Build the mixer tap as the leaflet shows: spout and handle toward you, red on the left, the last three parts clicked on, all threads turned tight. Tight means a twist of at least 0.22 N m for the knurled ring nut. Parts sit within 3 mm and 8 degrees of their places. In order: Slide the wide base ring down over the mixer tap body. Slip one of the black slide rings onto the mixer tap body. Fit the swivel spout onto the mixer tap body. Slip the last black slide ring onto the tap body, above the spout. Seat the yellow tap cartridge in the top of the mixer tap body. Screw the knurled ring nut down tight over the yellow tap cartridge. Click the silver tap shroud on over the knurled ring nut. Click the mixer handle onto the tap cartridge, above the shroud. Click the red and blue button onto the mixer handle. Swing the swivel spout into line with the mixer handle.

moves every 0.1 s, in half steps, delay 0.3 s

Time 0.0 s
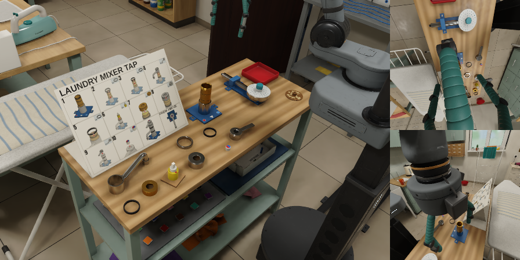C541 R541643558494600495598505482128e595556532

hold
B500504500
B500514500
B500527500
B500539500
B500549500
B500557501
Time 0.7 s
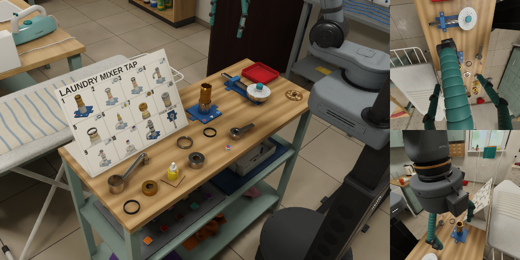C541 R539643556493600495598506482128e593556530

B500561501
B500562500
B500560500
B500555500
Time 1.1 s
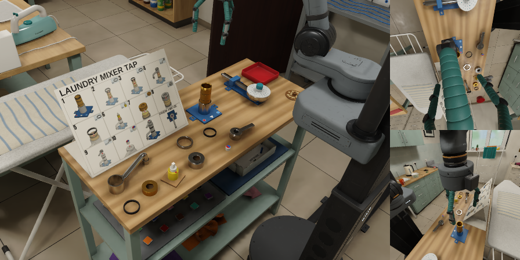C541 R524643542494600495598505482128e578556516

B500546500
B500536500
B500524500
B500511500
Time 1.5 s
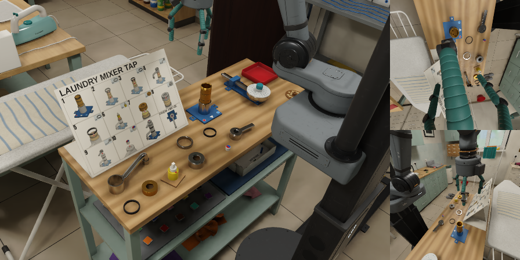C541 R503643521494600496598505482128e559556498

hold
hold
hold
hold
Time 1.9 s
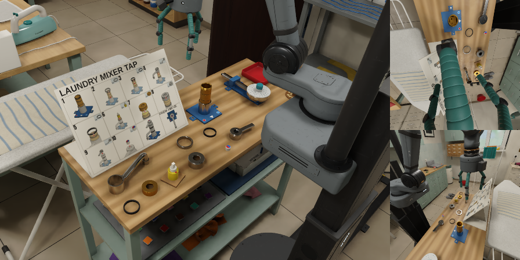C541 R496643515494600496598505482128e551556490

hold
hold
hold
hold
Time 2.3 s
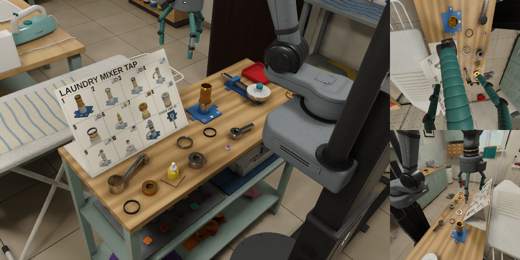C541 R497643516494600495598505482128e551556490

hold
hold
hold
Re501506498
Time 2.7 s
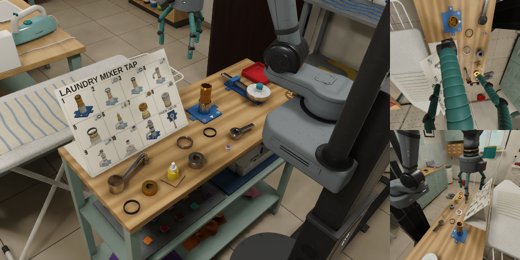C541 R497643516494600495598505482128e551556490

R500498500e503512500
Re504516498
Re504520498
Re504526498
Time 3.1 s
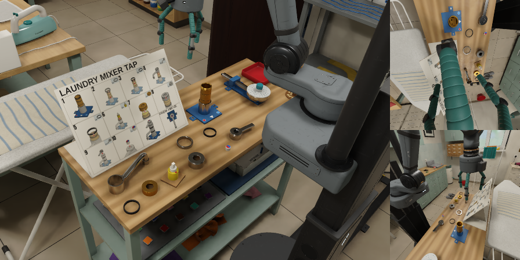C541 R497643516494600495598505482128e551556490

Re504530498
Re503534500
Re503536500
Re500538500
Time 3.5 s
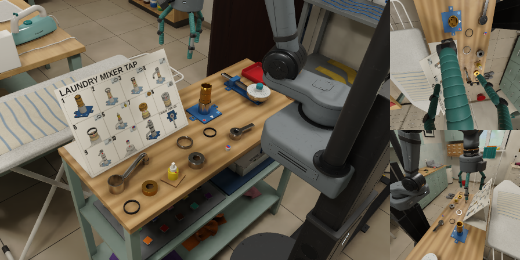C541 R497643515494600495598505482128e552560490

Re499540502
Re498542503
Re496542502
Re495542504
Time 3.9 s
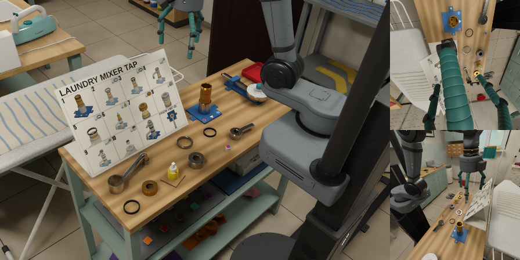C541 R497643515494600495598506483128e553568489

Re494544505
Re491546506
Re490546507
Re488546509
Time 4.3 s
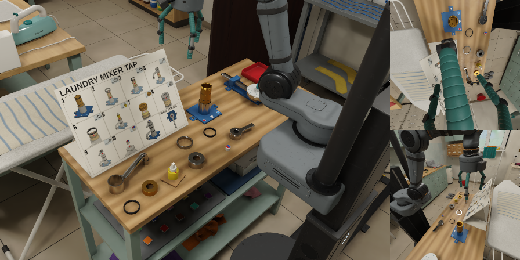C541 R497643515494600495598505483128e552577490

Re487542510
R499502502e487536508
Re488530506
Re491524506
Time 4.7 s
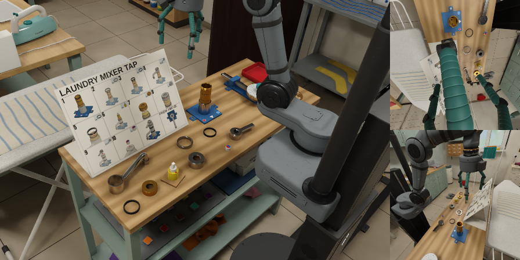C541 R497643516494600495598505483128e550587491

Re494518505
hold
R501502498
hold
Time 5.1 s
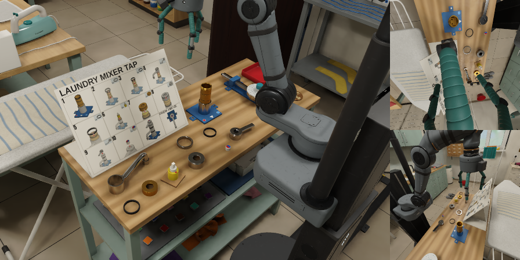C541 R497643516494600495598505483128e548594493

R500502500
R500502500500502500500
hold
R500500500500500500500
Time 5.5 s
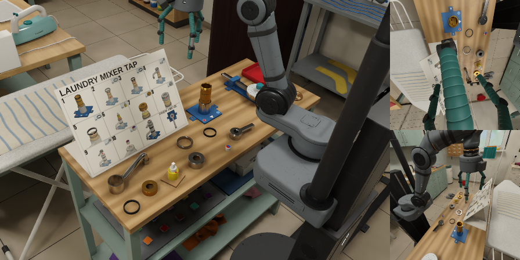C541 R497643516494600495598505483128e548595493

R500508493502498501500
R501522486504500505460
R504542475510500510460e562480461
R504558468514498515460e580480453
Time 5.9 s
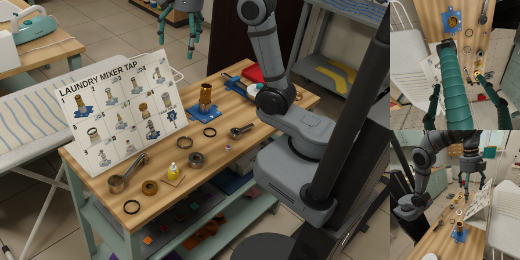C541 R497644516494600496598505482128e548595493

R502570464514498521460
R502580461515498524464
R504588458512498521500
R504588458508498516500
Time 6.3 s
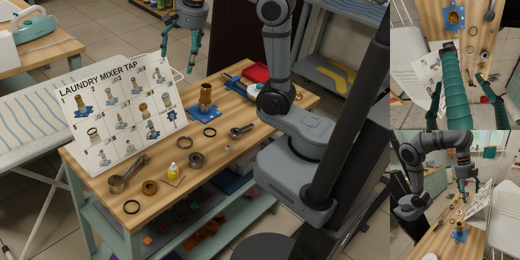C541 R498654510485599503598515484113e559591485

R504588458503498510500
R504590458499496504500
R507592458495496494500
R510590460490496483500
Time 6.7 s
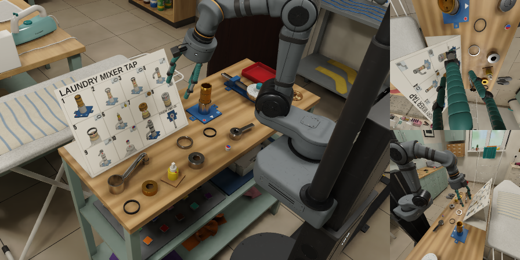C541 R499673501471595510594530486081e573589476

R509590462489498474500
R509590462492498471500
R508582466493498472500
R507568470496498479500
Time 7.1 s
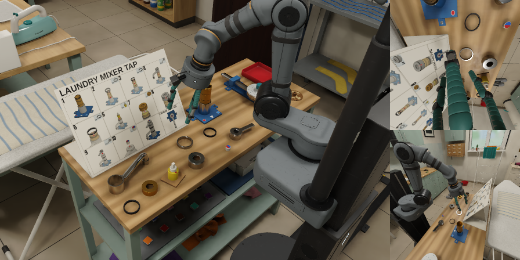C541 R501693492479598505597522487081e567589475

R504550481497498488500
R504532491498498493500
R504516495
R501506498
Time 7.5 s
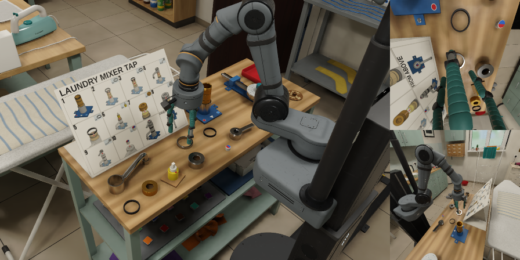C541 R502710485498600501599502488081e546593476

R500500500500500500500
R500500500
hold
hold
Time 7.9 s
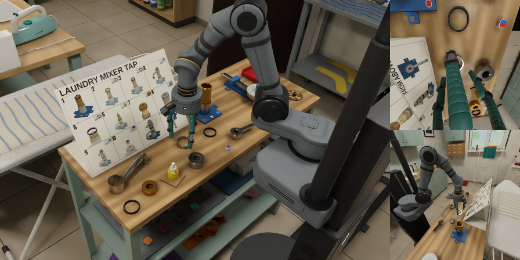C541 R503714484500600500599500488081e541595477

hold
R500504503500496500500
R500508503500492500500
R502516504500484500500
R502520504500478500487
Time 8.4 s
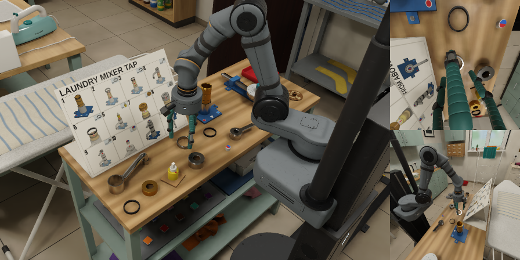C541 R503714484500600500599500489081e541595477

R502520504500478500500
R502518504500480500500
R500514503500486500500
R500508500500492500500
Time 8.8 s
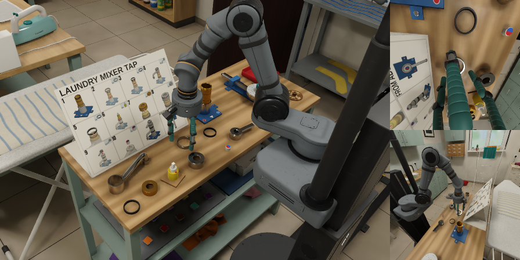C541 R503717485500600500600500502077e539596478

hold
hold
R500500500500500500481
hold
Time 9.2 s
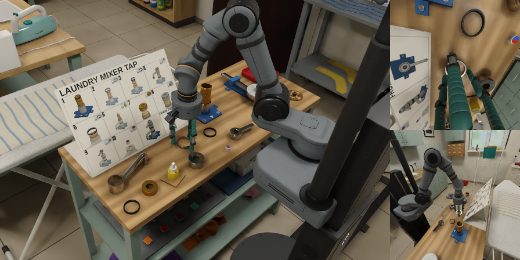C541 R503720486500600500599500511068e536597479

hold
hold
hold
hold
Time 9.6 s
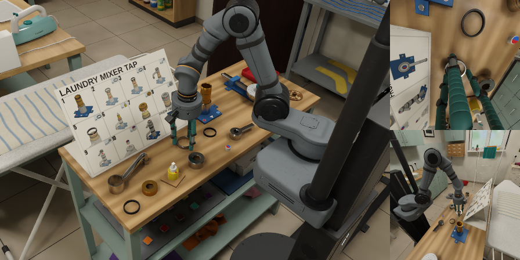C541 R503720486500600500599500511059e536597479

hold
hold
hold
hold
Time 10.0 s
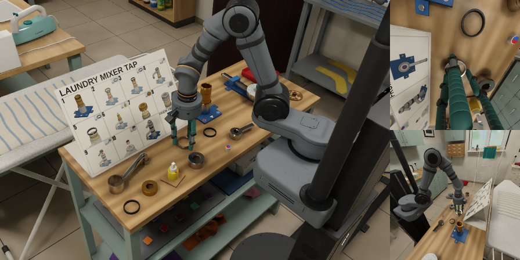C541 R503720486500600500599500511057e536597479

R500486500
R500466503500496503500
R500440507503490512500
R503422512504484521500
R508418523508480523500
R512422534510478523500
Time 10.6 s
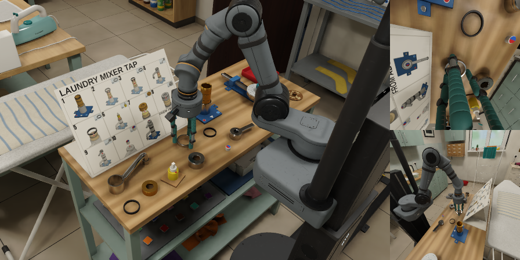C541 R503716486499600500599501512057e540596478

R515428546513476520500
R518434556515476516500
R527442568516476505500
R532448577515474494500
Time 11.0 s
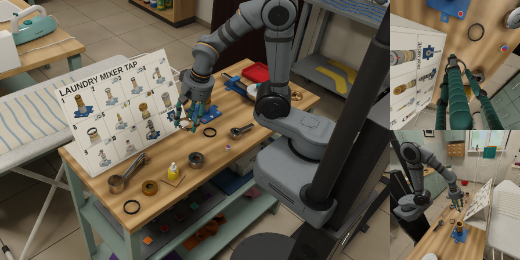C541 R505699491481598504595517527057e563590477

R531458581508476483500
R533470580501478476500
R532482577496478472500
R533490575495480474500
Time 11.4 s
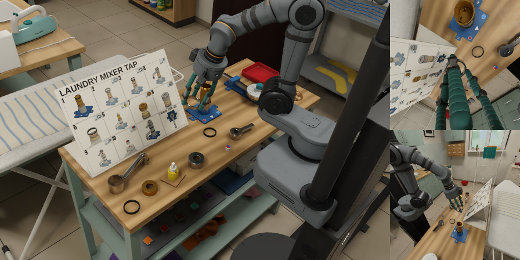C541 R510686505474596511586518547057e579590479

R533498570491482478500
R528506559492484484500
R519512542493488490500
R509514522496494495500
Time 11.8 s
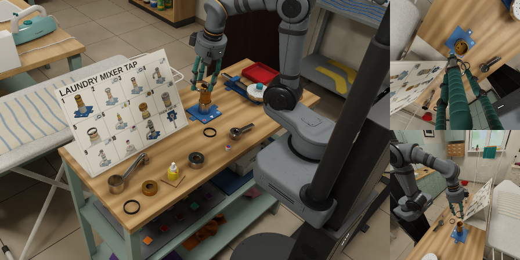C541 R517680522491599506579504561057e573590490

R504508508500498497500
hold
hold
hold
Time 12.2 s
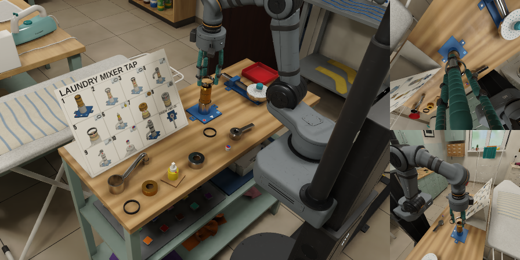C541 R521683532500600499574501568057e567592499

hold
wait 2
R499514502
R499530502
R499550502
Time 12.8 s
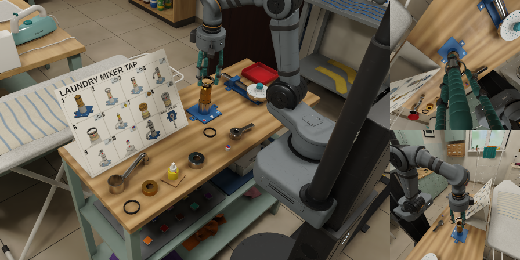C541 R521683532500600500574500568057e567592499

R500562500
R498564499
R498558499
R501544498
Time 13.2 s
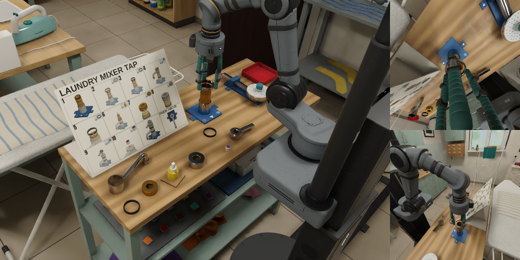C541 R521689532500600500574500568057e565593501

R501530498
R500522500
R500522500500498500500
R500530500
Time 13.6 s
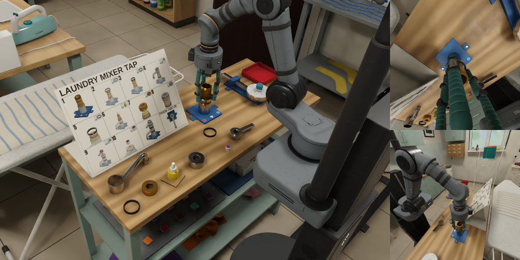C541 R521702532500600500574500568057e560595504

R500548500
R498562499
R497552498
R498532496
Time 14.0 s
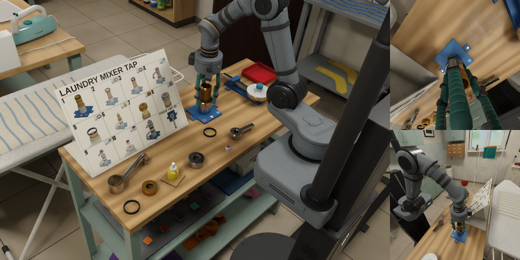C541 R521705532500600502573498568058e558596504

R498522496
hold
R498504496
hold
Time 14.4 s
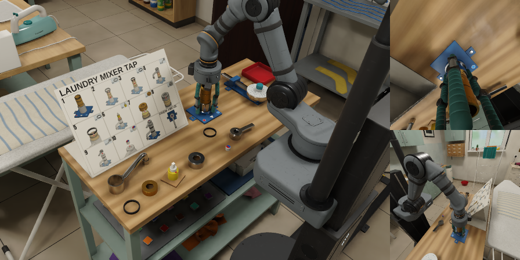C541 R521717532500600500573499568057e553600509

hold
R498502496500500500515
hold
hold
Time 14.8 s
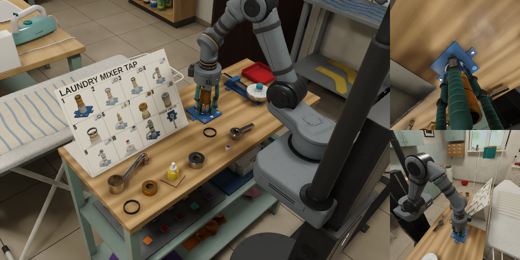C541 R521718532500600501573500568057e553600509

hold
hold
hold
hold
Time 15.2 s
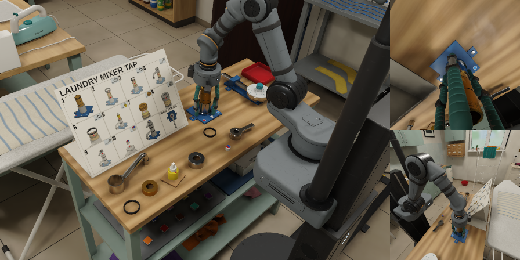C541 R521718532500600501573500568069e553600509

hold
R499482502
R500460500
R500432500
R500408500
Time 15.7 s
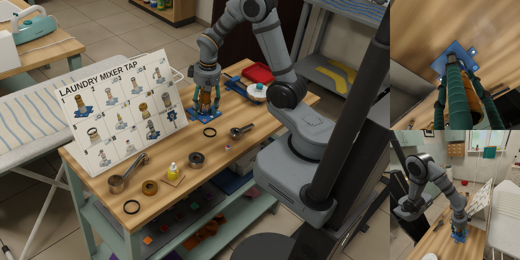C541 R521718532500600500573500568073e553600509

R502396501
R500392500
R500396497502498501500
R500406490505492504500
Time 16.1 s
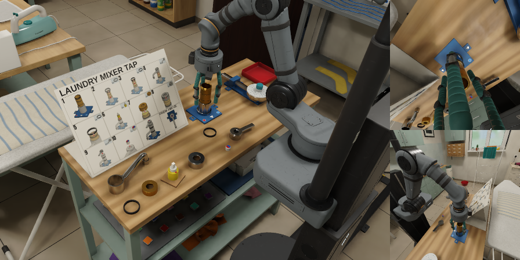C541 R521701532499600501573500568073e560595504

R504428465510484510500
R506452439514476515500
R509484424517472518500e586492439
R509516422515472516500e583500450
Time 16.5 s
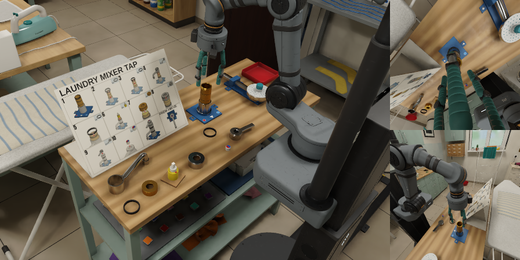C541 R521680530496600504570500571073e569591497

R507548428512470514500e566506472
R504568438508468509500e539504502
R506578452501468496500e490496530
R508584463492470484500e444494545
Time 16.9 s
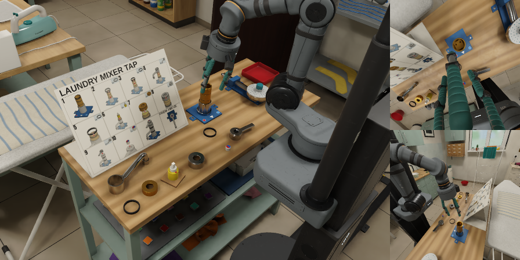C541 R523679514481597513554499584072e587590484

R505586474488470476500e415500546
R506586482488472476500e403512539
R505582486488476479500e407520530
R503572492490480483500
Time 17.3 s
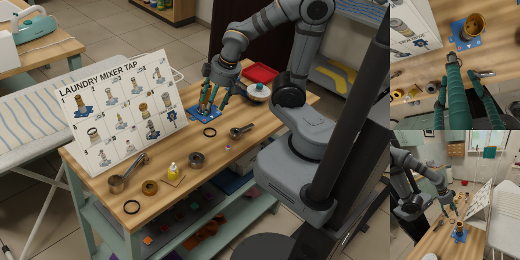C541 R525696504484598509532497595072e587589488

R502552497494484488500
R501532498496490495500
R503516500498496499500
hold
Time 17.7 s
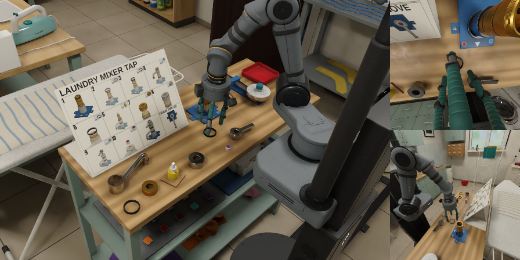C541 R526713502498600501515499599072e566593494

R500500500
hold
hold
R500504500500496500500
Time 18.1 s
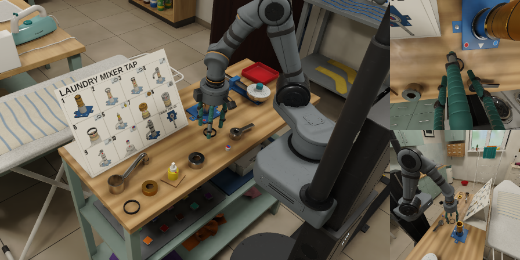C541 R526716502500600500512500599073e561595495

R500510503500492500486
R502514504500490500500
R503516502500488500500
R502514501500490500500
R502508501500494500500
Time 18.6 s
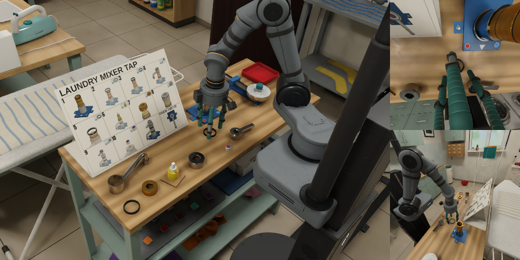C541 R526717502500600500508500600070e560596495

R500504500
R500502500
hold
R500500500500500500481
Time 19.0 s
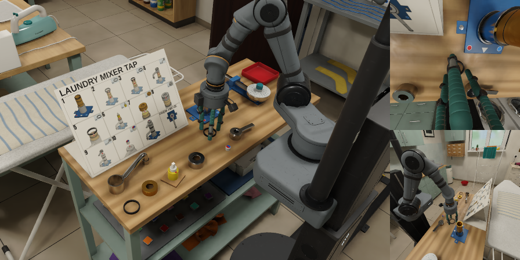C541 R526720502500600500502500600059e558597496

hold
hold
hold
hold
hold
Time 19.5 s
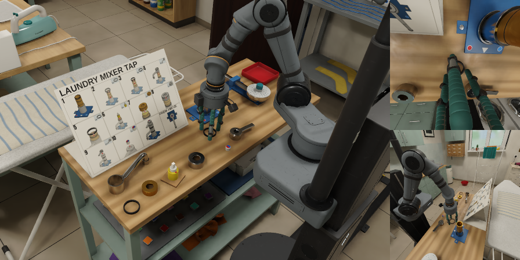C541 R526720502500600500502500600057e558597496

hold
hold
hold
hold
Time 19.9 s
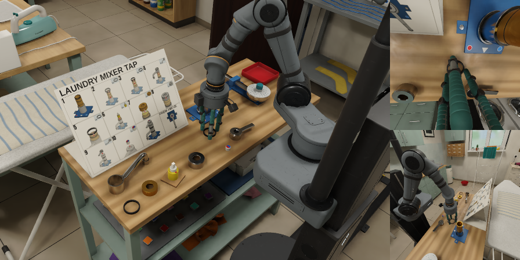C541 R526720502500600500502500600048e558597496

R499486502500498500500
R499466502502496504500
R498440503506490509500
R498420506511482516500
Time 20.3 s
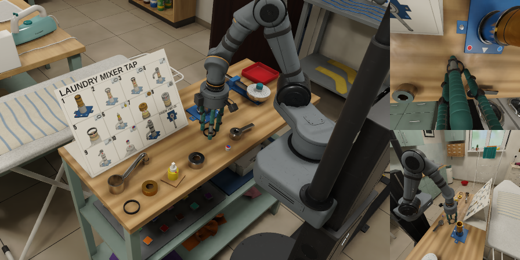C541 R527720502500600500502500600048e558597496

R497414510514478518500
R497414518516476519500
R492414527516476515500
R491416536516476509500e567498501
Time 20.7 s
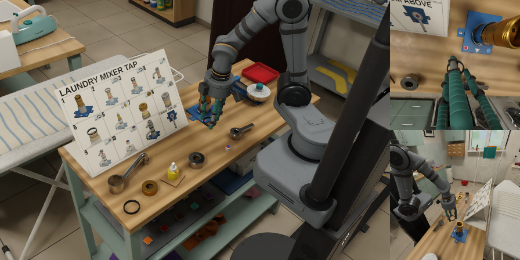C541 R526708503492600504494496600048e572592493

R492424551508476496500
R492436564500474483500
R489460574494476475500
R488484579491478476500
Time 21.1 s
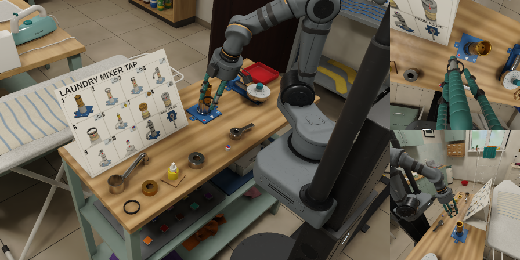C541 R524687509479597513475482595048e592589491

R490506573490480480500
R493520560491484486500
R494524538494490491500
R497522518496494495500
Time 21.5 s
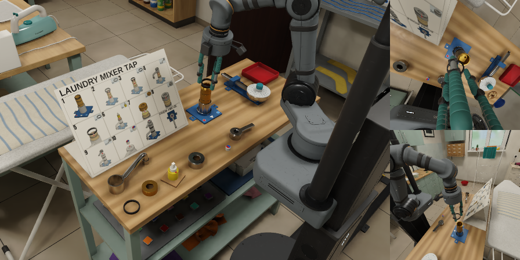C541 R522679525493600504456493590048e582591498

R500512507500496497500
hold
hold
hold
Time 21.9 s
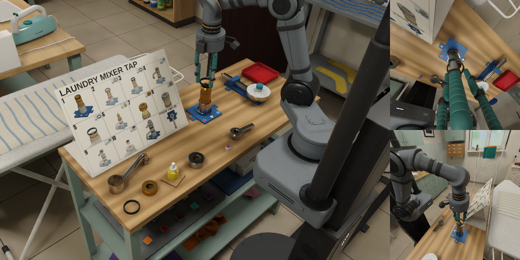C541 R521684532500600499449501586048e571595505

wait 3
R501508498
R501518498
R501520498
R500516500
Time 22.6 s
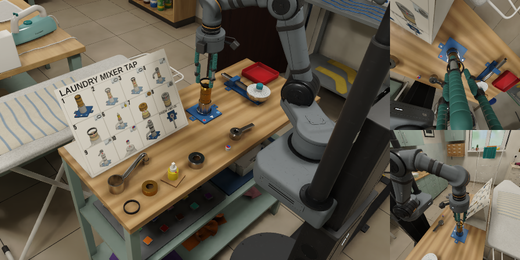C541 R521684532500600500449500586048e571595505

hold
hold
hold
hold
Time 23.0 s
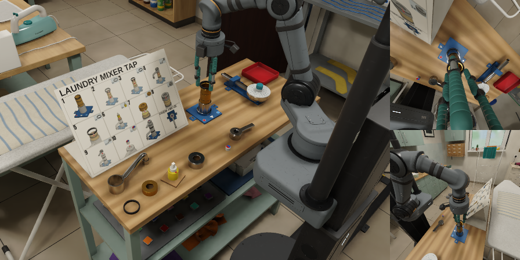C541 R521687532500600500449500586048e570596506

R498512499
R498528499
R498546499
R498556499
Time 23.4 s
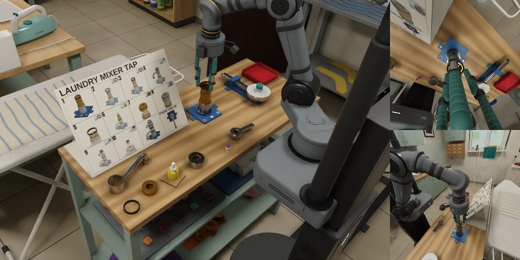C541 R521688532500600500449500586048e570596506

R498554499
R498546499
R498532499
R498520499
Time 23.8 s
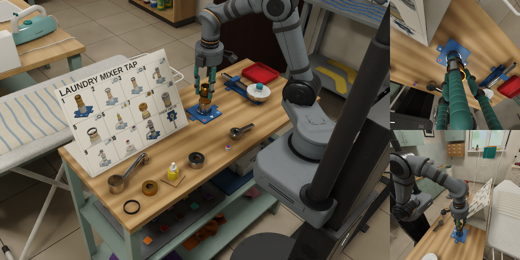C541 R521698532501600500449500586048e568597508

R498510499
hold
hold
R498502499500500500515
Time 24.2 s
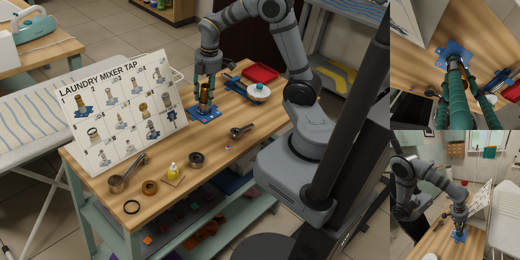C541 R521705532500600500449500586048e565599509

hold
hold
R500500500
hold
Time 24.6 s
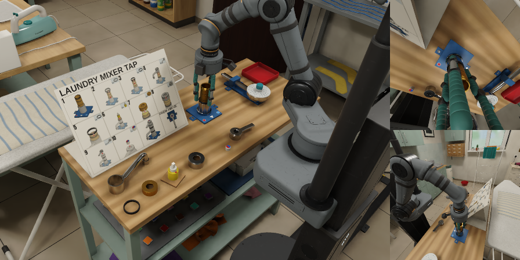C541 R521705532500600500449500586053e565599509

R500500500
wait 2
R500484500
R500464500
R500436500
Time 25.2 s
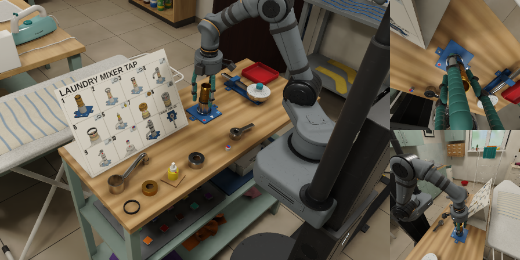C541 R521705532500600500449500586063e565599509

R502416501
R500410500
R498418496500500500500
R481446476504494505500
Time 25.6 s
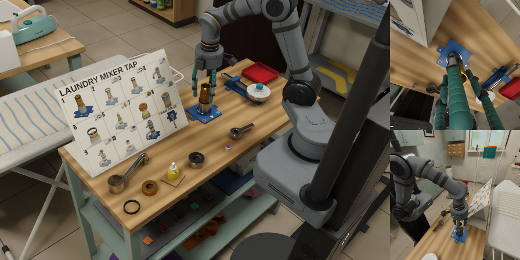C541 R521697532500600500449499586063e568597507

R463474452510488510500
R448492433514484518500
R441502425516482525508
R442506421515480526500
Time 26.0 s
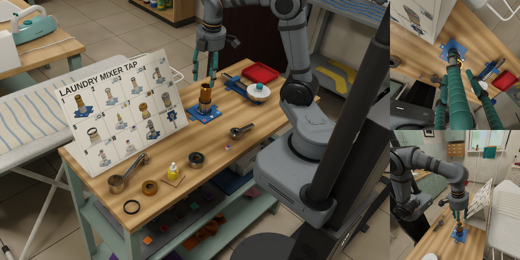C541 R519680530497600501448497585063e573594503

R440508420511478526500
R438512416504476518500
R438514413498474509500
R438514413496474505500
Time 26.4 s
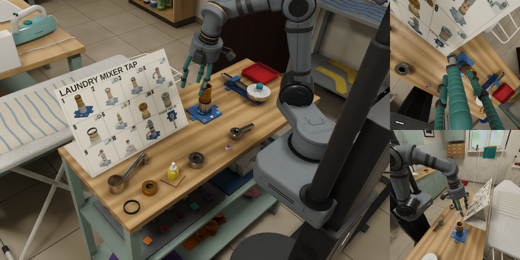C541 R509680516483598510440481578065e578591494

R439514414498474503500
R441516413498474503500
R441518413498476503500
R439518414499476502500
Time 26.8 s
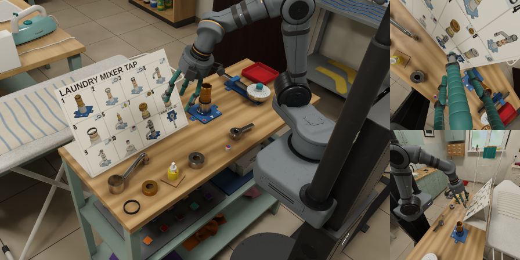C541 R495683495470595508428472564071e572591489

R439518414500474503500
R441520413499474504500
R442522414499476504500
R443524417500476503500
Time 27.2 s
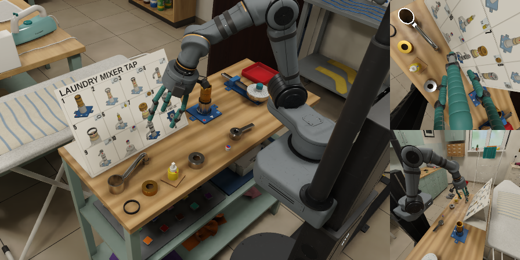C541 R484686478468595502419471551071e560593483

R443524417501476498500
R445526421503478490500
R448528426506480479500
R453530432508482473500
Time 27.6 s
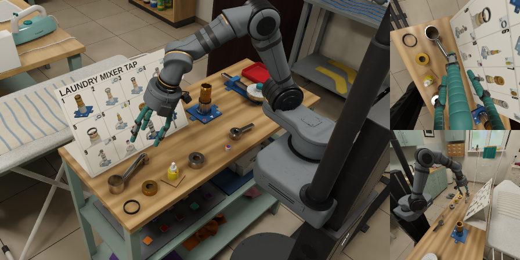C541 R470691456467594495411470533071e546598475

R460532437509484472500
R467534448506486475500
R474534458506488479500
R484530475505492486500
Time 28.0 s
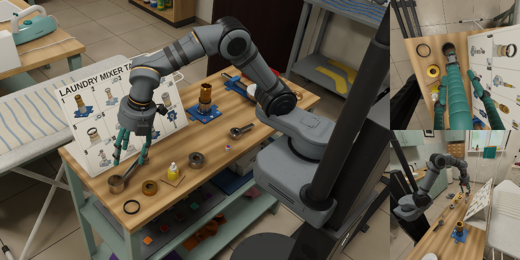C541 R461697441479598494404480519071e526608461

R491522486505494494500
R496512495501498498500
hold
hold
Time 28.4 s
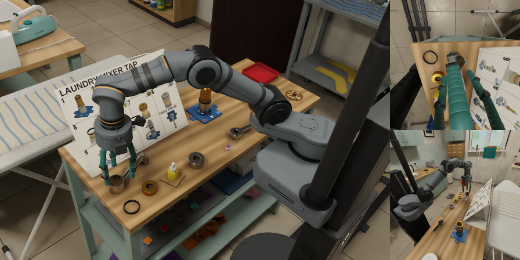C541 R454705429499600499400499507071e510620448

hold
hold
R492508507
R486520515500502500487
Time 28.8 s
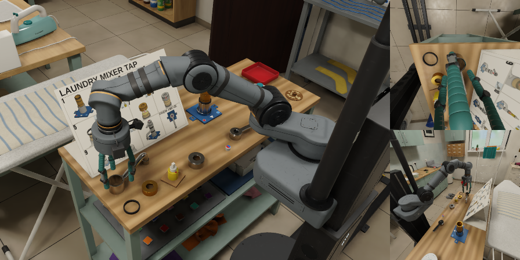C541 R454706429500600500400500506071e508622447

R489540512
R496554502
R500546500
R500530500
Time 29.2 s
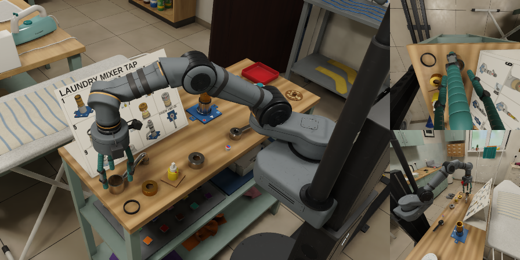C541 R453708429500600500400500507071e507624448

hold
R500504500
hold
R500500500500500500481
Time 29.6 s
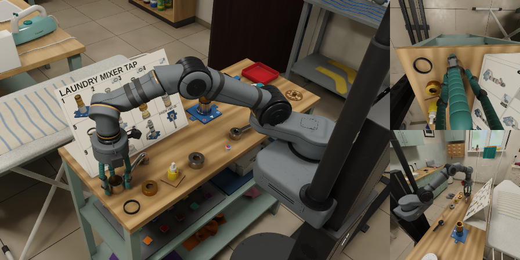C541 R451718430500600500400500507058e505628448

hold
hold
hold
hold
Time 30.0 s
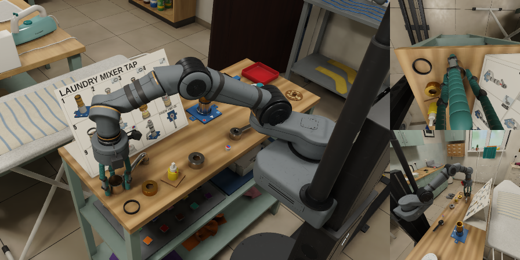C541 R451718430500600500400500507057e505628448

hold
hold
hold
hold
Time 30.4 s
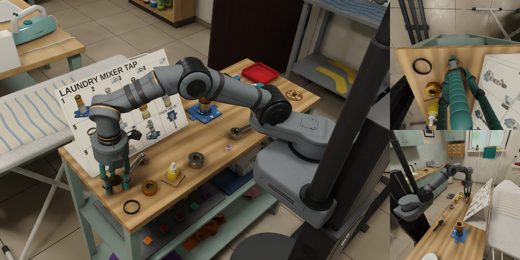C541 R451718430500600500400500507049e505628448

hold
R503484502500502503500
R506466509498506506500
R518454526496512515500e547456540
R529452542494518521500e574438558
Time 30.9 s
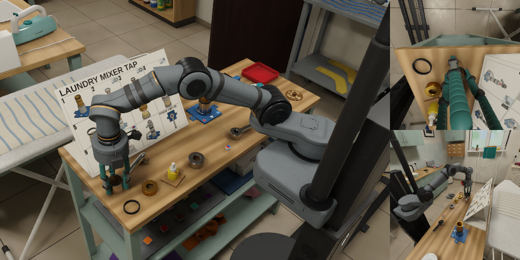C541 R451718430500600500400500507048e505628448

R536454555492520524500
R541460556491522526500
R542466557491524526500
R545466564492524521500
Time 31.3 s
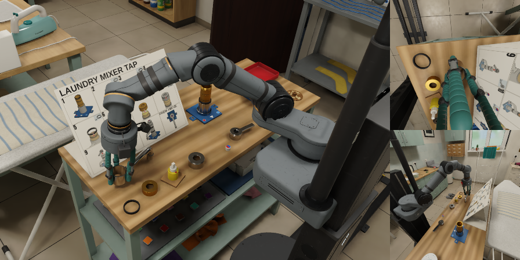C541 R454710436488599497402489516048e516618456

R550464573493528512500
R557464581495532504500
R560464583495534496500
R563466585496536495500
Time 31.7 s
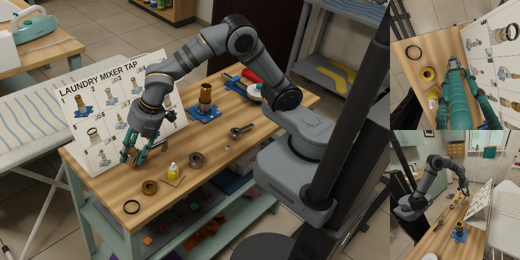C541 R463702449468594493411472535048e537605471

R562468587496538495500
R562470587496536495500
R564472588496536495500
R564472588498538496500
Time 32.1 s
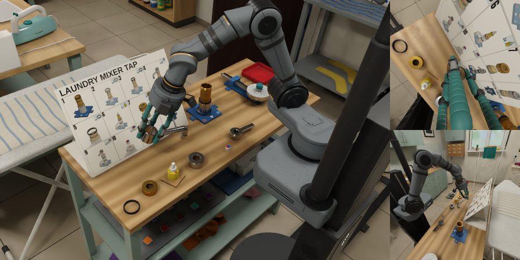C541 R476694468465594498423473558048e552597481

R564472588498538496500
R564474588498538496500
R563476590499536494500
R564478588500536493500
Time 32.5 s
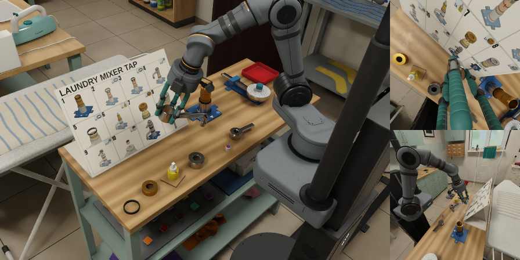C541 R489688487467594504442476578048e566593488

R561482581495532486500
R556484575491530478500
R553488570488528476500
R551492568486524475500
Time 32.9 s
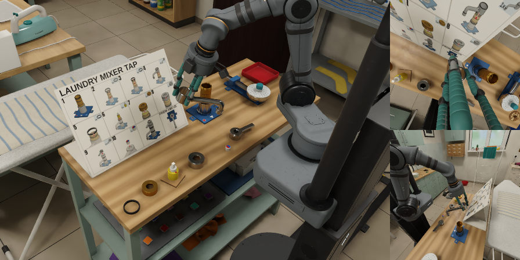C541 R502682507472595511465479591048e578591493

R549498562486522479500
R542504554488520483500
R530510537494514488500
R517512520496508492500
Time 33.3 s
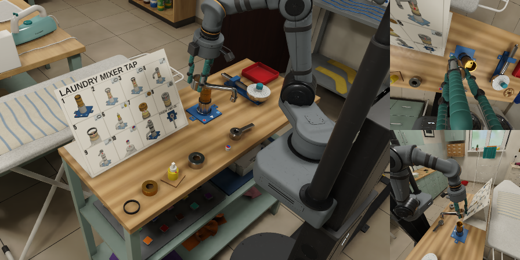C541 R514680523490599506482492598048e575592499

R507508508
hold
hold
hold
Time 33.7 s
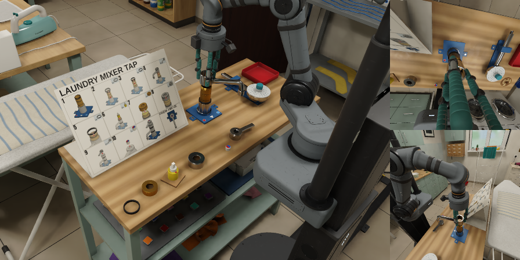C541 R521682532500600500493500600048e572594504

hold
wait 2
R501508498
R503518500498500499500
R503522500
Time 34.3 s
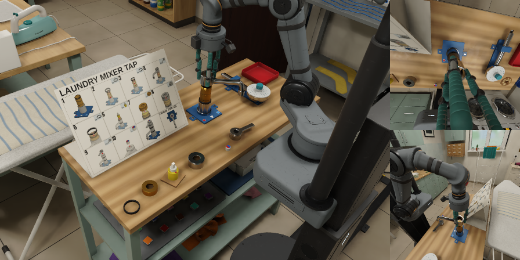C541 R521682532500600500493500600048e571595505

R500522500
R498530499
R500542497
R501552498
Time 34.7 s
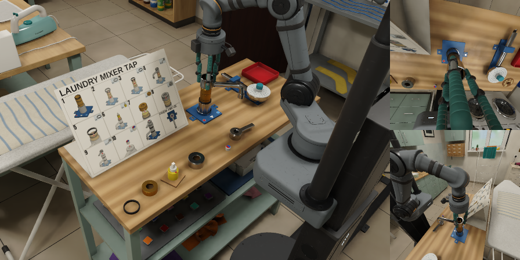C541 R521686532500600500493500600048e571595505

R500554497e489516514
R500542497
R500526497
R500512497
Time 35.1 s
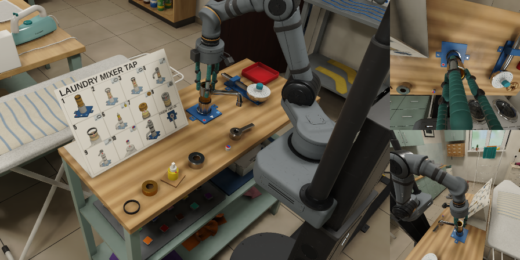C541 R521696532500600500493500600048e569596507

hold
hold
R500502497500500500515
hold
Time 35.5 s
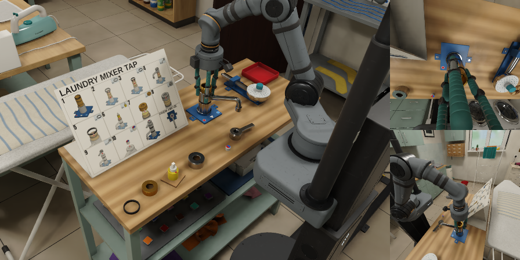C541 R521701532500600500493500600048e567599509

hold
hold
R502500501
hold
hold
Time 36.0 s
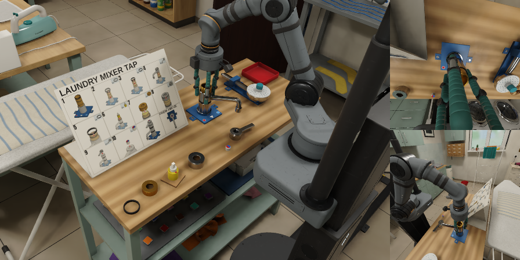C541 R521701532500600500493500600056e567599509

hold
R500482500
R500460500
R500432500
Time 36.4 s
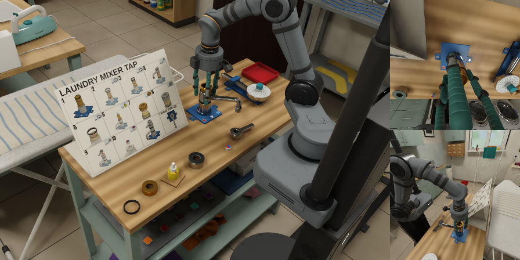C541 R521701532500600500493500600063e567599509

R498414499
R494422488503500502500
R486440472506498505500
R468460443510498513500
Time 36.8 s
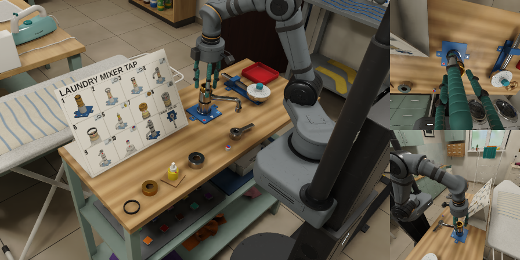C541 R521690532500600500493500600063e570597507

R453478417515498524508
R449486402513498530500
R450490400508498529500
R450494400500496523500
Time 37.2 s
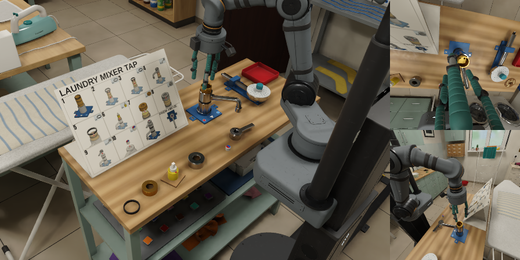C541 R516679523492599506493493600063e575593500

R449498399494496515500
R450500397490496507500
R451502398489496504500
R451504398488496503500
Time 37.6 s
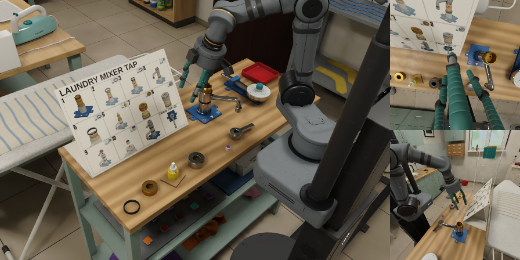C541 R506677500473596510493488599070e583590492

R451506398488496503500
R451510398489496502500
R451512398490496503500
R451516398490496503500
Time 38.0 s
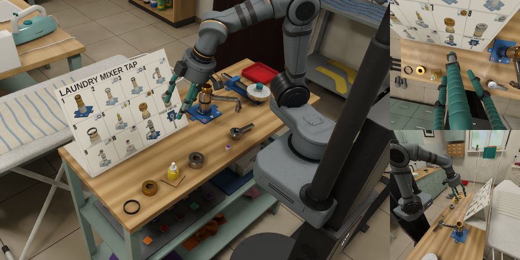C541 R497677480470595503491494599071e575590487

R453518400490494503500
R455522401490496503500
R453528402490496503500
R455534404490496503500
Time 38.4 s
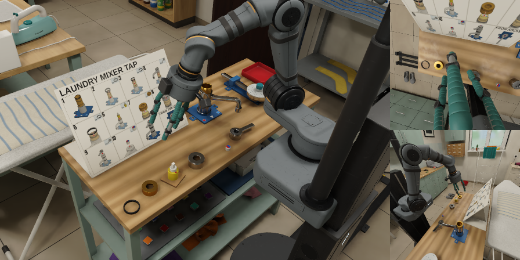C541 R486680455469595495488502599071e563592479

R455540406492496501500e442532454
R459550412496496495500
R463560420502498484500
R467570430508498476500
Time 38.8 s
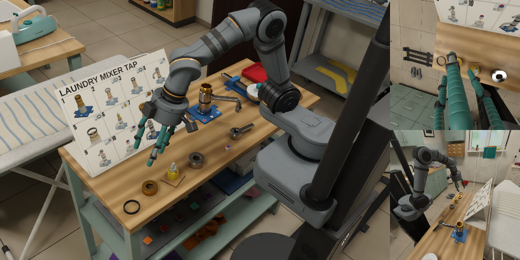C541 R477687433469594488485508599071e550595469

R474578445512498471500
R485576464513498472500
R493568480512498477500
R497552490508500486500
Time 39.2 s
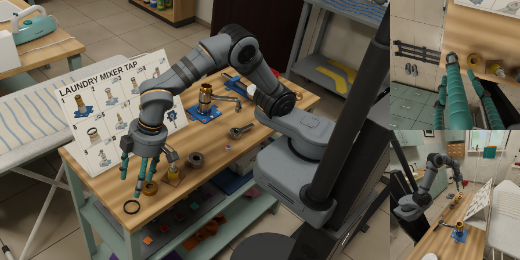C541 R470701416484598491484506599071e532606453

R497536498505500494500
R500516500502500497500
R500504500
hold
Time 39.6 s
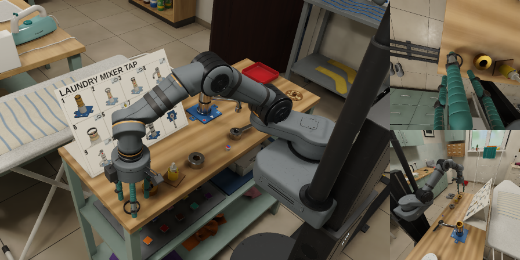C541 R469715411500600500484500599071e517619440

hold
hold
R500494500499504502500
R499488502499508502500
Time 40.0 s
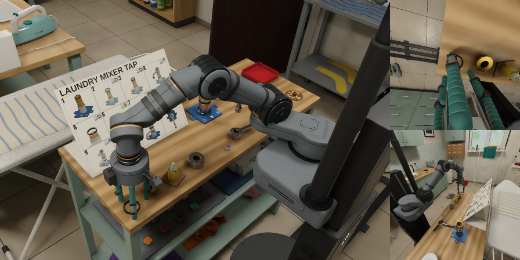C541 R468716411500600500484500599072e515620439

R492490507500512500500
R486498509500514500487
R488516506500512500500
R493530502
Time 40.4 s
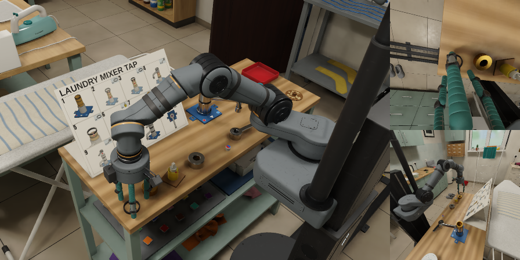C541 R468714412500600500488500599071e516619439

R499528502
R500520500
hold
R500502500
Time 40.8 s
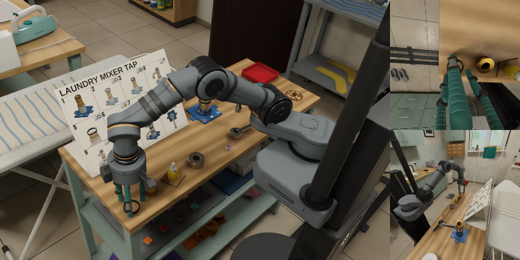C541 R466718413500600500495500600058e514622439

hold
R500500500500500500481
hold
hold
hold
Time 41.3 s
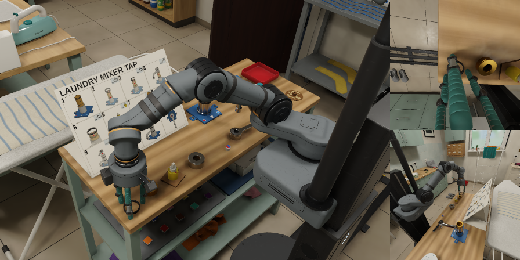C541 R466720413500600500495500600058e514623439

hold
hold
hold
hold
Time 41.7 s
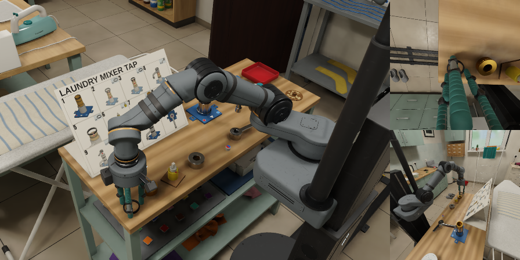C541 R466720413500600500495500600049e514623439

hold
hold
R500482500
R500464503
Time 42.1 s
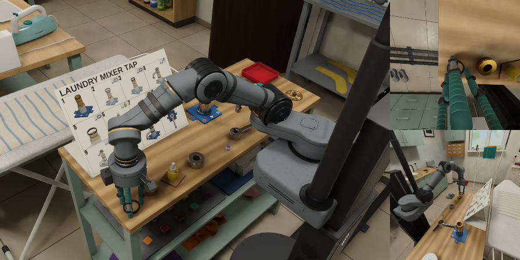C541 R466720413500600500495500600048e514623439

R508448516497500508500
R516442535492500517500
R527442558489500524500
R536450575487500530500
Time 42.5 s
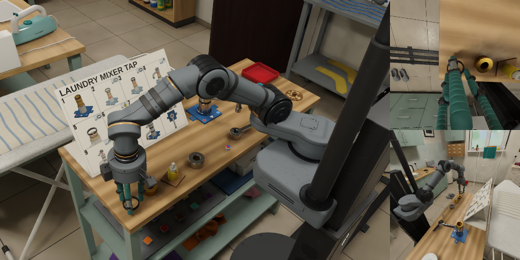C541 R466715413499600500495500600048e514621440

R540456583489500532500
R542458587492500527500
R544462591499500514500
R546466595505500504500
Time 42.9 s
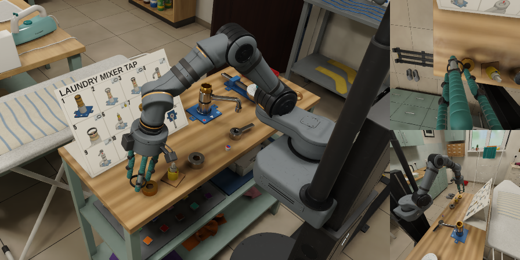C541 R471704425481598492494507600048e532607456

R545468596508502499500
R545470596511502496500
R547472598511502496500
R548472599511502496500
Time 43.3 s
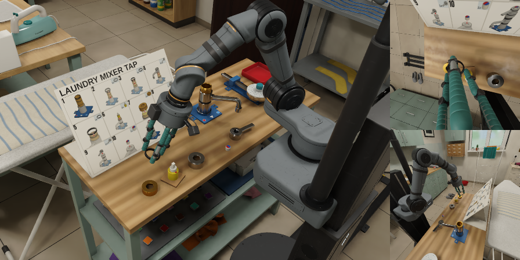C541 R481694448467594490493508599048e551597473

R548474599511502496500
R548474599511502496500
R548476599512502497500
R548478599514502495500
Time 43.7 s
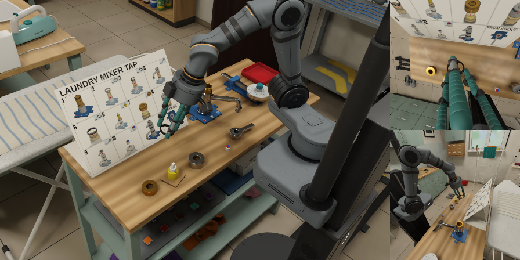C541 R490689466468595497494502600048e564593483

R548480599512502494500
R547480600510502493500
R549482602508502489500
R550486600506502482500
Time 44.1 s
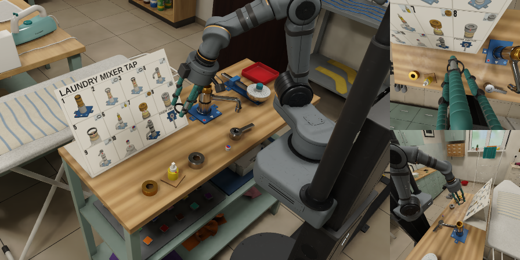C541 R501683491470595506495493600048e577591489

R551492598498502473500
R551498596491502468500
R546508585488500473500
R538518569488500479500
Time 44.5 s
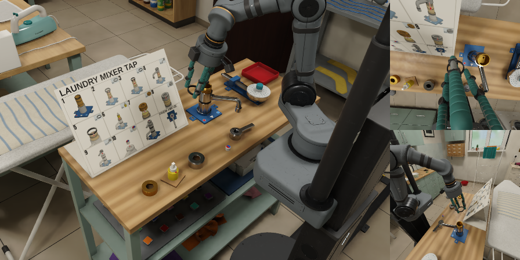C541 R511679513479597510495489599048e583590493

R524522545491500486500
R510522523496500492500
R504514508
hold
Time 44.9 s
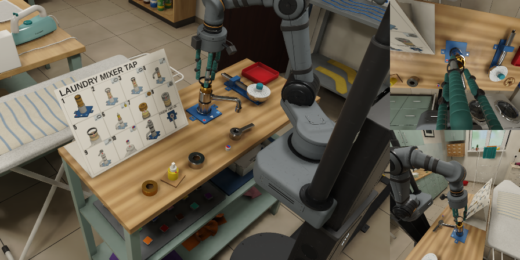C541 R520681530497600501494499600048e574594503

R501500498500500500500
hold
hold
hold
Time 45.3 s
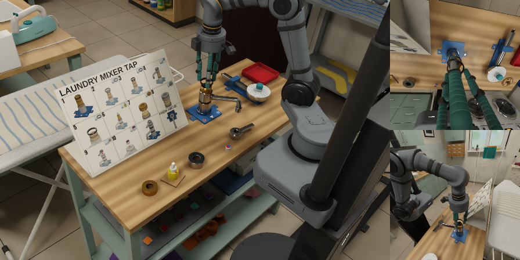C541 R521684532500600500494500600048e572595505

hold
R498508499
R498514499
R500518500
R500518500
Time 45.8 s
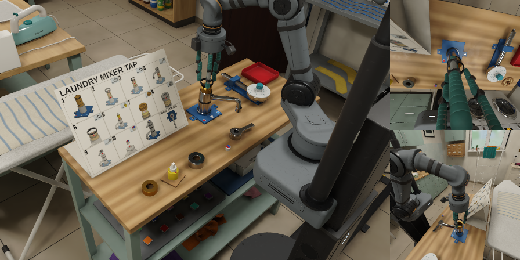C541 R521684532500600500494500600048e571595505

R500520500
R500524500
R500524500
R500518500
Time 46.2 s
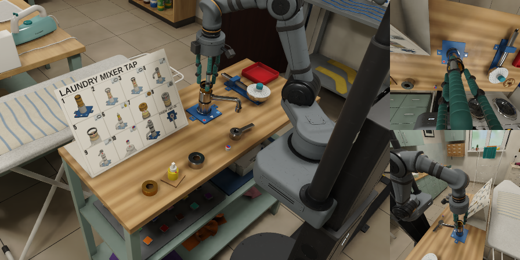C541 R521687532500600500494500600048e571596506

hold
R500502500
hold
hold
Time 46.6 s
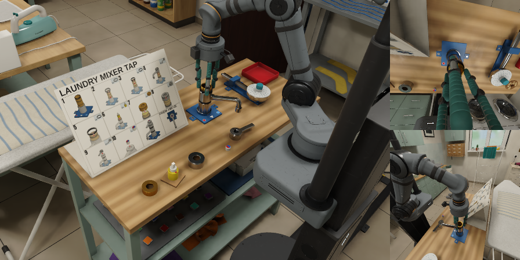C541 R521692532500600500494500600048e570596507

R500502500500500500515
hold
hold
hold
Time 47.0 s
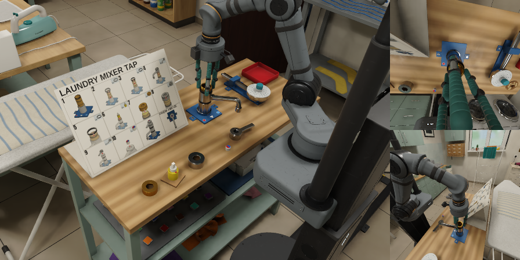C541 R521692532500600500494500600048e570596507

hold
hold
hold
hold
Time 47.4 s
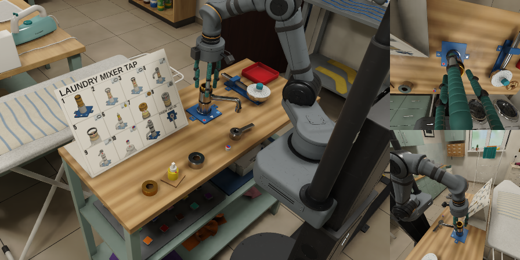C541 R521692532500600500494500600063e570596507

R500484500
R498468499
R498452493500498500500
R495448486502496501500
R486462462507488508500
R477484438512478514492
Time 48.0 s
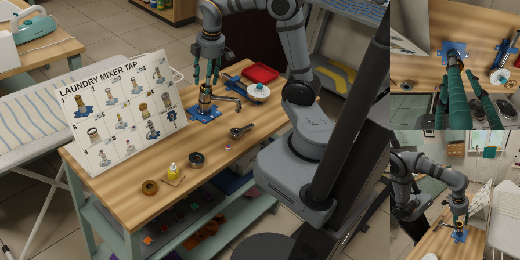C541 R521689532499600500494500600063e571596506

R474496425514476518500
R471498426514474521500
R471502426513472520500
R472504421508472519500
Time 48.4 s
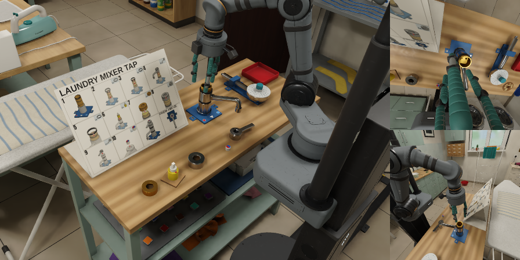C541 R518681524493600505485494599063e576592499

R470506417505470514500
R471508413501466506500
R470510410499464502500
R470512407499464502500
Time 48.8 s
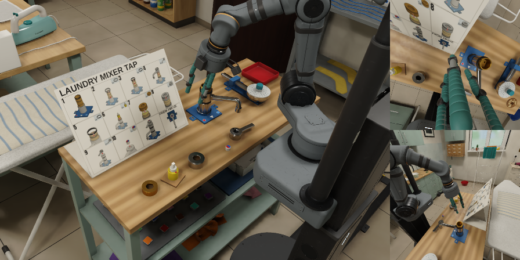C541 R512682504475596511465480592055e585590492

R470514407497464500500
R471514408498464499500
R472516411500466497500
R473518412500466493500
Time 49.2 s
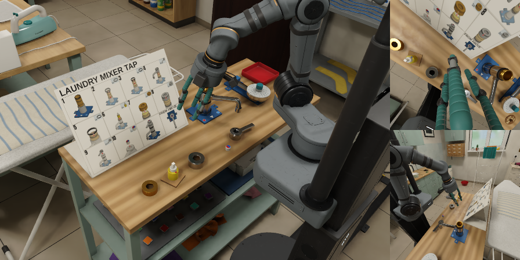C541 R507683487471596506445479581055e582590489

R474520418501468486500
R478522426500472480500
R480526430502474477500e419526461
R481528433505476476500
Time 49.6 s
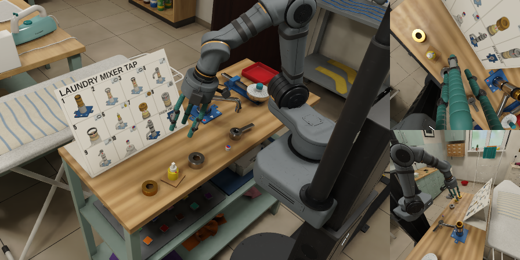C541 R501687465475597498423481561055e572591484

R486532442504478481500
R486536452504482485500
R492530471503488490500
R496522489502492494500
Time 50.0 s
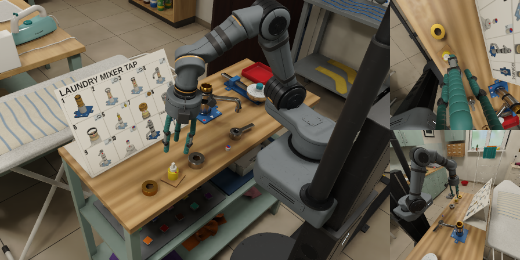C541 R497693449493600498410494544055e553596474

R501512498
hold
hold
hold
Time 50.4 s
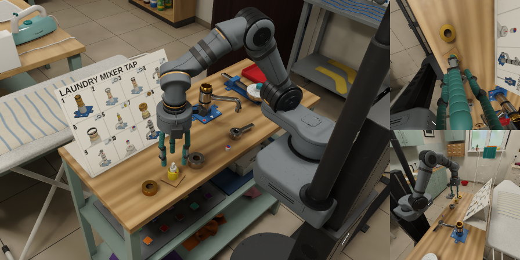C541 R495699444501600500407500536055e543600467

hold
R498512499500496500500
R498528499500494500487
R498544499500490500500
R501550498499488502500
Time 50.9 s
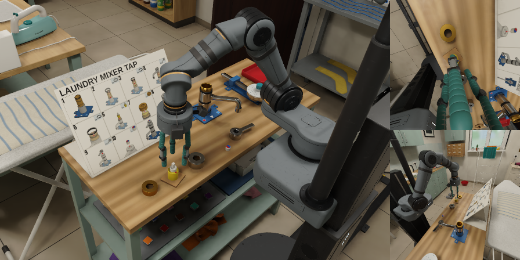C541 R496699444500600500407500536055e543600467

R500540500499492502500
R500524500500496500500
R500512500
hold
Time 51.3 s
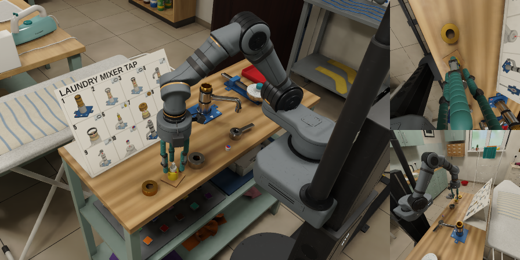C541 R495708443500600500404500529042e540603466

R500500500
R500500500500500500481
hold
hold
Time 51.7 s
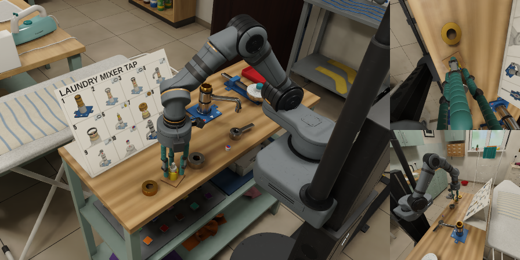C541 R495712444500600500404500528042e539604465

hold
hold
hold
hold
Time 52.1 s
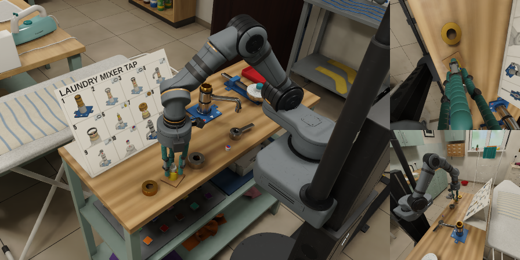C541 R495712444500600500404500528033e539604465

hold
hold
hold
R502484501499502502500
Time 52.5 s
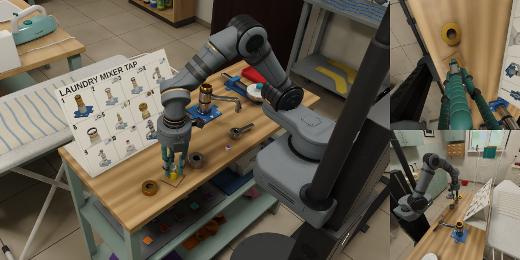C541 R495712444500600500404500528032e539604465

R502468507498506503500
R508454523496514509500
R512448541495522516500
R515450554494528521500
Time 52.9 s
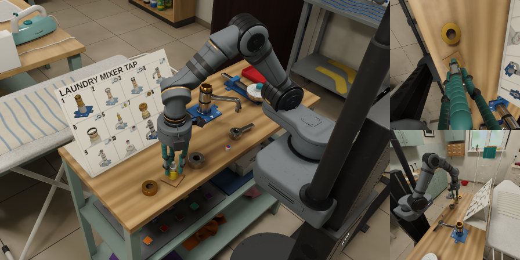C541 R495709444499600500404499529032e540604465

R515456556493528522500
R515462556493528520500
R515464559494530518500
R519466564496532515500
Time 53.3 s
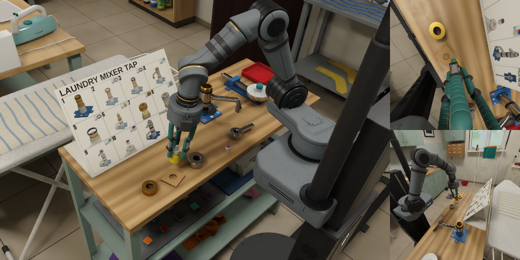C541 R498699453485599496412489545032e553597474

R521466568497534510500
R523466570498536503500
R523466572498536499500
R522468574498538499500
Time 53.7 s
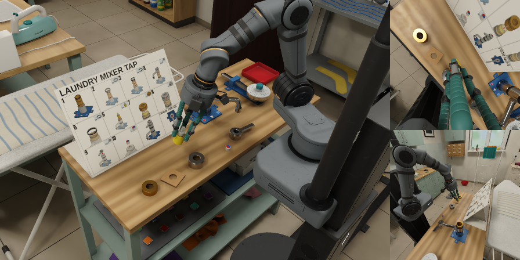C541 R501691467472596497427480565032e570592484

R523470572498538499500
R523472572499538502500
R522472574499538502500
R523474575500536500500
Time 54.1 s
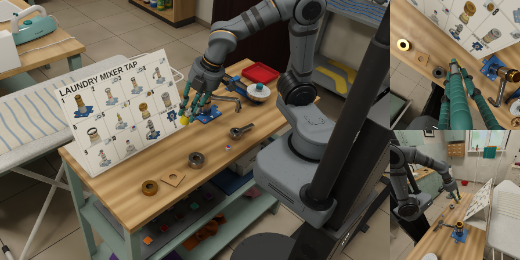C541 R506684483471596503448482583032e580590489

R525476576498536499500
R525478574496536495500
R525480574494534491500
R524484571492532487500
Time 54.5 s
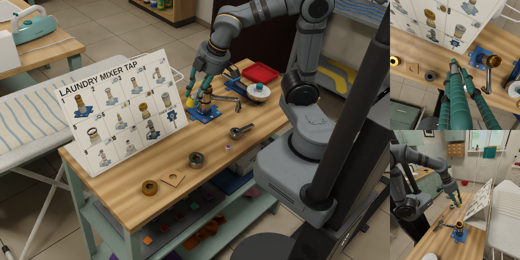C541 R510678499472596509473483595032e587590492

R524488568490532483500
R524492568489530482500
R525498566489528482500
R523508560489526484500
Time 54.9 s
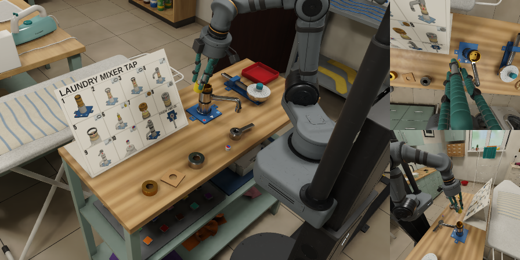C541 R515673515483598509497490599032e585590494

R518516549491522488500
R512520531495514494500
R505518514498508496500
R502510504500504497500
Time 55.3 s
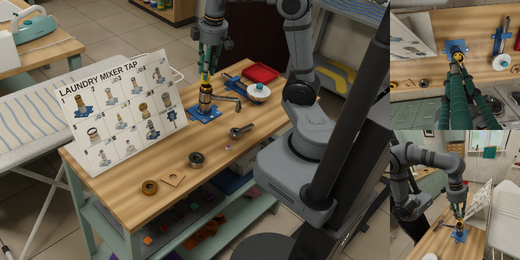C541 R520674529497600502517499599032e576593501

R500504500
hold
hold
hold
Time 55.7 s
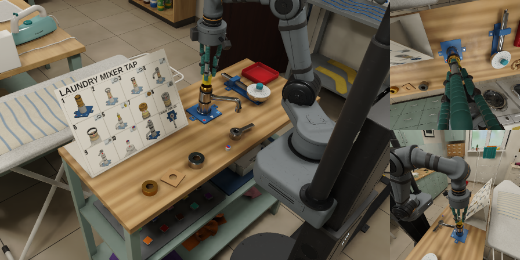C541 R521677532500600500523500597032e572595505

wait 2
R500506500500502500500
R500514497499504502500
R500518497
R500516500
R500514500
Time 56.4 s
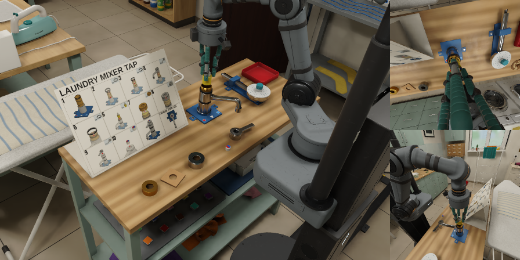C541 R521677532500600500523500597032e572595505

R500512500
R498508499
hold
R498504499
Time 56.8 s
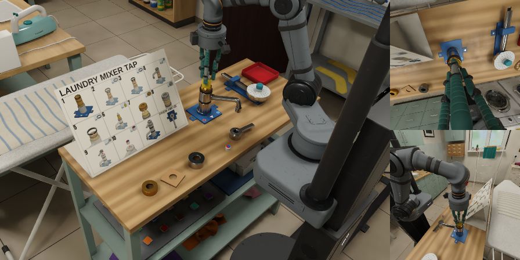C541 R521681532500600500524500597032e572595505

hold
hold
R498510499
R498518499
R498524499
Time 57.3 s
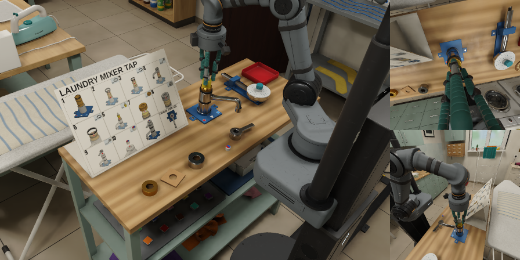C541 R521682532500600500524500597032e572595506

R500526500
R500522500500500500500
R498518499
hold
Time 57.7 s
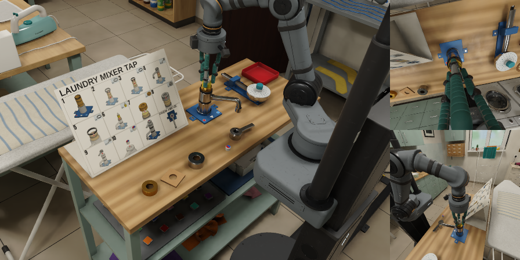C541 R521685532500600500524500597032e572595506

hold
R498508499
R500502500500500500515
hold
hold
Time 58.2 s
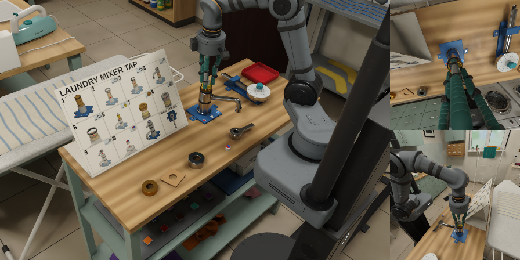C541 R521686532500600500524500597032e571596506

R500498500
hold
hold
hold
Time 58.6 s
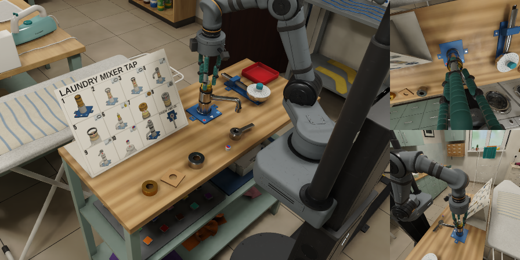C541 R521687532500600500524500597045e571596506

hold
R500484500
R500466500
R498444496502498501500
R494430488504496505500
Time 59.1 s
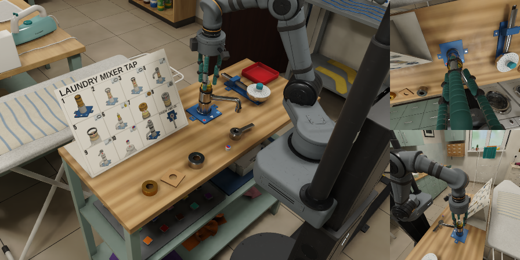C541 R521686532500600500524500597047e571596506

R482442464510490510500
R469464439515484516524
R459486422516480522500
R455500416515478524500
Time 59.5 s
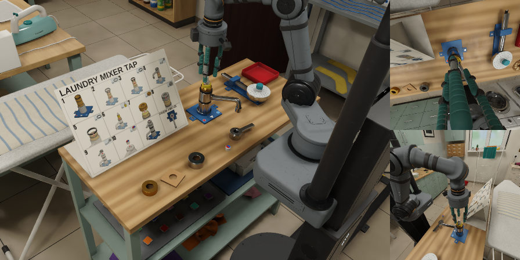C541 R520675531497600501523499597047e574594503

R455512414509476522500
R454518408504474518500
R454524405500474510500
R455528404498472503500
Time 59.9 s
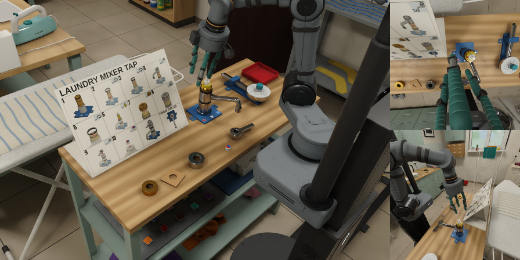C541 R513671515481598512510490599063e584590494

R457532405496472502500
R458532406496472502500
R459534409496472502500
R457538408496472502500
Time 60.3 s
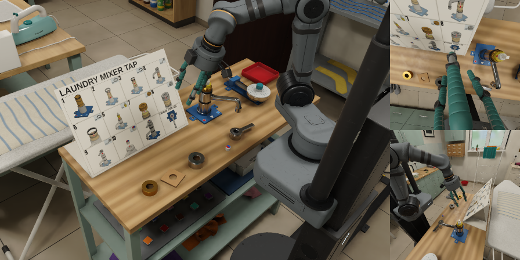C541 R504676494471595508491489599071e582590490

R459540409497472500500e447514478
R459540409499472502500e445520473
R459542412498472503500
R459544412499474502500
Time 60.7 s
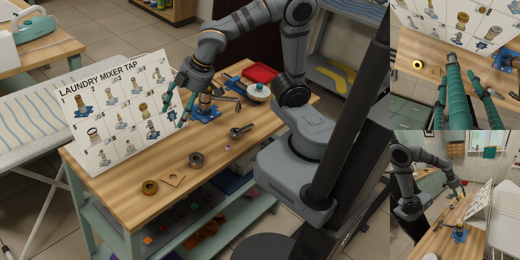C541 R495683474469595500471490595071e571591485

R461548416502474491500
R465548421504476481500
R468550426506480475500
R472550434509482472500
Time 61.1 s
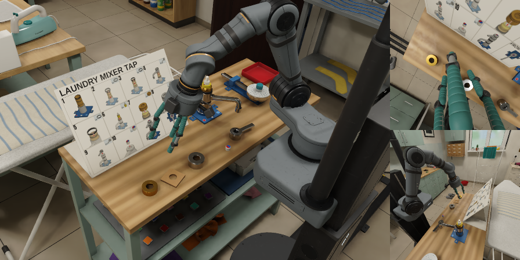C541 R487693454469595494452490587071e558595478

R478548446508482476500
R482546457507486480500
R489538474504490488500
R495528486502494494500
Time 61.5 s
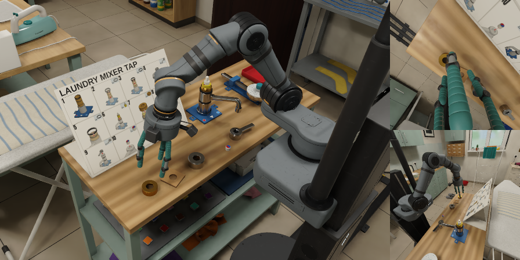C541 R480703437489599496437496578071e537604463

R498514496501498498500
hold
hold
hold
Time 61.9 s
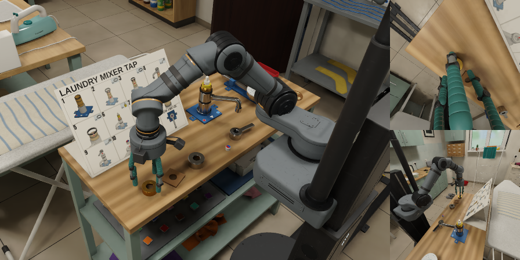C541 R478712430500600499430501572071e525612455

hold
R500514500500500500487
R500528500
R499532502500498500500
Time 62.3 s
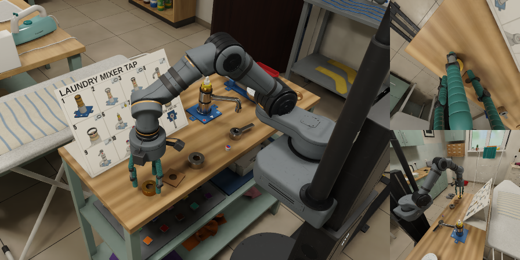C541 R478712430500600500430500572071e525612454

R500524503
R502514501
hold
hold
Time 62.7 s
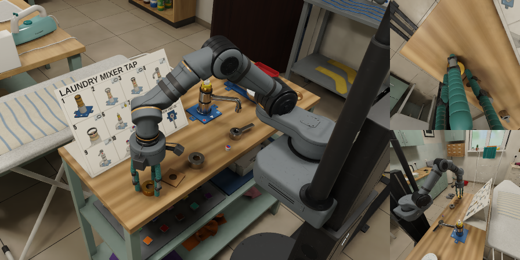C541 R478718430500600500430500571058e524615454

R498500499500500500481
hold
R500500500
hold
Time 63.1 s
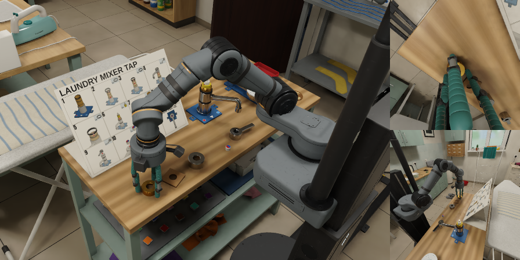C541 R478719430500600500430500571058e523615454

hold
hold
hold
hold
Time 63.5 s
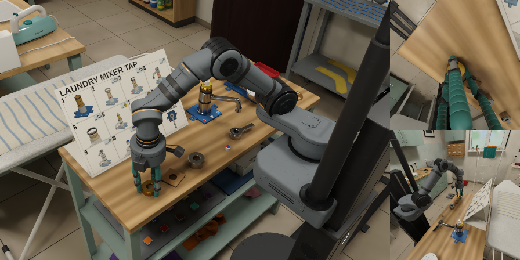C541 R478719430500600500430500571049e523615454

hold
hold
R500484503499498502500
R503466510499496504500
R511448528496490515500
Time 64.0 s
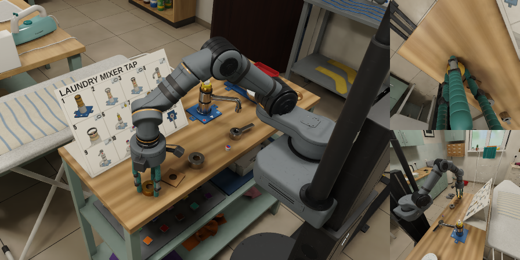C541 R478719430500600500430500571048e523615454

R521440548495484524500
R527442563494482528500
R529448567497482528500
R531450571502480524500
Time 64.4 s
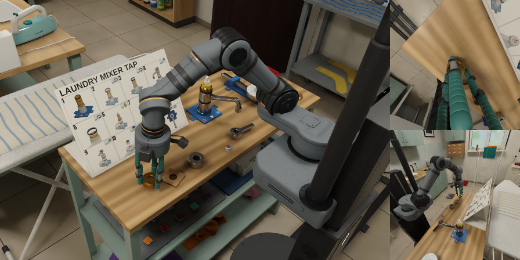C541 R479711434492600497426495567048e529610458

R534450578507476520500
R536450585512476511500
R539452587516476502500
R538454589517476498500
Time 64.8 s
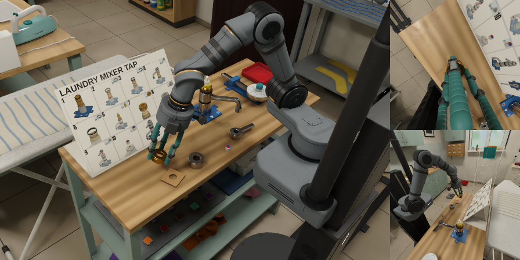C541 R484700448474596493420482557048e550599473

R540456590518476496500
R541456591520476497500
R543458592521476496500
R542460594519476494500
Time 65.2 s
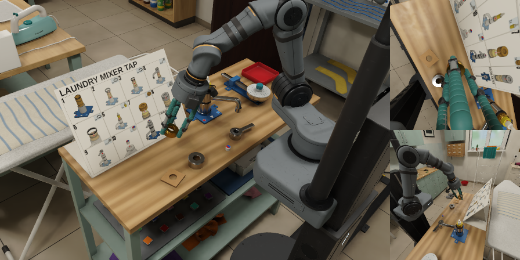C541 R493688469469595497411472536048e566593484

R540462593519476492500
R542462594519478492500
R543464595519478492500
R545468594512478484500
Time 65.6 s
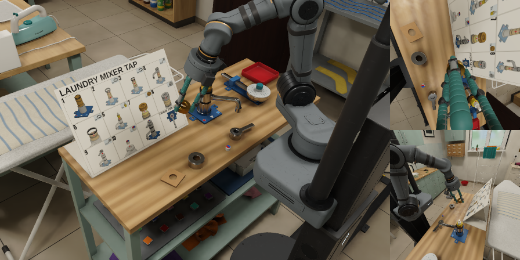C541 R502679490470595505406470514048e579590490

R544474591506478475500
R539480587499480472500
R539486582493482470500
R539496574490484473500
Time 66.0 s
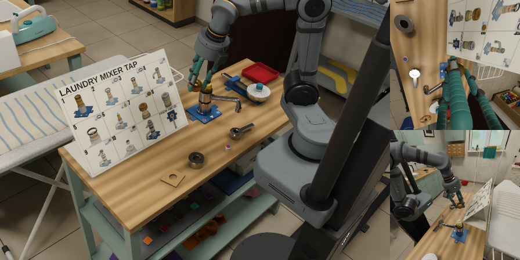C541 R511672510477597510403477494048e586590493

R532508564490486480500
R520516540492490487500
R510518520496492492500
R504512505500488497500
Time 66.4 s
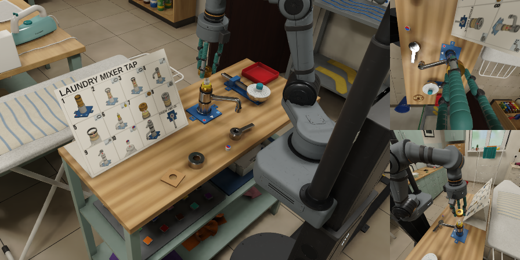C541 R518669526494600504402495482048e577592500

R500504500500484500500
R500500500500482500500
R500500500500482500500
R498500499500488500500
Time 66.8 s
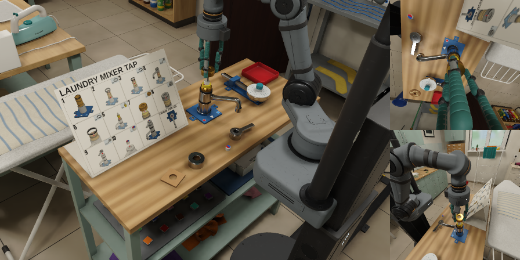C541 R521673532500600500404500472048e573595505

hold
hold
hold
hold
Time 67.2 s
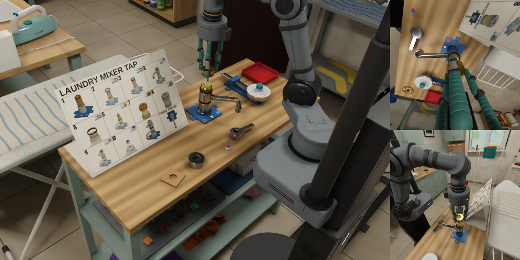C541 R521672532500600500408500462048e573595505

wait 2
R500512500
R502528501
R502542501
R500548500
R500542500
R498532499
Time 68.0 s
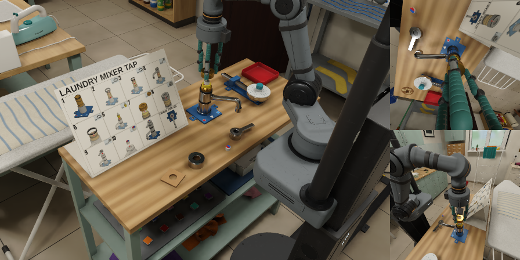C541 R521674532500600500408500462048e573595505

R500520500
R500514500
hold
hold
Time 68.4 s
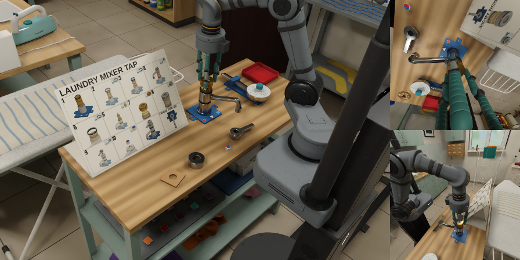C541 R521684532501600500407501462048e571596506

R498504499500522500504
R498504499500550500500
R498504499500578500500
R498504499502598501500e503504500
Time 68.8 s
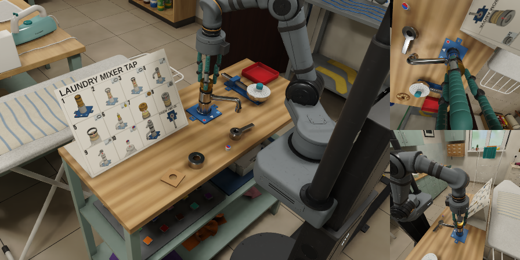C541 R521686532500600500407500462048e571596507

R498504499502608501500
R498504499502610501500
R498504499500610500500
R498504499502610501500
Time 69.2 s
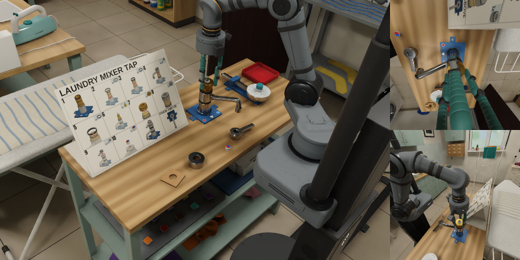C541 R521686532500600500401500515048e572596507

R498504499502610501500
R498504499500610500500
R498504499502610501500
R498504499502610501500
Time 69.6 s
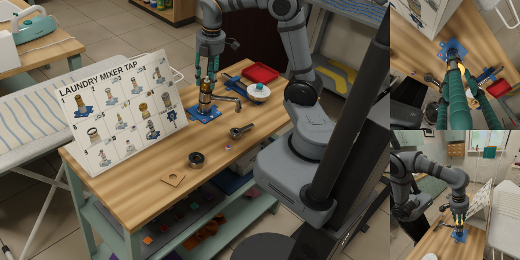C541 R521686532500600500436500577048e571596506

R498504499502610501500
R498504499502610501500
R498504499502610501500
R498504499502610501500e503498500
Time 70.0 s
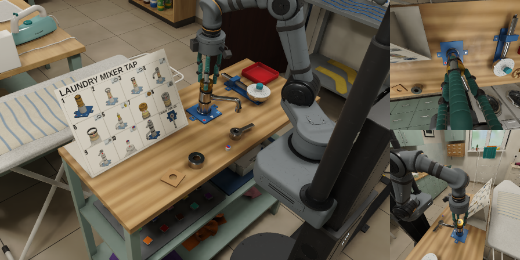C541 R521686532500600500524500597048e570595506

R498504499502610501500
R498502499502610501500
R498502499502610501500
R498502499502610501500
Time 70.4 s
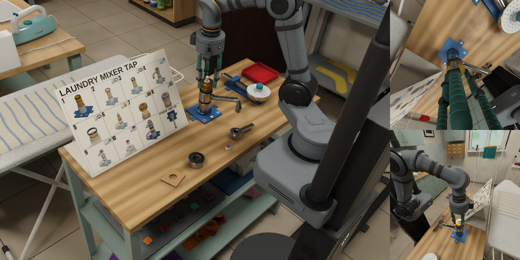C541 R521686532501600500582500557048e570595505

R498502499502610501500
R498502499503610500500
R500502497503610500500
R500502497503610500500
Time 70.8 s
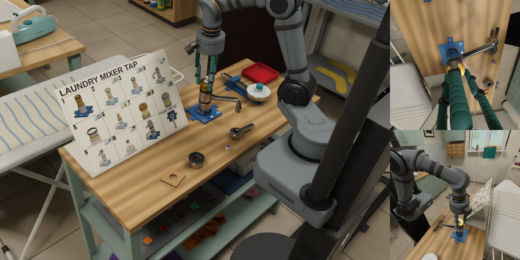C541 R521686532500600499595499469048e569594505

R500502497503610500500
R500502497503610500500e499498494
R500502497503610500500
R500502497501606498500
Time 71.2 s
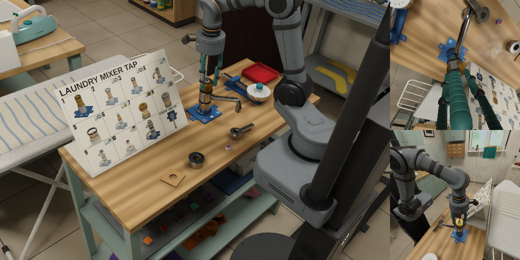C541 R521686532500600499541499409048e568594503

R500502497501588498500
R500502497501564498500
R500502497501534498500
R500502497501512498500
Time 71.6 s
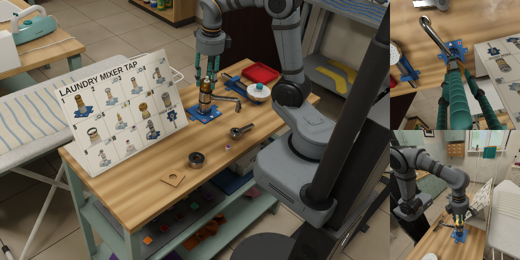C541 R521686532500600499462499408048e568593502

hold
hold
R500502497501478498510
R500502497501450498500
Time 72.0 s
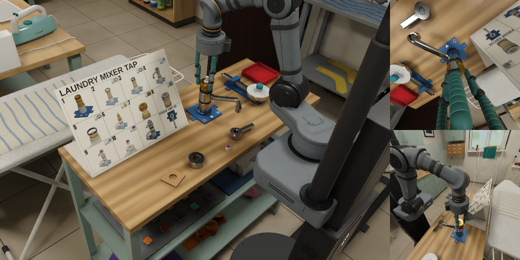C541 R521686532500600499436499423048e567593501

R501502498501422498500
R502500501500402500500
R499498502500392500500
R500498500498390499500
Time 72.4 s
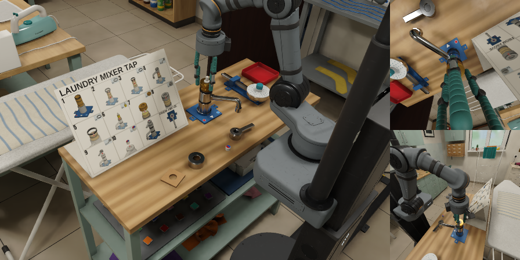C541 R521687532500600500451500413056e567593501

R500500500498392499500
R500500500500392500500
R500500500500390500500
R500500500498390499500
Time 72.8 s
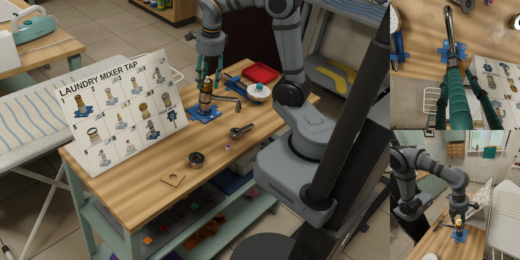C541 R521686532500600500527500404058e568593503

R500500500498390499500
R499500502500392500500
R500500500500392500500
R500500500498390499500e507508510
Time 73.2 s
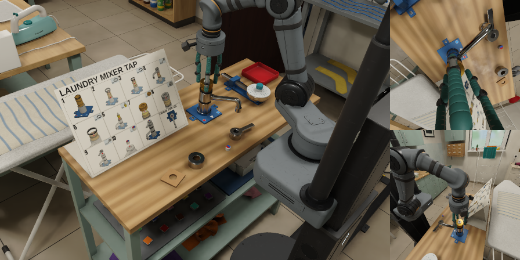C541 R521686532500600500589500455058e569594504

R500500500498390499500
R502500501498392499500
R500498500498392499500
R498500499498390499500
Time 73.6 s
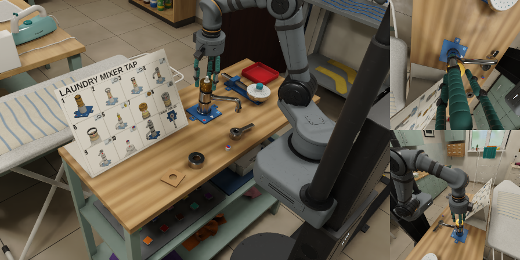C541 R521686532500600501593500536058e570595505

R500500500500390500500
R500500500500390500500
R500500500498390499500
R499500502498392499500
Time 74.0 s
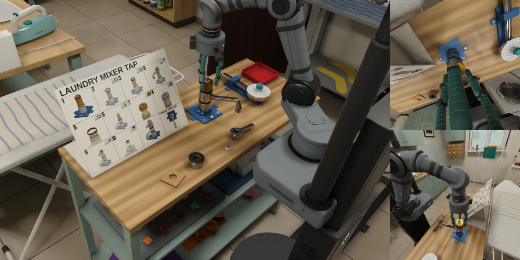C541 R521686532500600500546500589058e571595506

R499500502500392500500
R501500498500390500500
R501500498501390498500
R500500500500390497500
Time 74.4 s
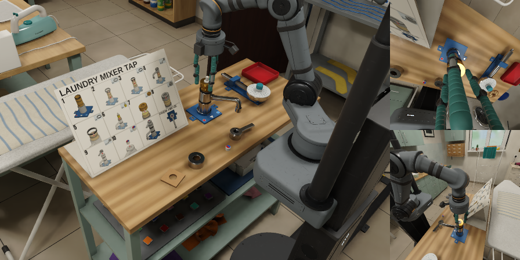C541 R521686532500600500455500590058e571596506

R499500502498390499500
R500500500500396500500
R502500501500414500500
R500500500500442500485
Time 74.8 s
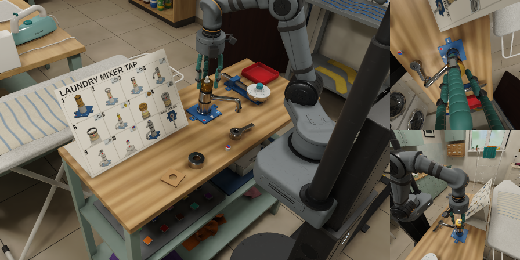C541 R521686532500600500404500527058e571596506

R500500500500490500500
R500500500500538500500
R500500500500576500500
R498500499500600500500
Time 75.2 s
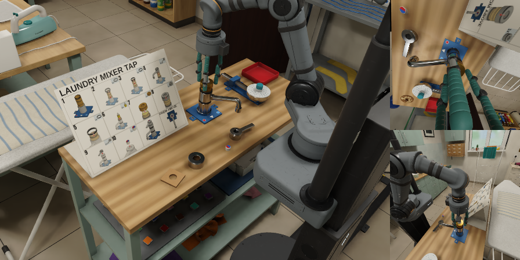C541 R521686532500600500407500464057e572596507

R498500499500608500500e502502501
R498500499502610501494
R498500499502610501500
R498500499502610501500
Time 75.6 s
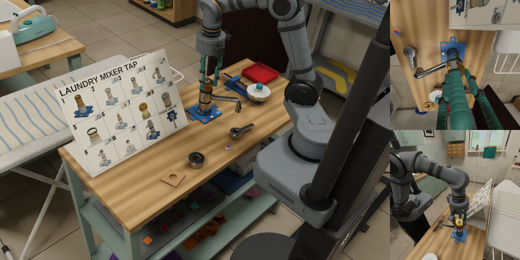C541 R521686532500600500401500513049e571596506

R498500499502610501500
R498500499502610501500
R498500499502610501500
R498500499502610501500
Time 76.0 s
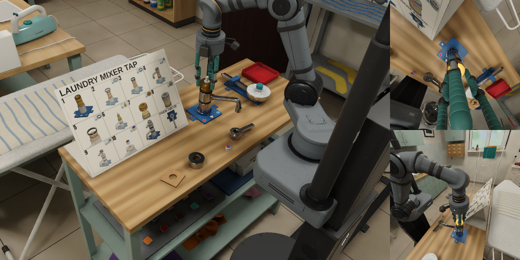C541 R521686532500600500443500582048e571596506

R498500499502610501500
R498500499502610501500
R500500497502610501500
R500500497503610500500e502500497
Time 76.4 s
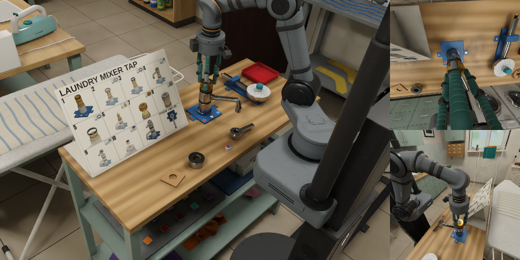C541 R521686532500600499523501597048e570595506

R500500497503610500500
R500500497502610501500
R500500497502610501500
R500500497503610500500
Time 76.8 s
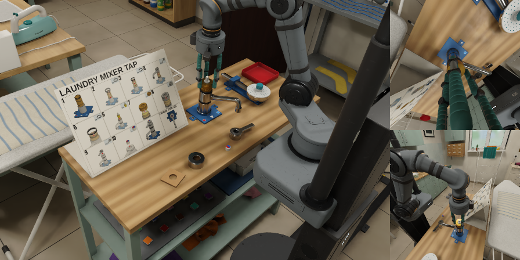C541 R521686532500600499588500548048e570595505

R500500497503610500500
R500500497503610500500
R500500497502610501500
R500500497502610501500
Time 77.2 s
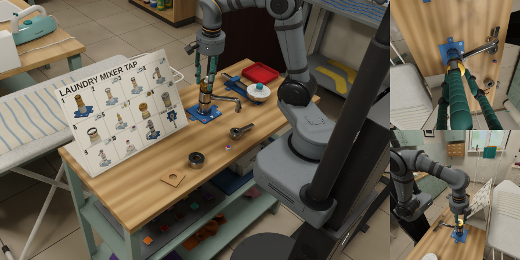C541 R521687532500600499594500467048e570595505

R500500497502608501500
R500500497502610501500e498498496
R500500497502610501500
R500500497502606501500
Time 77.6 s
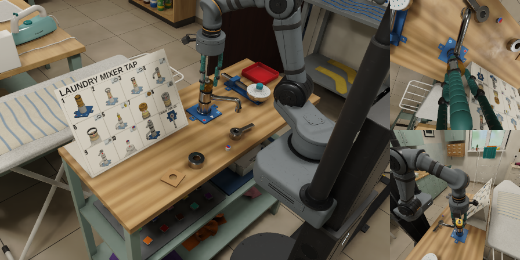C541 R521687532500600500548500412048e569594503

R500500497500586500500
R500500497500562500500
R500500497503534500500
hold
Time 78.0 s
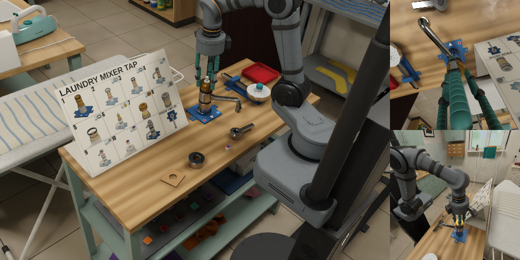C541 R521687532500600500459499409048e568593502

hold
R500500497500500500500
hold
hold
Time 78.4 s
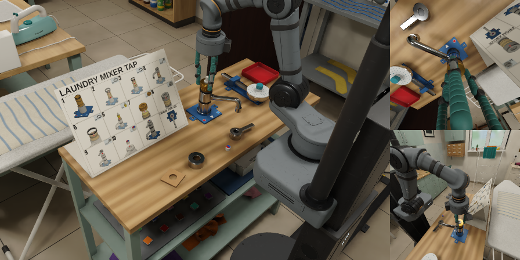C541 R521687532500600500434500425048e567593501

R500500497500476500510
R500500497500448500500
R498500499500420500500
R499500502500400500500
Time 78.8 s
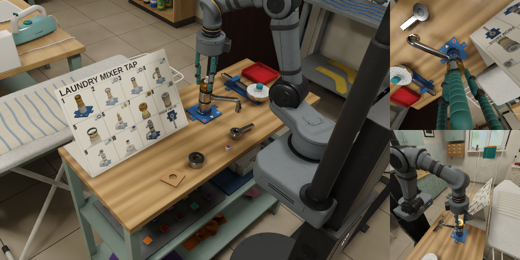C541 R521687532500600500434500425048e567593501

R502500501500390500500
R502500501500390500500
R500498500500390500500
R500500500500390500500
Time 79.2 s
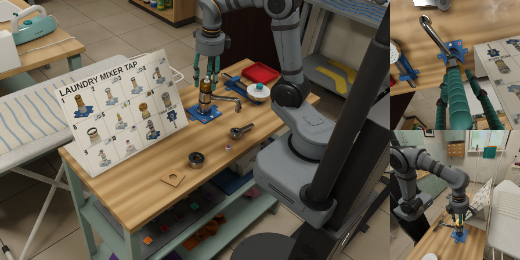C541 R521687532500600500484500401059e568593502

R500500500498390499500
R500500500498392499500
R500500500500392500500e508506509
R500500500500390500500
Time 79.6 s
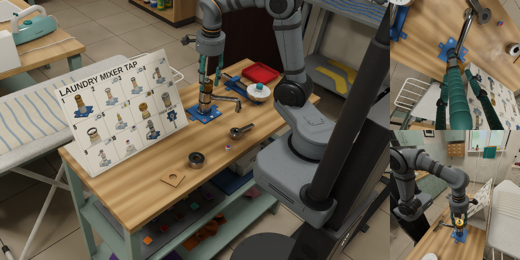C541 R521687532500600500562500422058e569594503

R502500501500390500500
R499500502498390499500
R498500499498390499500
R500500500498390499500
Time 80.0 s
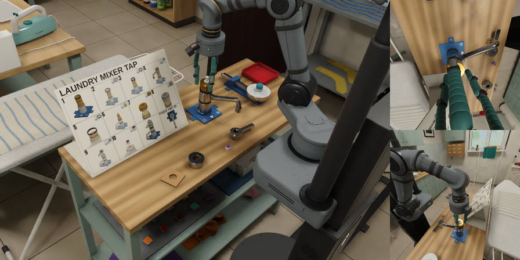C541 R521687532500600500599500483058e570595505

R500500500500390500500
R500500500500390500500
R500500500498390499500
R500500500498390499500
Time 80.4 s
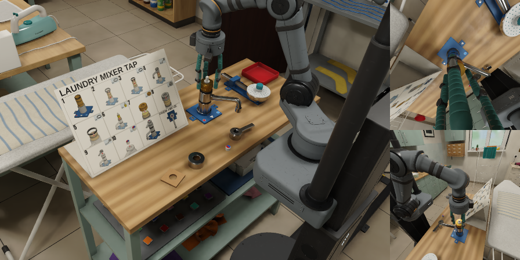C541 R521687532500600500572500570058e570595505

R500500500500390500500
R500500500500390500500
R500500500501390498500
R499500502501392498500
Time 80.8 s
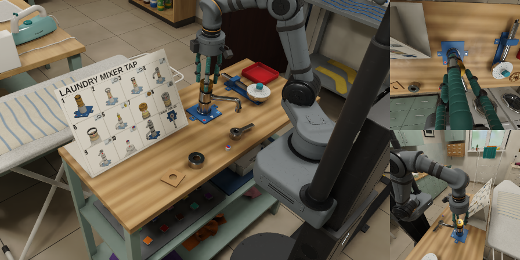C541 R521687532500600500496500600058e571596506

R500500500498392499500
R502500501498390499500
R500500500500390500500
R500500500500394500500
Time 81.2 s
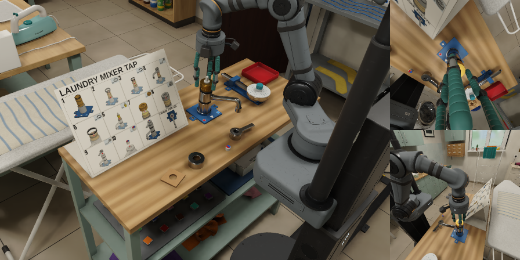C541 R521687532500600500430500572058e571596506

R500500500501414498500
R500500500501442498485
R500500500500490500500
R500500500500536500500
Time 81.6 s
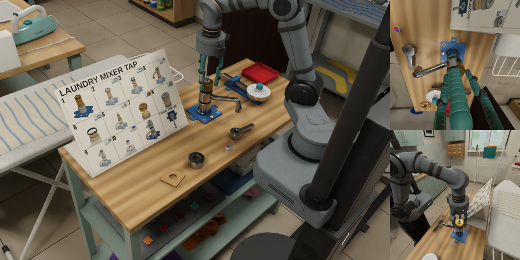C541 R521687532500600500401500487058e572596506

R500500500500576500500
R498500499499600502500e502502504
R500500497499608502500
R500500497500610500494
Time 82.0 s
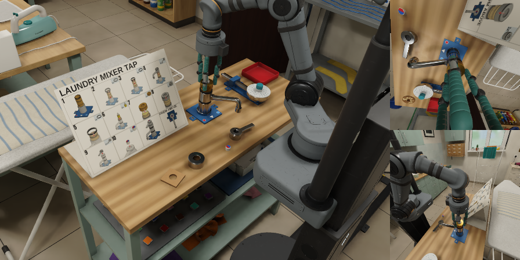C541 R521687532500600500403500476049e571596506

R500500497500610500500
R500500497502610501500
R500500497502610501500
R500500497502610501500
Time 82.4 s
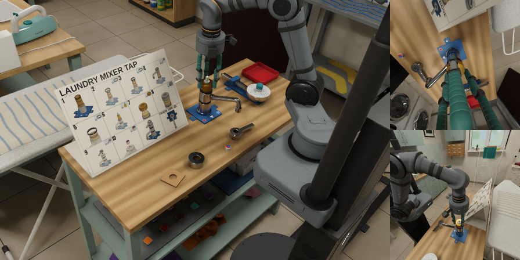C541 R521687532500600500415500552048e571596507

R498500499502610501500
R498500499502610501500
R498500499502610501500
R498500499502610501500
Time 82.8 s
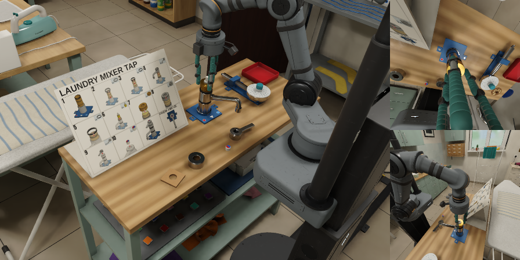C541 R521687532500600500481500598048e571596506

R498500499502610501500e504500498
R498500499503610502500
R498500499503610502500
R498500499502610501500
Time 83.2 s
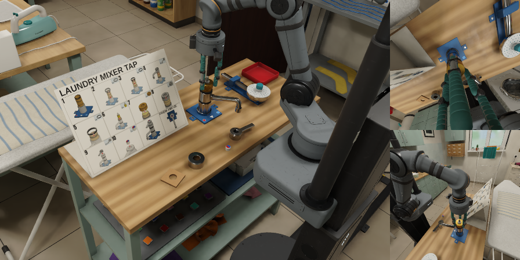C541 R521687532501600499560500580048e570595506

R498500499502610501500
R498500499503610500500
R498500499503610500500
R498500499503610500500
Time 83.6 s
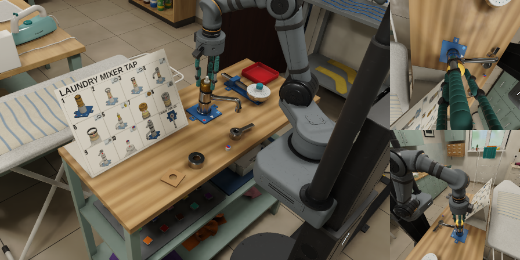C541 R521687532500600499600500509048e570595505

R498500499503610500500
R498500499503610500500e501498496
R500500497503610500500
R500500497503610500500
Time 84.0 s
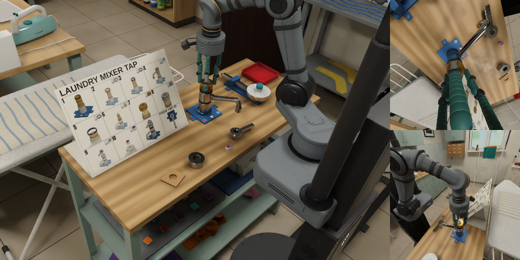C541 R521687532500600499573499432048e569594504

R500500497503610500500
R500500497503606500500
R500500497500586500500
R500500497500562500500
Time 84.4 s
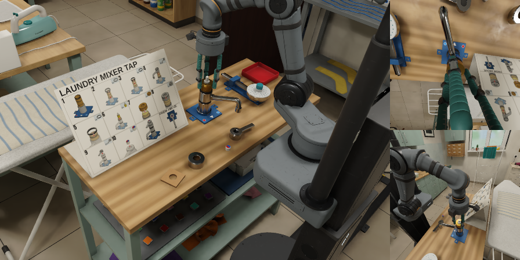C541 R521687532500600499499499400048e568594503

R500500497500534500500
hold
hold
R500500497500476500510
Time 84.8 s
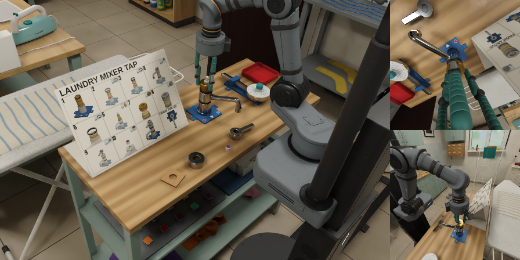C541 R521687532500600500438500421048e567593502

R500500497500450500500
R500500497500422500500
R500500497500398500500
R500500497500388500500
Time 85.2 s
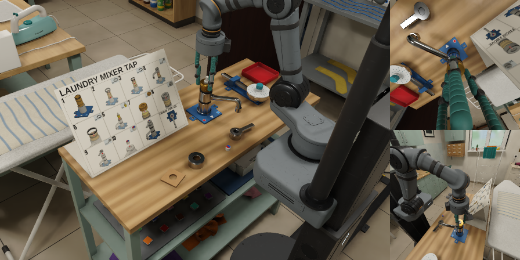C541 R521687532500600500439500420048e567593502

R500500497500388500500
R500500500500388500500
R500500503501388498500
R502500501500390497500
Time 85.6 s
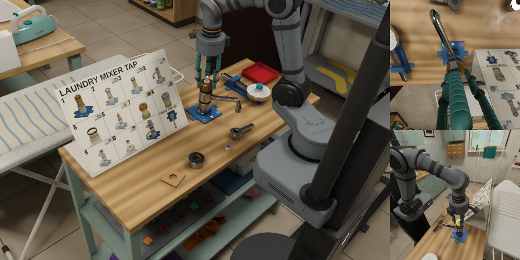C541 R521687532500600500503500400051e568593503

R500500500498390499500
R500500500498390499500
R500500500500392500500e508506509
R500500500500392500500
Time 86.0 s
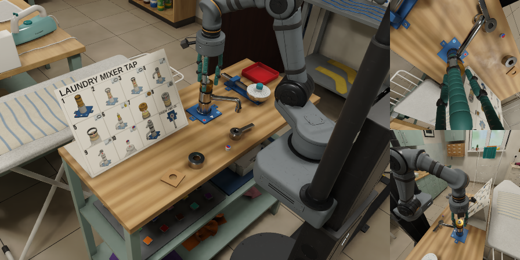C541 R521687532500600500577500436059e569594503

R502500501498390499500
R500500500498390499500
R497500500498390499500
R500500500498390499500
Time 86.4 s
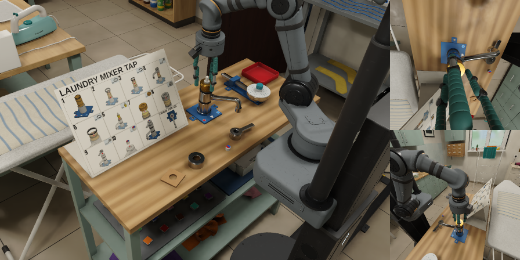C541 R521687532500600501599500514059e570595505

R500500500498390499500
R500500500498390499500
R500500500500390500500
R500500500500390500500
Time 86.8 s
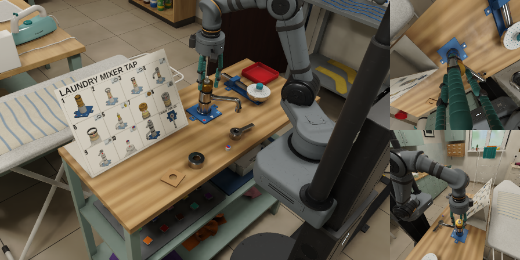C541 R521687532500600500556500583059e571595506

R500500500498390499500
R500500500498390499500
R500502500500390500500
R500500500500390500500
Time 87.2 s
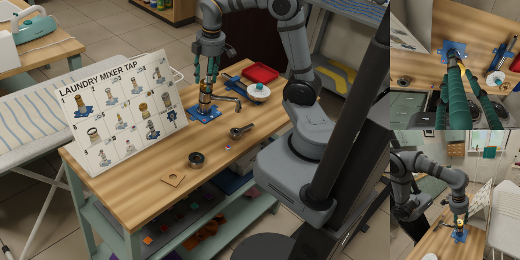C541 R521687532500600500486500599059e571596506

R500500500501390498500
R500500500501390498500
R500500500498394499500
R502500501498414499500
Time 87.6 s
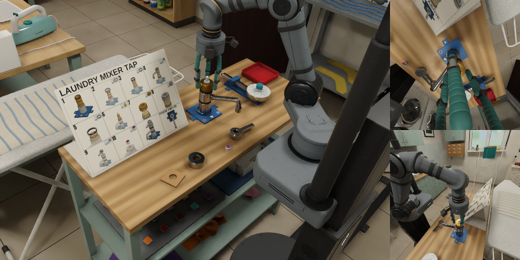C541 R521687532500600500412500547059e572596506

R500500503500442500485
R500500500500490500500
R498500499500538500500
R498500499500576500500
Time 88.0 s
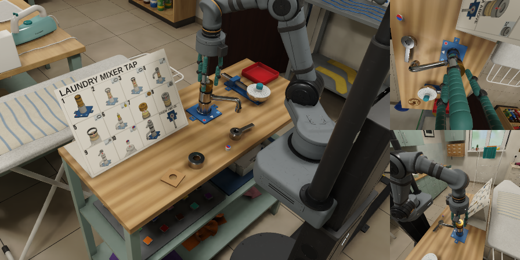C541 R521687532500600500404500473059e572596507

R498500499500598500500e502502501
R498500499502606501500
R500500500502608501494
R498500499500610500500
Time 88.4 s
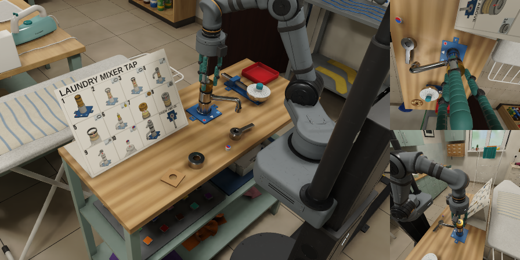C541 R521687532500600500400500493049e571596507

R498500499502610501500
R500500497502610501500
R500500497502608501500
R500500497502608501500
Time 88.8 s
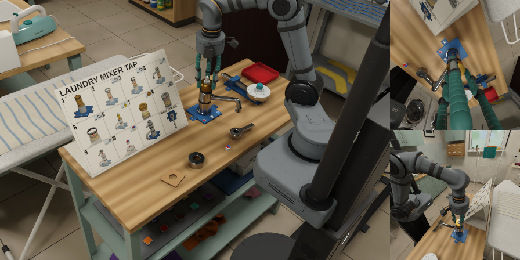C541 R521687532500600500427500568048e571596507

R500500497502610501500
R500500497502610501500
R500500497502608501500e503500500
R500500497502608501500
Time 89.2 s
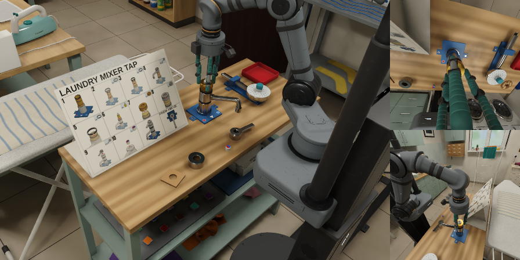C541 R521687532500600500500500600048e571596506

R500500497502608501500
R500500497502610501500
R500500497503610502500
R500500497503608502500
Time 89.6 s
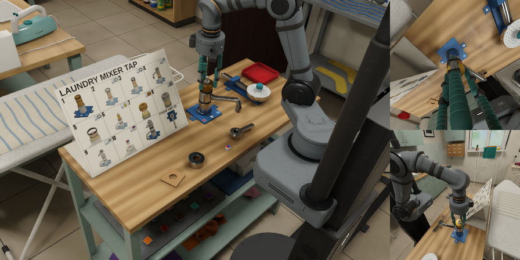C541 R521687532501600499574500567048e570596506

R500500497502608501500
R498500499502610501500
R498500499502610501500
R498500499502608501500
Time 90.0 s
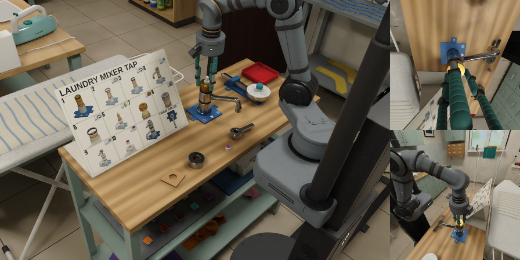C541 R521687532500600500600500491048e570595505

R498500499502608501500
R498500499503608500500e501498496
R498500499503610500500
R498500499502610501500
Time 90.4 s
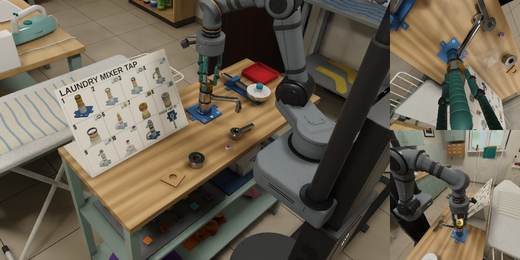C541 R521687532500600499561499421048e569594504

R500500497502604501500
R500500497503586500500
R500500497503562500500
R500500497502534501500
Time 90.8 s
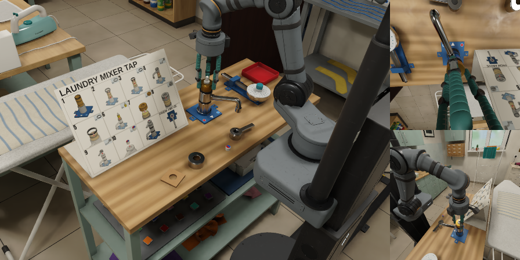C541 R521687532500600499482499402048e568594503

R500500497500514500500
hold
hold
R500500497500502500514
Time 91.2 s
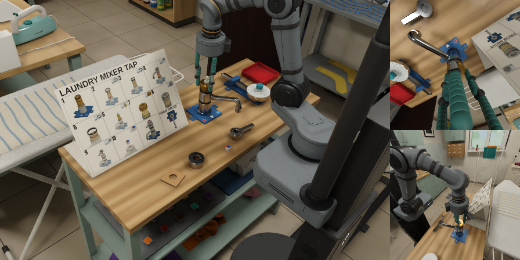C541 R521687532500600500440500420049e567593502

hold
hold
hold
hold
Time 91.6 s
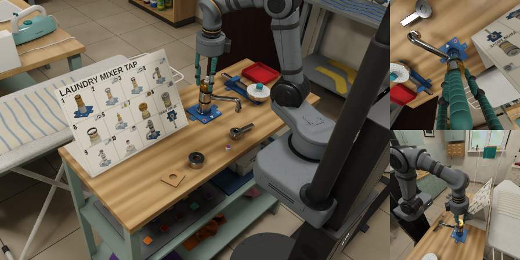C541 R521687532500600500439500421049e567593502

hold
hold
hold
R499500502500480500500
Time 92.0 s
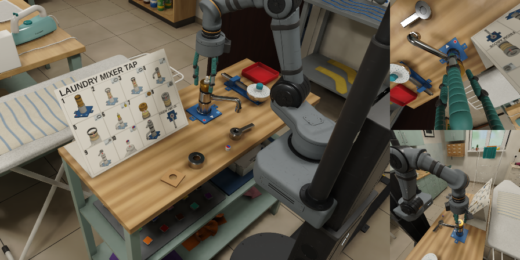C541 R521687532500600500439500421063e567593502

R499500502500458500500
R500500500498438499500
R500500500498426499500
R500500500500422500500
R500500500500422500500
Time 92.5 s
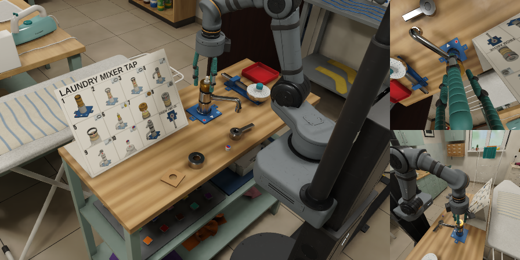C541 R521687532500600500451500413063e567593502

R502500501500434500500
R500496500500450500500
R500482500500472500500
R500464500
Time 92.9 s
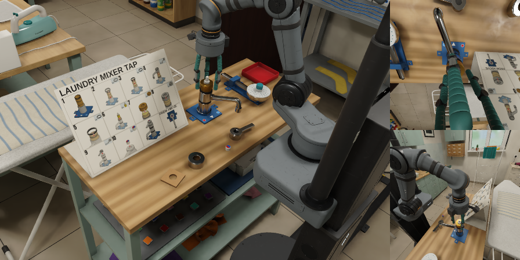C541 R521687532500600500507500400063e568594503

R500440500
R500424497500500500500
R495438476504494505500
R490464453510486510515e542488464
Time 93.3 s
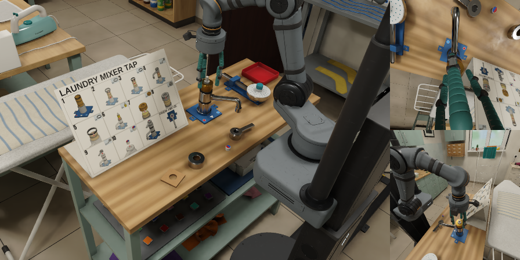C541 R521683532500600500531500405063e569593502

R490494430514480515500
R487514418514478521500
R485528411513474522500
R484534408512472521500
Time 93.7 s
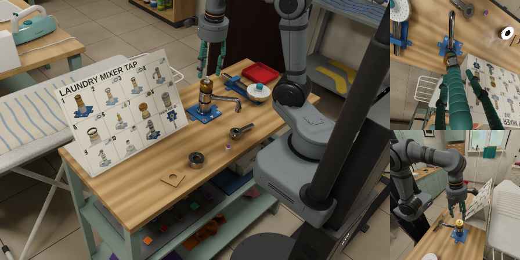C541 R520671527496600504536505407063e575591497

R485542406505470514500e536502492
R486548402500468507500e506500512
R488552403496466502500e485498514
R488554403494466498500e466498502
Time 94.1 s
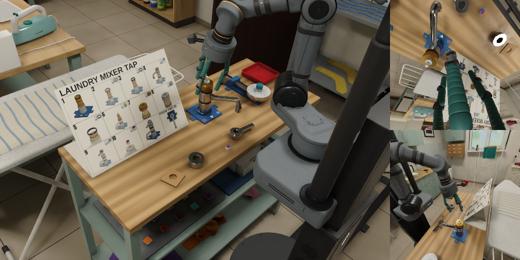C541 R518676508478597512551522417078e590589488

R490556407494466491500e442500491
R490560410493468482500e422504481
R494562418495472476500
R493562427498474473500
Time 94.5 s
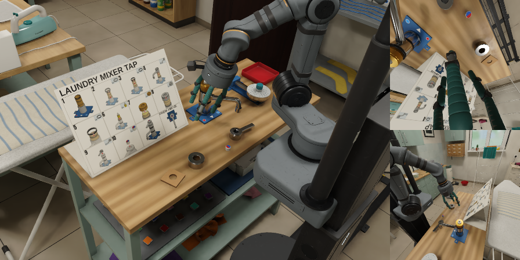C541 R516687487473596506569524431078e588589489

R494560438499476474500
R496558452500480480500
R500546470500488487500
R502530487500492493500
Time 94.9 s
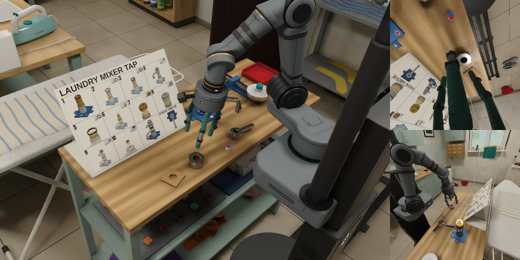C541 R515700469488599500585510448078e568591482

R501514496
R500504500
hold
hold
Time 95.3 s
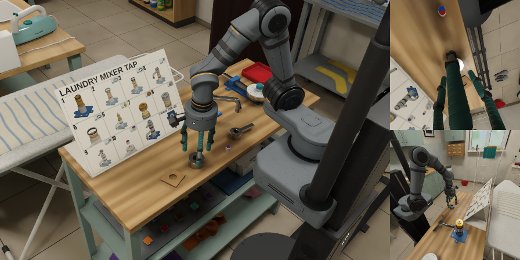C541 R514710461500600500590500457078e554595476

hold
R499508502500498500500
R498518503500494500487
R498528503500492500500
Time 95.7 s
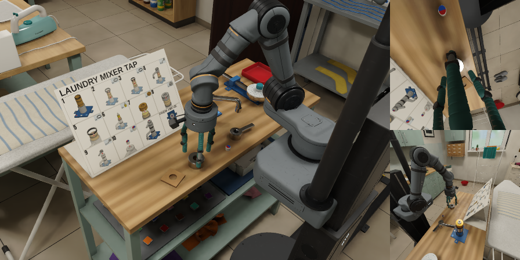C541 R515711461500600500591500458078e554595475

R499534502500490500500
R500528500500492500500
R500516500499494502500
R500506500
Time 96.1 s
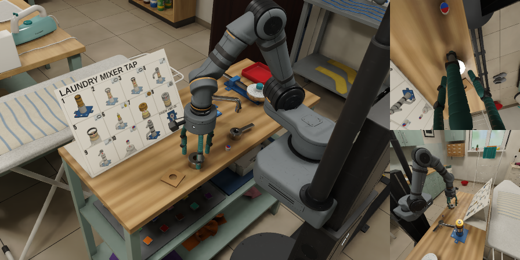C541 R514714462500600500592500462072e551597475

R500502500500500500500
hold
R498500499500500500481
R500500500
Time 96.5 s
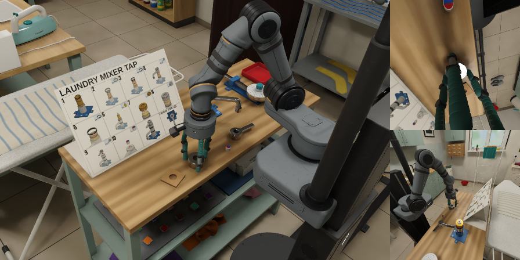C541 R514719462500600500594500466065e548598474

hold
hold
hold
hold
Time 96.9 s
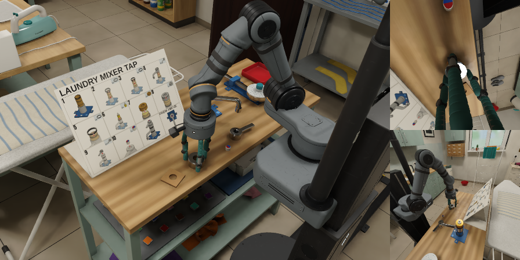C541 R514719462500600500594500466058e548598474

hold
hold
hold
hold
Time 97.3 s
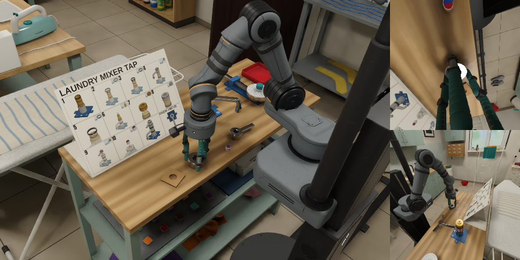C541 R514719462500600500594500466055e548598474

R500484500
R500466503
R500444513500498507500
R501428528499494514500
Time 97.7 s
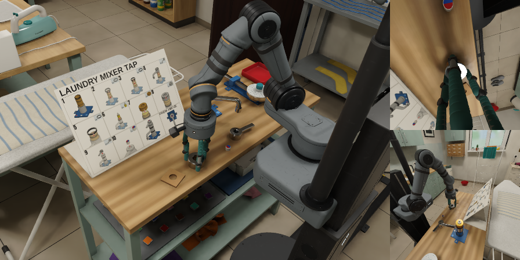C541 R514719462500600500594500466055e548598474

R506422552500490520500
R507426570504488525500
R505432579508488526500
R507434583513488522500
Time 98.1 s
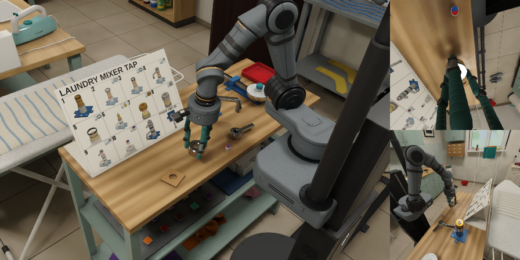C541 R514705466492600499595508469055e559593479

R509438587516488512500
R511442588516488502500
R509444592515488496500
R510446593515488494500
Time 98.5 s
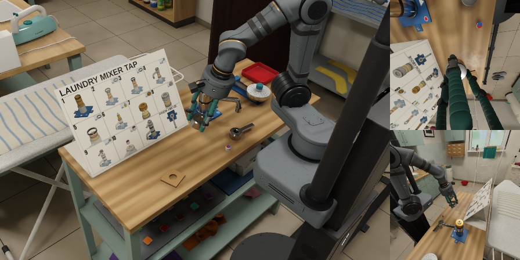C541 R515690484473596503594527480055e583590488

R512450594511488488500
R513454595504490481500
R515460596498490473500
R515468596492488471500
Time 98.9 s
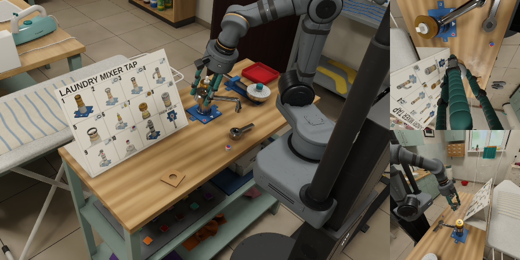C541 R517677503475596510596526492055e592589491

R513486585489490474500
R510506570489492482500
R506518542494494488500
R503520520498496493500
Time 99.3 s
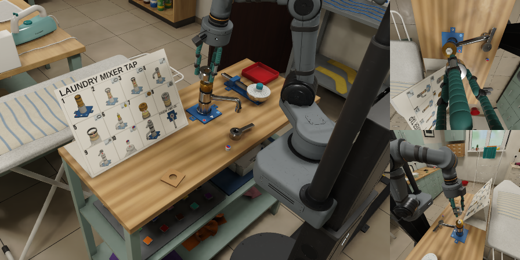C541 R520669524492600505600508500055e582591496

R499512504500498497500
hold
R500502500
hold
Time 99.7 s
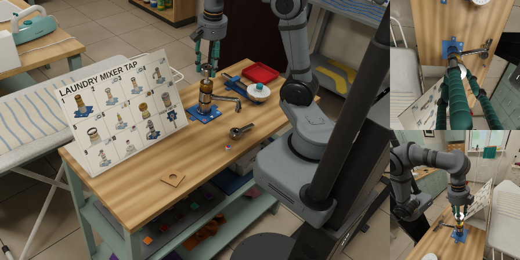C541 R521672532500600500600500504055e573594504

hold
hold
hold
R500510500
R499522502
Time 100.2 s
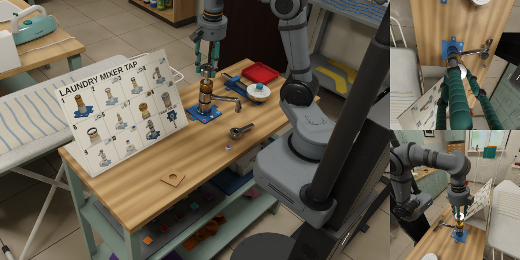C541 R521673532500600500600500504055e573594504

R499532502
R500536500
R501530498
R500522500
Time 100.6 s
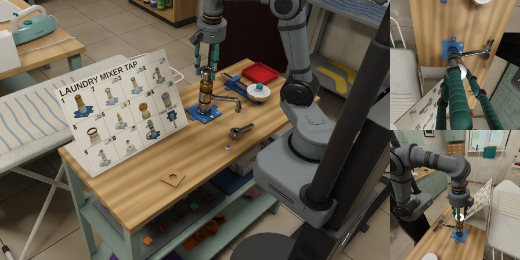C541 R521676532500600500600500504055e572594504

R500516500
R500512500
hold
hold
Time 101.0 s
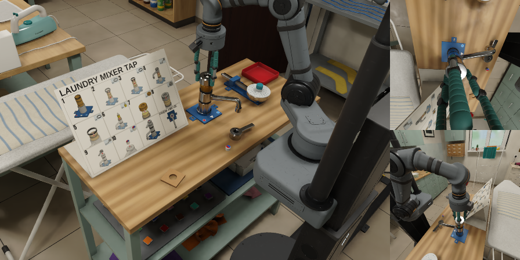C541 R521682532500600500600500504055e571595505

hold
R500510500
R500522500
R500526500
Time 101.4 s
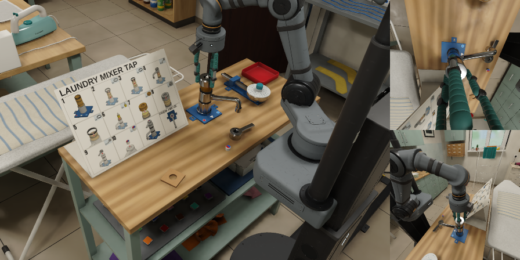C541 R521683532500600500600500504055e571595505

R500524500
R500522500
R500524500
R500530500498500499500
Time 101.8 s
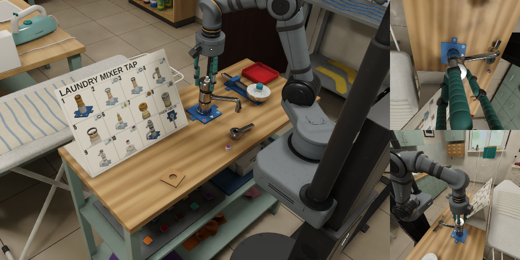C541 R521688532500600500600500504055e571596506

R500536500
hold
hold
hold
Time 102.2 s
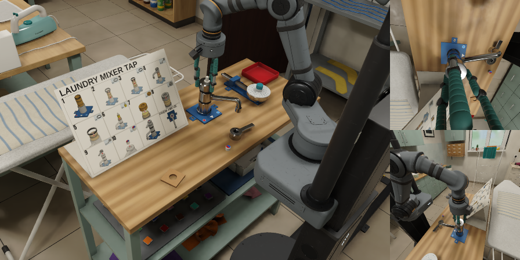C541 R521688532499600500600501503055e570596506

hold
R497522500
R499512502
R499504502
R499496502
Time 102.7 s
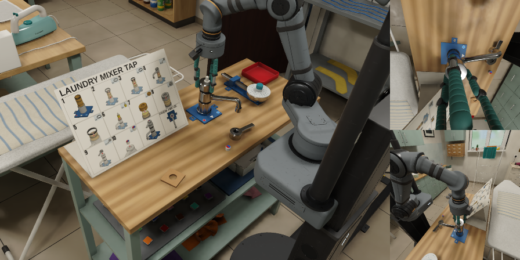C541 R521689532500600501600500503055e570596506

R497494500
hold
hold
R499494502500500500515
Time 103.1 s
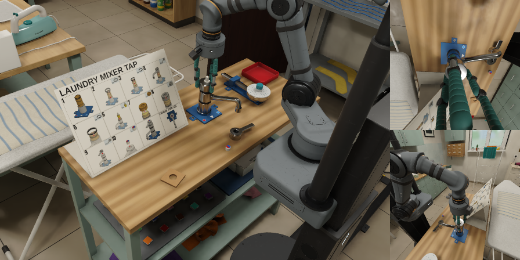C541 R521689532500600500600500503055e571596506

hold
R500496500
hold
hold
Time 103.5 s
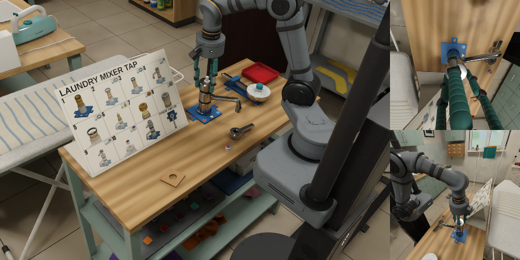C541 R521689532500600500600500503056e571596506

hold
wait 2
R500484500
R500462500
R500434500
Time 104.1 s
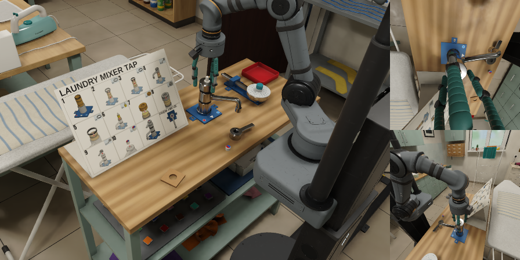C541 R521688532500600500600500503070e571596506

R501414498502496501500
R510416487506488505500
R520434473513480510497
R534466455515474514500
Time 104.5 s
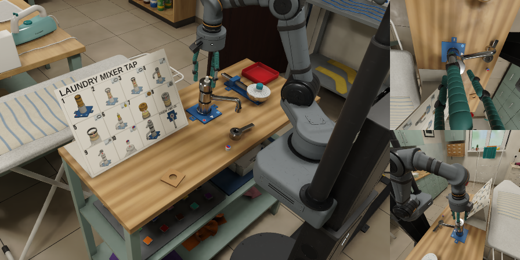C541 R521682532500600500600500503070e572594505

R544494445516472515500e608484456
R546516442518470513500e609492465
R547530440516470509500e598498476
R545542441509468502500e572502494
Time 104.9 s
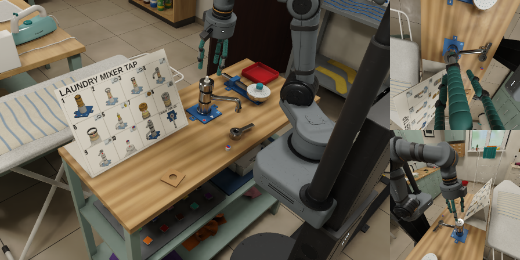C541 R525666527491599508598507517067e585590496

R545548441500468493500e543500502
R545554444491470486500
R541558448487470480500
R537562450486470479500
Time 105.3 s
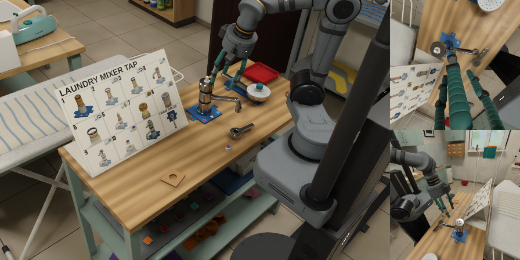C541 R536672514481597517591511541067e607589492

R534568455486472479500
R528580466488474483500
R517590478490478487500
R508586489493488492500e437512510
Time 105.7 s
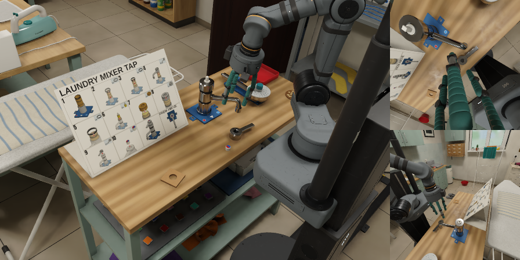C541 R545684503491599507580503560067e607589492

R502574497e448516509
R503552500e465512506
R500532500e480508503
R500514500e494506501
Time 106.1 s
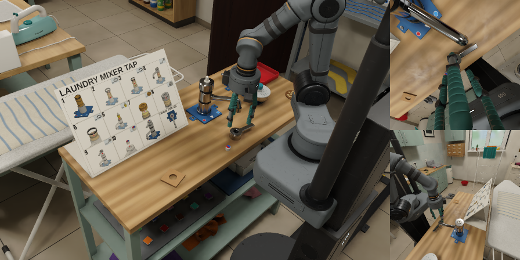C541 R550703498501600500570499572067e594590494

R500504500
hold
hold
R500500500
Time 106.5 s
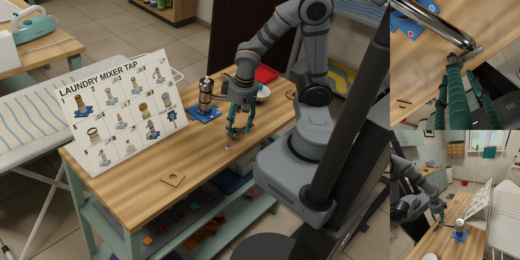C541 R550711498501600500570500572067e588593494

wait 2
R500492500500496500500
R500488503500492500500
R502496504500490500500
R504510505500490500487
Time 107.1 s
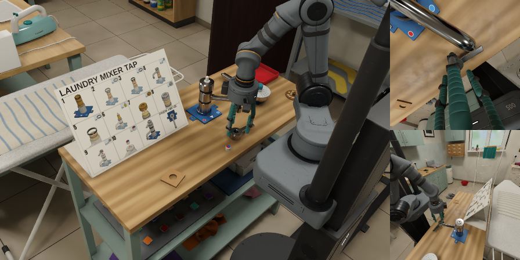C541 R550711498500600500570500571067e588593494

R504530505500494500500
R500544503
R500538500
R501524498
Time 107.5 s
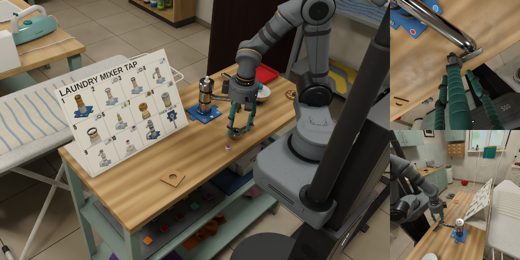C541 R550711498500600500565500576066e589593494

hold
R500502500
hold
R500500500500500500481
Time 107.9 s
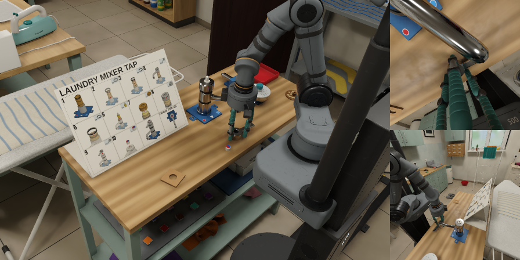C541 R551719499500600500564500577054e582595495

R500500500
hold
hold
hold
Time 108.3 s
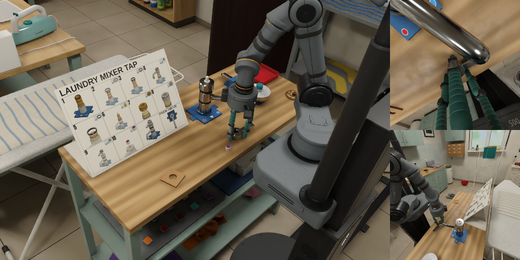C541 R551719499500600500564500577051e582595495

hold
hold
hold
hold
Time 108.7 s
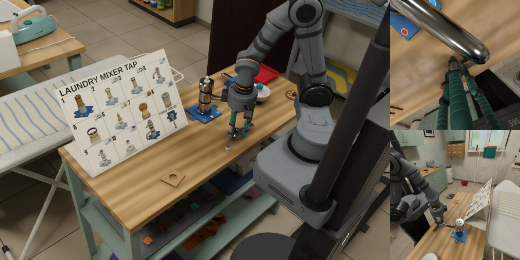C541 R551719499500600500564500577045e582595495

hold
R500484500
R500464500
R500442500
R499426502502506501500
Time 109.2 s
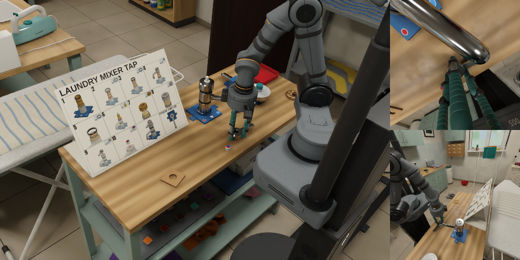C541 R551719499500600500564500577044e582595495

R498428503504518505500
R496436505506528509500
R493442510507532510500
R489446512507534510500
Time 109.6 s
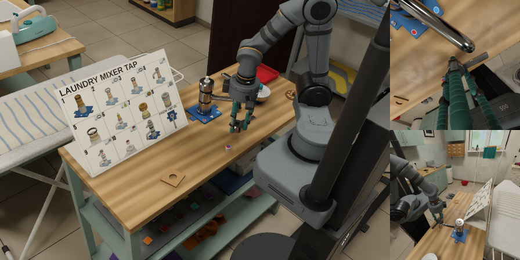C541 R550709499499600500565500576044e593592494

R486450515506534512500
R484452518506534515500
R483454522506534515500
R479458524505534514500
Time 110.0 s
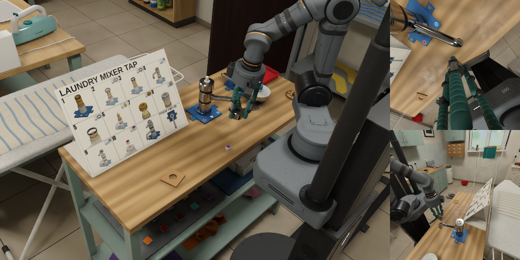C541 R549694500492599506581503559044e606590493

R475462526503534512500
R476464529502534511500
R474466531500536510500
R473468532497536508500
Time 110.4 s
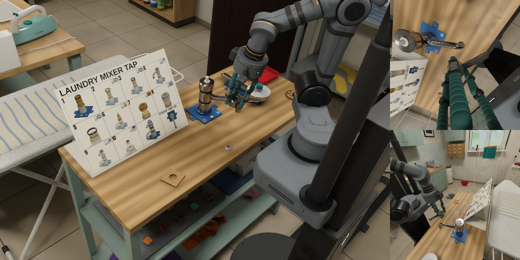C541 R545684505483598513593511536044e612591492

R472474534492536504500
R471478536490534500500
R472480537490534497500
R471482538488534496500e444508525
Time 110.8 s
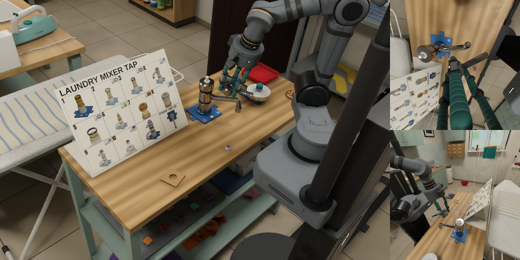C541 R539676511481597516598518509044e610590492

R470486537488534493500
R471492538488534493500
R464494541489534494500
R466498539489532492500
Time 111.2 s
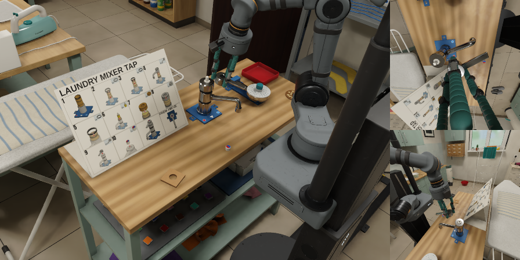C541 R532671519487598511597515482044e598591495

R470502537492528491500
R474508531495524494500
R483512520495518496500
R492510511498510499500
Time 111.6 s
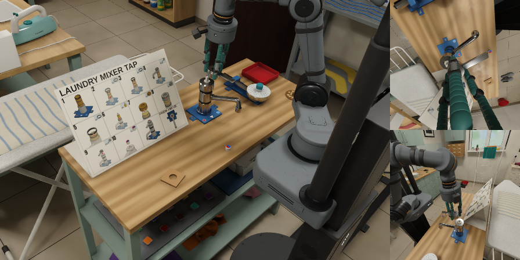C541 R525670527496600503590505457044e583595502

R499506504500506500500
hold
hold
hold
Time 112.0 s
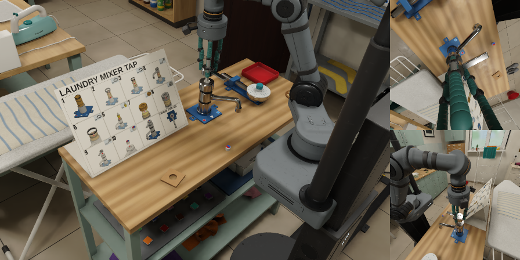C541 R521672532500600500583500444044e574598507

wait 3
R498506499
R498512499500498500500
R500514500
R500514500
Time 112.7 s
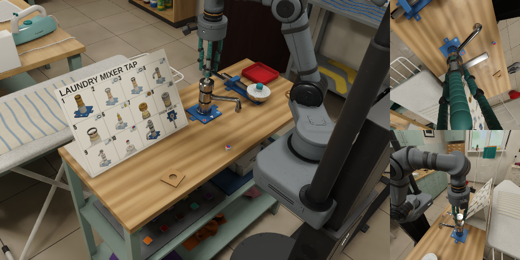C541 R521673532500600500582500443044e574598507

R500512500
R500510500
hold
hold
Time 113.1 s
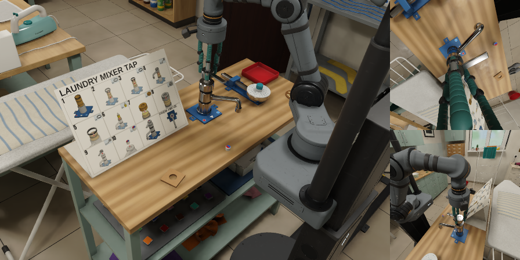C541 R521676532500600500583500444044e574598507

R503508500
R504504498
R506504499
R503504502
R501500506
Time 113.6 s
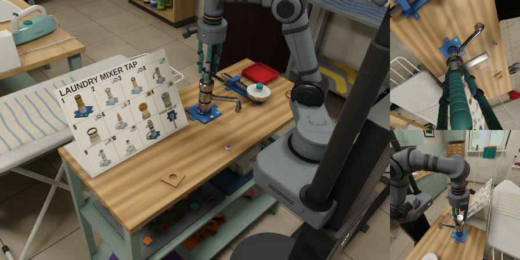C541 R521676532499600500583501444044e574598507

hold
R500498507
R498498506
hold
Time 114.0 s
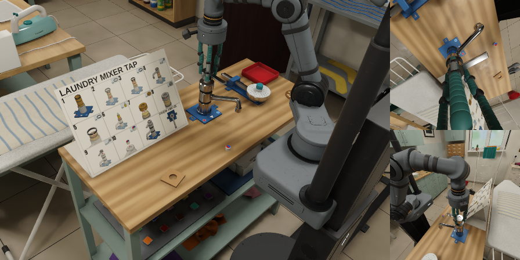C541 R521676532500600499583500444044e574598507

hold
R498502503
R500506500
hold
hold
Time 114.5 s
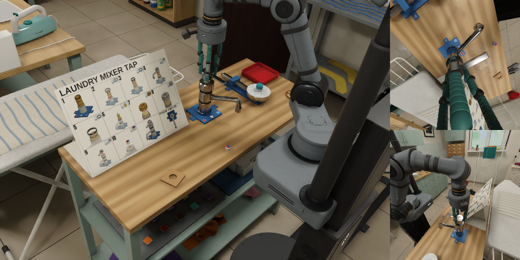C541 R521676532500600499583499444044e574598507

hold
R498510499
R498520499
R500526500
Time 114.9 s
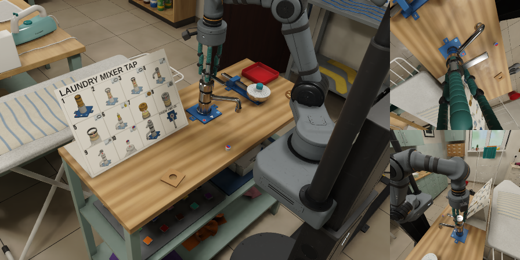C541 R521677532500600500583500444044e574598507

R500524500
R500530500
R500536500
R499536502
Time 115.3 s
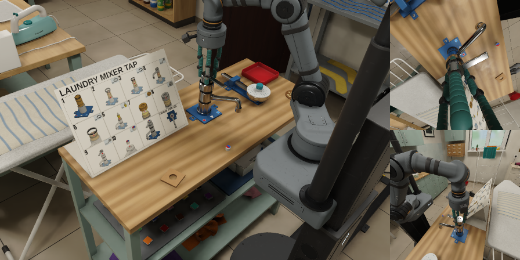C541 R521680532499600500583501444044e574598507

hold
hold
hold
R500516500
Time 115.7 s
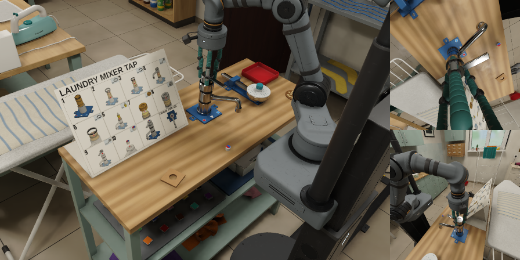C541 R521681532499600500583501444045e574599507

R500508500
R500502500
R500496500
hold
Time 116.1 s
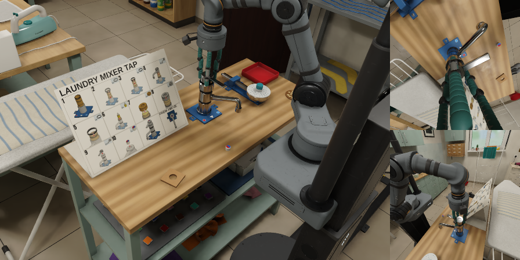C541 R521681532499600500583501444044e574599507

hold
R500496500500500497515
hold
hold
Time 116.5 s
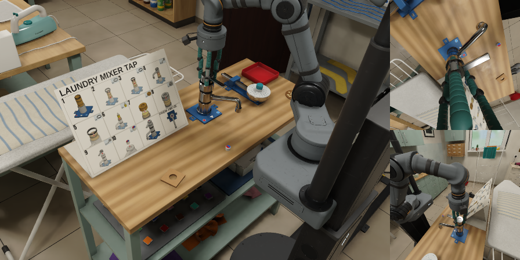C541 R521681532499600500583501444044e574599507

R500500500500500500500
hold
R500500500
hold
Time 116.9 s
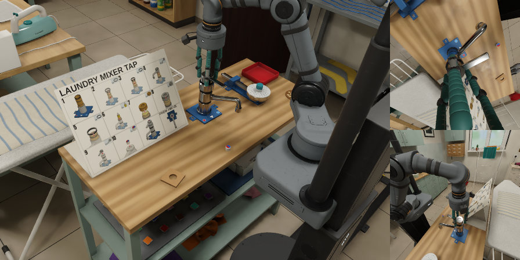C541 R521681532500600500583500444060e574599507

hold
R500484500
R500464500
R501444496502500501500
R504434485504500505480
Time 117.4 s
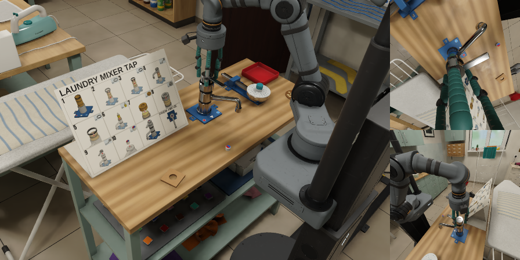C541 R521681532500600500583500444059e574599507

R515446456510502513500
R527468428517502518500
R534492408516502522500
R535512404512502524500
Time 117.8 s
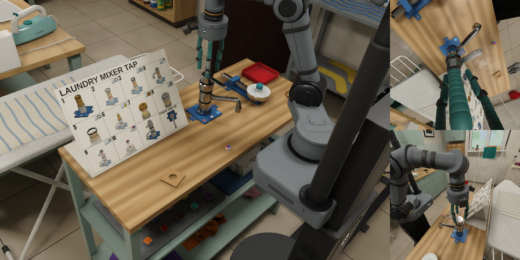C541 R521670531498600501583502444058e576596505

R534532405504502518500
R533546407497504510500
R529558412491502506500
R529570419488502503500
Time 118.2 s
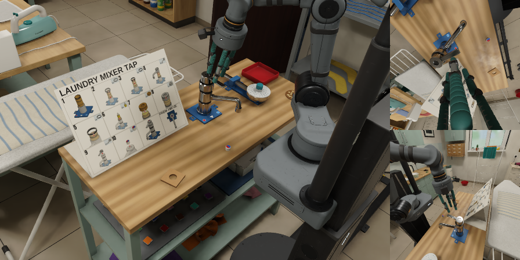C541 R528667512482597513580523444039e600590494

R527582430487502498500e489500494
R524590438486502489500
R520598450486504479500
R515602464486504475500
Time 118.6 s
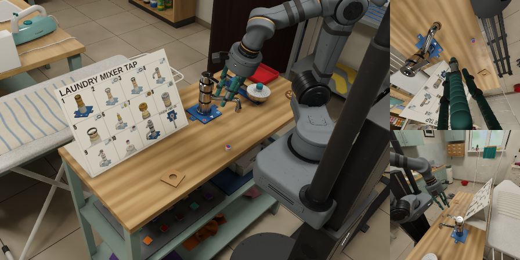C541 R536679494476596511577526441039e610590493

R510596477491502476500
R508582486493502480500
R508558493495502486500
R503534500498500493500
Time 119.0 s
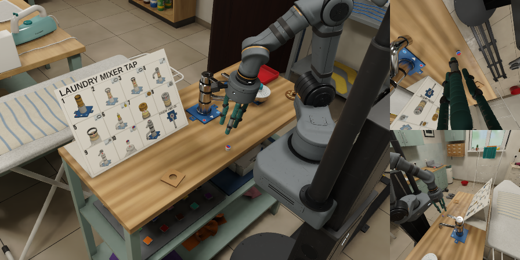C541 R541700483489599503578511438039e596591490

R502514501
R500504500
hold
hold
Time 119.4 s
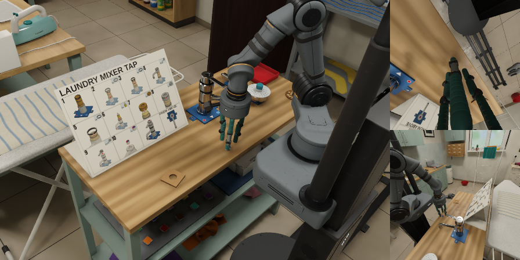C541 R542713481500600500578500437039e580595488

hold
R501510498500500500487
R502520497
R502522497
R502516497
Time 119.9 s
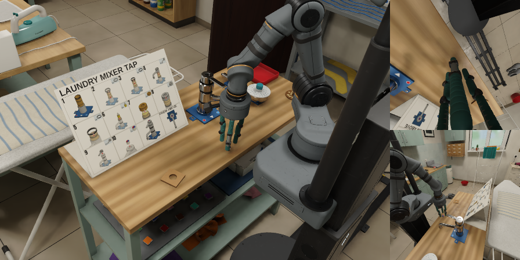C541 R542714481500600500578500437039e580595488

R501508498
hold
R500500500
R500500500500500500474
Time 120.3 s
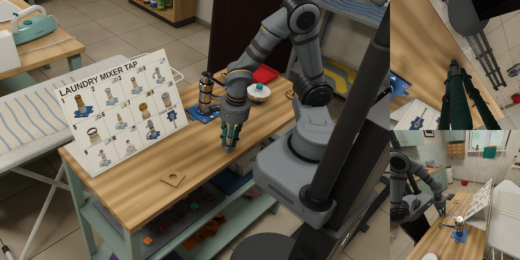C541 R543718481500600500578500437026e577597487

hold
hold
hold
hold
hold
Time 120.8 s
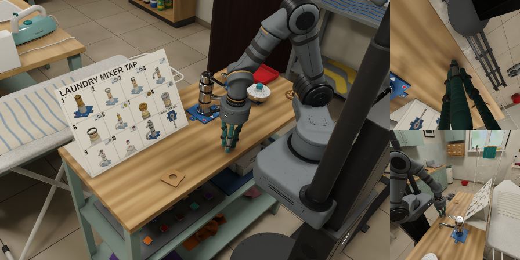C541 R543718481500600500578500437022e577597487

hold
hold
hold
hold
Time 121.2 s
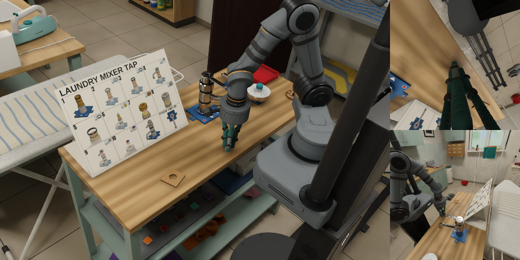C541 R543718481500600500578500437017e577597487

R500484500499498502500
R499462502499498504500
R498434506503498512500
R493410512506498519500
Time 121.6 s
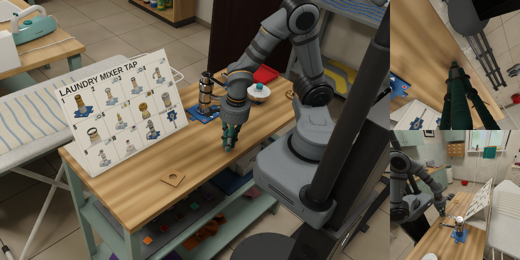C541 R543718481500600500578500437016e577597487

R489400524509498524500
R484398535511496526500
R478404549511496518500
R474410561513498510500
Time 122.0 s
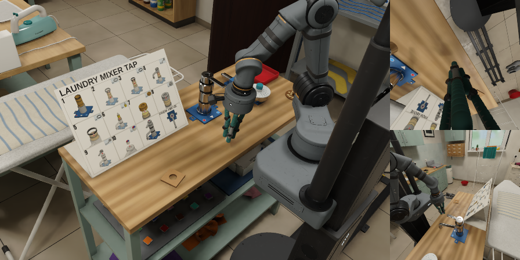C541 R542705482491600501578508438016e592592490

R470422573512498501500
R469432582511496496500
R465444589509496492500
R463454595505498486500
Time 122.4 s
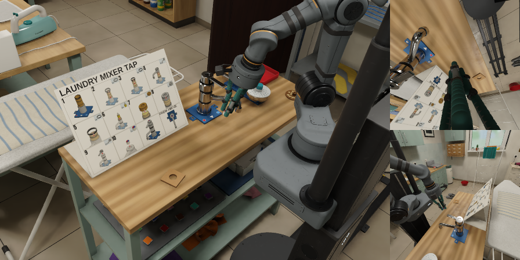C541 R538683492476597508578524442016e610590493

R464466598497498480500
R464480598490496477500
R467494590487496478500
R472504577489498482500
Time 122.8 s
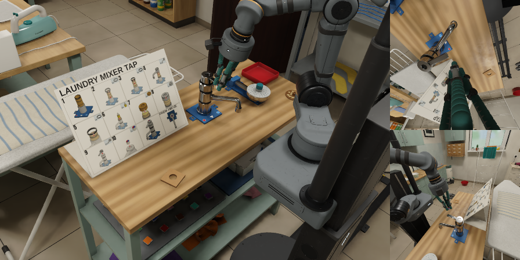C541 R530670510481598511581522445016e601590493

R482512551493500490500
R490514530496498495500
R496510512500498497500
hold
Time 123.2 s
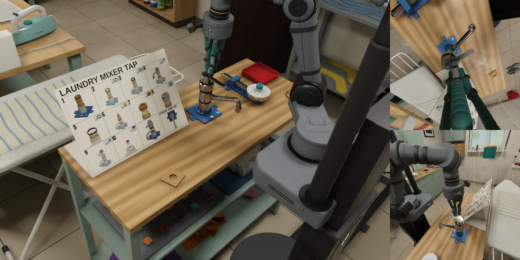C541 R522668528497600502584503446016e579595503

hold
hold
hold
hold
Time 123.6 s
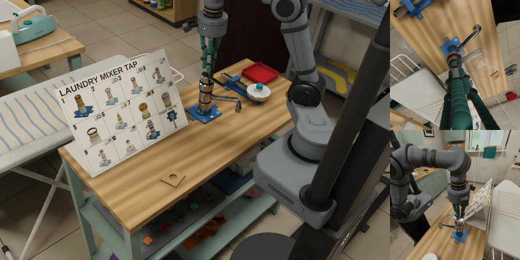C541 R521670532500600500585500447016e574597506

hold
R500502500500504500500
R500504500500508500500
R500506500500508500500
R500506500500508500500
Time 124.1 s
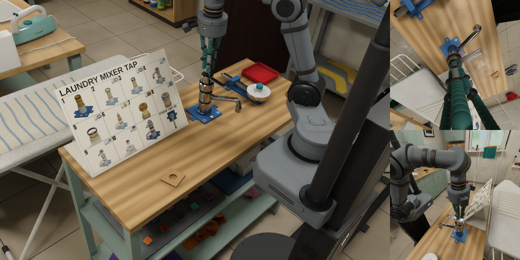C541 R521670532500600500584500446016e574597506

R498508499500506500500
R498510499500504500500
R500512500
R500512500
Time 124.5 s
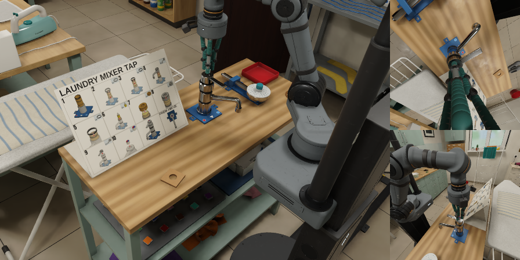C541 R521671532500600500581500441016e574597506

R500508500
hold
hold
hold
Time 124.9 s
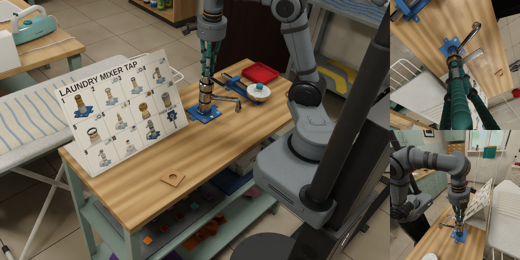C541 R521673532500600500580500440016e574597506

R499506502
R497512500
R498520499
R497526500
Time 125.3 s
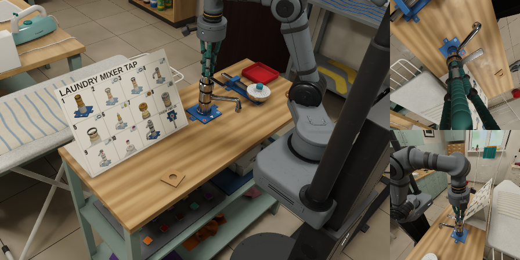C541 R521674532500600500580500440016e574597506

R497532500
R497536500
R497538500497500498500
R495504504500500500500
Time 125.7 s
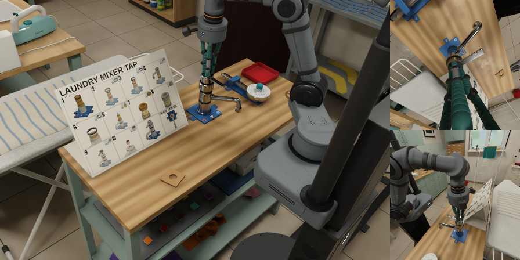C541 R521674532499600501580501440016e574597506

hold
R495504504
hold
hold
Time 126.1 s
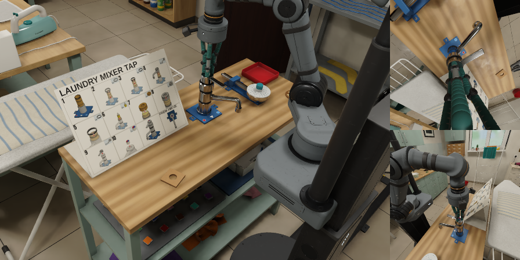C541 R521674532499600501580501440016e575597506

hold
R496502502
R498500503
hold
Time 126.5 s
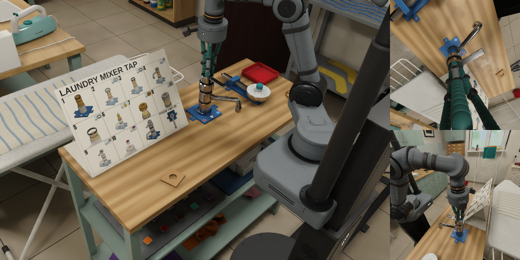C541 R521674532499600501580502440016e575597506

R498498503
R498496503
hold
hold
R498496503500500500515
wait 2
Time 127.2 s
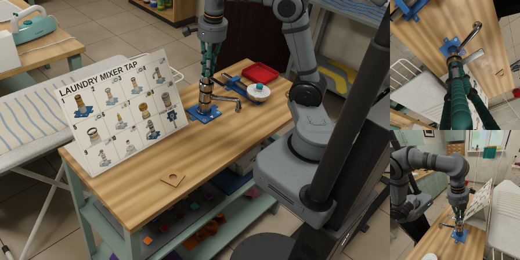C541 R521674532499600501580501440016e575597506

hold
hold
hold
hold
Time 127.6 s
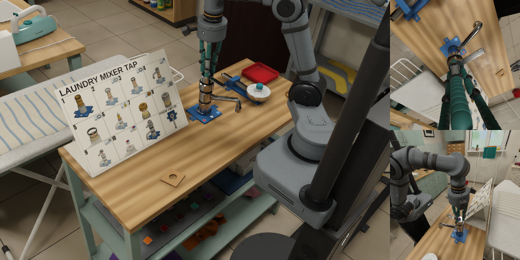C541 R521674532499600501580501440032e574597506

hold
R505490496502494501500
R509480494505488504516
R521468488508480506500
R532460484511472508500
R537458480514468508500
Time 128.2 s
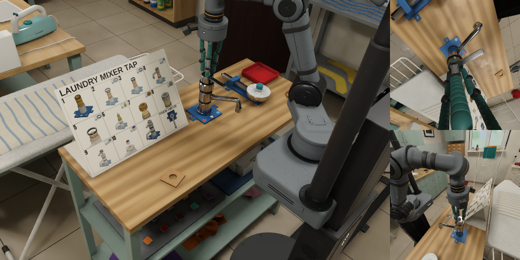C541 R521672532498600502582503443032e575597506

R538462479514466508500
R540470480514466505500
R544476478515466504500
R545484476514466501500
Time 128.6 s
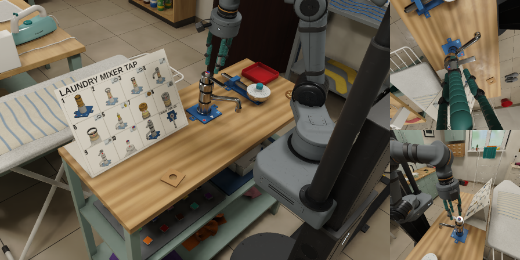C541 R528664528490599510592513462048e588593500

R546492475514466498500
R545506474508466493500
R542520477501466488500
R537534480496466485500
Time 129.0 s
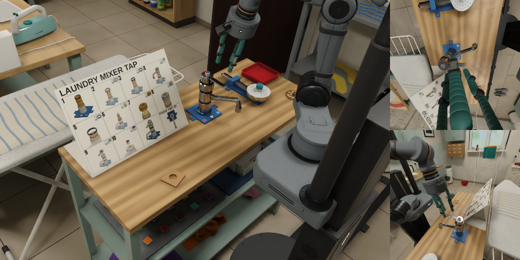C541 R538659524483597518598519489048e605590493

R530544483493468482500
R522550487490468483500
R517554488489466484500
R513556492490466487500
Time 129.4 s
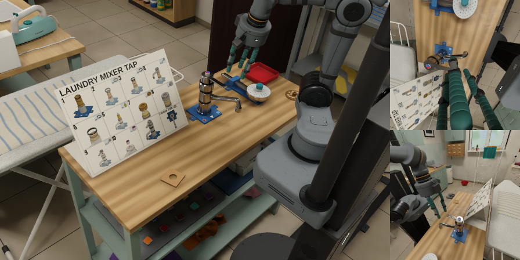C541 R547665519487598516598511515048e614590491

R509558494488468489500
R506554495490472490500
R504548498493474492500
R503534500494482495500
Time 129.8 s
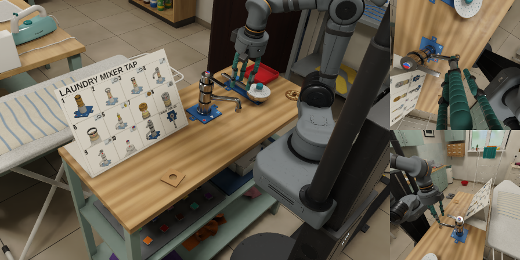C541 R551677517495600506592502539048e609590492

R501520498497490498500
R500510500
R500504500500498500500
hold
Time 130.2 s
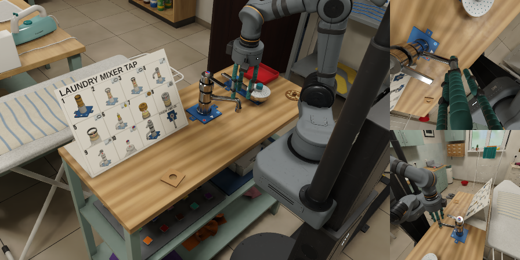C541 R551686517500600500584500554048e603591495

hold
hold
R501510498
R501522498
R500534500
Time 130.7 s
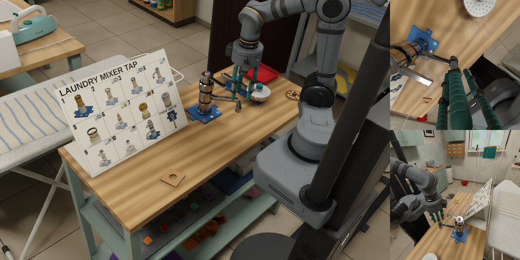C541 R552687517500600500583500555048e602591496

R500542500
R498534499
R498520499
R501508498
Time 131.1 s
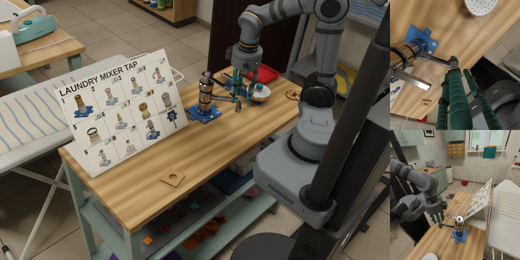C541 R552691517500600500583500555048e600591496

R501502498499500502500
R500500500
R499500502500500500477
hold
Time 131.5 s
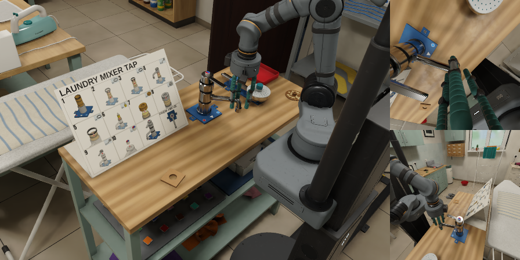C541 R552696516500600500583500555048e598592497

R500500500
hold
hold
hold
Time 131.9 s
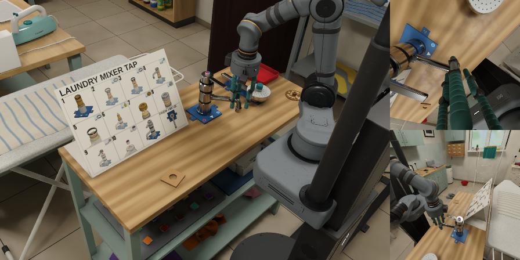C541 R552697516500600500583500555043e598592497

hold
hold
R498500496500502500500
R495500494500506500500
R491500486500514500500
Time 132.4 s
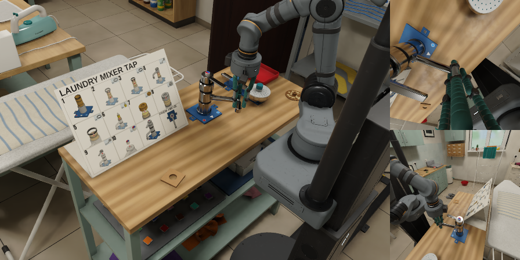C541 R552697516500600500583500555025e598592497

R487500480500518500500
R484500478500522500500
R482500477500526500500
R482500477500524500500
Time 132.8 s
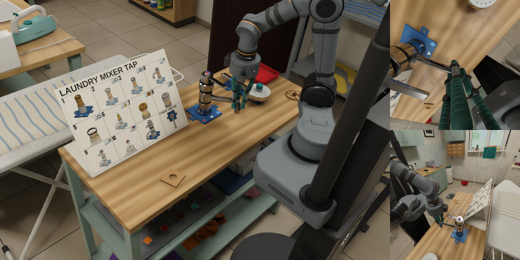C541 R550696514500600500587500549025e598592497

R483500480499520502500
R486500485499516502500e497506500
R490500490500512500500
R495500494500508500500
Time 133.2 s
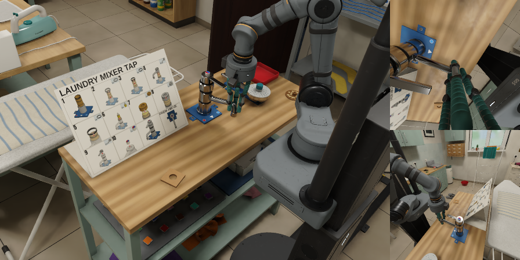C541 R547696509500600500594500533025e595592496

R494500495499506502500
hold
R500500500
hold
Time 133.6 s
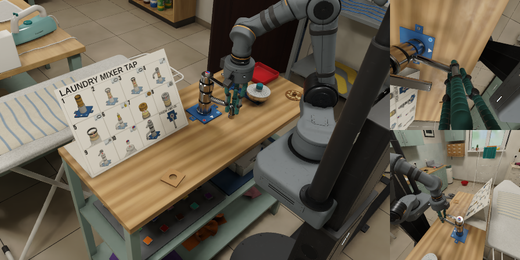C541 R545696507500600500597500524025e594592496

hold
R500500500500500500521
hold
hold
hold
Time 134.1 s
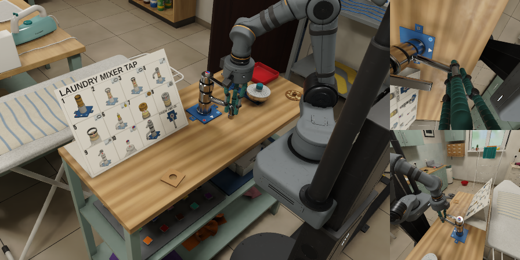C541 R545696507500600500597500524025e594592496

hold
hold
R500498500
R500486500
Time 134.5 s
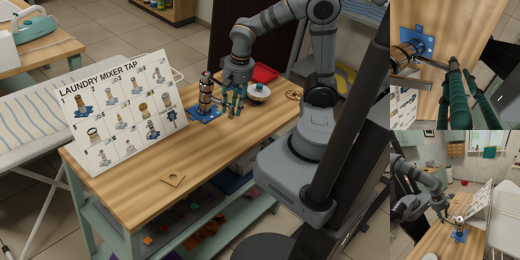C541 R545696507500600500597500524046e594592496

R500472500502500501500
R500460500506500505500
R500454500510500510534
R500454497515500516500
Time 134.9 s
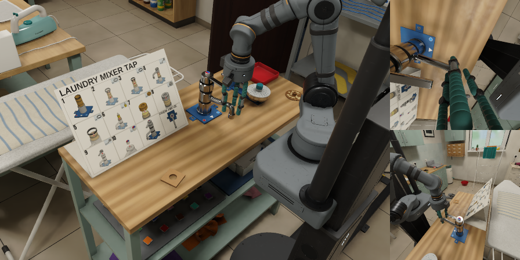C541 R545695507500600500597500524046e595592496

R502456497519500522500
R505456496517500520500
R506456495512500514500
R508450493507500508500e540500487
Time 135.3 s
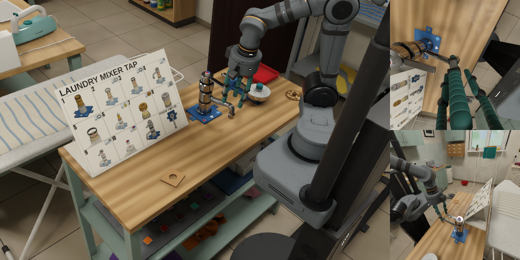C541 R545685507489599509597508524056e605590493

R509446492e527500488
R512456491e515500494
R504474495
R500490497
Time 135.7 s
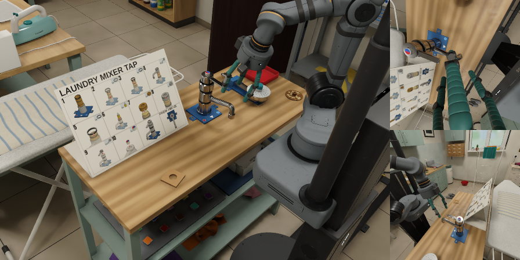C541 R546674505480596517596516525080e619590491

hold
hold
hold
hold
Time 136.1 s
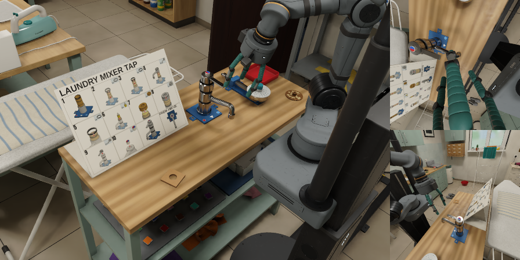C541 R548669504480596516596516525080e621590490

hold
hold
hold
hold
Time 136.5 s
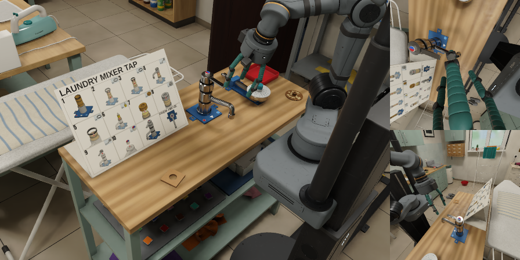C541 R548669504480597516596516525080e621590490

hold
hold
hold
hold
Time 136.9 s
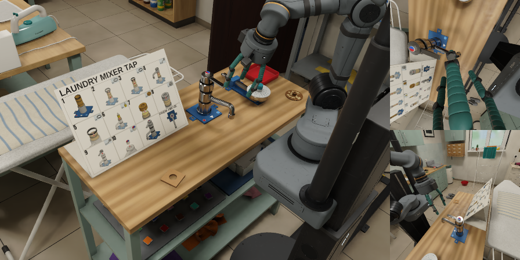C541 R548669504480597516596516525080e621590490

hold
hold
hold
hold
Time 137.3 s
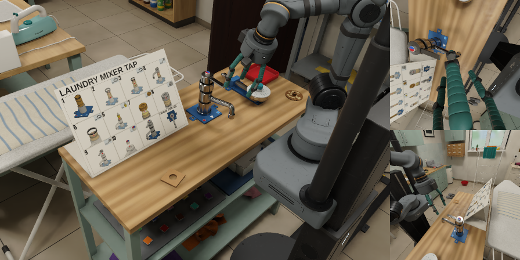C541 R548669504480597516596516525080e621590490

done
